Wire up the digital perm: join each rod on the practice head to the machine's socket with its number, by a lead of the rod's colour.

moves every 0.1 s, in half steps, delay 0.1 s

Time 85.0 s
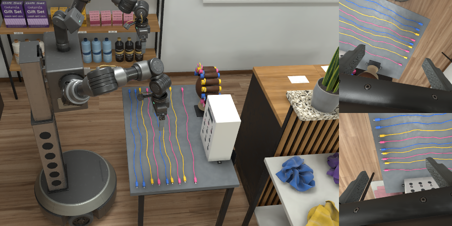C543 R508803553500600500474500597110e452726526 L482783675500600500474500596110e414706703

hold
R500496500 L500496500
R500488500e500490500 L500488500e500490500
R500478500e500478500 L500478500e500476500
R498466501e501466498 L498466501e501464502
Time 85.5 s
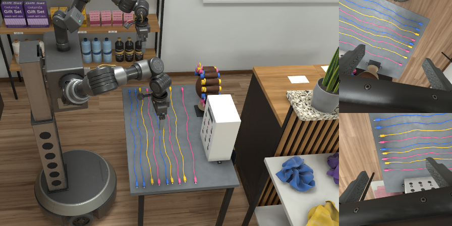C543 R508801553500600500474500597110e452725526 L482781675500600500474500596110e414705703

R498458501e500458500 L498458501e500458500
R498448501e499452502 L500448500e498454499
R500446500e497450505 L501446502e497454497
R500448500e499452504 L501448502e498454499
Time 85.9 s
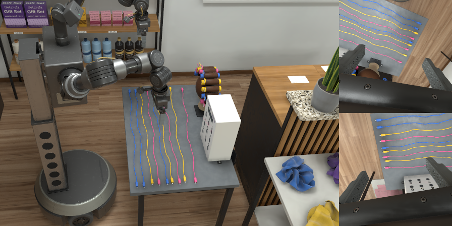C543 R508792553500600500474500597110e451717526 L482772675500600500474500596110e414697703

R501454502e501454502 L498454501e500456500
R501456502e500456500 L498458501e500456500
R500458500e502458499 L500460500e501456502
R500458500e500458500 L500458500e500456500
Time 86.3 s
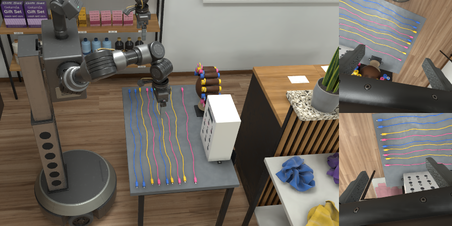C543 R508782554500600500474500597110e451707527 L482762675500600500474500596110e414687703

R500456500e500456500 L500454500e500456500
R498454501e500456500 L500454500e500456500
R498458501e499458498 L498458501e500458500
R500458500e500458500 L498458501e500458500
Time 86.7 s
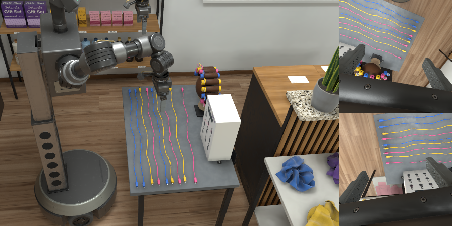C543 R508773554500600500474500597110e451698527 L482753675500600500474500596110e414678703

R500458500e500458500 L500458500e500458500
R500456500e500456500 L500458500e500456500
R500458500e500456500 L500458500e500456500
R500458500e500456500 L500456500e500456500
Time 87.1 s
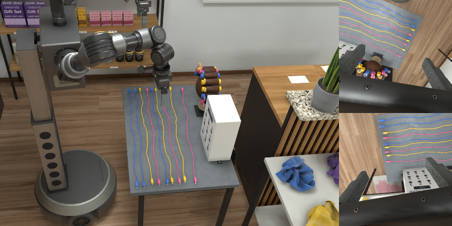C543 R508764553500600500474500597110e451689527 L481744675500600500474500596110e414669703

R498456501e500458500 L500456500e500456500
R498458501e500458500 L498458501e501458502
R501460502e502460499 L498460501e501458502
R501466502e503462497 L500468500e503460503
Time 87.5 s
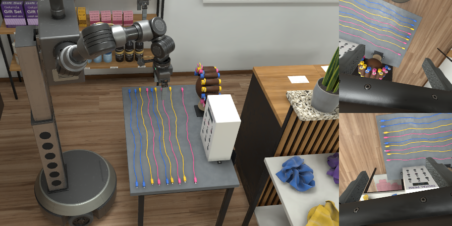C543 R508755553500600500474500597110e451680526 L481735675500600500474500596110e414660703

R500478500e503472495 L501478502e505468503
R500490500
hold
hold
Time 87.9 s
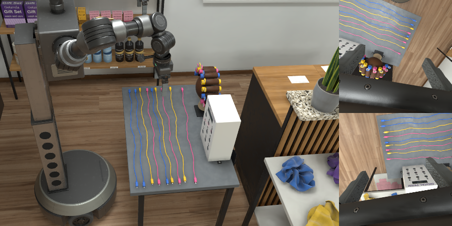C543 R508752554500600500474500597110e452674526 L481732675500600500474500596110e414654703

hold
hold
B500500498
L500498500 B500500492
B500500480
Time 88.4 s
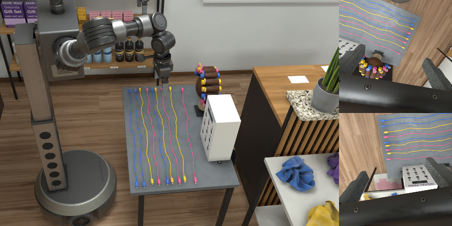C543 R508751553500600500474500597110e451674526 L482732675500600500474500597110e414654703

R499500496 B500500468
B500500457
L498498492 B500500448
R496500495 L498498494 B500500439
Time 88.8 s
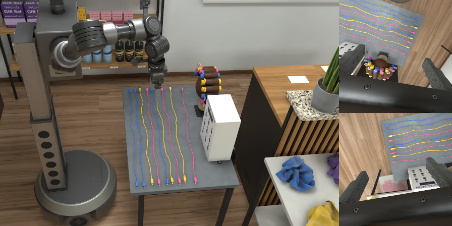C543 R501751543500600500482500598110e442674520 L485732666500600500482500598110e420654699

B500500432
B500500426
L498500501 B500500423
R498498501 B500500422
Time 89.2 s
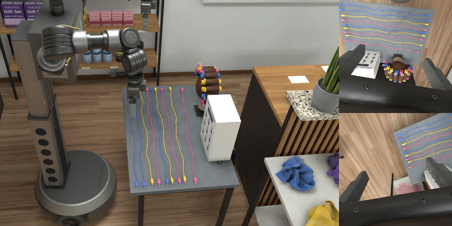C543 R479752519500600500502500600110e417674508 L488731643500600500502500600110e431654689

B500500422
B500500422
B500500425
B500500432
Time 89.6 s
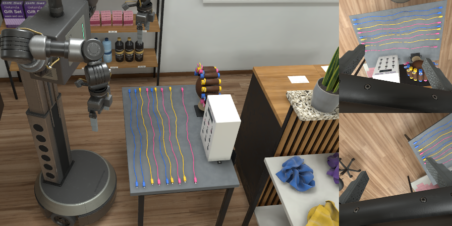C543 R448752497500600500526500597110e385674502 L486732616500600500525500597110e442654674

B500500438
B500500447
B500500457
R503498503 B500500468
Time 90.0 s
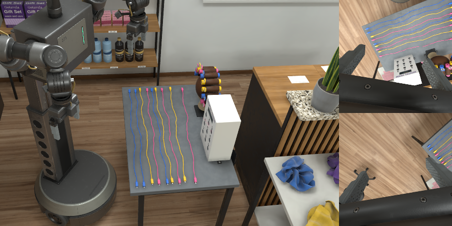C543 R420751486500600500543500590110e360674502 L480731595500600500543500590110e448654660

L503500503 B500500478
R505498503 B500500490
R505500503 L504500505 B506500498
B518500501
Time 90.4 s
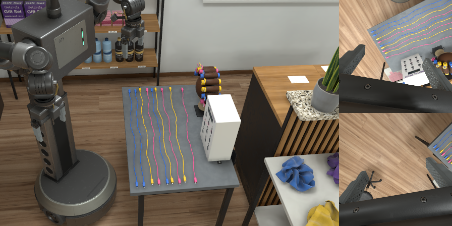C543 R410751483500600500550500587110e350674503 L477731588500600500549500587110e449654655

B533500501
B546500501
B554500501
B559500500
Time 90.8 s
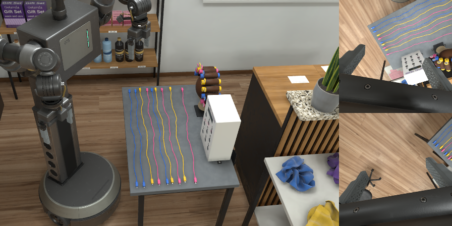C543 R420751478501600500549500587110e362674497 L486731584501600500549500587110e460654649

B559500500
B554500501
B545500501
B532500500
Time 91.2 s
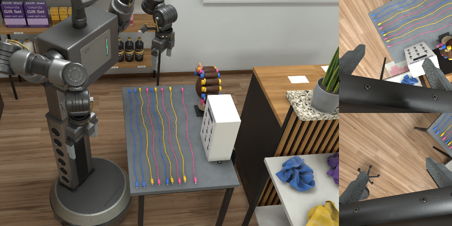C543 R444752464500600500549500587110e384674485 L511732569500600500549500587110e481654637

B517500500
B505500503
L487494506 B500500512
B499500525
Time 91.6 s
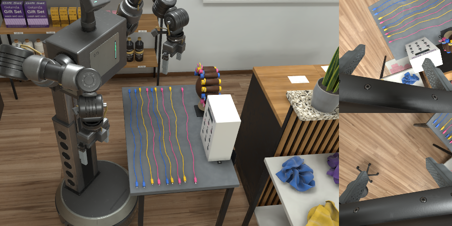C543 R453752460499600500549500587110e392674481 L519732565499600500549500587110e489654633

R501496504 L500498506 B500500539
R513500502 B500500551
L515504502 B500500561
B500500567
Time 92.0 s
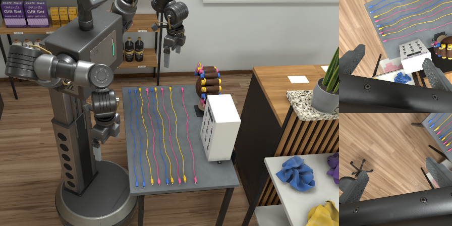C543 R467751465500600500540500592110e406674479 L521731577500600500539500592110e487654641

R499498504 B500500573
B500500575
L493498504 B500500576
B500500574
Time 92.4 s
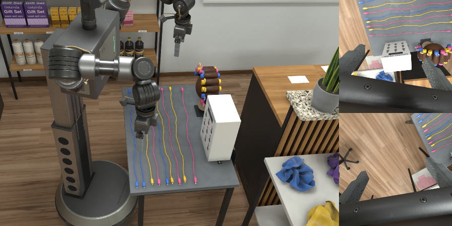C543 R498751481500600500519500598110e435674481 L528731601500600500519500598110e479654656

B500500570
B500500563
R499500498 B500500553
L495498497 B500500542
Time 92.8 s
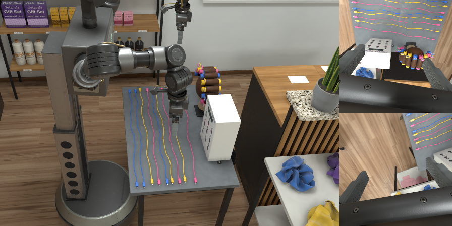C543 R525751501500600500498500600110e463674488 L528732626500600500498500600110e469654669

R493498496 B500500530
B500500517
R496500495 L501500496
hold
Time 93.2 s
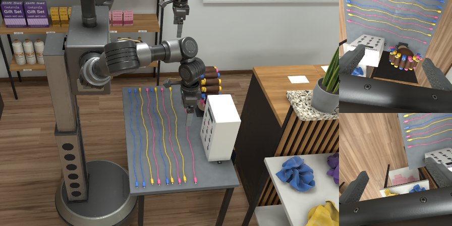C543 R534751512500600500489500599110e474674493 L526731637500600500488500599110e464654674

hold
hold
hold
hold
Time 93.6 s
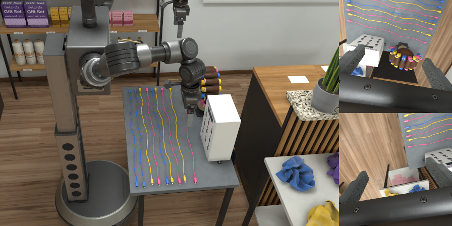C543 R534751511500600500489500599110e474674493 L526731636500600500488500599110e464654674

R509506466496498493500
R518516428490494488500
R520528400487488485500
R518538392485482486500
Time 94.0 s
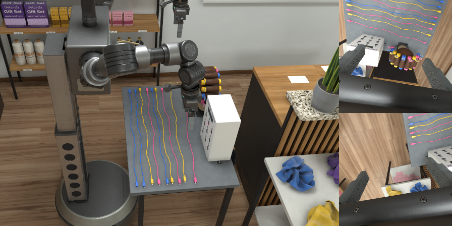C543 R536753505504600497487503599110e473676491 L526731637500600500488500599110e464654674

R509550393483474486500
R500558402484470488500
R487566416484466490500
R481574429487464491500
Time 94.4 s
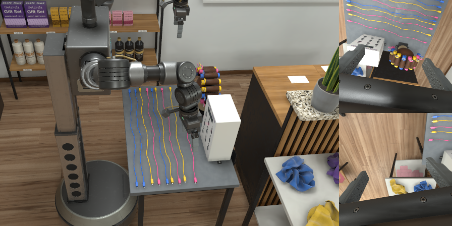C543 R538763483515598489472515595110e468684481 L526731636500600500488500599110e464654674

R473584445492462494500
R466592462496462495500
R464594486507466494500
R465592508517472493500
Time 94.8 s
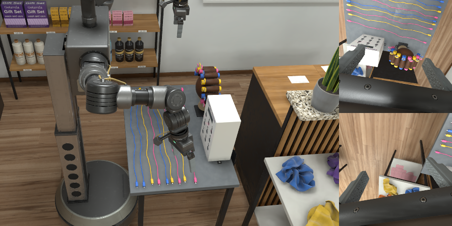C543 R533779472523597488449522583110e459699469 L526731636500600500488500599110e464654674

R473578529523480493500
R481564539527488494500
R485554546532496495500
R489548553536500493500
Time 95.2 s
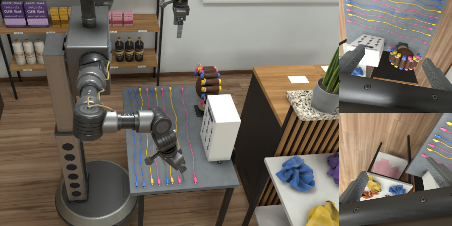C543 R527796476528596507437513576110e449716461 L526731636500600500488500599110e464654674

R490544557538504493500
R492540557538506493500
R495538558538508493500
R497536559539510492500
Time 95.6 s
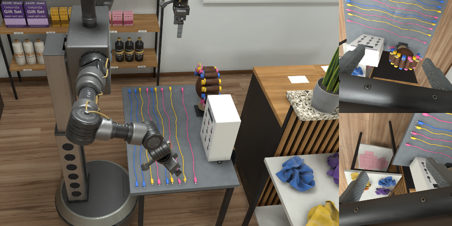C543 R526806487533589531438496579110e445720459 L526731636500600500488500599110e464654674

R500534563539512492500
R501534565538512493500
R504536568537512491500
R504540574537512491500
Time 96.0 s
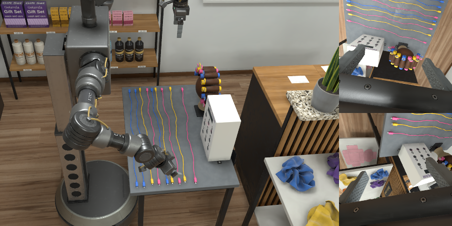C543 R525813500540576551444477580110e444725458 L526731636500600500488500599110e464654674

R507542579538510493500
R509546585538510495500
R513548590538510495500
R517550597539510497500
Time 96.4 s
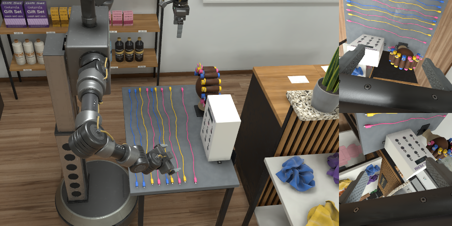C543 R527822516548558566448458575110e449736458 L526731636500600500488500599110e464654674

R522548600535512500500
R526542601534516502500
R528534594530522503500
R529526589528526504500
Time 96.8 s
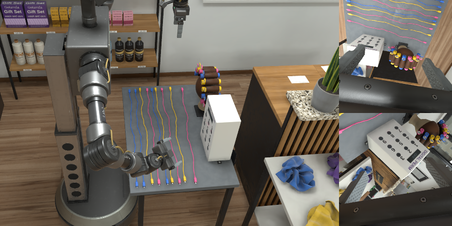C543 R531832537555540574455440566110e459756461 L526731636500600500488500599110e464654674

R530518585526528505500
R531516581524530503500
R530516585520532502500
R526518592515534502500
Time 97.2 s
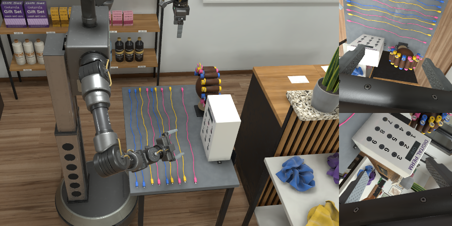C543 R537837555568527568469426560110e465776468 L526731636500600500488500599110e464654674

R515522600502526501500
R500530604487516500500e521594577
R488532593473504500500e525570568
R478532580466494500500e521548554
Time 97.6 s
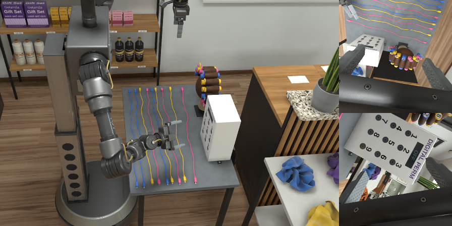C543 R541842575579526556481424563110e469797482 L526731636500600500488500599110e464654674

R475530562465488500500
R474528545465486502500
R483516526477490501500
hold
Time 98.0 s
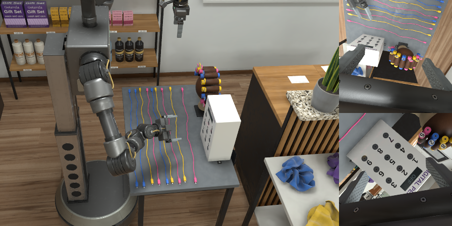C543 R536848588576540552477442578110e472805491 L526731636500600500488500599110e464654674

R498500501
hold
hold
R500500500
L500504500498498501500
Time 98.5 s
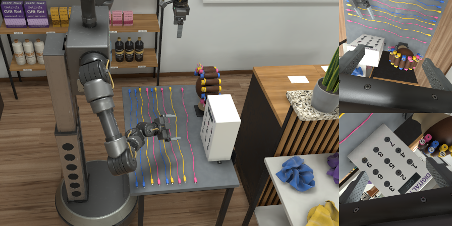C543 R535849590575541552475445580110e472805492 L526731636500600500488500599110e464654674

L501512498497496503500
L505520494495492504500
L506528492491488505500
L505536490490484507500e532516522
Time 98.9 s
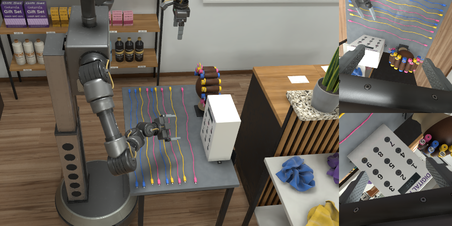C543 R535849590575541552475445580110e472805492 L527734635498600497484503599110e466655675

L506544486486480510500e537522526
L505550482483476513500e545528532
L504556478482472516500e554534540
L501562477480468518500e558542545
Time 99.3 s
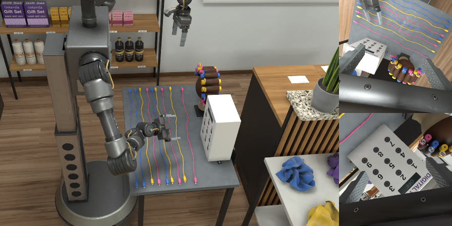C543 R535849590575541552475445580110e473805492 L528744632491599486469511594110e474659681

L498566473477462521500e561550550
L495568468475458526500e563558556
L490566466474454533500e565568558
L487566462476450537500e564578560
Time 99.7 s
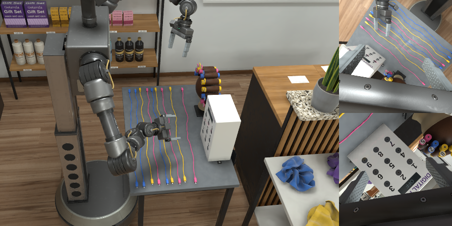C543 R535849590575541552475445580110e473805492 L527758626481593467442517579110e487669691

L484564461475446543500e561586563
L482560460473442550500e558596566
L482552462473438556500e552606568
L481546464473436564500e544616570
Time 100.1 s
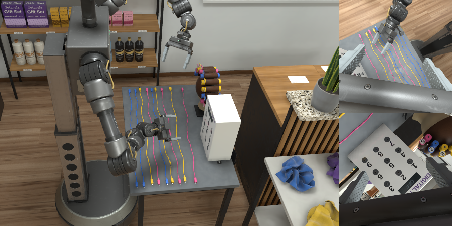C543 R535849590575541552475445579110e473805492 L524771617472576442412504547110e500687703

L482540468476434572500e533622569
L486536473476432580500e523628570
L490532480476434587500e512630567
L497528489475436591500e499632567
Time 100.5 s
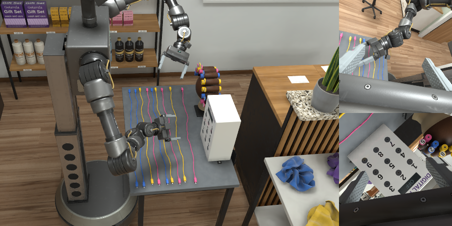C543 R535849590575541552475445580110e473806492 L521779611473548417409458505110e507712717

L502526499475438597500e487638567
L507526510475438604500e474634566
L513528521474442606500e462628562
L516534533470444607500e450626557
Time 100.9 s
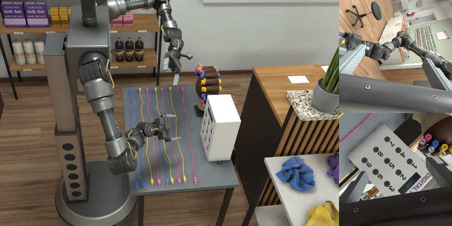C543 R535849590575541552475445580110e472805492 L522785611491518402462408487110e505739730

L518538545468446608500e441616553
L519544555466450608500e431606550
L515552564463452607500e426596545
L512556574460452604500e421584543
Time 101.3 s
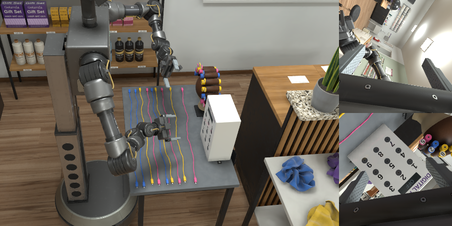C543 R535849590575541552475445580110e473806492 L526793621523499403540409510110e493763741

L507560579459454598500e416574540
L502566583457456594500
L496568585456456589500
L491570586458456582500
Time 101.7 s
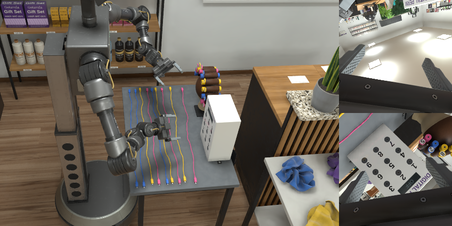C543 R535849590575541552475445580110e473805492 L527806638555500416578463551110e476779750

L482568587458458575500
L477564584459460567500
L474560579462460562500
L470556574464462555500
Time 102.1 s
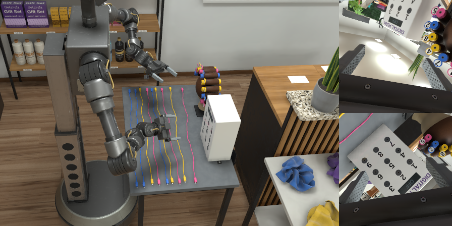C543 R535849590575541552475445579110e473805492 L523820656575512435562521575110e459786756

L469552570466464548500
L468546562470468540500e446508514
L471538555475472535500e452504513
L472532546480476529500e461502508
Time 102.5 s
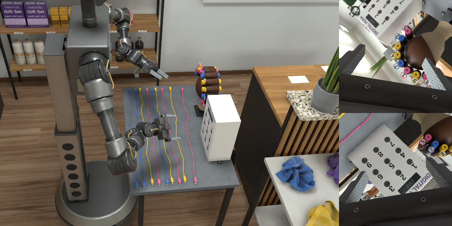C543 R535849590575541552475445579110e473805492 L516831670583525450530555578110e447788759

L478526538484478524500
L481520529488484516500
L487512519493490511500
L493506511495494506500
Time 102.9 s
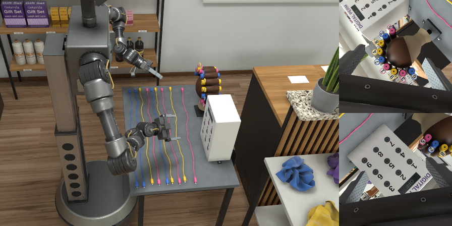C543 R535849590575541552475445580110e473805492 L511836677585533458510567574110e441788761

hold
L500500500
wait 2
R502512480495512504460 L502518514508488506460
R502526458490526509460 L505538530514474511460
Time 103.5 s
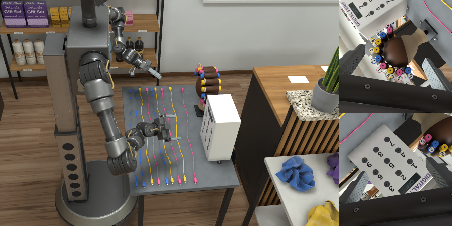C543 R535849590575541552475445580110e473805492 L511836678585534459508568573110e440787762

R502534443489532514460 L509550537515468516460
R502534439490532516460 L512554538514470519460
R504534436493532519460e490506503 L517554541513470521460
R504534436496532522460e498500499 L518558540509470524460
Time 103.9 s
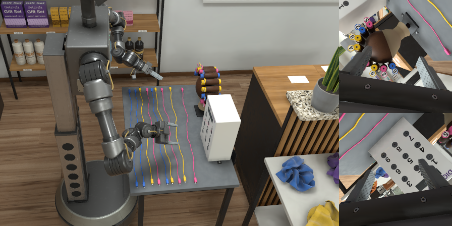C543 R535855579579551534496449586077e468809494 L513845685587546480487560579079e440795757

R502534437496532522460e501496496 L517558543508470525460
R500532439496532522472 L514558546508470525468
R498530444497530524500 L509556545508470525500
R495530447499530523500 L506554546506470525500
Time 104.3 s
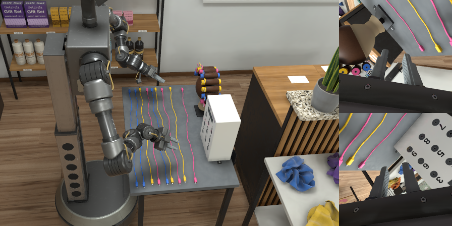C543 R536862566576564514524453585020e468808493 L516857694580561501460551576021e444799753

R495528449498532521500 L501550546505468524500
R492528454498532521500 L497548545505468524500e517502493
R492526459498532521500 L491544540504468522500e507504494
R490526459496532520500 L489538539504468520500
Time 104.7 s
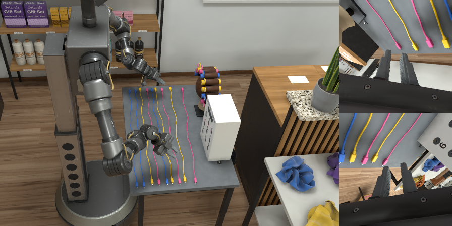C543 R535868556566575498549460577020e468808492 L517868703566573520436539566018e447800751

R489524464495532518500 L483532534504466520500
R486522469494534516500 L478528532504466520500
R486522469492534515500 L475524528503466518500
R488522472492534515500 L474522525503466516500
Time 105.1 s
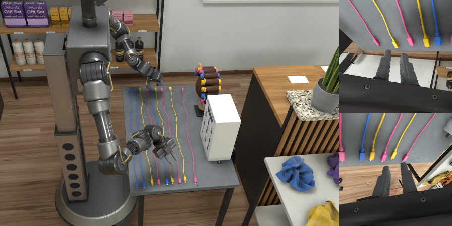C543 R533873548552583481571470564020e462813496 L514875711548580536417527549018e442806747

R488522474492534515500 L475520522503464516500
R487522477492534515500 L473520521503464516500
R487522477489534514500 L470518517503466516500
R485524479490534516500 L469518516503464516500
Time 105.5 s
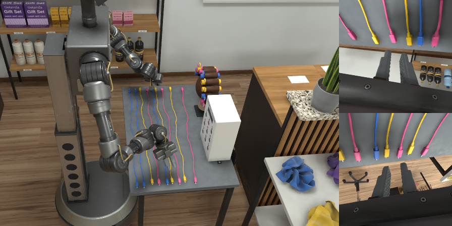C543 R530878543537586465587482546020e463817503 L508880716528584547405516527018e437814739

R484526482490532516500 L469520516502464514500
R484530482490532516500 L469524514500466515500
R487534483491528513500 L472530512498468513500
R488536487495524512500 L480532510499474511500
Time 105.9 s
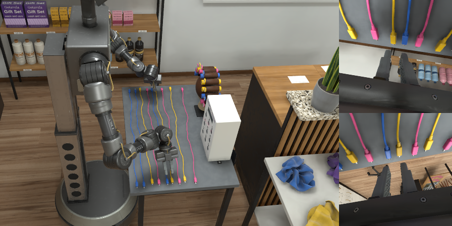C543 R527884538517586452597495525020e466821511 L501884719506585552400505502018e437819731

R491526492498514507500 L487522506500486506500
hold
hold
hold
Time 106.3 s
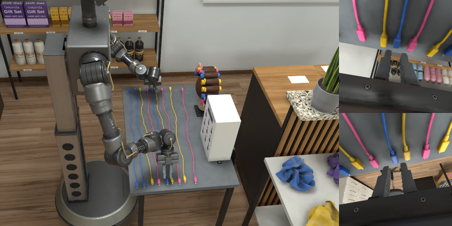C543 R525889537507586449599500514020e466823516 L498889720495586551400500490018e436822726

hold
R501510496 L501512498500496500500
R498522492 L503522495500492500500
R498528494 L500528494500492500500
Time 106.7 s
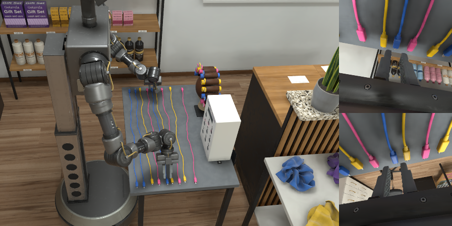C543 R525889536507586449599500514020e466823516 L498890720494586551401500489018e436823725

R499528496 L501526498
R499522498 L499522498500498500500
R498516501 L500516500
R500508500
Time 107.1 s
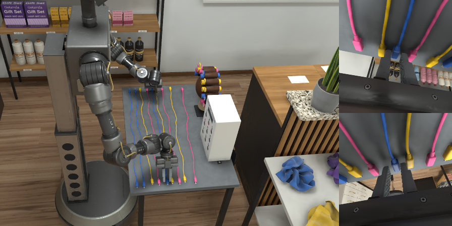C543 R525895535507586449599500514020e464825518 L499895719492586551401500485018e437825721

R500504500 L500504500
hold
hold
hold
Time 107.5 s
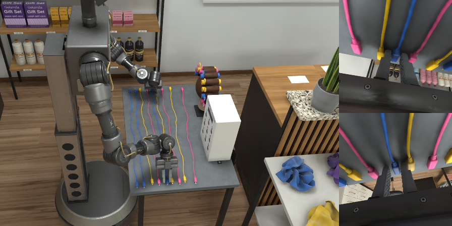C543 R525896535507586449599500514020e464825519 L499896719492586551401500485018e437825720

R500500500500500500480 L500500500500500500482
hold
hold
hold
hold
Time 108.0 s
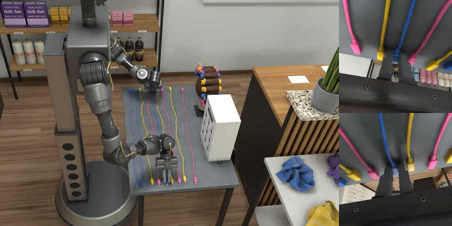C543 R525896535507586449599500514012e464825519 L499896719492586551401500485012e437825720

hold
R501486504499498498500 L503486497499502498500
R505464509499494496500 L506464492501506498500
R511442515500488494500 L516444483502514493500
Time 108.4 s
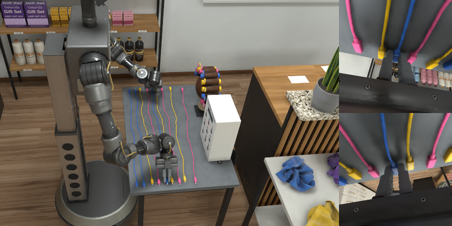C543 R525894536509585449599499515012e464825518 L499895719494586551401501486012e437825721

R518432526498478488500 L527434473505524488500
R524432532499470484500 L536434466504532486500
R526440536499468484500 L539442463504534486500
R526448538501466483500 L540450461504534484500
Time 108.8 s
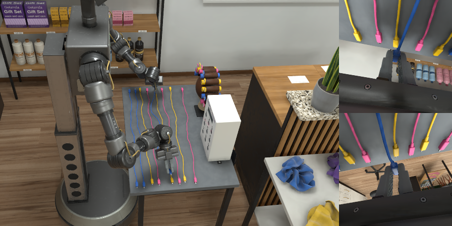C543 R529881541525584451594490532012e470819509 L505881713511584553401509505012e442818731

R528454538501466483500 L540456461501534483500
R526458538504466484500 L542458458499536484500
R527458540506464484500 L543458456499536482500
R525460541506464486500 L542460454497536482500
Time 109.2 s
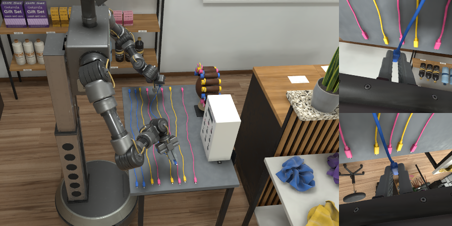C543 R534871550546580461582479553012e479810503 L514872705534580549407521530012e451811738

R527462542508466485500 L544462451495534483500
R524466545509466487500 L545462449495534485500
R524464545509464489500 L547462448493536483500
R524466545510464491500 L548464444492536486500
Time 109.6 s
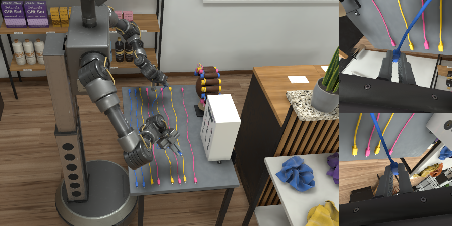C543 R540863558562576479563468571012e489800498 L523864694554576536421533551012e462801742

R522468546510464491500e538450487 L547462440490536486500
R523468547510462493500e531454486 L545462436488536487500
R523468549511462495500e510472484 L548462437488536489500
R524470551511462497500e497484484 L547462434487536491500e500498500
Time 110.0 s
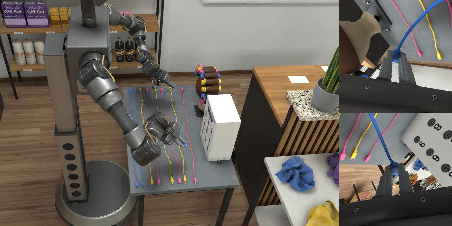C543 R545857568569572502540460582012e497790496 L533856682568572514440544566012e471793744

R524470551510462499500e505480488 L544462432488536493500
R526468553510462499500e517472495 L544462430488538495500
R528472552509462503500e525470501 L542464431489538499500
R533472555508462506500e533468511 L542464431490538501500
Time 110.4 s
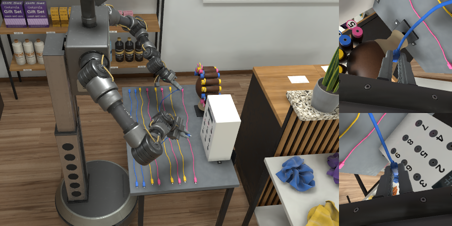C543 R550850579566571526517453587012e498786494 L542848668572569490461552576012e472793743

R536474556505464509500e542466521 L539464430493538504500
R541478561503464510500e548468534 L541468427493538506500
R550488562503466510500e551474545 L545476428496536507500
R552498555500474508500 L549488439498530507500
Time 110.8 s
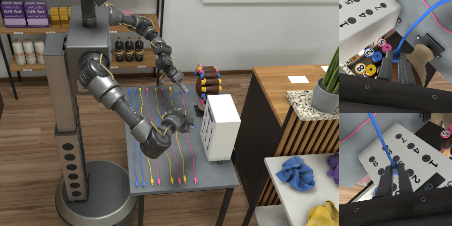C543 R558846591553573544496450587012e506779498 L551842653564570467481556581012e482788739

R546510541499484504500 L547502456499520504500
R532510524501492502500 L535508477501510502500
R514504511 L514504492
hold
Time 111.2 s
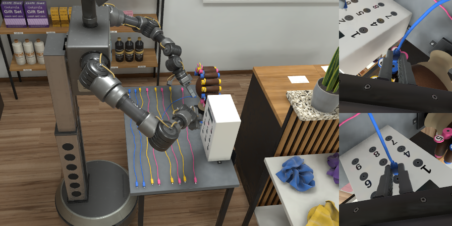C543 R567847599545574549489450586012e513778507 L560842645557571459489555583012e491785731

L498498501
hold
hold
R508504498 L507502504
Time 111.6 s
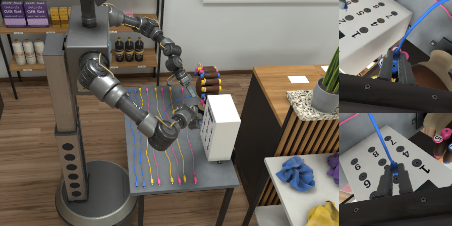C543 R566847599545574549489450586012e513778507 L560842645557571460490555583012e491785730

R517506493 L513504509
R521504494 L517504509
R520502498 L519502507
R520500502 L520500504
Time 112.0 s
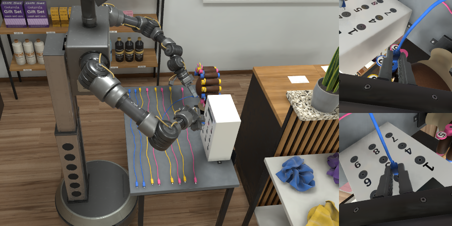C543 R570848598545574549489450586012e514778508 L563843646557571460490555583012e491785730

R520500504 L522500504
R522500504 L522500504
R523500501 L521500502
R526498503 L526500503
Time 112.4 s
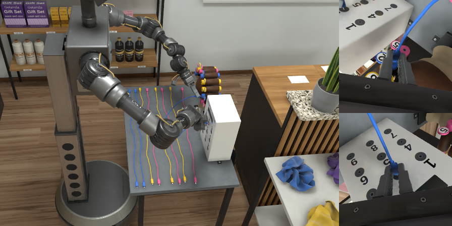C543 R573848599545574550489450586012e515778510 L566843647557571459490555583012e492785729

R530500503 L530500503
R530500503 L530500503e509490495
L526500503
hold
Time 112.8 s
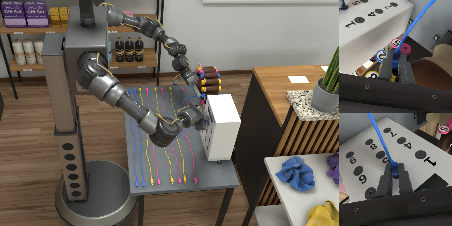C543 R574848599544575550489450586012e516778512 L568842647556572459490555583012e494784727

R523500501
hold
L524500503
R528500502 L526500505
R530500503 L531500505
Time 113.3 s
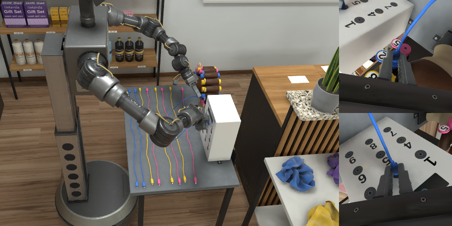C543 R575848599544575550488450586012e516778512 L568842647556572459489555583012e494783727

hold
hold
R535500504 L535500504
R537500504 L539500505
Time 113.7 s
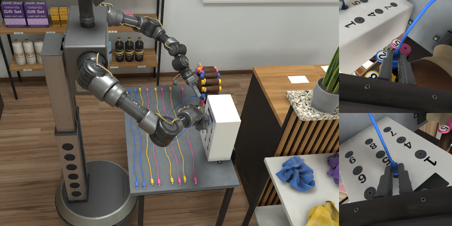C543 R575848599544575550488450586012e516778512 L568842647556572459489555583012e495783727

hold
hold
R521500502e501494498 L522500504
R508500500 L509500502
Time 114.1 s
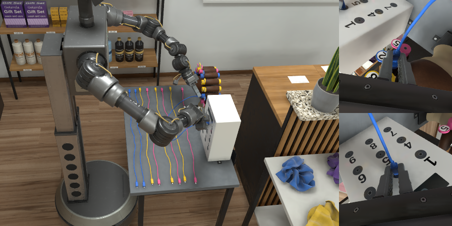C543 R575848599544575549488450586012e517778513 L568842647555573459489555583012e495783727

R500500500 L500500500
R496500499 L496500499
R496500499499502498500 L496500499
hold
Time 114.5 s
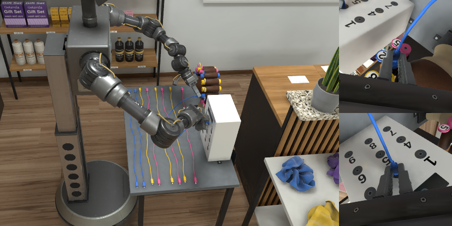C543 R575848599545574550489450586012e516777510 L568843647557571460490555583012e493784728

hold
R496500499500500500513 L496500501500500500513
hold
hold
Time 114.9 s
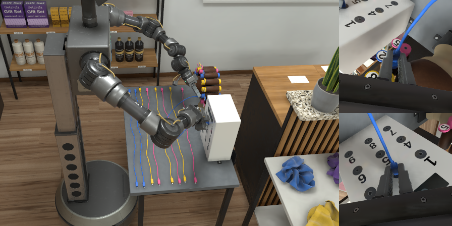C543 R575848599546574549489450586012e516777510 L568843647558571460490555583012e493784728

hold
R497496497500502500497 L494498502
R487486485499504498500 L485488511500496500500
R475476472499510496500 L468478526500492500500
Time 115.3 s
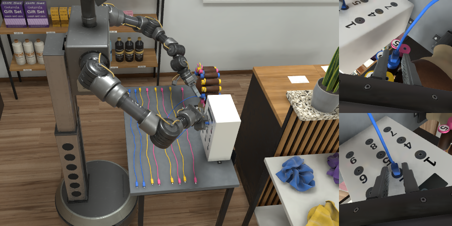C543 R574848598546574549489450586025e515777510 L566842647558571460489555583025e493784729

R465476460498520494500 L452480542501482496500
R459486454497530490500 L441490553502472493500
R464502457495536489500 L442504557504466493500e453518539
R469514459495536489500e477524486 L450516557505464494500e460520527
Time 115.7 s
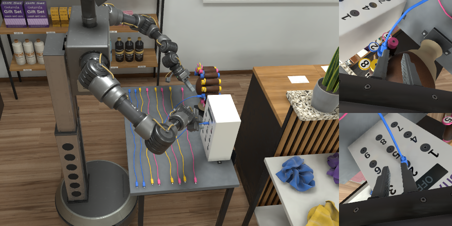C543 R566844590557572539501452588022e510777502 L556839656565570470479555581025e486785737

R476522463493536492500e482526497 L458528554507462496500e463526515
R478526463493538492500e485532505 L465532557508462498500e465526508
R479528465492538494500 L467534556510462499500
R478530463490538495500 L470534559512464498500
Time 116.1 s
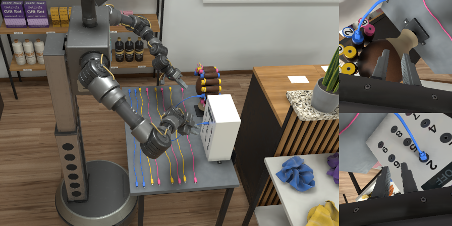C543 R562849582569570519521455587022e506783501 L548845668572569492459552575025e478790741

R481532464489538497500 L473534562513464502500
R483536463490536501500 L480534565512464507500
R487538464491536505500 L484538563513464509500
R488540460492538507500 L488540564514466511500
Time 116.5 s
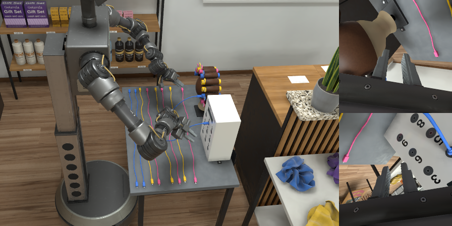C543 R558855574571570495544461581022e503791505 L543852681569571517439544566025e472796740

R486538460492538509500 L490538564512466513500
R488538460491536511500 L488538564511466515500
R487538458491536513500 L486538565510466518500
R489538457494534514500 L486540565508468519500
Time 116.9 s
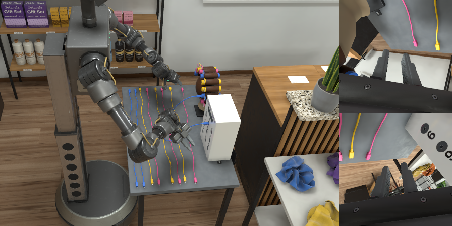C543 R555864566562574472567470568022e493806510 L540860695555575538421532552025e464807735

R489536457496534516500 L485542561503468518500
R489536457496534516500 L486540558503466518500
R487536456496536516500 L482540560501466518500
R487534456499534517500 L482540558499466517500
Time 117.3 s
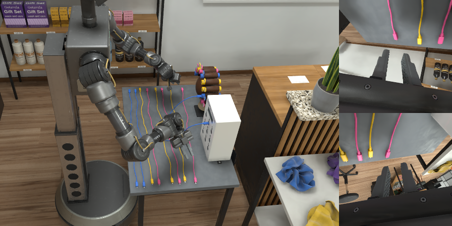C543 R553872557544579457584480550022e485815517 L537869708533580551407519531025e458815727

R487534456501534516500 L481544556496466516500
R487536458501534516500 L481546554496466516500
R487540458503534518500 L480550552494466516500
R488546460503532518500 L481552548494468514500
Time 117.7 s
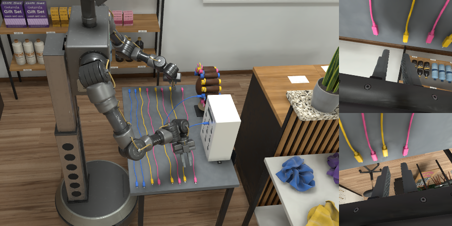C543 R550879548522583449596492527022e481820524 L533878719510584554401507507025e457820720

R490548466504526513500 L484552536495476512500
R493542477502518508500 L490544522498484507500
R495526489501510504500 L497526509
hold
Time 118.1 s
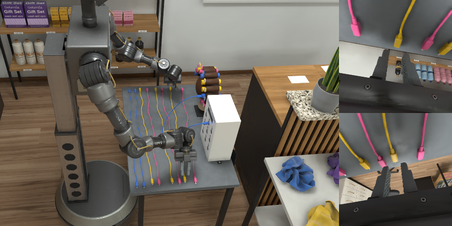C543 R548889541505586449599500510022e480822530 L530889726495586552400500491025e459821715

L498500501
hold
hold
R504512499 L501510498
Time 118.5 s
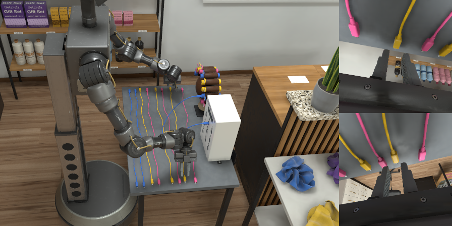C543 R548889541505586449600500510022e481822531 L530889726496586552400500491025e460821715

R505522496 L500522494500498500500
R503528497 L500528494
R501528498 L501526496
R500522500 L501520498
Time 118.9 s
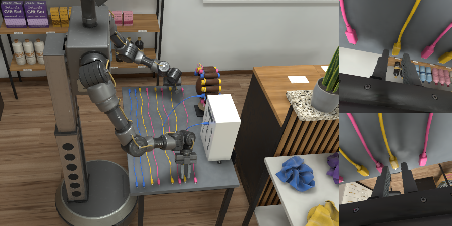C543 R549893541505586449600500510022e482822532 L530893725495585552400500490025e461821714

R500514500 L501514498
L500508500
R500502500
hold
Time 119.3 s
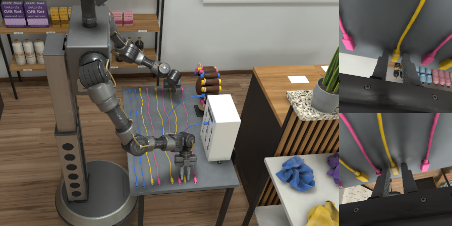C543 R549896541505586449600500510022e483822533 L530896725495585552400500490025e462821713

R500502500500500500478 L500500500498500501475
hold
R500500500
hold
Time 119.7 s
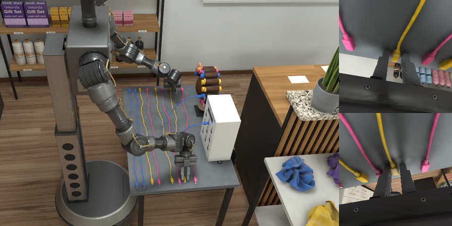C543 R549896541505586449600500510013e483822533 L530896725495586551400500490016e462821713

hold
hold
R500496500 L499496498
R502478506499496498500 L502476493501502498500
R503458511501490496500 L507454488501508496500
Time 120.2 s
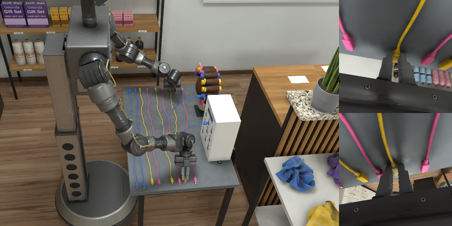C543 R549896541505586449600500510012e483822533 L530896725495586551400500490012e462821713

R509454522502480493500 L513436475501518489500
R511462530504470493500 L518430463502526485500
R512474534505464490500 L520434456501532483500
R512482534505464490500 L523440453499534482500
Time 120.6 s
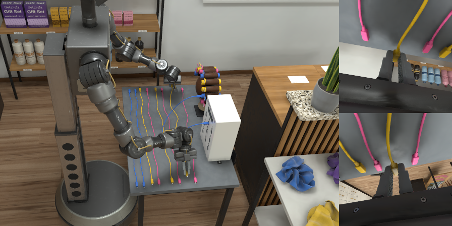C543 R551888545515586451597496523012e480822528 L532884720507585552400507502012e457821717

R514488533505466490500 L523446451498534480500
R513492536507464489500 L523450451498534480500
R511492536509464489500e503486468 L520452450496534480500
R508492535510464491500 L519452446494532481500
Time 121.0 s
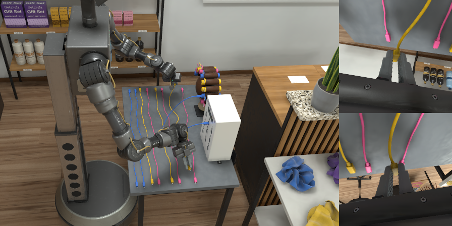C543 R553885552533586461587487547012e479821522 L537872710531583546406521526012e454818725

R508490535510466491500 L517450445492532481500
R507492538510466491500 L516448443490534482500e503480530
R507490538512466490500 L514448442490534482500e505478532
R506490540512464492500 L513446440490534482500e506478527
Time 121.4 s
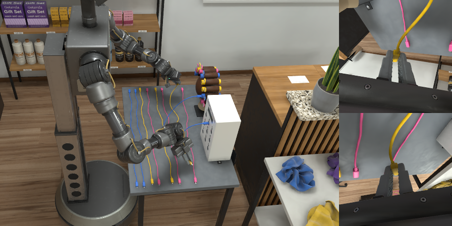C543 R555883560547585477572478566012e480817515 L541862698552579532418535546012e454814731

R504488541512466492500 L512448436488534483500e502484520
R504486541512466492500 L511446432487534483500e503486516
R503488543514466492500 L509446433485534486500e500492508
R504488543512464492500 L509446433486534488500
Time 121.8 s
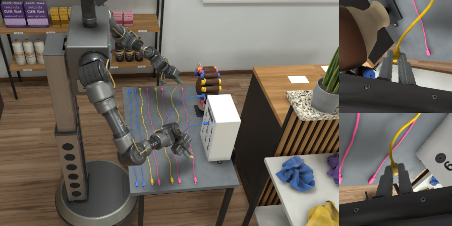C543 R556881568555583497552468579012e481814510 L543851685567573512436548560012e455811736

R506488546513464494500 L509450434486534489500
R508488546513464494500 L509454434484536490500e514496498
R506492546513466494500e515488493 L513456438485536492500e524486503
R508494548513466496500 L516460441486536494500e533480505
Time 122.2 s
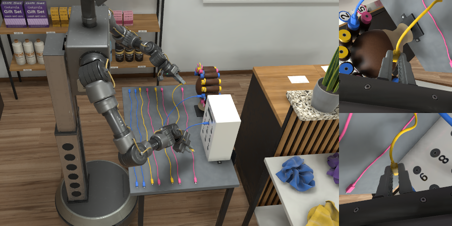C543 R557878578557580519529458586012e483811507 L545840671573567487457559568012e456810735

R513494550513464496500 L520464442486536496500
R514498552513464496500 L523470443487536500500
R522502558513466496500 L533478444490538501500
R530508558512468498500 L542486446490536501500
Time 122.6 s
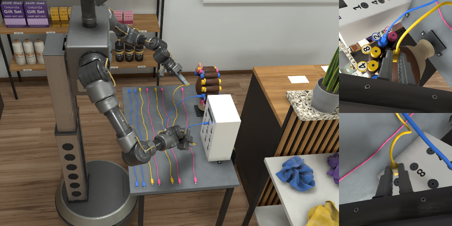C543 R559877588552575541505450586012e487809508 L549832659568563462477567571012e464807735

R535512548508478500500 L545500455492526500500
R531516534504488499500 L541508471496514499500
R518512520502494499500 L524508484
hold
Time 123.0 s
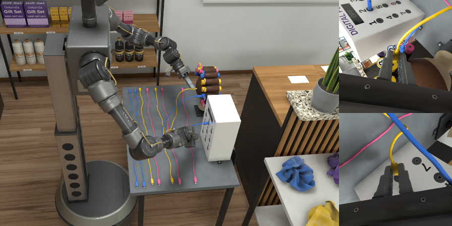C543 R566880598545571553490444583012e494809517 L558832650559561447490571570012e473804730

L500498500
hold
hold
hold
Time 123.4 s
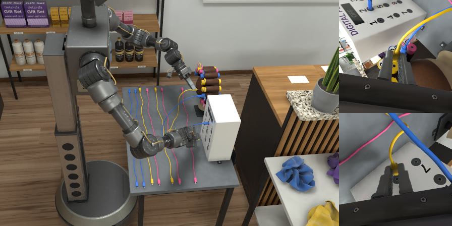C543 R566880599545571554489444582012e495809518 L559832649559560447491571570012e474804729

hold
R500500500
hold
L501500502
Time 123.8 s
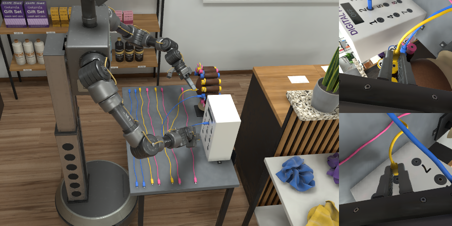C543 R567880599545571554489444582012e495809518 L559832649559560447491571570012e474804729

hold
hold
hold
hold
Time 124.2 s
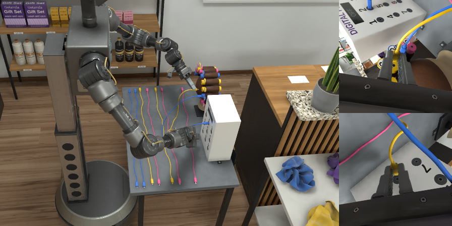C543 R567880599545571554489444582012e495809518 L560832649559560447491571570012e474804729

R510502497 L507504504
R520504496 L517506507
R522504497 L523506508
R521502502 L522502504
R521500502 L520500502
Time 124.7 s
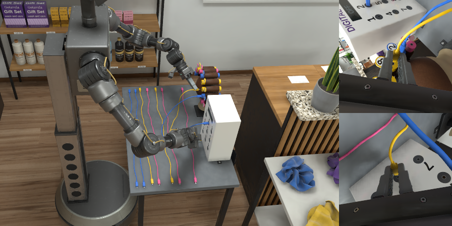C543 R569881598545571554489444582012e496808520 L562833650559560447491571570012e475804729

R521498502 L520500502
R520500502 L520500502
R526500505 L528500504
R537500505 L539500505
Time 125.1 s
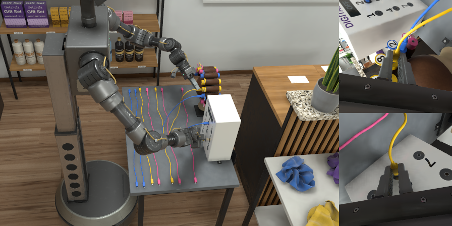C543 R573881599545571554489444582012e499808523 L565833651559560446491571570012e477803727

R543500506 L545502505
R539500505 L543502506
hold
hold
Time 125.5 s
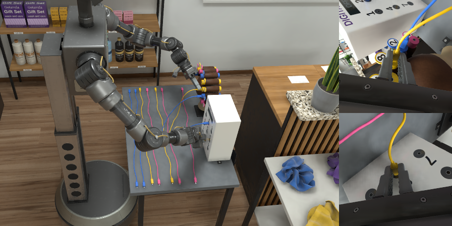C543 R575881599543572554489445583012e501806526 L567833651557561446491570570012e480802726

R522500504e500496494 L524502503
R507500502 L509502502499496496500
R500500500 L502502499
R496500499 L498502499
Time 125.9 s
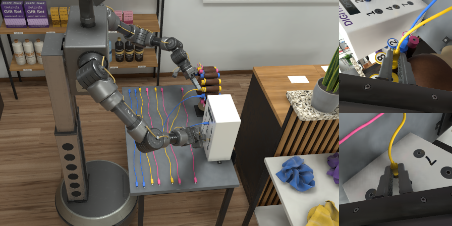C543 R575881599544572554489445582012e501806524 L567833651558561446491571570012e479802727

L498502501
L498500501
hold
hold
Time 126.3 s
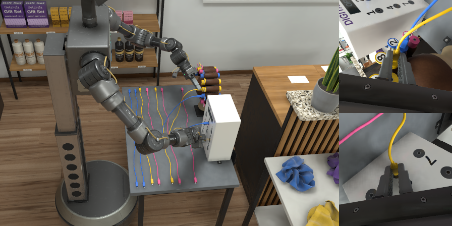C543 R575881599545571554489444582012e500807523 L567833651559560446491571570012e478803727

hold
R496500499498500501513 L496500499500500500513
hold
hold
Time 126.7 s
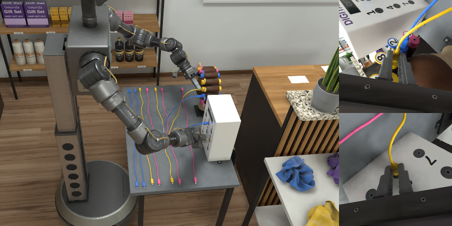C543 R575881599545571554489444582012e500807523 L567833651559560446491571570013e478803727

hold
R498498499 L499498502
R490488486500504500500 L486488515502496499500
R479476473498508501500 L471480530504490499500e479492534
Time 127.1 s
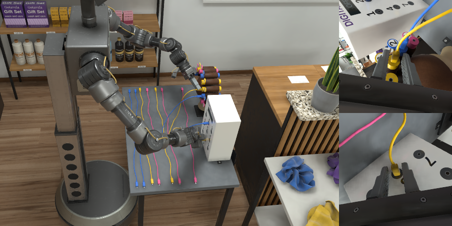C543 R574881599545572554489445583025e499807523 L566833651559560446491571570025e477803727

R466472456496516499500 L458480540506480498500
R459478448492526500500 L449490547508470498500
R459490446490532501500 L451504546510464499500
R464500450488534502500 L461514543513462500500
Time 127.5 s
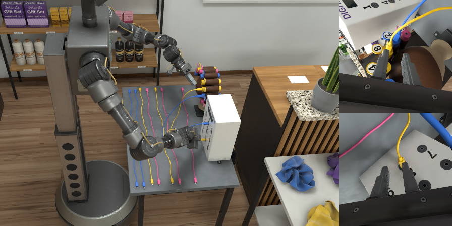C543 R568876591550573546499448585025e493807512 L558830659566562457482568571025e470803734

R469508451488534502500 L467524543513462502500
R470510455489534503500e473510485 L465532544511462503500
R470512455489534503500e478510490 L460536548512464505500
R468512455489534503500 L457540551512464507500
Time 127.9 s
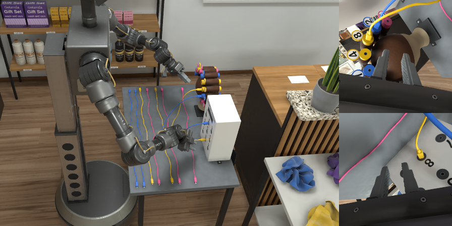C543 R561877580558577526521455587025e485809507 L551834668574565482462562569025e462808735

R465514454487534506500 L455546558514464511500e475502514
R467514454487534506500 L450552563512464513500
R469516453488532508500 L451554567513466515500
R467514452488532508500 L451558567512468517500
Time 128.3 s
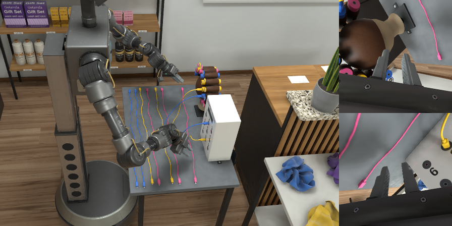C543 R554880571559581505543464582025e481812506 L541844679570571507441553561025e456809737

R466510450488534508500 L449560566510466518500
R467510452488534508500 L448556564510466518500
R469508453488532510500 L450554561508466520500
R472506454488534510500 L453554558506466521500
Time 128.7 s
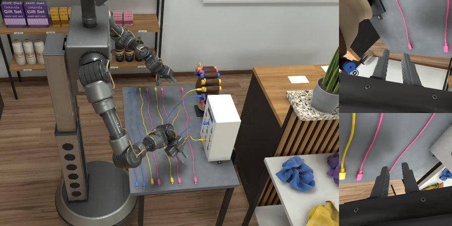C543 R547882560553584485564473572025e476815507 L530856693557578528422540548025e450812738

R474502456490534509500 L454550556506466519500
R475502458490534509500 L457546553506468519500
R475500459493534511500 L457546551506468519500
R474500464493534511500 L458544548506466519500
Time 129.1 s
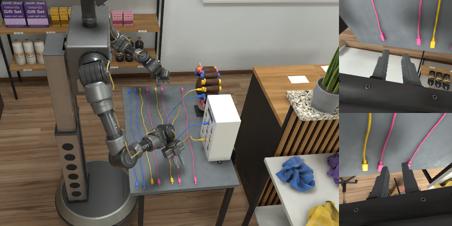C543 R541883551541585467581483556025e471819510 L521866705537583542408526529025e441818732

R476500463493534511500 L459542546504466520500
R477500465493534511500 L460544541502466520500
R478504467493534512500 L462548541502466520500
R478508469495532512500 L463552538501468518500
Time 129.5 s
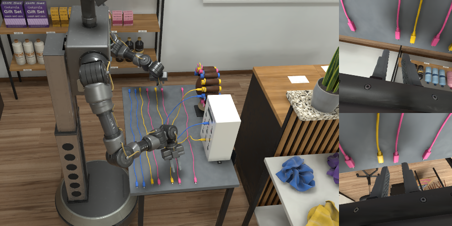C543 R536883543525586455593492535025e467823515 L512876715513586550401511506025e438822726

R482518474497528509500 L473552527500474515500
R483526480498522507500 L480546518501482510500
R491520490 L490526509
R497508497498504501500 L497508503
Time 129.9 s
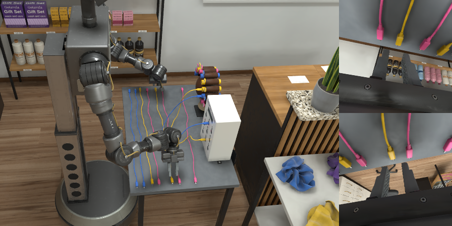C543 R532887538508586450599499516025e466825520 L506886721494586551401500487025e438825720

hold
hold
L500500500
hold
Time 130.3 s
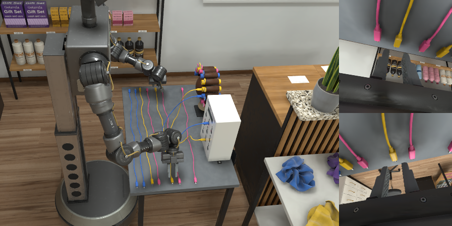C543 R532888538507586449599500514025e467825520 L505887721493586551401500486025e438825720

hold
R502498499
hold
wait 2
R498512499 L500512500
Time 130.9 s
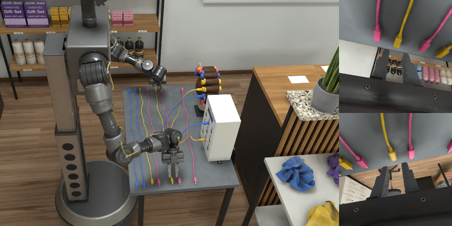C543 R532887537507586449599500514025e467825520 L505887721493586551401500486025e438825720

R498526499 L500526500500498500500
R498534499 L502534499
R500534500 L502532499
R500528500 L499526498
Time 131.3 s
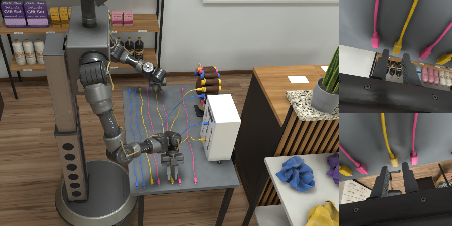C543 R532893537507586449599500514025e467825521 L506893721492585551401500485025e439825720

R500518500 L498518499
R498508501 L500510500
R499504502
L500502500
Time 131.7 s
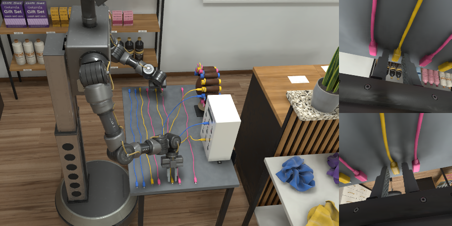C543 R532896537507586449599500514025e468825522 L506896721493586551401500485025e440825719

hold
hold
R500500500500500500475 L500498500500500500475
hold
L500500500
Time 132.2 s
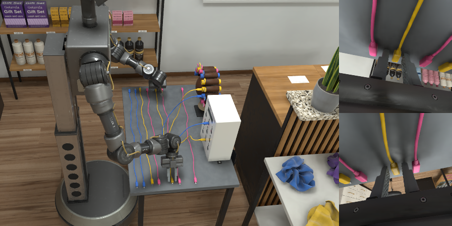C543 R532896537507586449599500514025e468825522 L506896721493586551401500485025e440825719

hold
hold
hold
hold
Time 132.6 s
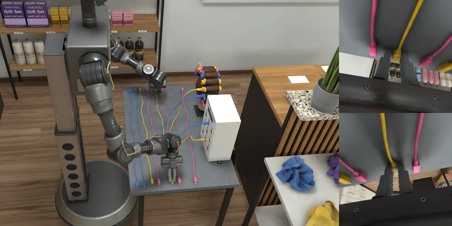C543 R532896537507586449599500514012e468825522 L506896721493586551401500485013e440825719

hold
R500496500 L499496498
R501480504500496500500 L502474493499504498500
R503460511500492500500 L509450487500512494500
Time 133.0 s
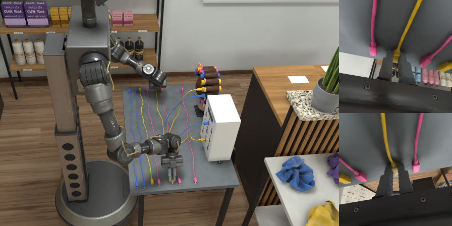C543 R532896537507586449599500514012e468825522 L506895721493586551401500486012e440825719

R509448522502482499500 L521434479501522489500
R514446533502472499500 L529428470502530485500
R517454537499468498500 L533430465501534481500
R520462540499466498500 L532436461499534482500
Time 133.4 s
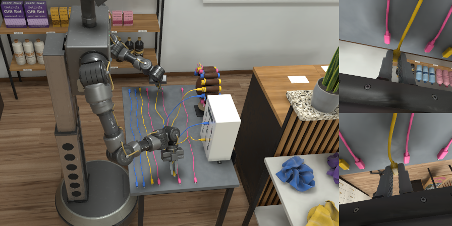C543 R534885543516586451596499529012e467824519 L510882716509585552400509503012e439823725

R522470539502464499500 L536442460497534482500e505480532
R522474539502464499500 L537442457496536480500e510478533
R524474537501466498500 L537442456496534478500
R524474539501466498500 L537442451494534479500
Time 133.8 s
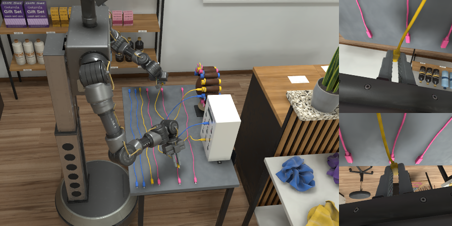C543 R538879551528586457585498552012e470823518 L517869707534583545407523527012e440818732

R524476539503464497500 L539440449492534480500
R527476540503464497500 L540438444489534478500
R529474541503466497500 L542434439487532477500
R531474547503466497500 L543432435485532477500
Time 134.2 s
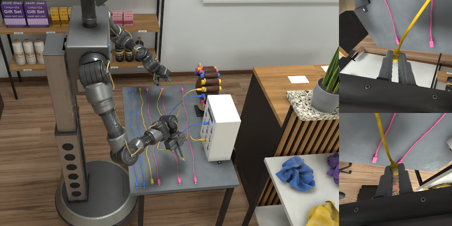C543 R544874559540586467569495572012e472822517 L526856696556578529421539547012e446811739

R528474552503464497500 L542430433483532480500
R527474556501464498500 L542430431483530480500e516494497
R525474563501464498500 L540432432482530480500e515502489
R523476568501466498500 L544432439482530480500e517504487
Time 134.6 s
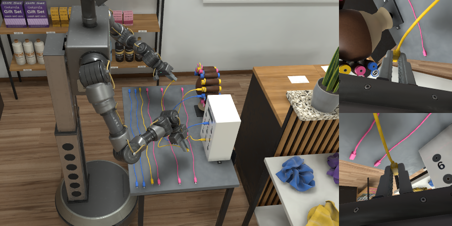C543 R550868570548585480549493587012e475822520 L534842682571570506439556557012e450809741

R520480573502466499500 L539448442483532486500e512508486
R519480578502464499500 L537448449483534486500
R519482582500464500500e527500548 L534454454484536490500
R517484585500464500500 L531464457485538492500
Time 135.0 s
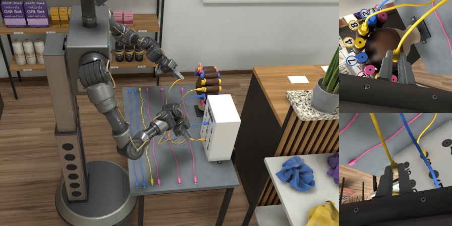C543 R554864586552585494525492596012e478822527 L543830670576562481460568561012e454808739

R520486588500464500500 L533470463486538494500
R521492590501466502500 L532476467486538496500
R525496584498468501500 L534482469487538498500
R528502577498472501500 L538490468487538498500
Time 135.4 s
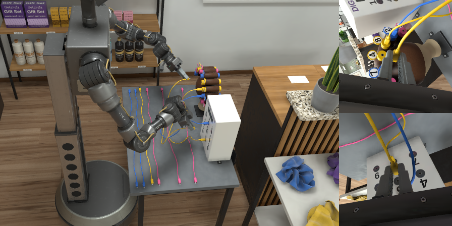C543 R558862604552585506500493600012e485822538 L549825662570556455480576562012e460803741

R529510556500480500500 L545500470491530498500
R529516535501488502500 L544506474496520499500
R519512513 L526506482
hold
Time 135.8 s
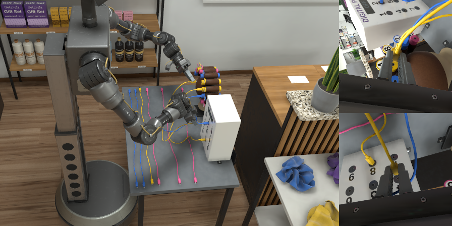C543 R564864615550586512488494599012e492818546 L558825657560552439492579561012e468801738

L498500499
R498498501
hold
L502500501
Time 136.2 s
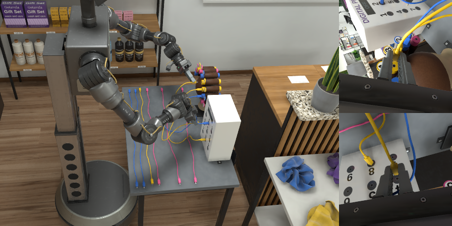C543 R564864615550586512487493599012e493817547 L558825656560552440492579561012e470801737

hold
hold
hold
hold
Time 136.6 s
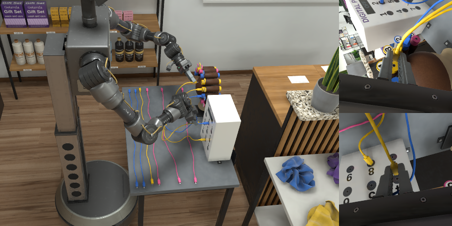C543 R565864615550586512487493599012e493817547 L559825656560552440492579561012e470801738

R510500497 L507504504
R519502494 L517508507
R524500495 L523506508
R521500500 L522502504
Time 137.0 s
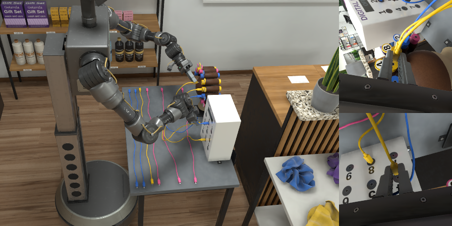C543 R567864614550586512487494599012e494817547 L561826657560552440492579561012e470801737

R520498502 L520500502
R520498502e518486503 L520500502
R521498502 L521498502
R526500503 L526500503
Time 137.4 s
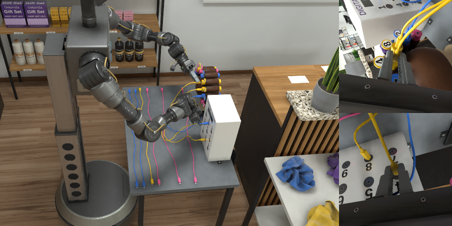C543 R571864614550586512487494599012e497815548 L564826658560552439492579561012e473800736

R537500505 L537500505
R548500506501500498500 L548500506
R543500506 L543500506
hold
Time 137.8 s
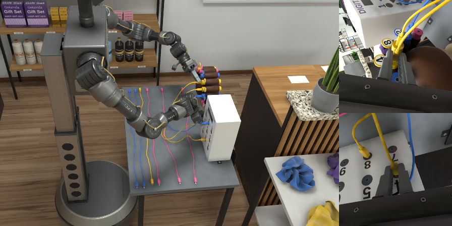C543 R572864615548587511487495599012e500813551 L566826658558554439492579561012e476799734

hold
R522500504 L524500503
R509500502 L509500502
R500500500 L502500499
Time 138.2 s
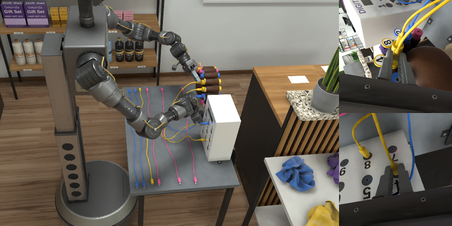C543 R572864615549587512487494599012e499813551 L566826658558554439492579561012e476799734

R498500501 L498500501
R498500501 L498500501
L498500501
hold
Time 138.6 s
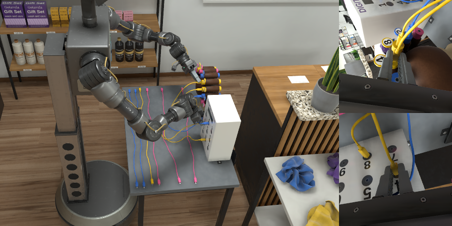C543 R572864615550586512487494599012e498814549 L566826658560552440492579561012e474800735

hold
hold
R496500499500500500513 L496500501500500500513
hold
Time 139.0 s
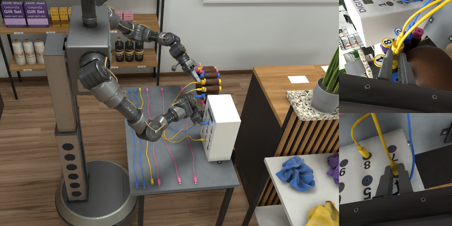C543 R572864615550585512487494599012e498814548 L566826658560552440492579561012e473800735

hold
hold
hold
L499498498
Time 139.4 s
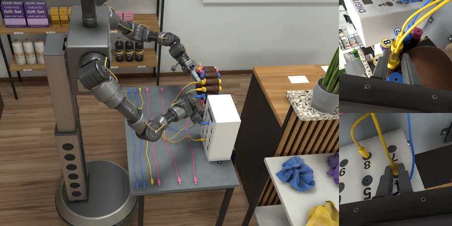C543 R572865615551585512487494599019e498814548 L566826658560552440492579561025e473800735

R500498500
hold
R499498498 L497500503500500500497
R489486493500502500500 L482492516502494499500
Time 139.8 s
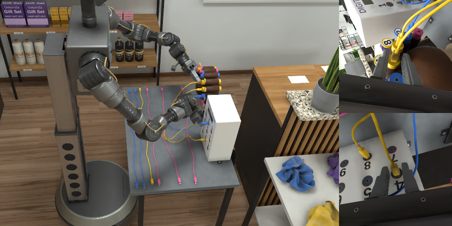C543 R572864615550586512487494599025e498814548 L566826658560552440492579561025e473800735

R478476484500504500500 L466484531504486499500
R467474466502512499500 L454486541508474500500
R462478449503518497500 L450492542510466499500e453504531
R459490433503524497500 L451502538513462500500
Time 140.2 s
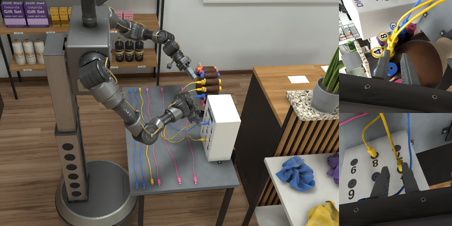C543 R567860610551585510493493599025e494817546 L558824665568554450484577562022e467800740

R458500423503528497500 L456508534513462500500
R459510420504532499500 L459514531513462502500
R460516422504532499500 L457518532514462504500
R461520426504532499500 L454520533514462504500
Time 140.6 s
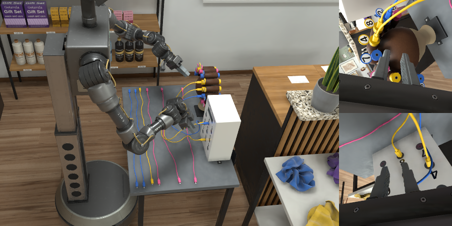C543 R558860594554584501513490599025e484822535 L549826672577559475466571562022e459803742

R460520429503530497500 L455520532514462504500
R462520436501526498500 L463518524512472505500e483510499
R467518445502522499500 L476512511507482504500e518470524
R469518453502520501500 L484510509505486503500e551430545
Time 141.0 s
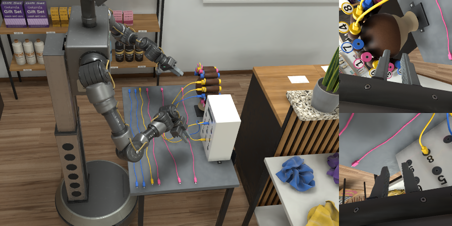C543 R550864580555583492533487594025e478821522 L540829678578562498450564558022e453808740

R464522448501524502500 L485510513503488503500e567416542
R454528439501528502500 L480512518506488505500e562422532
R442530434501530502500 L474516518506486505500e548442515
R437530436503530503500 L466520519506482507500e528472504
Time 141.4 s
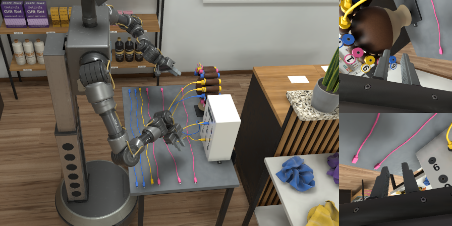C543 R542869569551584484549487586025e474819513 L537831681576564507444561556022e465793748

R436530440501532504500 L446532529508476512500e503504497
R436528446502532506500 L425548541510472520500e482524495
R435526451500530506500 L411558552511472524500e463530501
R436524455500530506500 L406566556509474524500
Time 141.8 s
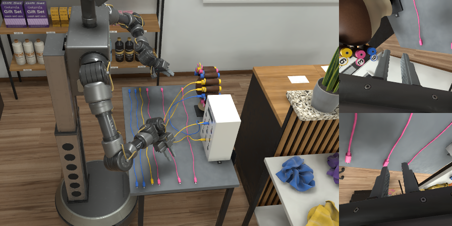C543 R529875556544586474568487573025e467817505 L525839687567570524429551548022e467791749

R439520456497530505500 L405568554506478525500
R443518457497530505500e466504490 L407570551504480528500
R446516458497530505500e464506492 L408572549504480528500
R449512461497532505500e465506494 L410574548504478526500
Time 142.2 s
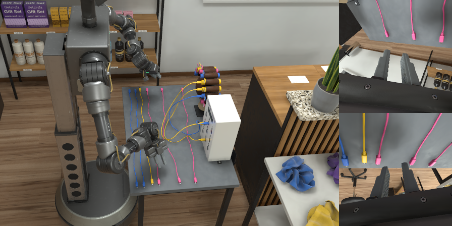C543 R516880547534587465582491556025e460817501 L505853698548580536414534537022e455796751

R451510463495532504500e470502497 L414574547503474524500
R454510464495530504500e470502497 L415574544504470526500
R454510464495530506500e470504499 L422570540505468524500
R454512464495530506500e468504499 L429568534504466522500
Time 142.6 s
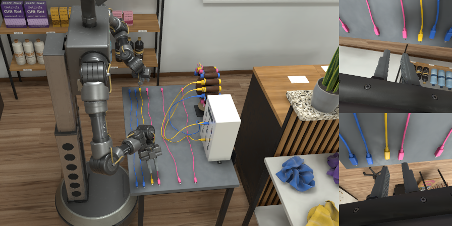C543 R506882539522587456593495537025e452818500 L487869708524586545403517520022e443802750

R456516465495530506500 L438568529504466520500
R459520467495530504500 L443570526504468520500
R469526474497522503500 L457566517504474513500
R480528483497514503500 L474554510503482510500
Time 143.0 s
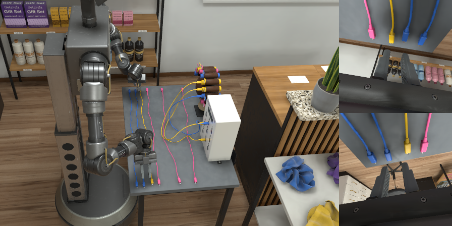C543 R497885532509586450599499516025e446819500 L474883714501586550400503497022e432811743

R489520491499508502500 L489534503
L496514501
hold
hold
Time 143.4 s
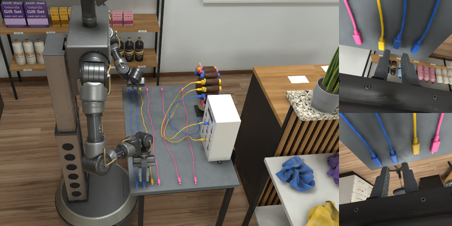C543 R495889530506586449599500511025e444820501 L472889715495586551400500491022e428815738

hold
hold
hold
L500498500
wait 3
R501512498 L499510496500496500500
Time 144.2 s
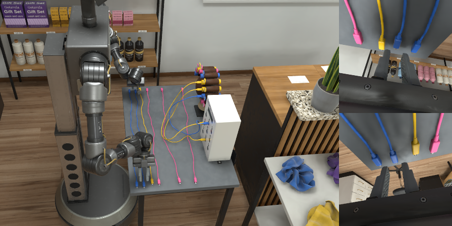C543 R495889530506586449599500512025e444820501 L472889715495586551400500491022e428815738

R501522496 L500520492500494500500
R501528496 L500526492500494500500
R501528498 L501528496
R502522499 L500524500
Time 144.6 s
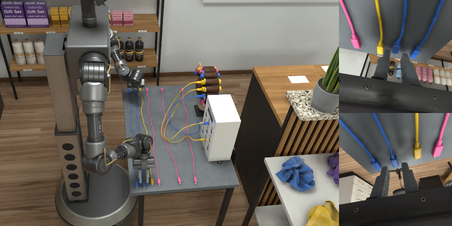C543 R495893530506586449599500512025e444820502 L472892714494586551401500488022e428817735

R500514500 L500516500
R498508501
L500502500
hold
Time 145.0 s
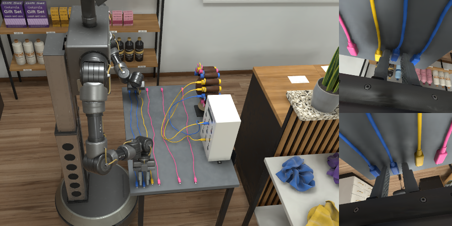C543 R495896530506586449599500512025e445821503 L472896714494586551401500488022e427819733

R500500500500498500475 L500500500500500500478
hold
hold
hold
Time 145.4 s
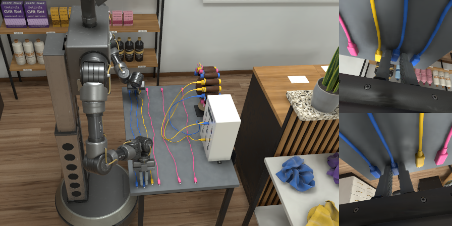C543 R495896530506586449599500513012e445821503 L472896714494586551401500488013e427819733

R502496499 L502496499
R506480505501498498500 L507478496499502498500
R510462514503492497500 L516456491501508496500
R525456528507482494500 L533436484499516490500
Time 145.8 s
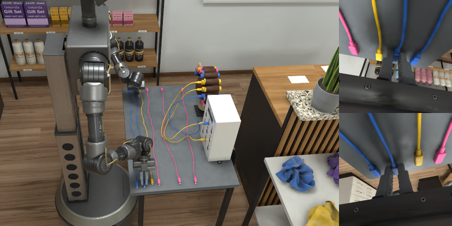C543 R496895530507586449599500513012e445820502 L473894713494586551401500488012e428818734

R539462540508472491500 L547424477496524487500
R547474544510468491500 L557424474495528483500
R549484546512466490500 L561430473494530481500
R549488546514466490500 L563436473494532481500
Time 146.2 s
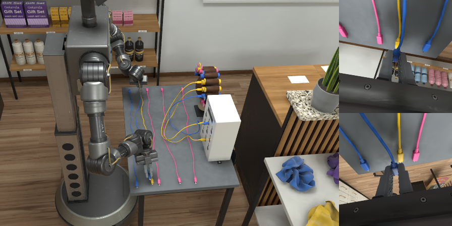C543 R503887537520588456595493530012e450818499 L481880709510586549401510504012e438810743

R547490546514466490500 L563440473494532481500
R548492548514468490500 L562442471492532481500
R550492548514468490500 L560444471492532480500
R550492548514468490500 L561444473492532480500
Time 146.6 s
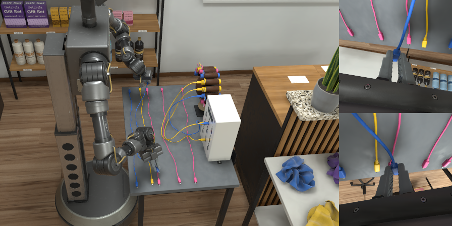C543 R513885547535589471584483551012e457815497 L495867703533585540406524526012e446802749

R549490550515468489500 L561444473492532480500
R549488552515468487500e548478492 L560446469490532482500
R550488554515468487500e548478494 L560446469490532480500
R552488553515468487500e541482498 L558444472492532480500e520458523
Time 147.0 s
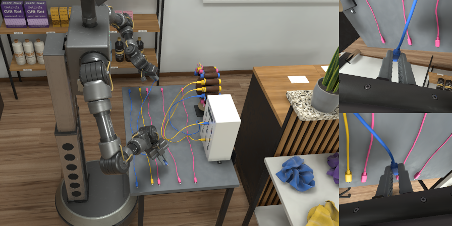C543 R523883558547588490569471566012e466812496 L507855697553581525419539544012e451794754

R549488558515468489500e530490503 L561442473491532478500e518456524
R549488558517470487500e527492506 L557444468487532479500e508460520
R548486561517470487500e526494509 L557446468486532481500e506462519
R546488561517468487500 L557446468486532481500e508462519
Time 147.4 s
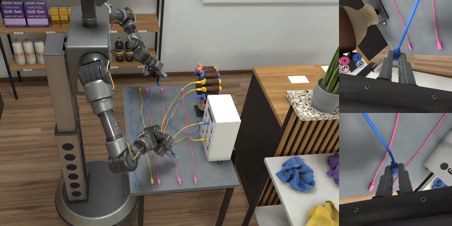C543 R534880569555583510550458576012e473809497 L519844691568573506438553557012e454786758

R546490563517468488500 L553450469485530484500e509464516
R545490566517470488500 L554450465483532484500
R544490568518470490500 L554452463483532486500
R542494569518470490500 L551456462482532489500
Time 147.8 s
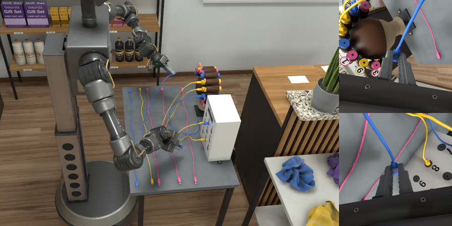C543 R543878583557575533528445578012e479809500 L531833684575564482459566563012e456779761

R544494570520470490500 L549458462481534491500
R543496573520470492500 L551462460482534495500
R545500574519470494500e547498551 L552466459482534497500
R548504575517472495500e552498562 L558472455482534497500
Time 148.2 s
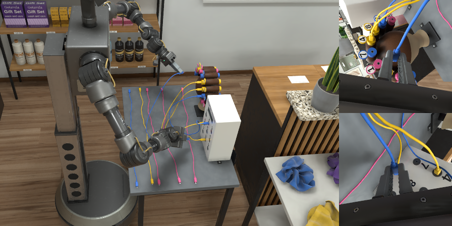C543 R552877598552565555507433574012e485810508 L542824676572555457478576561012e460774762

R549508571515476495500 L561480454485530498500
R543510558510484497500 L557492460489522499500
R535510540506490498500 L545500470494512500500
R518508520 L524502482
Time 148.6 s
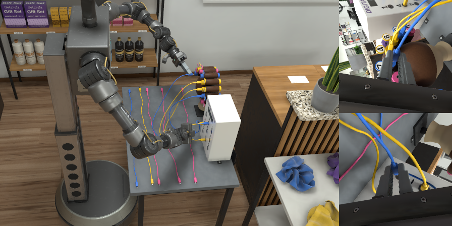C543 R562879612544557569493425566012e495810521 L554820667562548438491583556012e470773757

hold
hold
hold
hold
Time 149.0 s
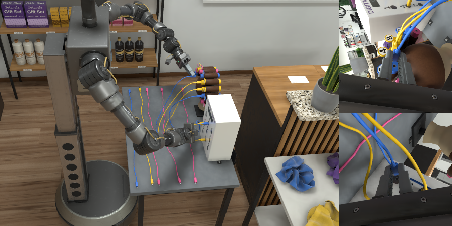C543 R564880615543556571491425565012e497810525 L557821665561548436493583555012e473774755

R500500500
hold
L500502500
hold
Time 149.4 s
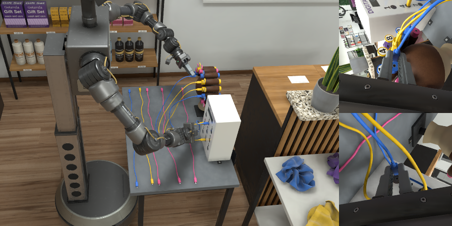C543 R565880615543556571491425565012e497810525 L557821665561548436492583555012e473774755

hold
hold
hold
hold
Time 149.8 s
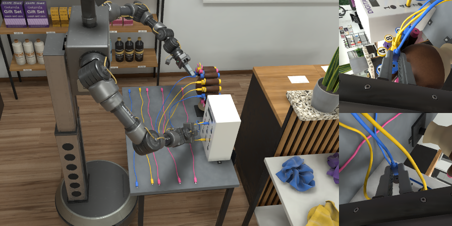C543 R564880614543556571491425565012e497810525 L557821665561548436492583555012e473774755

R510504499 L508504506
R520508498 L518506511
R523506499 L522506510
R521502500 L520502504e513492494
R521500502 L520500502
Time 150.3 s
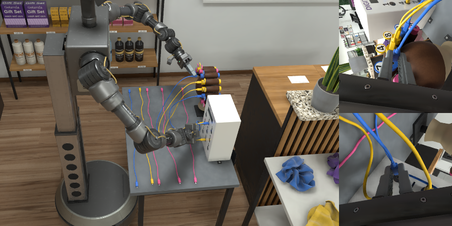C543 R567881614543556571491425565012e498810527 L560822667561548436493583555012e474774754

R521498502 L521498502
R521500502 L521500502
R528500504 L528500504
R537500505 L542500506
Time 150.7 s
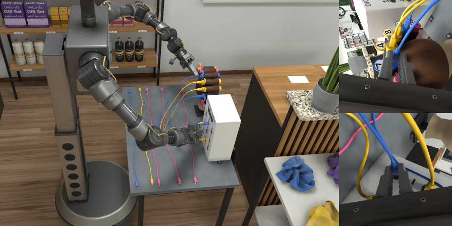C543 R571881615542557571491425565012e500809531 L563822667560548436493583555012e476773752

R546500507 L550502506
R542500506 L548502506
hold
hold
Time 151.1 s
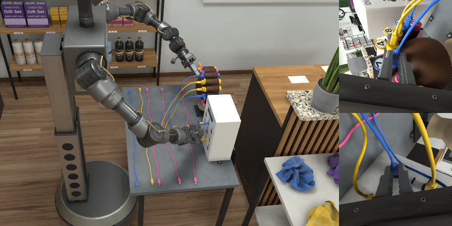C543 R572881615541557571491425566012e503807535 L565822667558549435492583555012e479773751

hold
R525500505 L526502503
R509500502 L509502502
R502500501 L502502499
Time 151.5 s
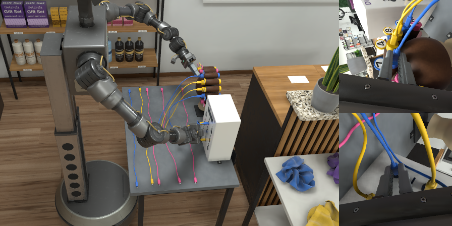C543 R572881615541557571491425566012e502808534 L565822667559549435492583555012e478773751

R498500501 L498502499
R498500501 L498502501
L498502501500500500500
hold
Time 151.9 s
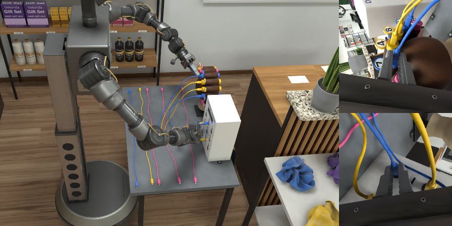C543 R572881615543556571491425565012e501809531 L565822667561547436493583555012e477774752

hold
hold
R498500501500500500513 L496502499500500500513
hold
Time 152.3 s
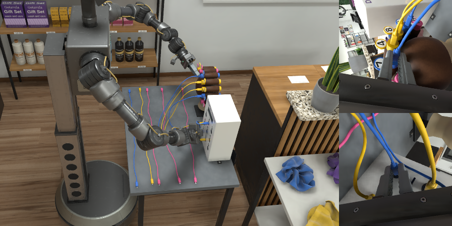C543 R572881615543556571491425565012e500809531 L565822667561547436493583555012e476774752

hold
hold
R497498497 L499496502
R487490483500502500500 L486490517504494501500
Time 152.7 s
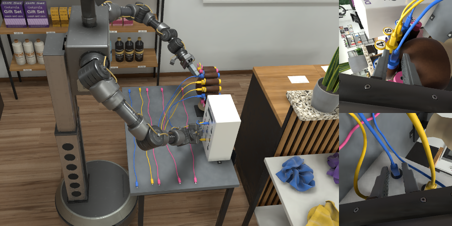C543 R572881615543556571491425565025e500809531 L564822667561547436493583555025e476774752

R471482465498506501500e480498439 L470486532506488500500
R453478447498514499500e461502418 L461490537512478498500e466484531
R438482439496522499500e443508415 L462502534516470499500
R428490436494528500500e426514422 L469508530516466499500
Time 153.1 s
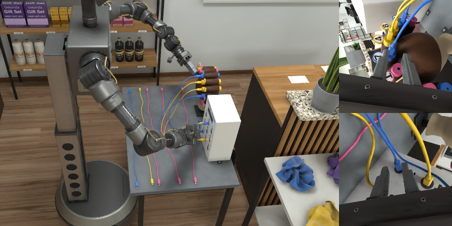C543 R567878609546557568494426567025e496809520 L559821673566550444488581558025e471772757

R428498434492534500500e422516436 L475518526517466501500
R435504436492536500500e427516451 L479522527517466501500
R444508440490536501500 L480526525518466503500
R455510442488536502500 L478528525518464505500
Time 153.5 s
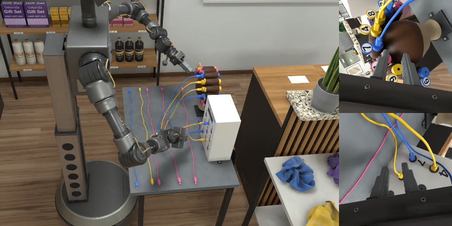C543 R552877595560561552511429570025e481812506 L553823679576556468473573563025e468773758

R466514441487536504500 L478532525518464505500
R481514443485534507500 L478538525518466505500
R492514446484534509500 L476542526519466507500
R505514446483534512500 L474548531517464509500
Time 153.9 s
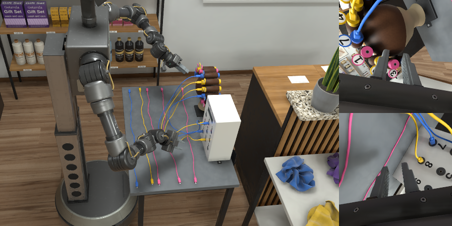C543 R545879583568567530530437571025e471815504 L549830684579561495455564562025e470779754

R514514448483532512500e509506516 L475552535516464510500
R522512447483530513500 L474562539514466512500
R527510450484530515500 L473570544513466515500
R531508451484532515500 L475574549510466518500
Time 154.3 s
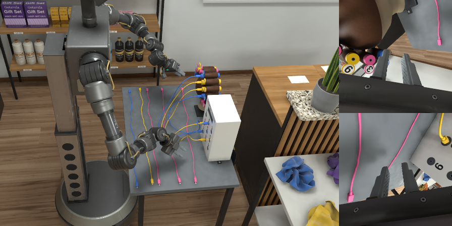C543 R547882572566575506552449569025e471817507 L543841691572566521436553555025e469792746

R532506453484532517500 L480576552508466520500
R532504453486532517500 L490578555506466521500
R530502455487530519500 L500572554504468522500
R528502456487530519500 L508566554503470524500
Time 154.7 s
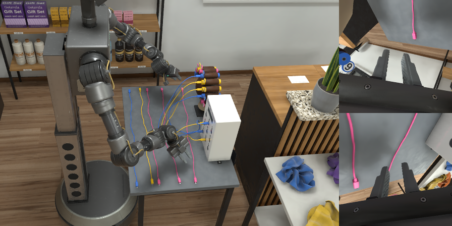C543 R553884561556581483572463559025e474819514 L539857702555573541417539540025e460807737

R525500457489532518500 L513562550501470525500
R521498458488534516500 L521556550501470525500
R519496459490534516500 L527552546499470525500
R515498460491532517500 L530546543499472523500
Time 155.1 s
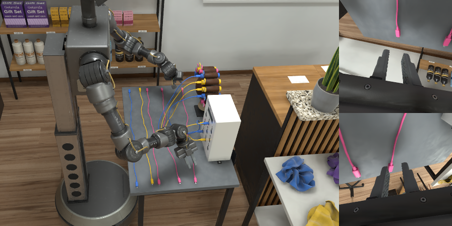C543 R559884552539585465587478544025e478821523 L541870713530580551405523521025e460816725

R515498460491532517500 L529544539496474522500
R512500463493534517500 L529540535495476518500
R510504464493534517500 L527540527494480516500
R507516469494528514500 L521540521497486511500
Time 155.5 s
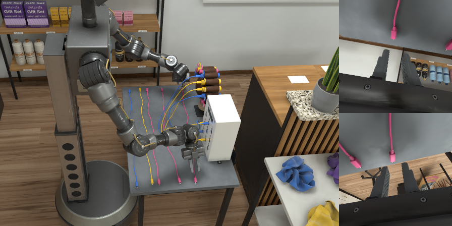C543 R562884544518586453597491522025e486820532 L547880721506585553400507501025e472815714

R506524477497520509500 L514536512498490507500
R501518489497512505500 L506522507
R501506496499504502500 L503506503
L500500500500500500500
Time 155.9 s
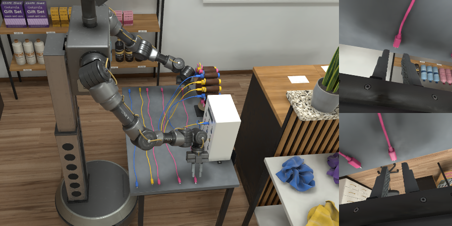C543 R563887539503586449600500507025e492817539 L550888724496586552400500493025e482810707

hold
hold
hold
hold
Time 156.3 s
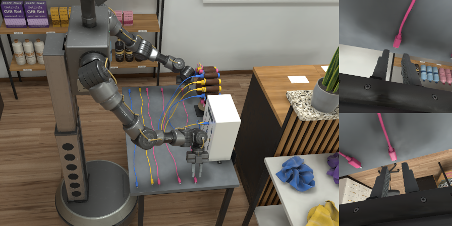C543 R563887539503586449600500507025e493817539 L550888724496586551400500493025e482810707

hold
L498498501
hold
hold
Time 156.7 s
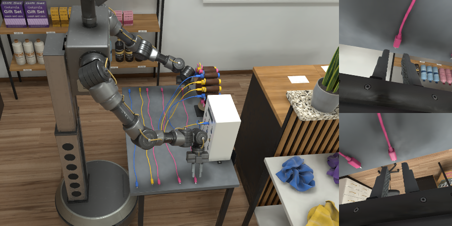C543 R563887539503586449600500507025e493817539 L550887724496586552400500493025e482810707

hold
R498512501 L500512500
R498526501 L500524500
R498532501 L502532499
R500532500 L502532499
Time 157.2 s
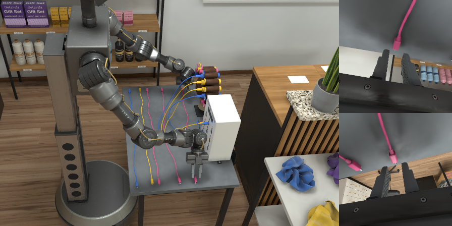C543 R563890539503586449600500507025e493817541 L550890724496586551400500493025e483809706

R498528501 L500528500
R499518502 L499518498
R500508500 L498508501
R500504500 L498504499
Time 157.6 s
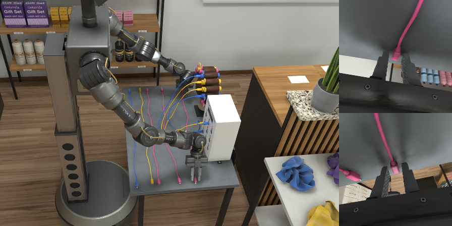C543 R563896539503586449600500507025e494816544 L550895724496586552400500493025e486808702

L500502500
hold
hold
R500498500500500500475 L499500498500500500475
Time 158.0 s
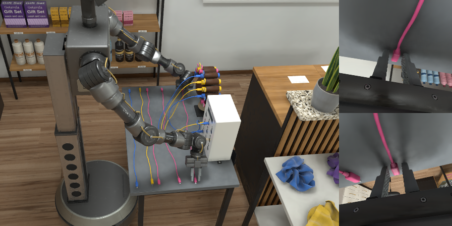C543 R563896539503586449600500507025e494816544 L550896724496586552400500493025e487808701

hold
hold
hold
R500498500 L498498501
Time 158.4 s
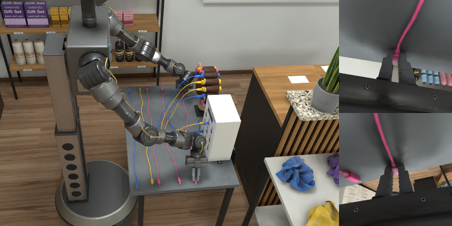C543 R563896539503586449600500507012e494816544 L550896724496586552400500493012e487808701

R501482504501498498500 L496484495499502498500
R501464510501492498500 L493472490498506494500
R501454516503484495500 L485468484497510490500
R499454523503476491500 L477474478498512488500
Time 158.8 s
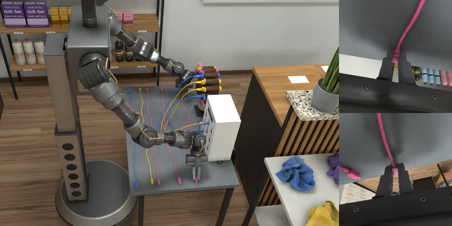C543 R563893540505586449600499509012e493817541 L550893723499586551400502495012e482811705

R499462525503470491500 L472482469497516484500
R502470527505468490500 L468488462496520480500
R504476528505468490500 L466492456493524477500
R502478529505468490500 L467494452492526475500
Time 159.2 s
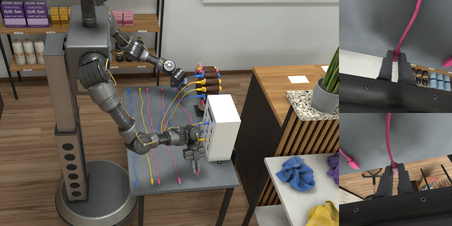C543 R563884546521587454595492529012e486820533 L544889717514586549401513506012e467817715

R499480532507468489500 L469494451490528474500
R497482532509468489500e475502466 L472492450490530474500
R499482532509468489500e478502467 L476486449489530476500
R499482532510470491500 L482482447489528476500
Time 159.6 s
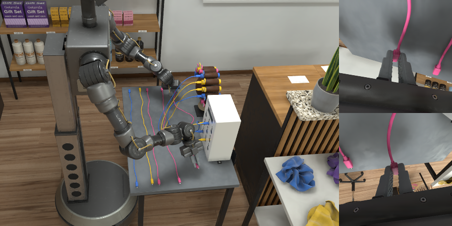C543 R563880552537586465586483549012e481821526 L538887707539584538408532524012e456816727

R498480534510470491500 L488476447487528477500e501464552
R496478537510470491500 L493472450487530479500e507462544
R495476537510468491500 L500464450487530479500
R493476538512468490500 L503460447485530479500
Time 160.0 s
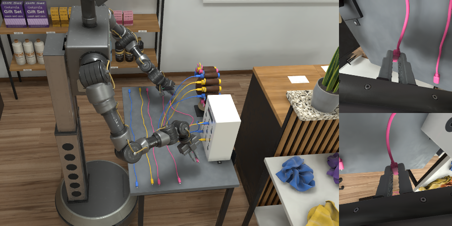C543 R563876559549585481571474565012e476822521 L535882696558578521421548538012e455809738

R493476540512470490500 L507456448485530479500
R492476542512470490500 L513452446485530479500
R492474542514470490500 L517450447485530479500e505482517
R492476544514470492500 L521450446484530482500
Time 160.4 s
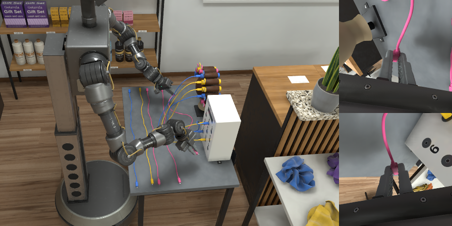C543 R561871567557582499553464577012e470823519 L536873685572570500439563548012e454805742

R494478543514470492500 L522450447482532482500
R496478543514470492500 L524450447482532482500
R498480540515470493500 L526454446482530482500
R498482540515468493500 L528456446481530485500
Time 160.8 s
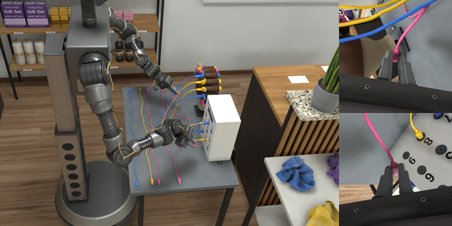C543 R560866577560577520533453582012e466825519 L540863674577558475459576551012e456802745

R501484539515468495500 L526462446479530487500
R504488541513470496500 L526466446479530487500e530486495
R506490542513470496500 L528472446479530487500
R509492545513468496500 L531476445478532490500
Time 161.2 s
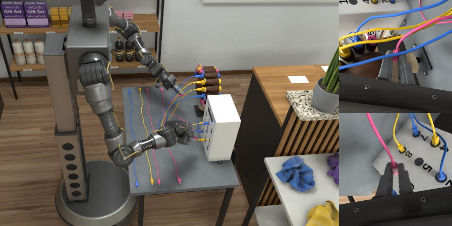C543 R560862585556572540513444582012e469823518 L546855662575545452478586546012e461800745

R516498545514470498500 L539482442477530492500
R523502547515472500500 L547486440479528494500
R527508542510480499500 L546494451486520496500
R528512531506488500500 L542500464491510498500
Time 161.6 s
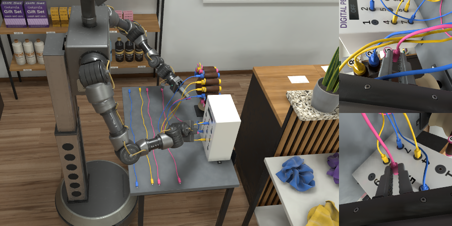C543 R563862595547566559495436577012e477821521 L554851650565531430493593535012e469800738

R517508516 L523502480496504499500
hold
R498498501
hold
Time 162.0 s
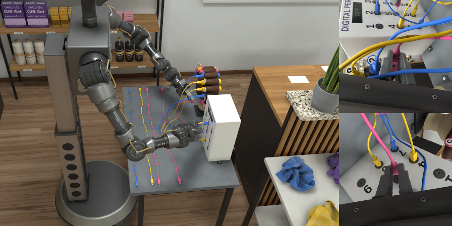C543 R567863599543565563491434574012e482820525 L560851645561528426496595532012e474801733

hold
hold
hold
R498502501 L502502499
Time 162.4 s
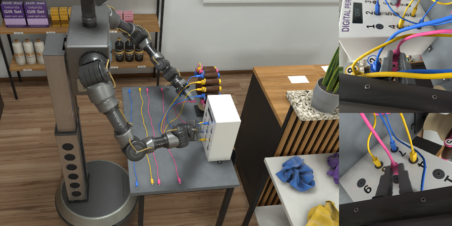C543 R567863599543565563491434575012e482820525 L560851646561528426496595532012e474801733

hold
hold
hold
R511502497 L509504503
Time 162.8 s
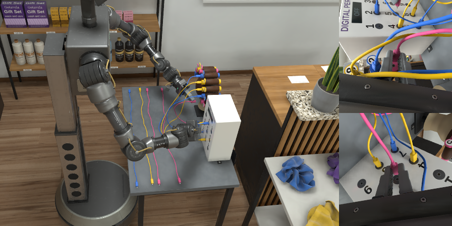C543 R566864599544565563491434575012e482820525 L560851646561528426495595532012e474801733

R521504494 L518508505
R524504495 L522506504
R521502500 L521502502
R520500502 L520500504
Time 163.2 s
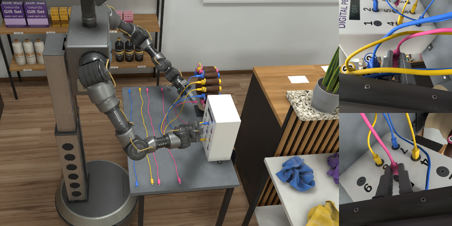C543 R570864598543565563491434574012e484819526 L563853646561528426496595532012e476802731

R520498502 L520500504
R521498502 L522498504
R528498504 L530498503
R537500505 L541500504e524492482
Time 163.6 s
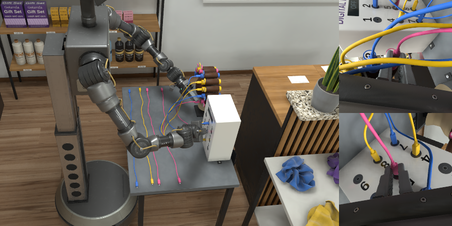C543 R573864599543565563491434575012e488817527 L565853647561528425496595532012e478801729

R547500505 L550502506e525492480
R543500506 L549502504
hold
hold
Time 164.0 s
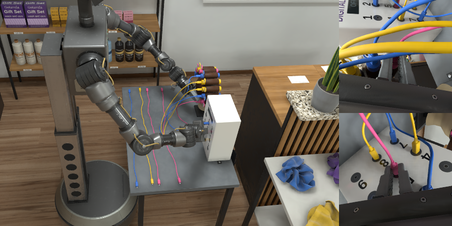C543 R575864599541566563490435575012e492815529 L567852647559528425495595532012e481800727

R537500505 L539502505
R524500503 L524502503
R509500502 L509502502
R502500499 L502502499
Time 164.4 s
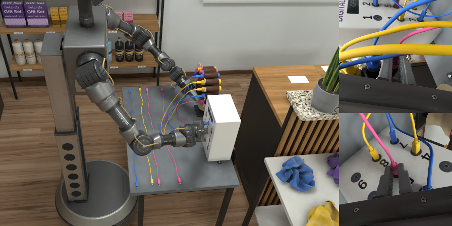C543 R575864599541566563490435575012e491816529 L567852647560528425495595532012e480800728

R498500499 L498500499
R498500499 L498500499
hold
L498500501
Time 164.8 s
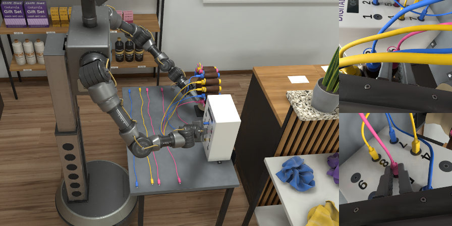C543 R575864599543565563490434574012e488817528 L567852647561528426495595532012e479801729

hold
hold
R496500499500500500513 L496500501500500500513
hold
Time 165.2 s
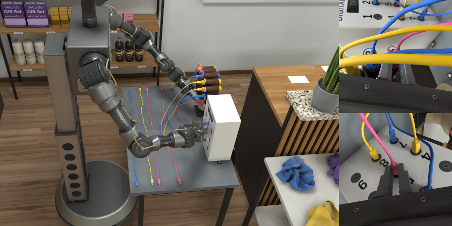C543 R575864599544564563490434574012e488817528 L567852647562528426496595532012e478801729

R496500499
hold
L499500498
hold
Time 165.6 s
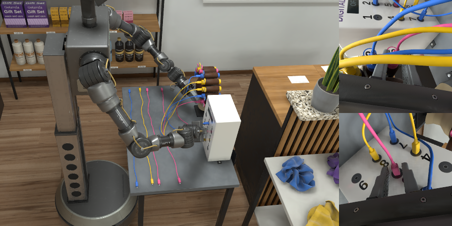C543 R574864599544564563490434574025e488818528 L567852647562528426496595532025e478801729

R496494493498502501500 L492498509502498499500
R485484479498504501500e486500473 L477492528504494499500
R473478464496510499500 L460492548509488502500
R463478453492518500500 L450494557514478504500e451486561
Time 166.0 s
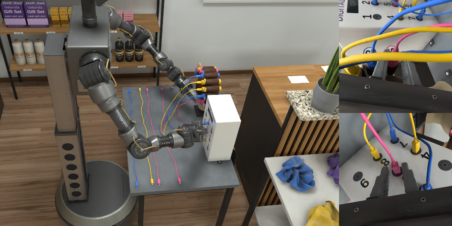C543 R573863597544565562492434575025e486818525 L565852649563529428495594533025e476801732

R462486449488524502500 L448500557518470505500e451488552
R467498452486528502500 L455506551521468506500e455496537
R472508456486530502500 L462512547521466508500e459504525
R475512459487532504500 L465514544520466511500
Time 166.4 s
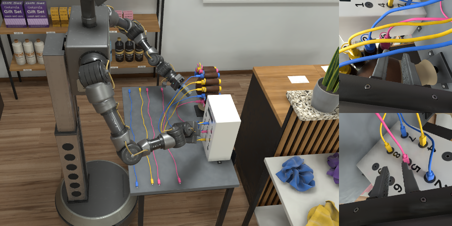C543 R566860587552570549504441580025e476820518 L555852661574539445485589542025e466798742

R475514459487530504500 L465518542519468513500
R475516459487530504500 L467518543519468513500
R477520459485530505500 L468520545519466513500
R479522458485532507500 L468520545519466515500
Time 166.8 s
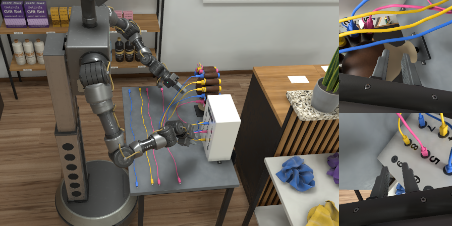C543 R560863578559575530524449583025e468823517 L547855670580552469466581549025e460800745

R478524456488532508500 L468524547518466518500
R480524456488530508500 L471526549516468518500e495510491
R482526455486530508500 L471528550514468519500e499508490
R484524453486530508500 L469528551514468519500e499510490
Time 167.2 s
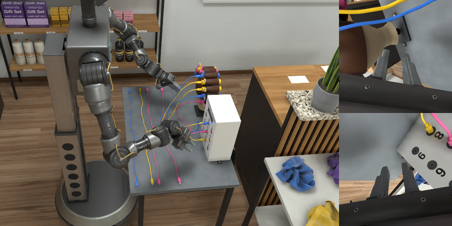C543 R556868569559580509545458579025e463825516 L541860680577563495446569547025e457804743

R484524453488530508500 L470530553513468521500e495514489
R482524455488530508500 L470530553513468523500
R484522455488530510500 L472528552511468524500
R485518457488530510500 L470530553511468524500
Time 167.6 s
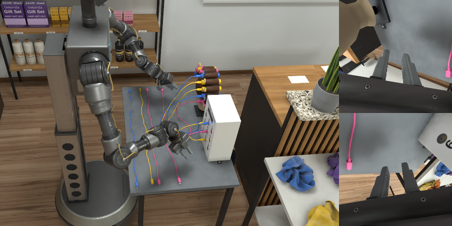C543 R552873560554583489563469571025e465822513 L534866691565574518426556539025e455806741

R484518461488530510500 L471528555511470524500
R482516462489532512500 L470528553509470524500
R483516463489532512500 L471526550508470525500
R483514465491530511500 L471526550508470527500
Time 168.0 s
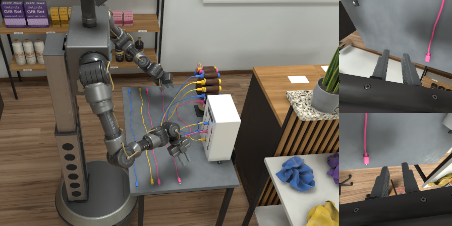C543 R549877551543585471579479557025e469821514 L528872702546581536411539524025e448814735

R482514468491530513500 L473526548508470527500
R480516468491530513500 L472526546508470527500
R481518470491530513500 L470528547506472527500
R481522472491530513500 L470532547504472528500
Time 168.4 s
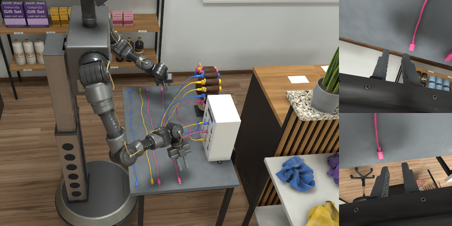C543 R545880544528586458591490539025e471822517 L522878712520586547402520505025e445821726

R484528476493528512500 L474536539504476526500
R488534481497520509500 L481542529502482520500
R490528488497512505500 L489534518502488512500
R494514495 L494518508
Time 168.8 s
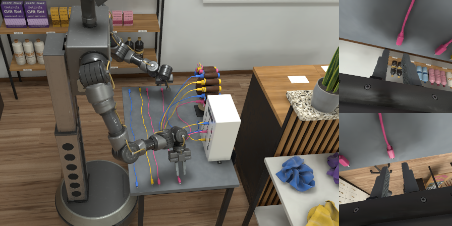C543 R542886539512586450598499522025e473823523 L517885720496586551401502489025e447824718

R498502499500502500500
R500500500
hold
hold
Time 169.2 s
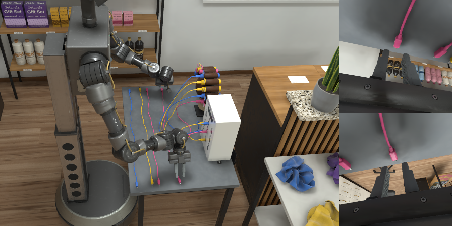C543 R541888538510586449598500519025e473824523 L516888721493586551401500486025e448824717

hold
R500512500 L500512500
R499524498500498500500 L500524500
R500532500 L500534500
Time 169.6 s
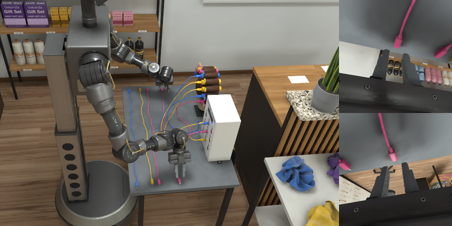C543 R542888538510586449598500519025e474824524 L516888721493586551401500486025e448824717

R500532500 L500532500
R500528500 L500526500
R500520500 L500518500
R498510501 L500510500
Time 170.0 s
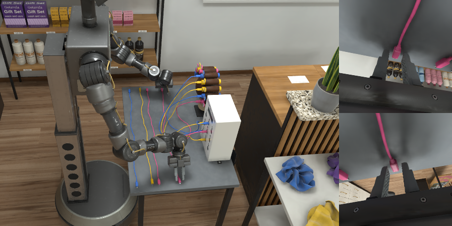C543 R542895538510586449598500520025e474824526 L516895721493586551401500486025e449825715

L499504498
R500500500
R502500499500500500475 L500500500500500500475
hold
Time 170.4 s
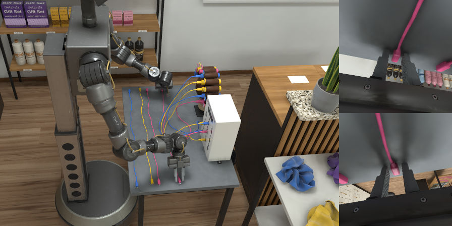C543 R541896538510586450598500520025e474825527 L516896721493586551401500486025e449825714

hold
L500500500
hold
hold
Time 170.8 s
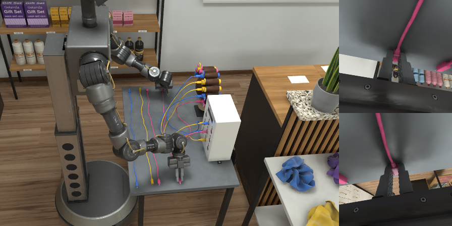C543 R542896538510586450598500520012e474825527 L516896721493586551401500486012e449825714

R498496501 L500496500
R500478506499496498500 L505476494501504498500
R504456513501490496500 L509454489502510493500
R508440525502482491500 L518436482502518487500
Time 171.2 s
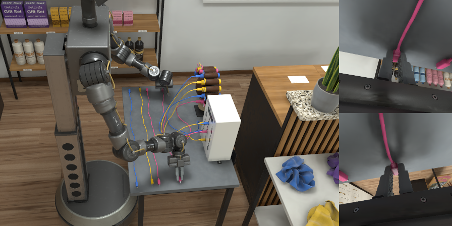C543 R542893539512586450598499522012e474824526 L517893720495586552401501488012e449825715

R511436536503474489500 L522430477502524480500
R511440545502470487500 L527432473501528477500
R514448546504468484500 L529440472501530475500
R516454545504466484500 L531442472499530475500
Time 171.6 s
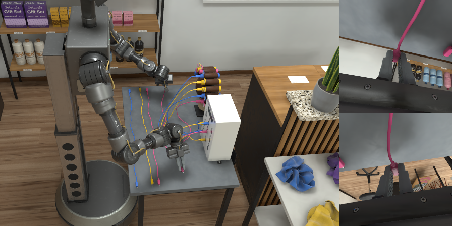C543 R544881547528585455591490539012e474822518 L522879715517584552401516506012e447821725

R516458547506466486500 L529446470499530475500
R513460548507466488500 L526446469497530476500
R513458550509466487500 L526446469495530476500
R514460552509466487500 L526446469493530477500
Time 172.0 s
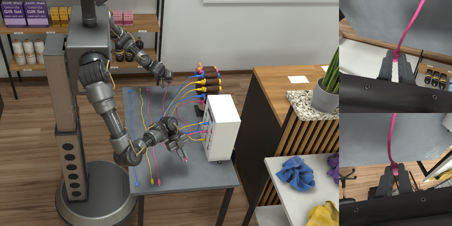C543 R547872557547582468577480560012e477817512 L528868709542579544410533527012e449812737

R514458554509466487500 L524444468492532475500
R513458557509466487500 L521440466491532476500
R512458559509466489500 L519440467489530478500e538422549
R512458561509466489500e507492494 L517440466488528481500e531428539
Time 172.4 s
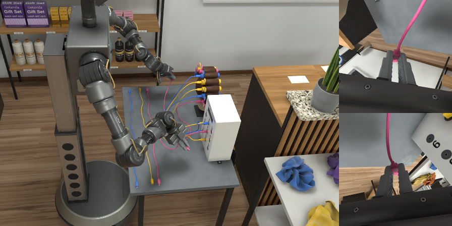C543 R549863568560579486558469575012e480814508 L532856702564572528425550543012e456799748

R510456562510464491500e496502501 L515436468488530483500e521436535
R513458563510466493500e483518513 L515432466487532483500e500450534
R510462562509466495500e467536531 L514432464485532484500e488458531
R509468558509470495500e470536538 L517430466485532484500e486456531
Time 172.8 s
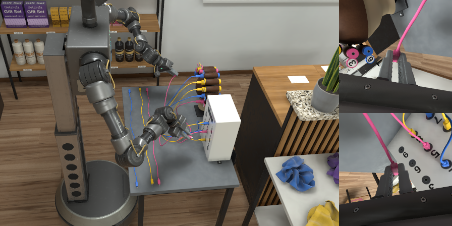C543 R552854581565575507536461584012e479814509 L536842695576565507442562552012e460786756

R508472548507474496500 L515434468485534486500e488452531
R509478543506478498500 L517440468484536488500
R510482539504480501500 L520448469485536492500
R510484539505480503500 L520456471486536496500
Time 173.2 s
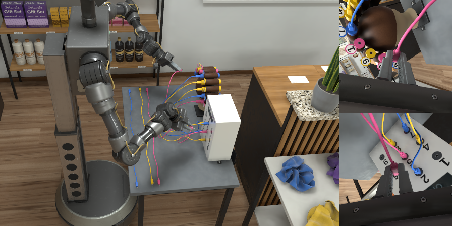C543 R554849591564573523519456588012e475821517 L539829688581556481462573557012e458776762

R509484543505476503500 L524462474486536496500
R514484552506472505500 L526468475487538498500
R518488559506470507500 L530476474489538499500
R526494565506468507500 L539482471489538499500
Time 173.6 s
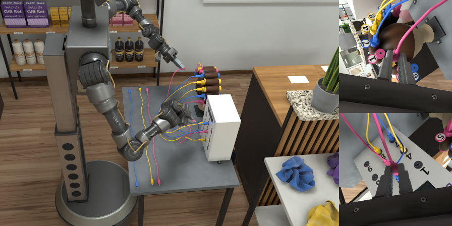C543 R556845601557573536504453588012e478823526 L544821683573551456479579557012e458768765

R532500565504468507500 L547490469490536501500
R536508552504476505500 L548498471492526500500e549494477
R534514536501488504500 L542506475496516501500e545500476
R520510517500496500500 L526504484
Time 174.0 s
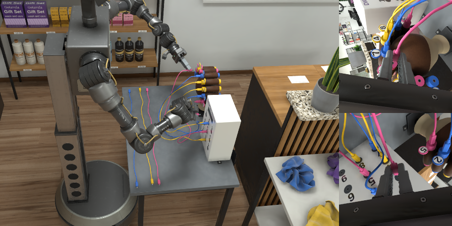C543 R563846613546574549490450586012e489818535 L554820677562548437492583555012e466766762

R506502505 L508500493500502500500
hold
hold
hold
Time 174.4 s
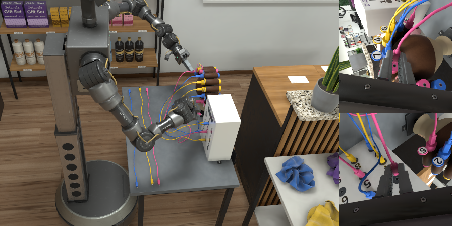C543 R564847615546574549489450586012e491818537 L556820675560548436493583555012e470767760

hold
R511504497 L509508503
R519506494 L517512507
R522504496 L521508508
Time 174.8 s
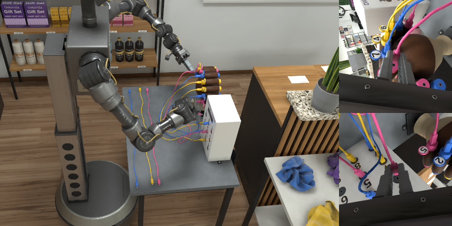C543 R566848614546574549489450586012e491818537 L557821676560548436493583555012e470767760

R521502500 L520502504
R520500502 L521500502
R520500504 L521500502
R522498504 L521498502
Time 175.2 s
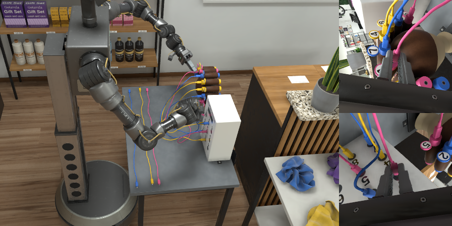C543 R570848614546574549489450586012e494816538 L561822677560548436493583555012e472768758

R526500503 L531498505
R539500505502500499500 L543500506
R548502506 L550502508
R546502507 L550502506
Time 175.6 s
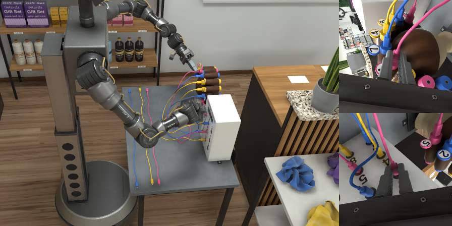C543 R572848615544575549488451586012e497814540 L563822677559548435493583555012e474768756

L543502506
hold
hold
R524500503e498498492 L526502503
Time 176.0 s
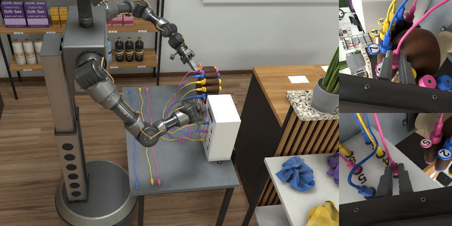C543 R572848615544575549488451586012e498813540 L563822677558549435492583556012e476768755

R509500502e490506486 L509502502
R502500499 L502502499
R498500501 L498502501
R498500499 L498502501
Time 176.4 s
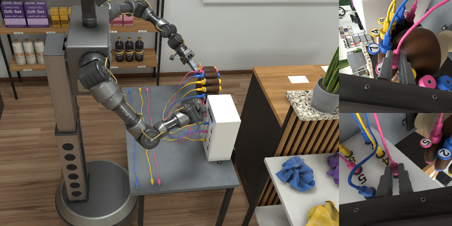C543 R572848615545575549488450586012e497814538 L563822677560548436493583555012e473768757

hold
hold
R498500499500500500513 L498502501500500500513
hold
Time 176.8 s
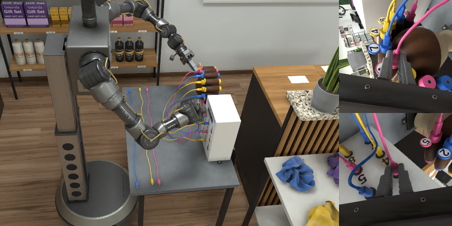C543 R572848615545574550488450586012e496815538 L563822677560547436493583555012e473768757

hold
hold
R498498499500502500500 L496498501
R488486487500504500500 L484492515502494501500
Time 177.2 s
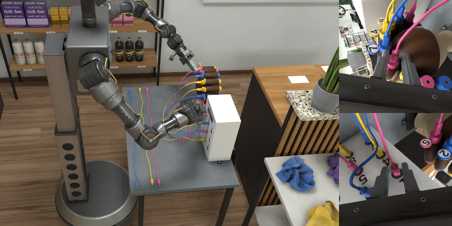C543 R572848615545574549488450586025e496815538 L563822677560547436493583555025e473768757

R473474473498508499500 L470486532504488501500e468480526
R453476456497518497500 L462492539510478499500
R438490446497528497500 L460502535513470500500
R435506442497534497500 L463514530515466502500
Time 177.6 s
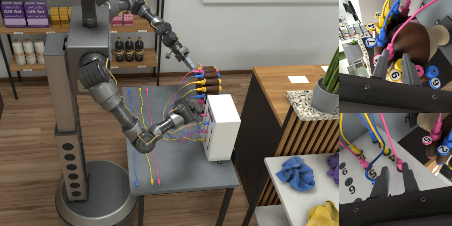C543 R565844608551574544496451587025e491817534 L557821684567551446486580558025e467766761

R443518444494536495500 L470520526516464504500
R451526450493532498500 L473526523516464504500
R460526456494528500500 L471530521514464504500
R465524460496524501500 L465534521514464506500
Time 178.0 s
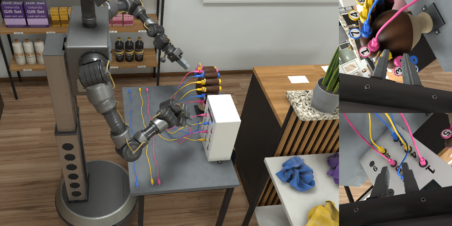C543 R554848597561574528516454588025e476823526 L550825689577557470469573561025e463768763

R466522462496520501500 L461534522515464508500
R468522462496518501500 L454538522516464510500e511522486
R468522457494520502500 L449544524516464510500e510526484
R467526452495522504500 L439548527514464512500
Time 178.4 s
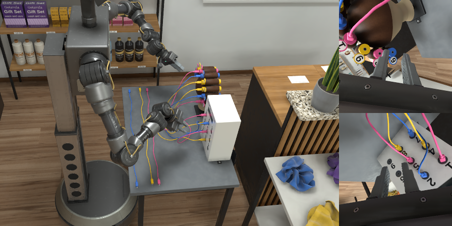C543 R546852589563576516529457586025e473821515 L541833694577563496450565557025e463773761

R461530447495524506500 L433552528512466513500e487548483
R454534439494528508500 L435548526510470514500e457574482
R450538430493530511500 L435546526508472514500e437586479
R446542424493534511500 L431548529507472515500e435576480
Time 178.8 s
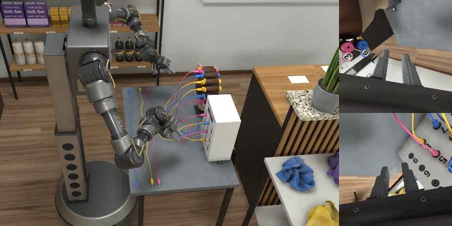C543 R538859577561579501547463580025e479811504 L528843699569570518432555548025e460783757

R444542425493534512500 L426552531507470517500e447558483
R448540426491536513500 L421558530508470520500
R447542428492536515500 L419560531509468522500
R453534433491536513500 L422560532507468523500
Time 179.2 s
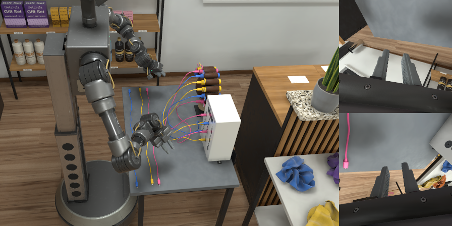C543 R527868561552584483568472567025e476808498 L512854705553577535416542535025e448796753

R454532439491536513500 L428558530505470524500
R458530444489536514500 L430556530505470524500e445546471
R459530446489536514500 L433556528503470524500e448544466
R460528449491534513500 L437556525503470524500e451542463
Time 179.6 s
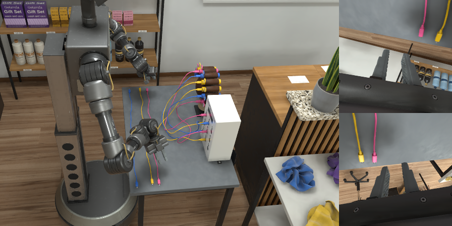C543 R518874548537586465586483549025e468812497 L497866711531582548405526516025e437806748

R461528453491534513500 L440556524501470525500e456540459
R461532455490534516500 L442560524501470525500
R463536459492534515500 L446562521499472525500
R470540469493528512500 L458560515499478519500
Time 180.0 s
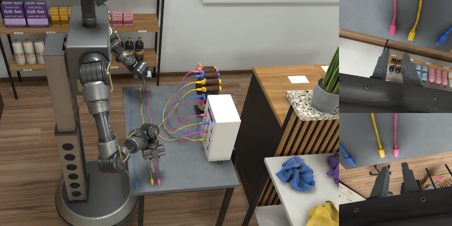C543 R510881538518587453596495527025e461816500 L484879716504585552400508495025e427814740

R479542479494520508500 L472550511500486513500
R488528489497512503500 L487532506
hold
R499500498500500500500 L502500499500500500500
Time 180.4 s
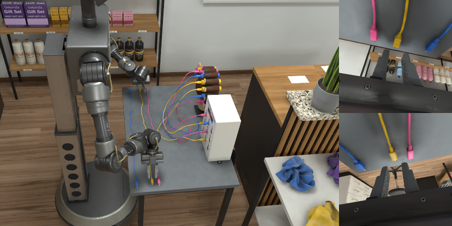C543 R506888535507586449599500514025e457820504 L479888718493586551401500486025e423819733

hold
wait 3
R501500502
R501498502 L500498500
hold
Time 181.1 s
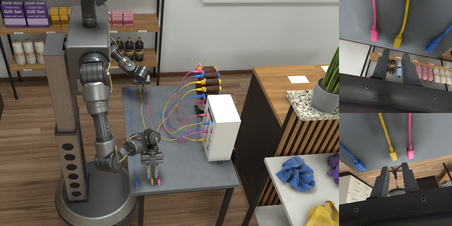C543 R506888534507586449599500514025e457820504 L479887718493586551401500486025e423819733

hold
hold
R500514500 L500512500
R500526500 L500526500
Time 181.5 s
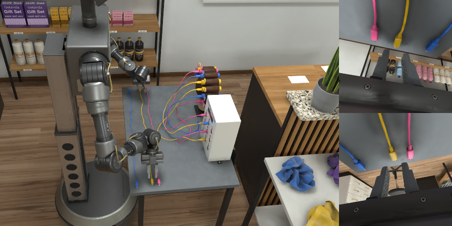C543 R506888535507586449599500514025e457820504 L479887718493586551401500486025e423819733

R498532501 L499534498
R498532501500502500500 L500534500
R500528500 L500526500
R502518499 L500518500
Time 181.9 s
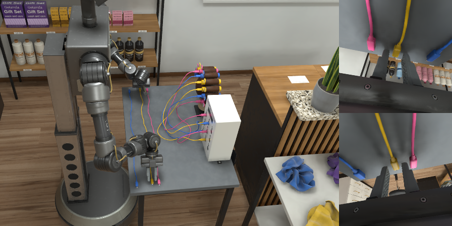C543 R506894535507586449599500513025e456822507 L480894718492586551401500486025e423821730

R500508500 L500510500
R500504500 L500504500
hold
R501500502
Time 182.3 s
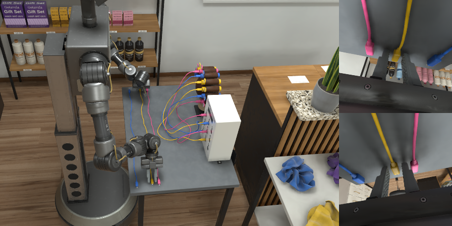C543 R506896535507586449599500513025e455823508 L480896718493586551401500486025e423822729

L500500500
R500500500500500500475 L500500500500500500475
R500500500
hold
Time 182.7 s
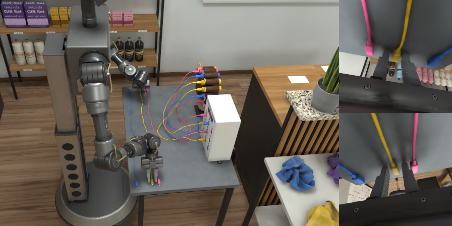C543 R506896535507586449599500513025e455823509 L480896718493586551401500486016e423822729

hold
hold
hold
R502488501500498500500 L504486499499502498500
R504470507500494500500 L509464495499508496500
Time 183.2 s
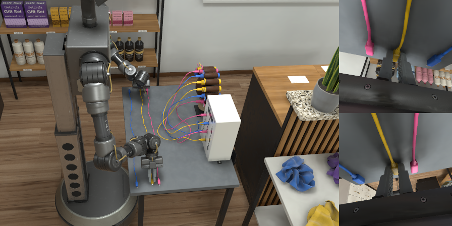C543 R506896535507586449599500513012e455823509 L480896718493586551401500486012e423822729

R514458512501486498500 L518444490500516492500
R525456520501474498500 L529434487500526487500
R532464524503468497500 L538434487499532484500
R538474528503466495500 L542440485497536482500
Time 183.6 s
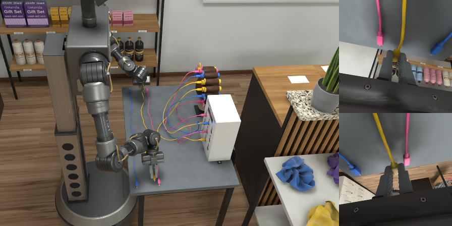C543 R509889537513586451597499523012e459820505 L483886716503586551400506497012e426817736

R540484528503466495500 L540448482497536482500
R542488529503464495500 L542450481494534481500
R542490529505464496500 L544452480492534481500
R543490531505466496500 L547452477490536482500
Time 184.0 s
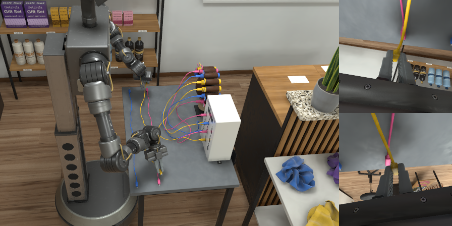C543 R517885543528586457588495547012e464817503 L492874713527585546404519522012e432807748

R543490533505466496500 L546450473490534482500
R546490536505466494500 L550446470488534481500
R551490539505464494500 L551442470486534481500
R554488540505464496500 L553440467484532482500e526444532
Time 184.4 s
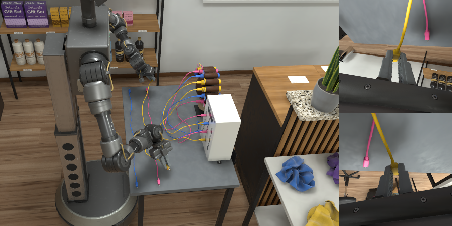C543 R526883550539586468574491567012e465817503 L502864708548582531416533543012e441795756

R552486541505466496500 L554440463482532482500
R549486544505466496500 L560432463482532482500
R553484545505464496500 L562428463480532483500
R553488545507464496500e494516529 L564432462479530485500
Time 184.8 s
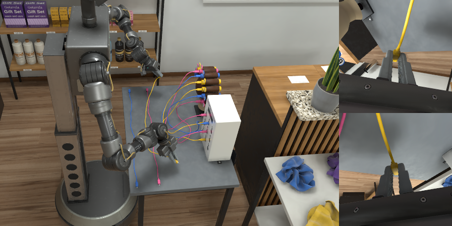C543 R537880559548586482554487583012e465820507 L513850700563577508433549556012e446784762

R552488541507466496500 L564434464479532485500
R549490539505466496500 L565434466481534485500e505472511
R543492539505466496500 L563440473483534484500
R543490539507466496500 L560444478483534486500
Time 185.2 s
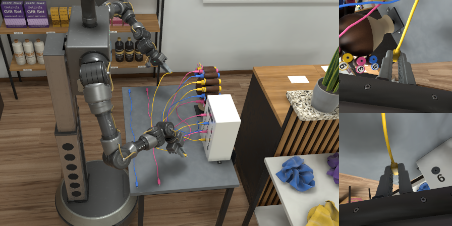C543 R548878568552585499531482593012e464823514 L527837693570569482453564561012e449776765

R543494537508466498500 L559452482484534488500
R544498537506466500500 L558460485486536489500
R549502537506466500500 L562468485486536489500
R553508538506466498500 L566476484489534491500
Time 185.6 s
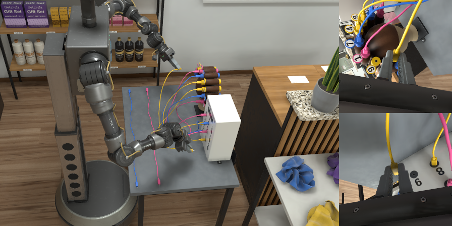C543 R555877575553584513510478597012e470823518 L538828689569561461471573562012e451772766

R552516532504474499500 L564486483489528493500
R545520524502484499500 L557498483494520495500
R530516516502492499500 L540506486498510499500
L519504492
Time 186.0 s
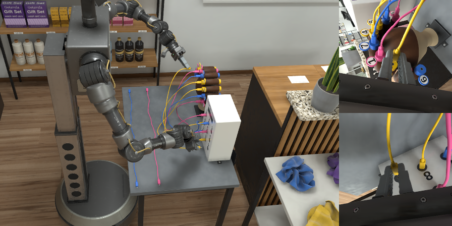C543 R567879583548583527489475596012e480821524 L552824686561553440491579561012e460773762

L501500498
R498498499500500500500 L496498499499500498500
hold
hold
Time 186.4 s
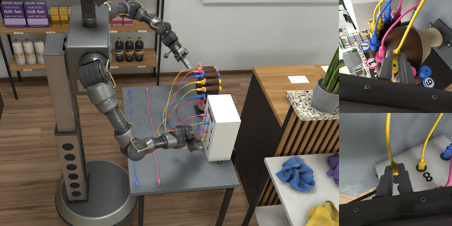C543 R569880583548583529487474596012e482820525 L555824685560552439492579560012e462774761

hold
hold
R509500495 L508504506
R519502492 L517508509
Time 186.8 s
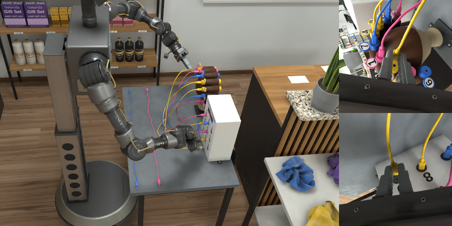C543 R569880583548583529487474596012e482820525 L555824685560552439492579560012e462774761

R523502493 L521508508
R521502500 L522504504
R520500502 L521500502
R520498502 L520498502
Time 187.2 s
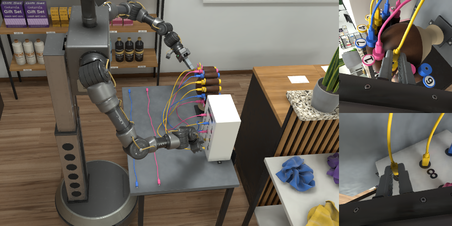C543 R573881582548583529487474596012e485819526 L559826686560552439492580560012e464775759

R521498502 L522498504
R528500502 L533498505
R539500505 L545500505
R546500507 L552502505e529494485
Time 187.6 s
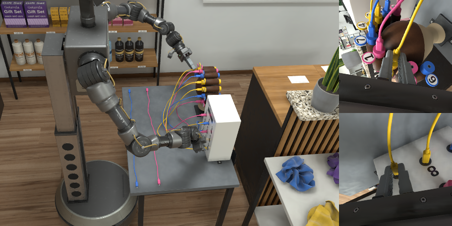C543 R576881583548583528487475596012e488817529 L561825687559552438492579560012e467775758

R542500506 L549502504e524494489
Le514500492
hold
hold
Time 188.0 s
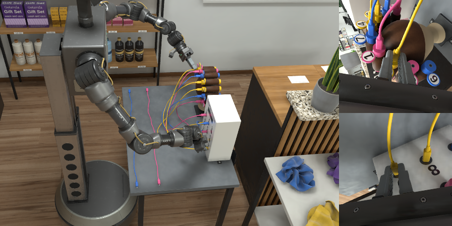C543 R577881583546584528487475596012e491816531 L562825687558553438492579561012e469774757

R524500503 L526502503
R509500502 L510502499
R502500501 L502502499
R498500501 L498500499
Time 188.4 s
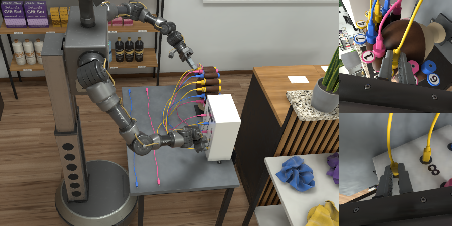C543 R577881583547584528487475596012e489817530 L562825687559553439492579560012e467774758

R498500501 L498500499
hold
hold
hold
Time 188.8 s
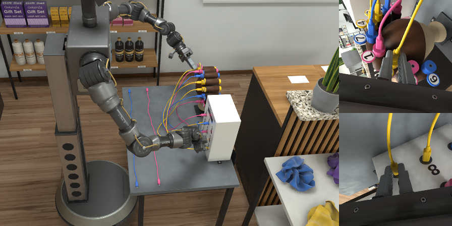C543 R577881583548583529487474596012e488818529 L562825687560552439492579560012e466774759

R496500499
R494500500
R492500500
hold
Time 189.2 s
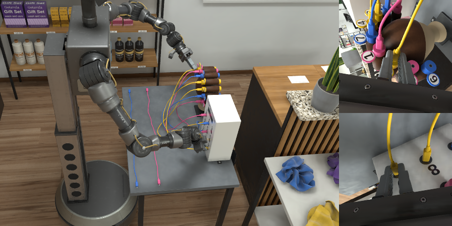C543 R577881583549583528488474596012e487818528 L562825687560552439492580560012e466775759

hold
R492500500501498502513 L496500499500500500513
hold
hold
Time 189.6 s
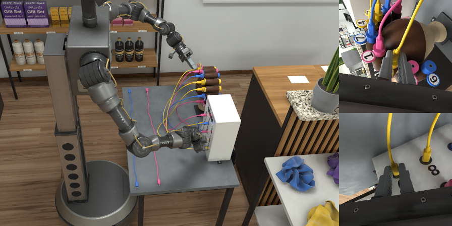C543 R576881583548583529487474596022e487818528 L562825687560552439492580560012e466775759

hold
hold
L502500499
R494494495500502500500 L493496506
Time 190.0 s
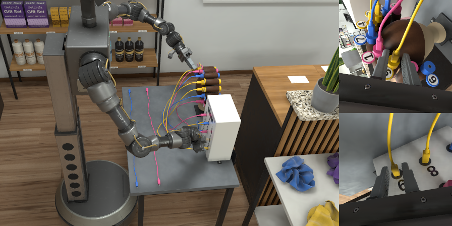C543 R576881583548583529487474596025e487818528 L561825686560552439492580560025e466775759

R482480489500504500500 L477486520502498499500
R462472478498510501500e469506467 L455484532506490500500
R445472469498520501500 L436490538514480498500
R431480464498528501500 L426504537518474499500
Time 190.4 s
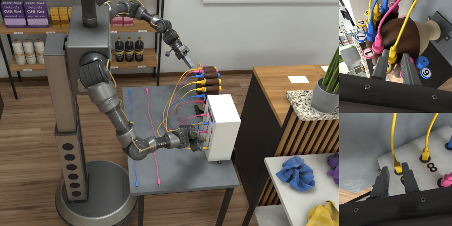C543 R571877580549583526492475596025e484819525 L555824691563554444489578562025e461772762

R428492461498532501500 L428516530521472500500
R430504461496534501500 L436528523521472502500
R433514459497534503500 L439538518522474504500
R434516461497534503500 L438546517523474506500
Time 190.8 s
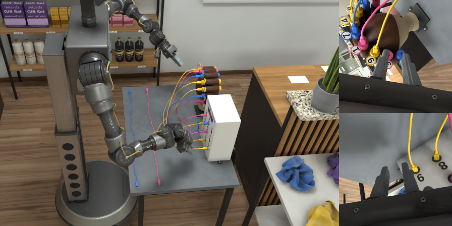C543 R556876572553584512515476596025e469823518 L541827697572561466476567570025e449771767

R432516460495534504500e457498463 L434554516524474510500
R430514461495532504500 L431560514524474511500
R432512460497530503500 L431564514523474514500e497536484
R433512459497528503500 L429568513522472518500
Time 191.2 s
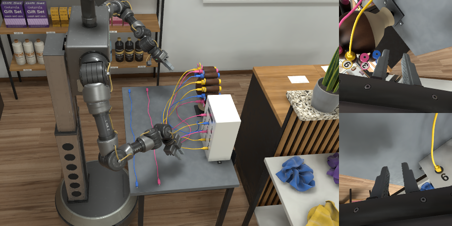C543 R542879563552586497538480590025e460823511 L527839700571570490458553574025e445776766

R435512459495526504500 L429568515520472519500
R436510461495526504500 L429566515518472520500
R438508462495526504500 L431562514516470518500e473568466
R440506462495526504500 L433556514513468517500e445584456
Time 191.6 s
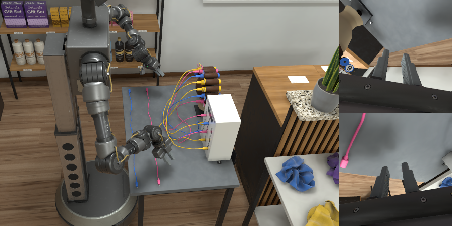C543 R528881555548586485555483582025e458818502 L512852703561578514438536569025e445785762

R440504462495526504500 L429556515510468518500e439580456
R438504462495528504500 L432550516509466516500e456558463
R438504460495530504500 L434546516509464516500e470544469
R438502462495532506500 L436542515507464515500e472538471
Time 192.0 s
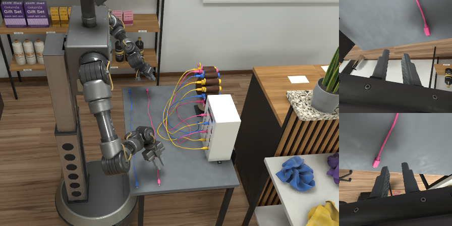C543 R515882547542587473570487570025e466811495 L498864706545583532419523554025e435799754

R438502462493534506500 L435538513506464513500
R438502467493534506500 L435536513506462513500
R445500469495534506500 L437534513503462511500
R447500470495534506500 L437534513503464511500
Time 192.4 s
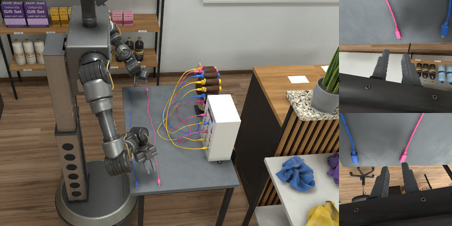C543 R503882539531587461585492551025e469807492 L484872709526585545406512531025e429807748

R447502470495534506500 L437534513503464511500
R450504471495534506500 L439536512501462510500
R453508475495534506500 L439540512501462510500
R458514477495532506500 L442542509501466510500
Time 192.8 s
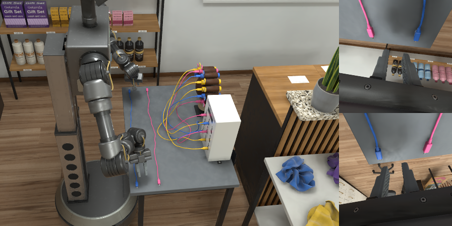C543 R492883533517587453596497529025e465808491 L471879712506586551400505505025e421812743

R468524483497526503500 L454542508502474506500
R478526488497518503500 L470536505501482504500
R490516495 L489520503
hold
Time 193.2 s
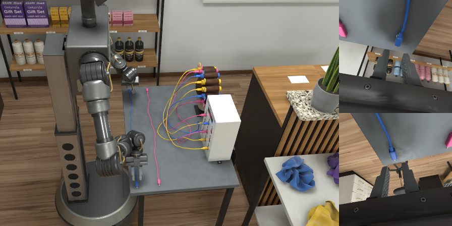C543 R486887530506586449599500513025e459812493 L463887713494586551401500488025e415815738

R500500500 L500500500500500500500
hold
hold
hold
R502500499
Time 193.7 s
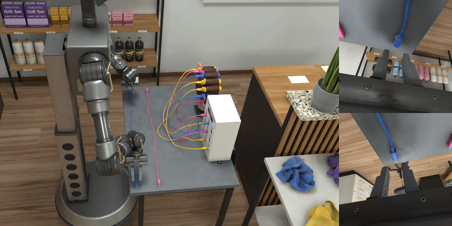C543 R486887530506586449599500513025e459812494 L463887713493586551401500488025e415815738

R504500499
hold
hold
hold
R500512500 L500512500
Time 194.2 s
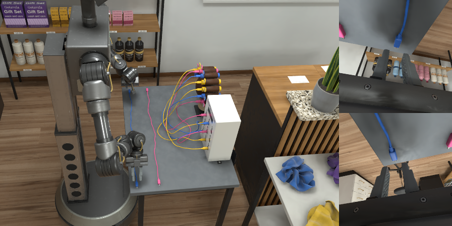C543 R486887529506586449599500513025e459812494 L463887713494586551401500488025e415815738

R500526500 L500526500500498500500
R500534500500502500500 L500534500
R500534500 L500532500
R500526500 L500526500
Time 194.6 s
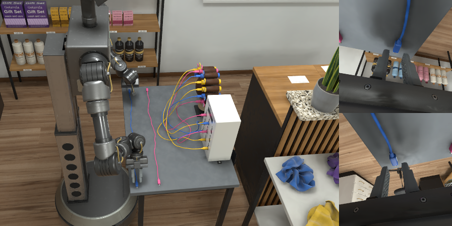C543 R486892529506586449599500512025e456815496 L463892713493586551401500487025e415817736

R500518500 L500518500
R500510500 L500510500
hold
hold
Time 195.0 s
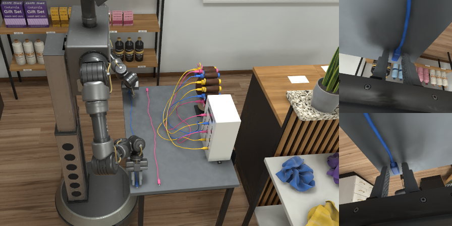C543 R486896529506586449599500512025e454817499 L463896713493586551401500487025e416818735

R500500500500500500475 L500500500500500500475
hold
hold
hold
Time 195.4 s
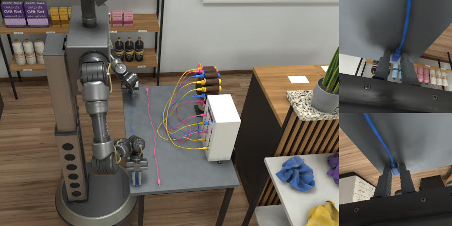C543 R486896529506586449599500512013e454817499 L463896713493586551401500487014e416818735

hold
hold
R501496502 L502496499
R503482503501498498500 L507476496499504498500
R508466506501494498500 L514454492499510498500
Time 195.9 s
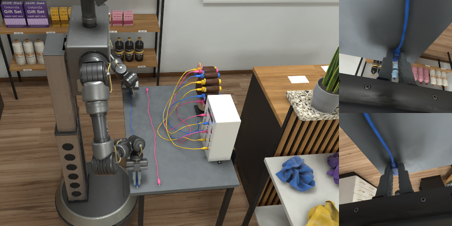C543 R486896530506586449599500512012e454817499 L463895713493586551401500487012e416818735

R520456511501486496500 L529436487501520498500
R532452515502480493500 L545430482503530495500
R541456517503474491500 L557432481502536493500
R541464519503472491500 L559440482502536491500
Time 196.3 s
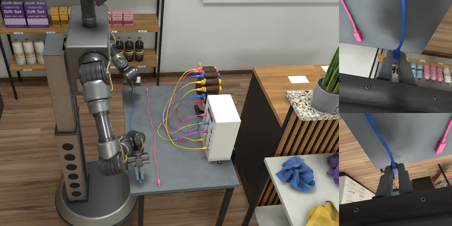C543 R491886532516586451597495523012e462811494 L470882710505585552400503504012e421814740

R542472521503470491500 L559444482500538492500
R542474521505472490500 L558448485499538490500
R540476523505472490500 L559450486497538489500
R540478523505472490500 L559450488496536487500
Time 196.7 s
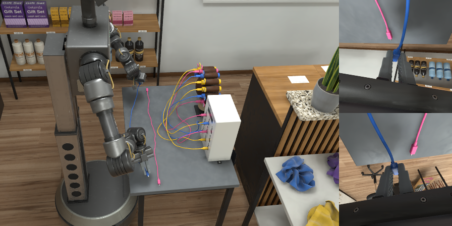C543 R500880536531585459590488542012e471805491 L482871706524584548405510531012e429810745

R543480525506470492500 L560448490493536485500
R544480527506470492500 L561448494492534486500
R542480527504470493500 L560448497489534485500
R542478529504472493500 L558448497487532483500
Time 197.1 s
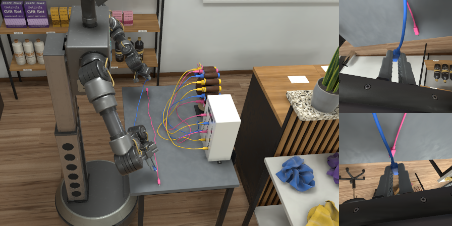C543 R509876542545584470577480560012e479798489 L495860705543583535418521553012e434802752

R541480532507472494500 L553454496487528485500e476472526
R541480532507472494500 L541466498489522491500e451506504
R525488520503482495500 L521480502494512493500e460512493
Le482504497
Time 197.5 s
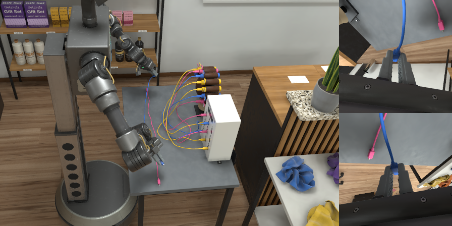C543 R517872548553583482563475573012e488792489 L504852704555581519431532564012e429798756

R500500500
hold
hold
hold
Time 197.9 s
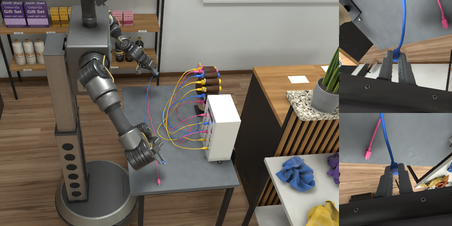C543 R518872548554582483562474574012e491790490 L505851705557580519432533565012e427798756

hold
hold
hold
hold
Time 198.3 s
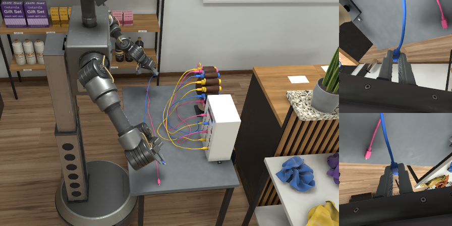C543 R517872548554582483562474574012e491790490 L505851705557580519431533565012e427798756

R514496511502492499500 L517494488498506494500e527480515
R527492519502486499500 L524492491498510492500e552458526
R540490528503480497500 L520496498496510495500e537464526
R550490535503476495500e493504498 L510500499497508497500e496490507
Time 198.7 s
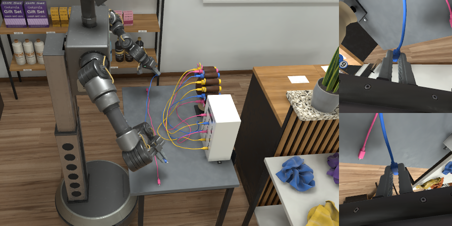C543 R521871551555582487558474577012e488791489 L508850704560578516435536567012e433794758

R559484543503470495500e496504501 L515496495496510495500e472512496
R555486544503470495500e501502502 L527492494495514489500e469516493
R564484545505468494500e519492507 L541488492492518481500e481504499
R564486545505468496500e524490510 L555486490489524476500e493492506
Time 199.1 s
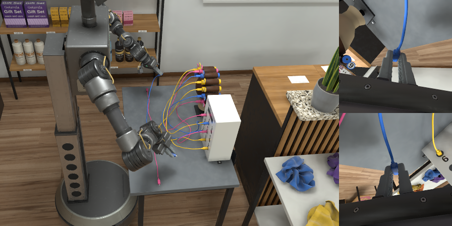C543 R533868560560580501539470587012e488791489 L512849703566575508443542571012e430794758

R570486546506468498500e529486514 L565484489487528479500e512480513
R570486546504470501500e534482517 L569486486485530486500e529472519
R565482543505470503500e537478518 L567484488486532494500
R560480540505468503500e536476516 L564482491487534500500
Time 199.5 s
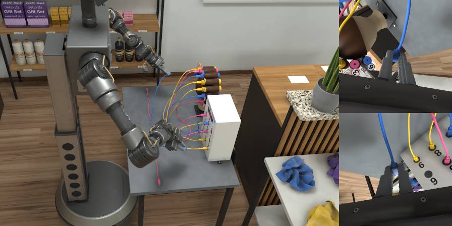C543 R547865569559579517518467592012e494789492 L526847700574566487464555575012e432791760

R555480536505468503500e534476517 L563478494489534505500
R553482536505468503500e535478519 L561474494493534511500
R553488536505472503500 L565472495495534510500
R552498534505476503500 L570474491495532510500
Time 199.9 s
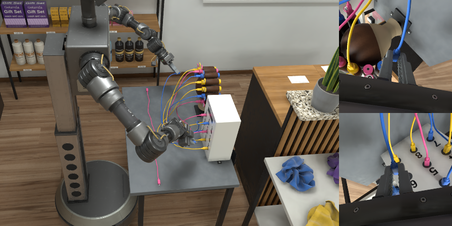C543 R559862577551579532498464593012e502784496 L539842698566567466481559578012e443785762

R549506531502482501500 L567486488496522507500
R540512521502490501500 L555502488497512503500
R522512512 L534510490500504500500
R509504503
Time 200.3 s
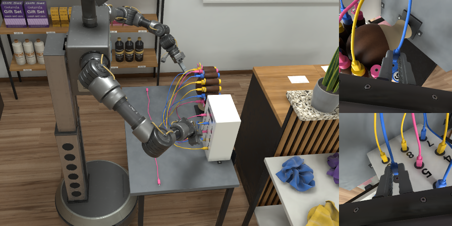C543 R568863583546579540488461591012e507784503 L552841696558568455490561579012e457784758

hold
hold
R498500501 L500500500
hold
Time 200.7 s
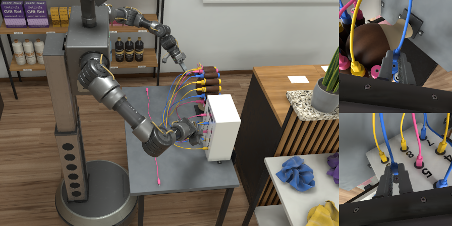C543 R569863583546579540488461591012e508784504 L552841696558568455490561579012e458785757

hold
hold
R498500501
hold
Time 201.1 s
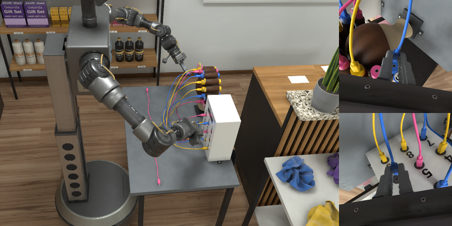C543 R569864583546579540488461591012e508784504 L553841696558568455490560579012e458785757

hold
R502502499 L501502502
R511504495498500499500 L510504505498500501500
R520504492 L518506511
R523502493 L522504510
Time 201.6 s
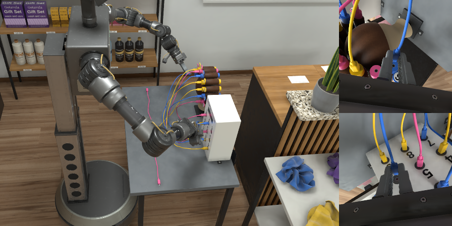C543 R569864583547579539488462592012e508784504 L553841696558568455490561579012e459785757

R521500500 L521502506
R520500502 L520498502
R521500502 L520498502
R523500501 L521500502
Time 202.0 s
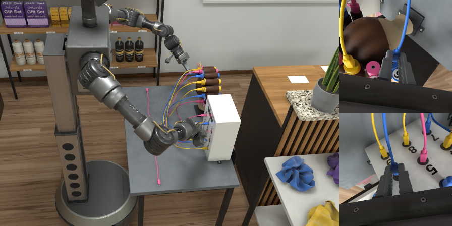C543 R574865583547579539488462592012e509784506 L558842698558568455490561578012e462785755

R526498503e515492516 L530500503
R539500505 L545500505
R548502506 L550502508
R542502506 L543502506
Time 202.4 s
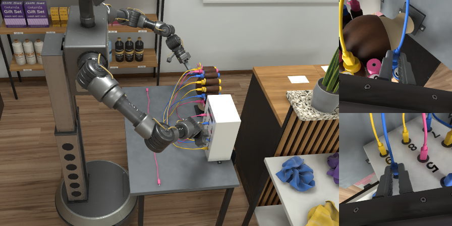C543 R576864583546580539488462592012e512783509 L560841698557568454490561579012e465785753

L543502506
hold
hold
R522502504 L524502503
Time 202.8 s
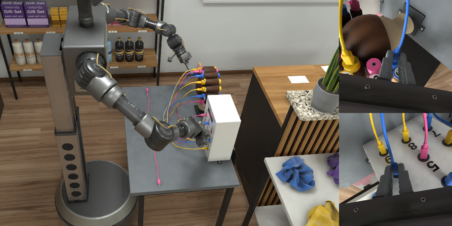C543 R577864583545580539487463592012e513783511 L560841698555569454489561579012e467785753

R509502502 L507502502
R500502500 L500502500
R496500499 L496502499
L496502499
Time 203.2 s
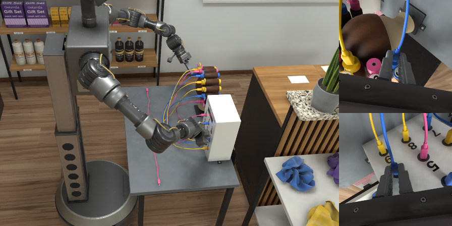C543 R577864583546580539487462592012e511783508 L560841698557568454490561578012e464785754

R498500499
hold
hold
R496500499500500500513 L496502499501502502513
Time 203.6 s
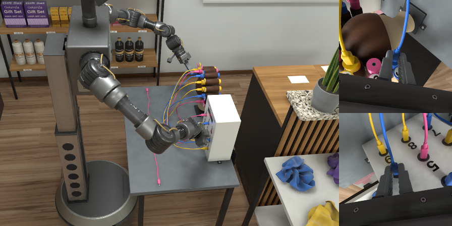C543 R577864583547579539488462592012e511784508 L560841698558568455490561578012e463786754

hold
hold
hold
hold
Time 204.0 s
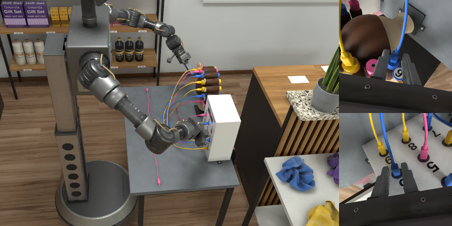C543 R576865583547579539488462592025e510784508 L559842698557568455490561579025e463785754

hold
R494492493500502500500 L492492507500498500500
R483478484500504500500 L476478516501494498500e474482525
R467472472499512496500 L461474522503486497500
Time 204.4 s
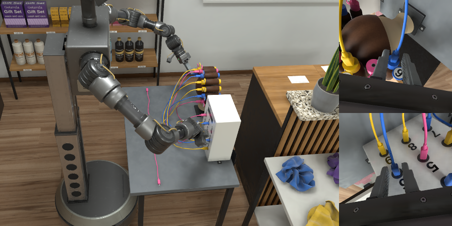C543 R576864582547579539488462592025e510784507 L559841699557568455489561579025e462785755

R451474463496522493500 L451478525505474496500
R444486459496530493500e466502458 L450488521507466496500
R448498459495534491500e468508470 L455500516509464495500
R453512462494536493500 L462512512510462497500
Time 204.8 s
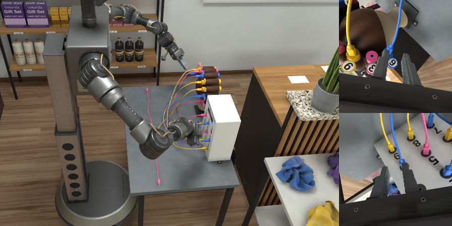C543 R567859576555578530500464593025e505783498 L550837703565568468478558578025e453782761

R454518466494536493500 L463520509508462500500
R452522464494536495500 L461526508508462500500
R445526464495536497500 L456530507509464502500
R443526463494536500500 L449534505510464505500
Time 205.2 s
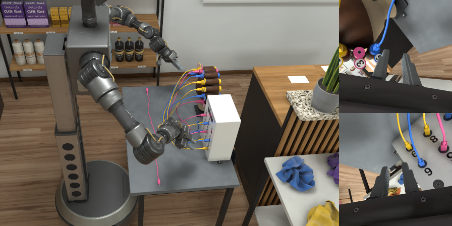C543 R557862568564576512522467592025e498788495 L542841706572569491458554573025e446786760

R440530462494536502500 L447538505511464507500
R440532462495536504500 L447542505509464510500e493538477
R438534462495536506500 L445546506508464512500e497536476
R441530464498534507500 L443546505506464513500
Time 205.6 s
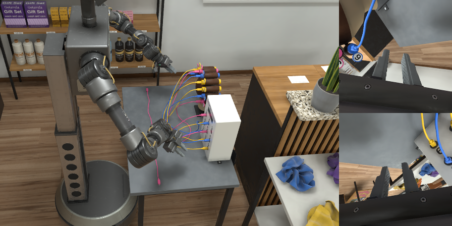C543 R545868560563577492546471584025e492794495 L531848707568572513438547563025e443794756

R443528463498534507500 L441548505505464515500
R447528462497536509500 L440548508505464517500
R452524464497536509500 L440550508505466517500
R454522464497534511500 L445548510505466517500
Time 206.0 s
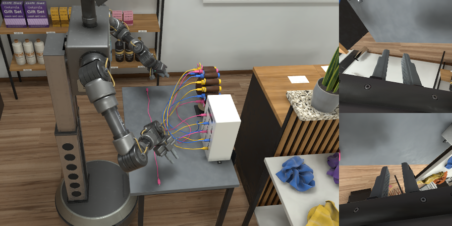C543 R533874552555580476567476570025e481804496 L519858708554578532419537546025e439804749

R460518466497534511500 L446548514503466518500
R465516467495534512500 L448546516502468520500
R469512467495534510500 L449542518501468518500
R470512469495534512500 L449542519502468520500
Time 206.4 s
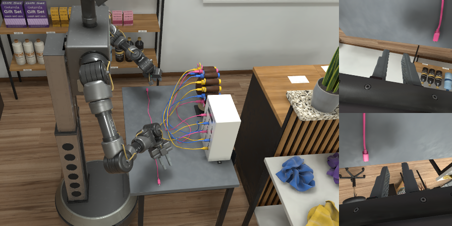C543 R524879545540584462584484552025e466814499 L507868711534583544406525525025e434813740

R472514471497534511500 L453542523504468520500
R473516473498534513500 L454544522502468520500
R476518470498534513500 L457548523502468520500
R478524475498530513500 L462550520501472518500
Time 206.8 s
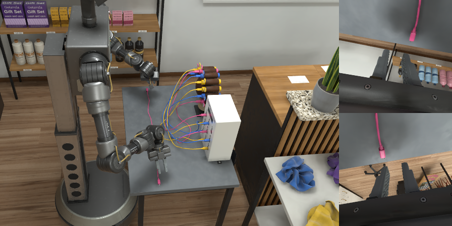C543 R518881538521585453595493530025e458820505 L497877715510586551401510503025e429820732

R482532480497524509500 L474550516500480513500
R488528489498514507500 L486538508500490506500
R496514495 L495518504501496502500
R500504500500502500500
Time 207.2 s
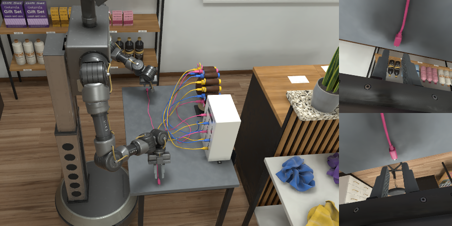C543 R514887534506586449599500513025e455824511 L491887718494586551401500488025e427823726

R500500500
hold
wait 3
R502498499
hold
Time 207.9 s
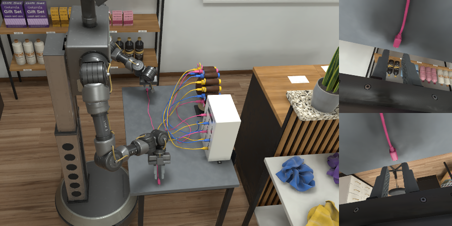C543 R514888534506586449599500512025e455824511 L491887718494586551401501487025e427824726

hold
hold
R500512500 L500512500
R499526502 L500526500
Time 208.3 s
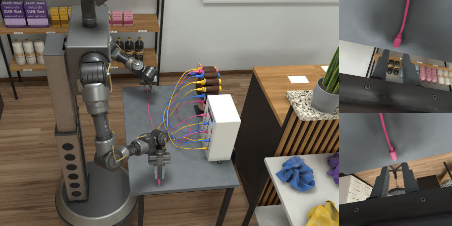C543 R515888534506586449599500512025e455824511 L491888718494586551401501487025e427823726

R499534502500498500500 L502534499
R501534502 L502534499
R500526500 L500526500
R500518500 L500518500
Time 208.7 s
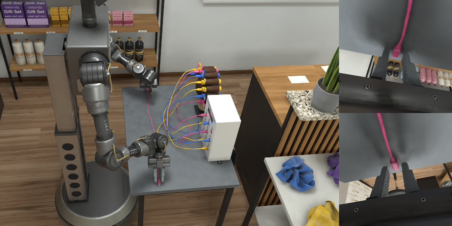C543 R515894534506586449599501513025e456824512 L491894718494586551401500487025e429824724

R500510500 L500510500
hold
hold
R500500500500500500475 L500500500500500500475
hold
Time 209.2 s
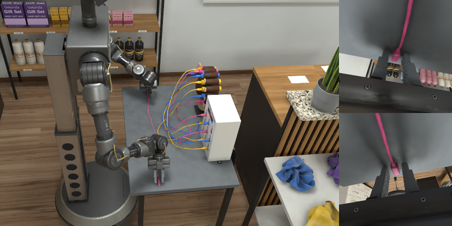C543 R515896534506586449599500513025e456825513 L491896718494586551401500487025e429824724

hold
hold
R501496502 L502496499
R504476505501496498500 L505476496499504498500
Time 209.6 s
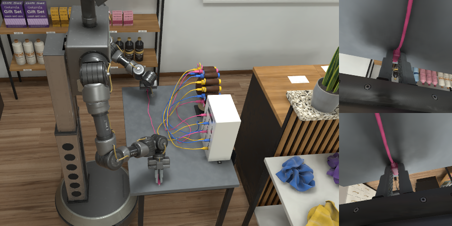C543 R515896534506586449599500513012e456825513 L491896718494586551401500487012e429824724

R509456508501490496500 L513452494500510494500
R517442514500480492500 L525438494500518487500
R527440519499472490500 L538434493499526484500
R534446521500468487500 L544438493498530480500
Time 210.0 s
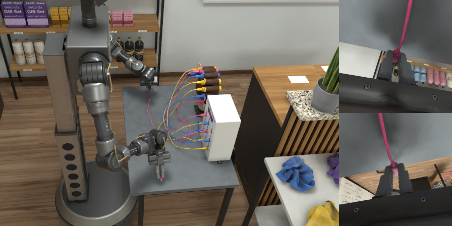C543 R517887537515585450597496523012e457822509 L495886717504586551400507497012e429822728

R534452523502466487500 L545444491497532478500
R535458525504464486500 L545450491496532478500
R535460527504464486500 L545452489494534479500
R533462528504466486500 L544452487494534479500
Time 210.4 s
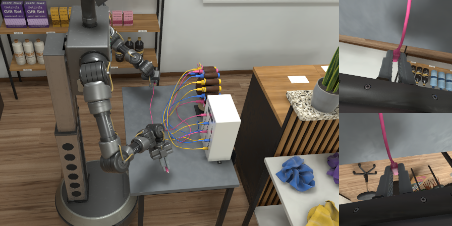C543 R524877542535584458588486546012e464816501 L505875715529584545404522519012e431815739

R533462528507466488500 L543452485494534479500
R536462529507464488500 L543454483492532480500
R537462533507464489500 L542454479490532482500e518450545
R537458533509466489500 L539452478488534483500e509454537
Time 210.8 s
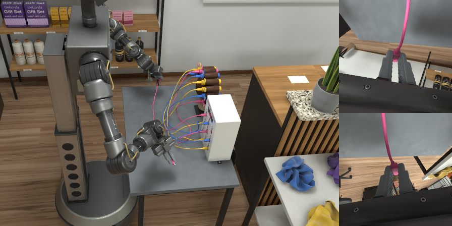C543 R531869548552581472572477566012e471808494 L514865712550580532416537539012e435804750

R536458535512466490500 L539450476488534483500e502460533
R541454538510464491500e529460479 L539446476487534483500e501462531
R540456542510464491500e524468484 L540446473487534485500e504462526
R544454541510464493500e519474488 L540444473488536487500
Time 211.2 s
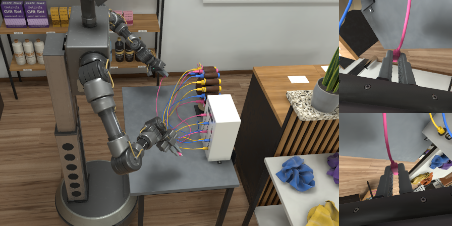C543 R540860555562578492551467579012e477801490 L522854707565575511433550554012e437796757

R542460542513464494500 L539446471488536487500
R546456542513464494500 L538444472486536488500
R540462544512464498500 L537448470486536489500
R540464542511464501500 L540448473487536491500
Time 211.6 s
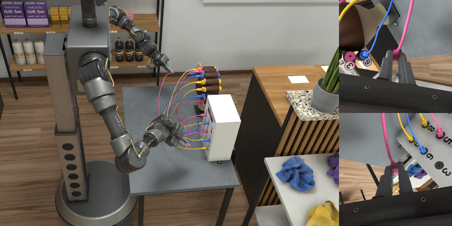C543 R548851564565575515528458586012e481795488 L530843701571569487453561564012e439788762

R542470542509464502500 L543452477489536493500
R542476542507464502500 L544458480490538495500
R542482544507464504500 L547462482491538497500
R547490544507464504500 L556470483491538497500
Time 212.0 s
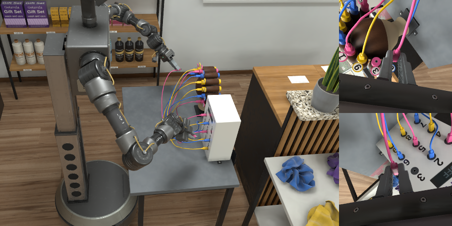C543 R557845573557574535506453588012e488791489 L539833696568564463474568569012e444782764

R551500543506468505500 L562482483493534498500
R549510537503476503500 L560496484498524499500
R542514527501488502500 L550508485500514500500
R523510514501496502500 L528508489
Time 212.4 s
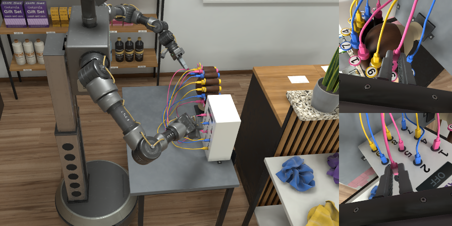C543 R567846582546574548489450586012e497790496 L551831693559561447490570570012e454781761

hold
L498498499
hold
hold
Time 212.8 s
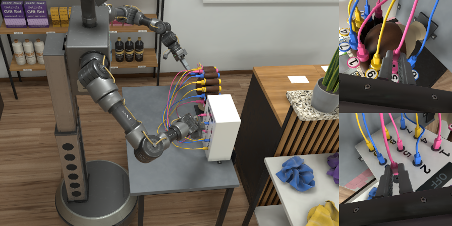C543 R568847583545574549489450586012e499790499 L553831692558561447491570570012e458783758

hold
R502502499
R500502500 L501500502
hold
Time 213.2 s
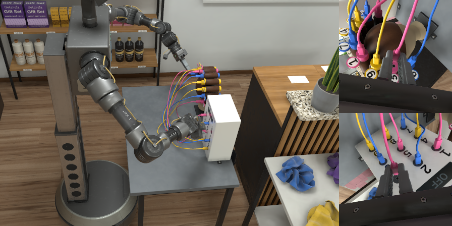C543 R569847583545575549489450586012e499790499 L554832692558561447491570570012e458783758

hold
L500500500
hold
hold
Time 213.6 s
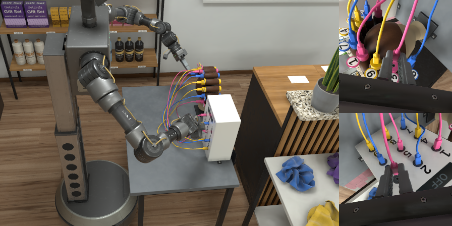C543 R569847583545574549489450586012e499790499 L554832692559561447491570570012e458783758

R510502497 L507504504
R519504494 L517506507499500498500
R524504497 L521506508
R523502501 L522502504
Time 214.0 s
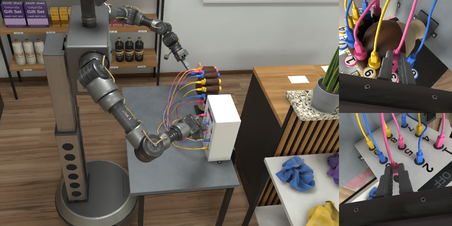C543 R571848582545574549489450586012e500790500 L556833693559561446491571570012e459783758

R521500502 L522500504
R520498502 L520500502
R520498502 L520500502
R526500503 L530500503500498500500
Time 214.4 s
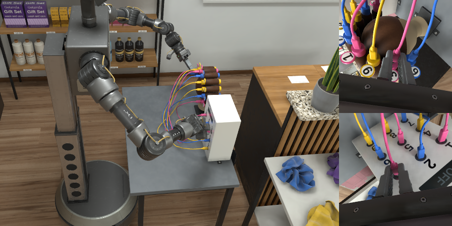C543 R575848583545575549489450586012e502790502 L559833694558561446491571570012e462784756

R539502505 L542502506
R545502505 L546502507
R543502506 L543502506
Le515496493
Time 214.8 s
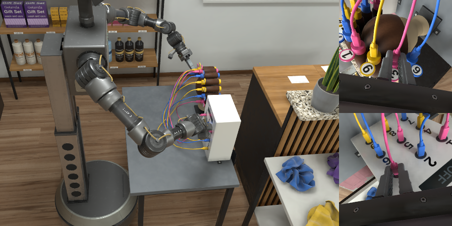C543 R577848583543575549488451586012e505790505 L561832694557562446491571570012e465783754

hold
hold
hold
R524502503e498496492 L524502503
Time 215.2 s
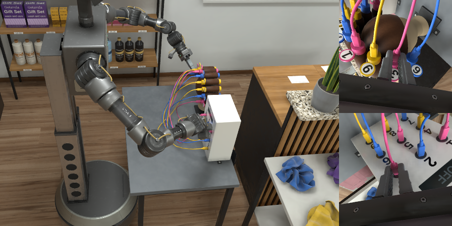C543 R577848583543576549488451586012e505789506 L561832694557562446490570570012e466783754

R509502502 L509502502
R502502499 L500502500
R498502499 L496502499
R498502499
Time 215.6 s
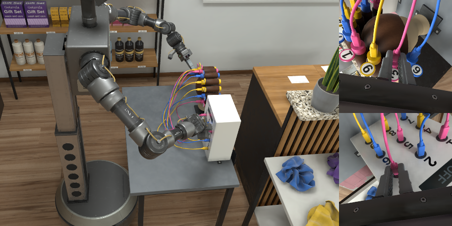C543 R577848583545575549489450586012e504789503 L561832694559561446491571570012e464783756

hold
R498500499500500500500
L496502499
hold
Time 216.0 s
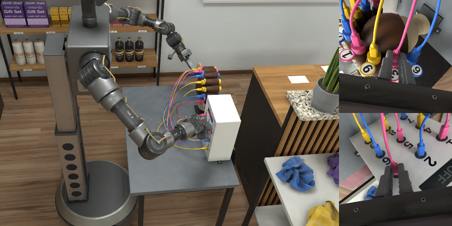C543 R577848583546574549489450586012e503790503 L561832694559560447491571570012e463783756

R496500499500500500513 L496502499501502502513
hold
hold
hold
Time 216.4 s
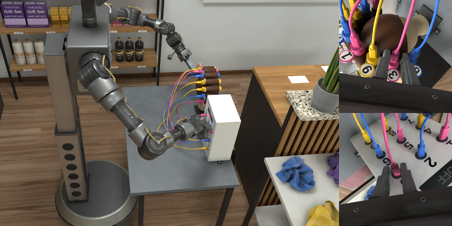C543 R576848583546574549488450586025e503790502 L560833694559561446491571570025e463783756

R494492493 L491492505
R483478484498498501500 L477480515
R461462474496496501500 L457468523504504501500
R440448466494492502500 L434456524507508504500
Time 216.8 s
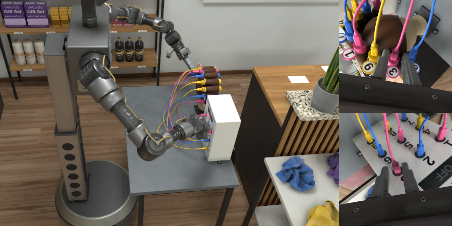C543 R574845581545575549488451586025e502789500 L557830696558561446491570570025e461782758

R424446462491490505500 L419448522512512505500
R415448461489486505500 L409448517514516506500
R412456464487484506525 L407454511517518507525
R411464468485484507500 L410462506519518509500
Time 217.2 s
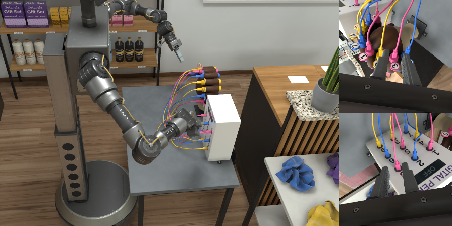C543 R558834573539579547482456588025e497781489 L540820700551568447495563577025e452772766

R422472476487484506500e491460471 L423470500519516509500
R434480482489486503500e496466480 L436478496517514507500e489462514
R457490490490490503500 L459486496510510505500
R480498496 L482494497
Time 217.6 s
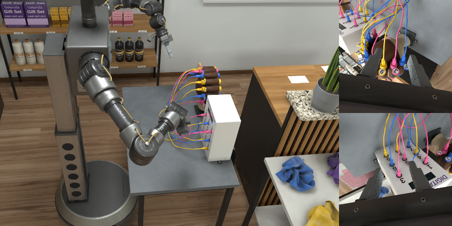C543 R543829568533584543474464590050e495773483 L525814700543577452501553585050e447763770

hold
R501500502501500502500 L501502502500502500500
R501500502 L500500500
hold
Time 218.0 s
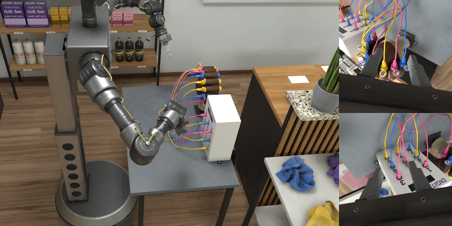C543 R542829568531585543474464590050e495772482 L524814700541577452502552585050e447761771

hold
hold
L500498500
R498498501 L499498498
hold
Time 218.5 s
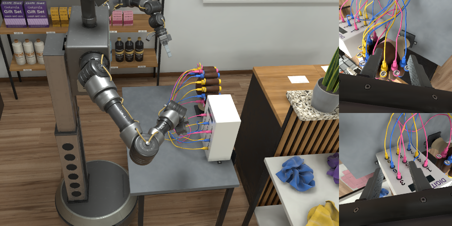C543 R542829568531585543474464590050e495772482 L524814700541577452502552585050e447761771

hold
hold
hold
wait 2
L498500501
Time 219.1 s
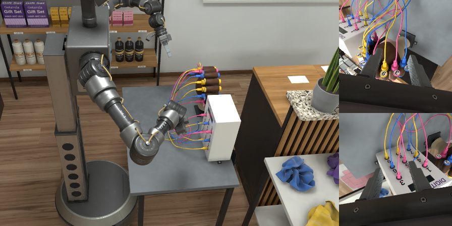C543 R541829568531585543474464590050e495772482 L524814699541577452502552585050e447761771

hold
hold
hold
hold
hold
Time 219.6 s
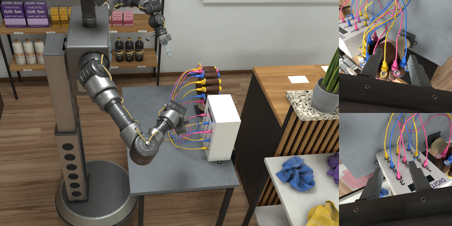C543 R541829568531585543474464590050e495772482 L524814700541577452502552585050e447761771

hold
hold
hold
hold
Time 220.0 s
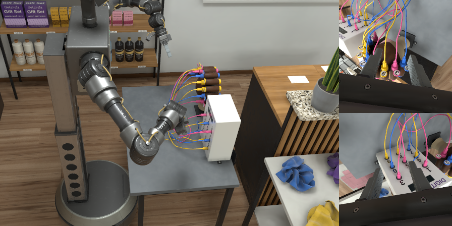C543 R541829568531585543474464590050e495772482 L524814700541577452502552585050e447761771

done
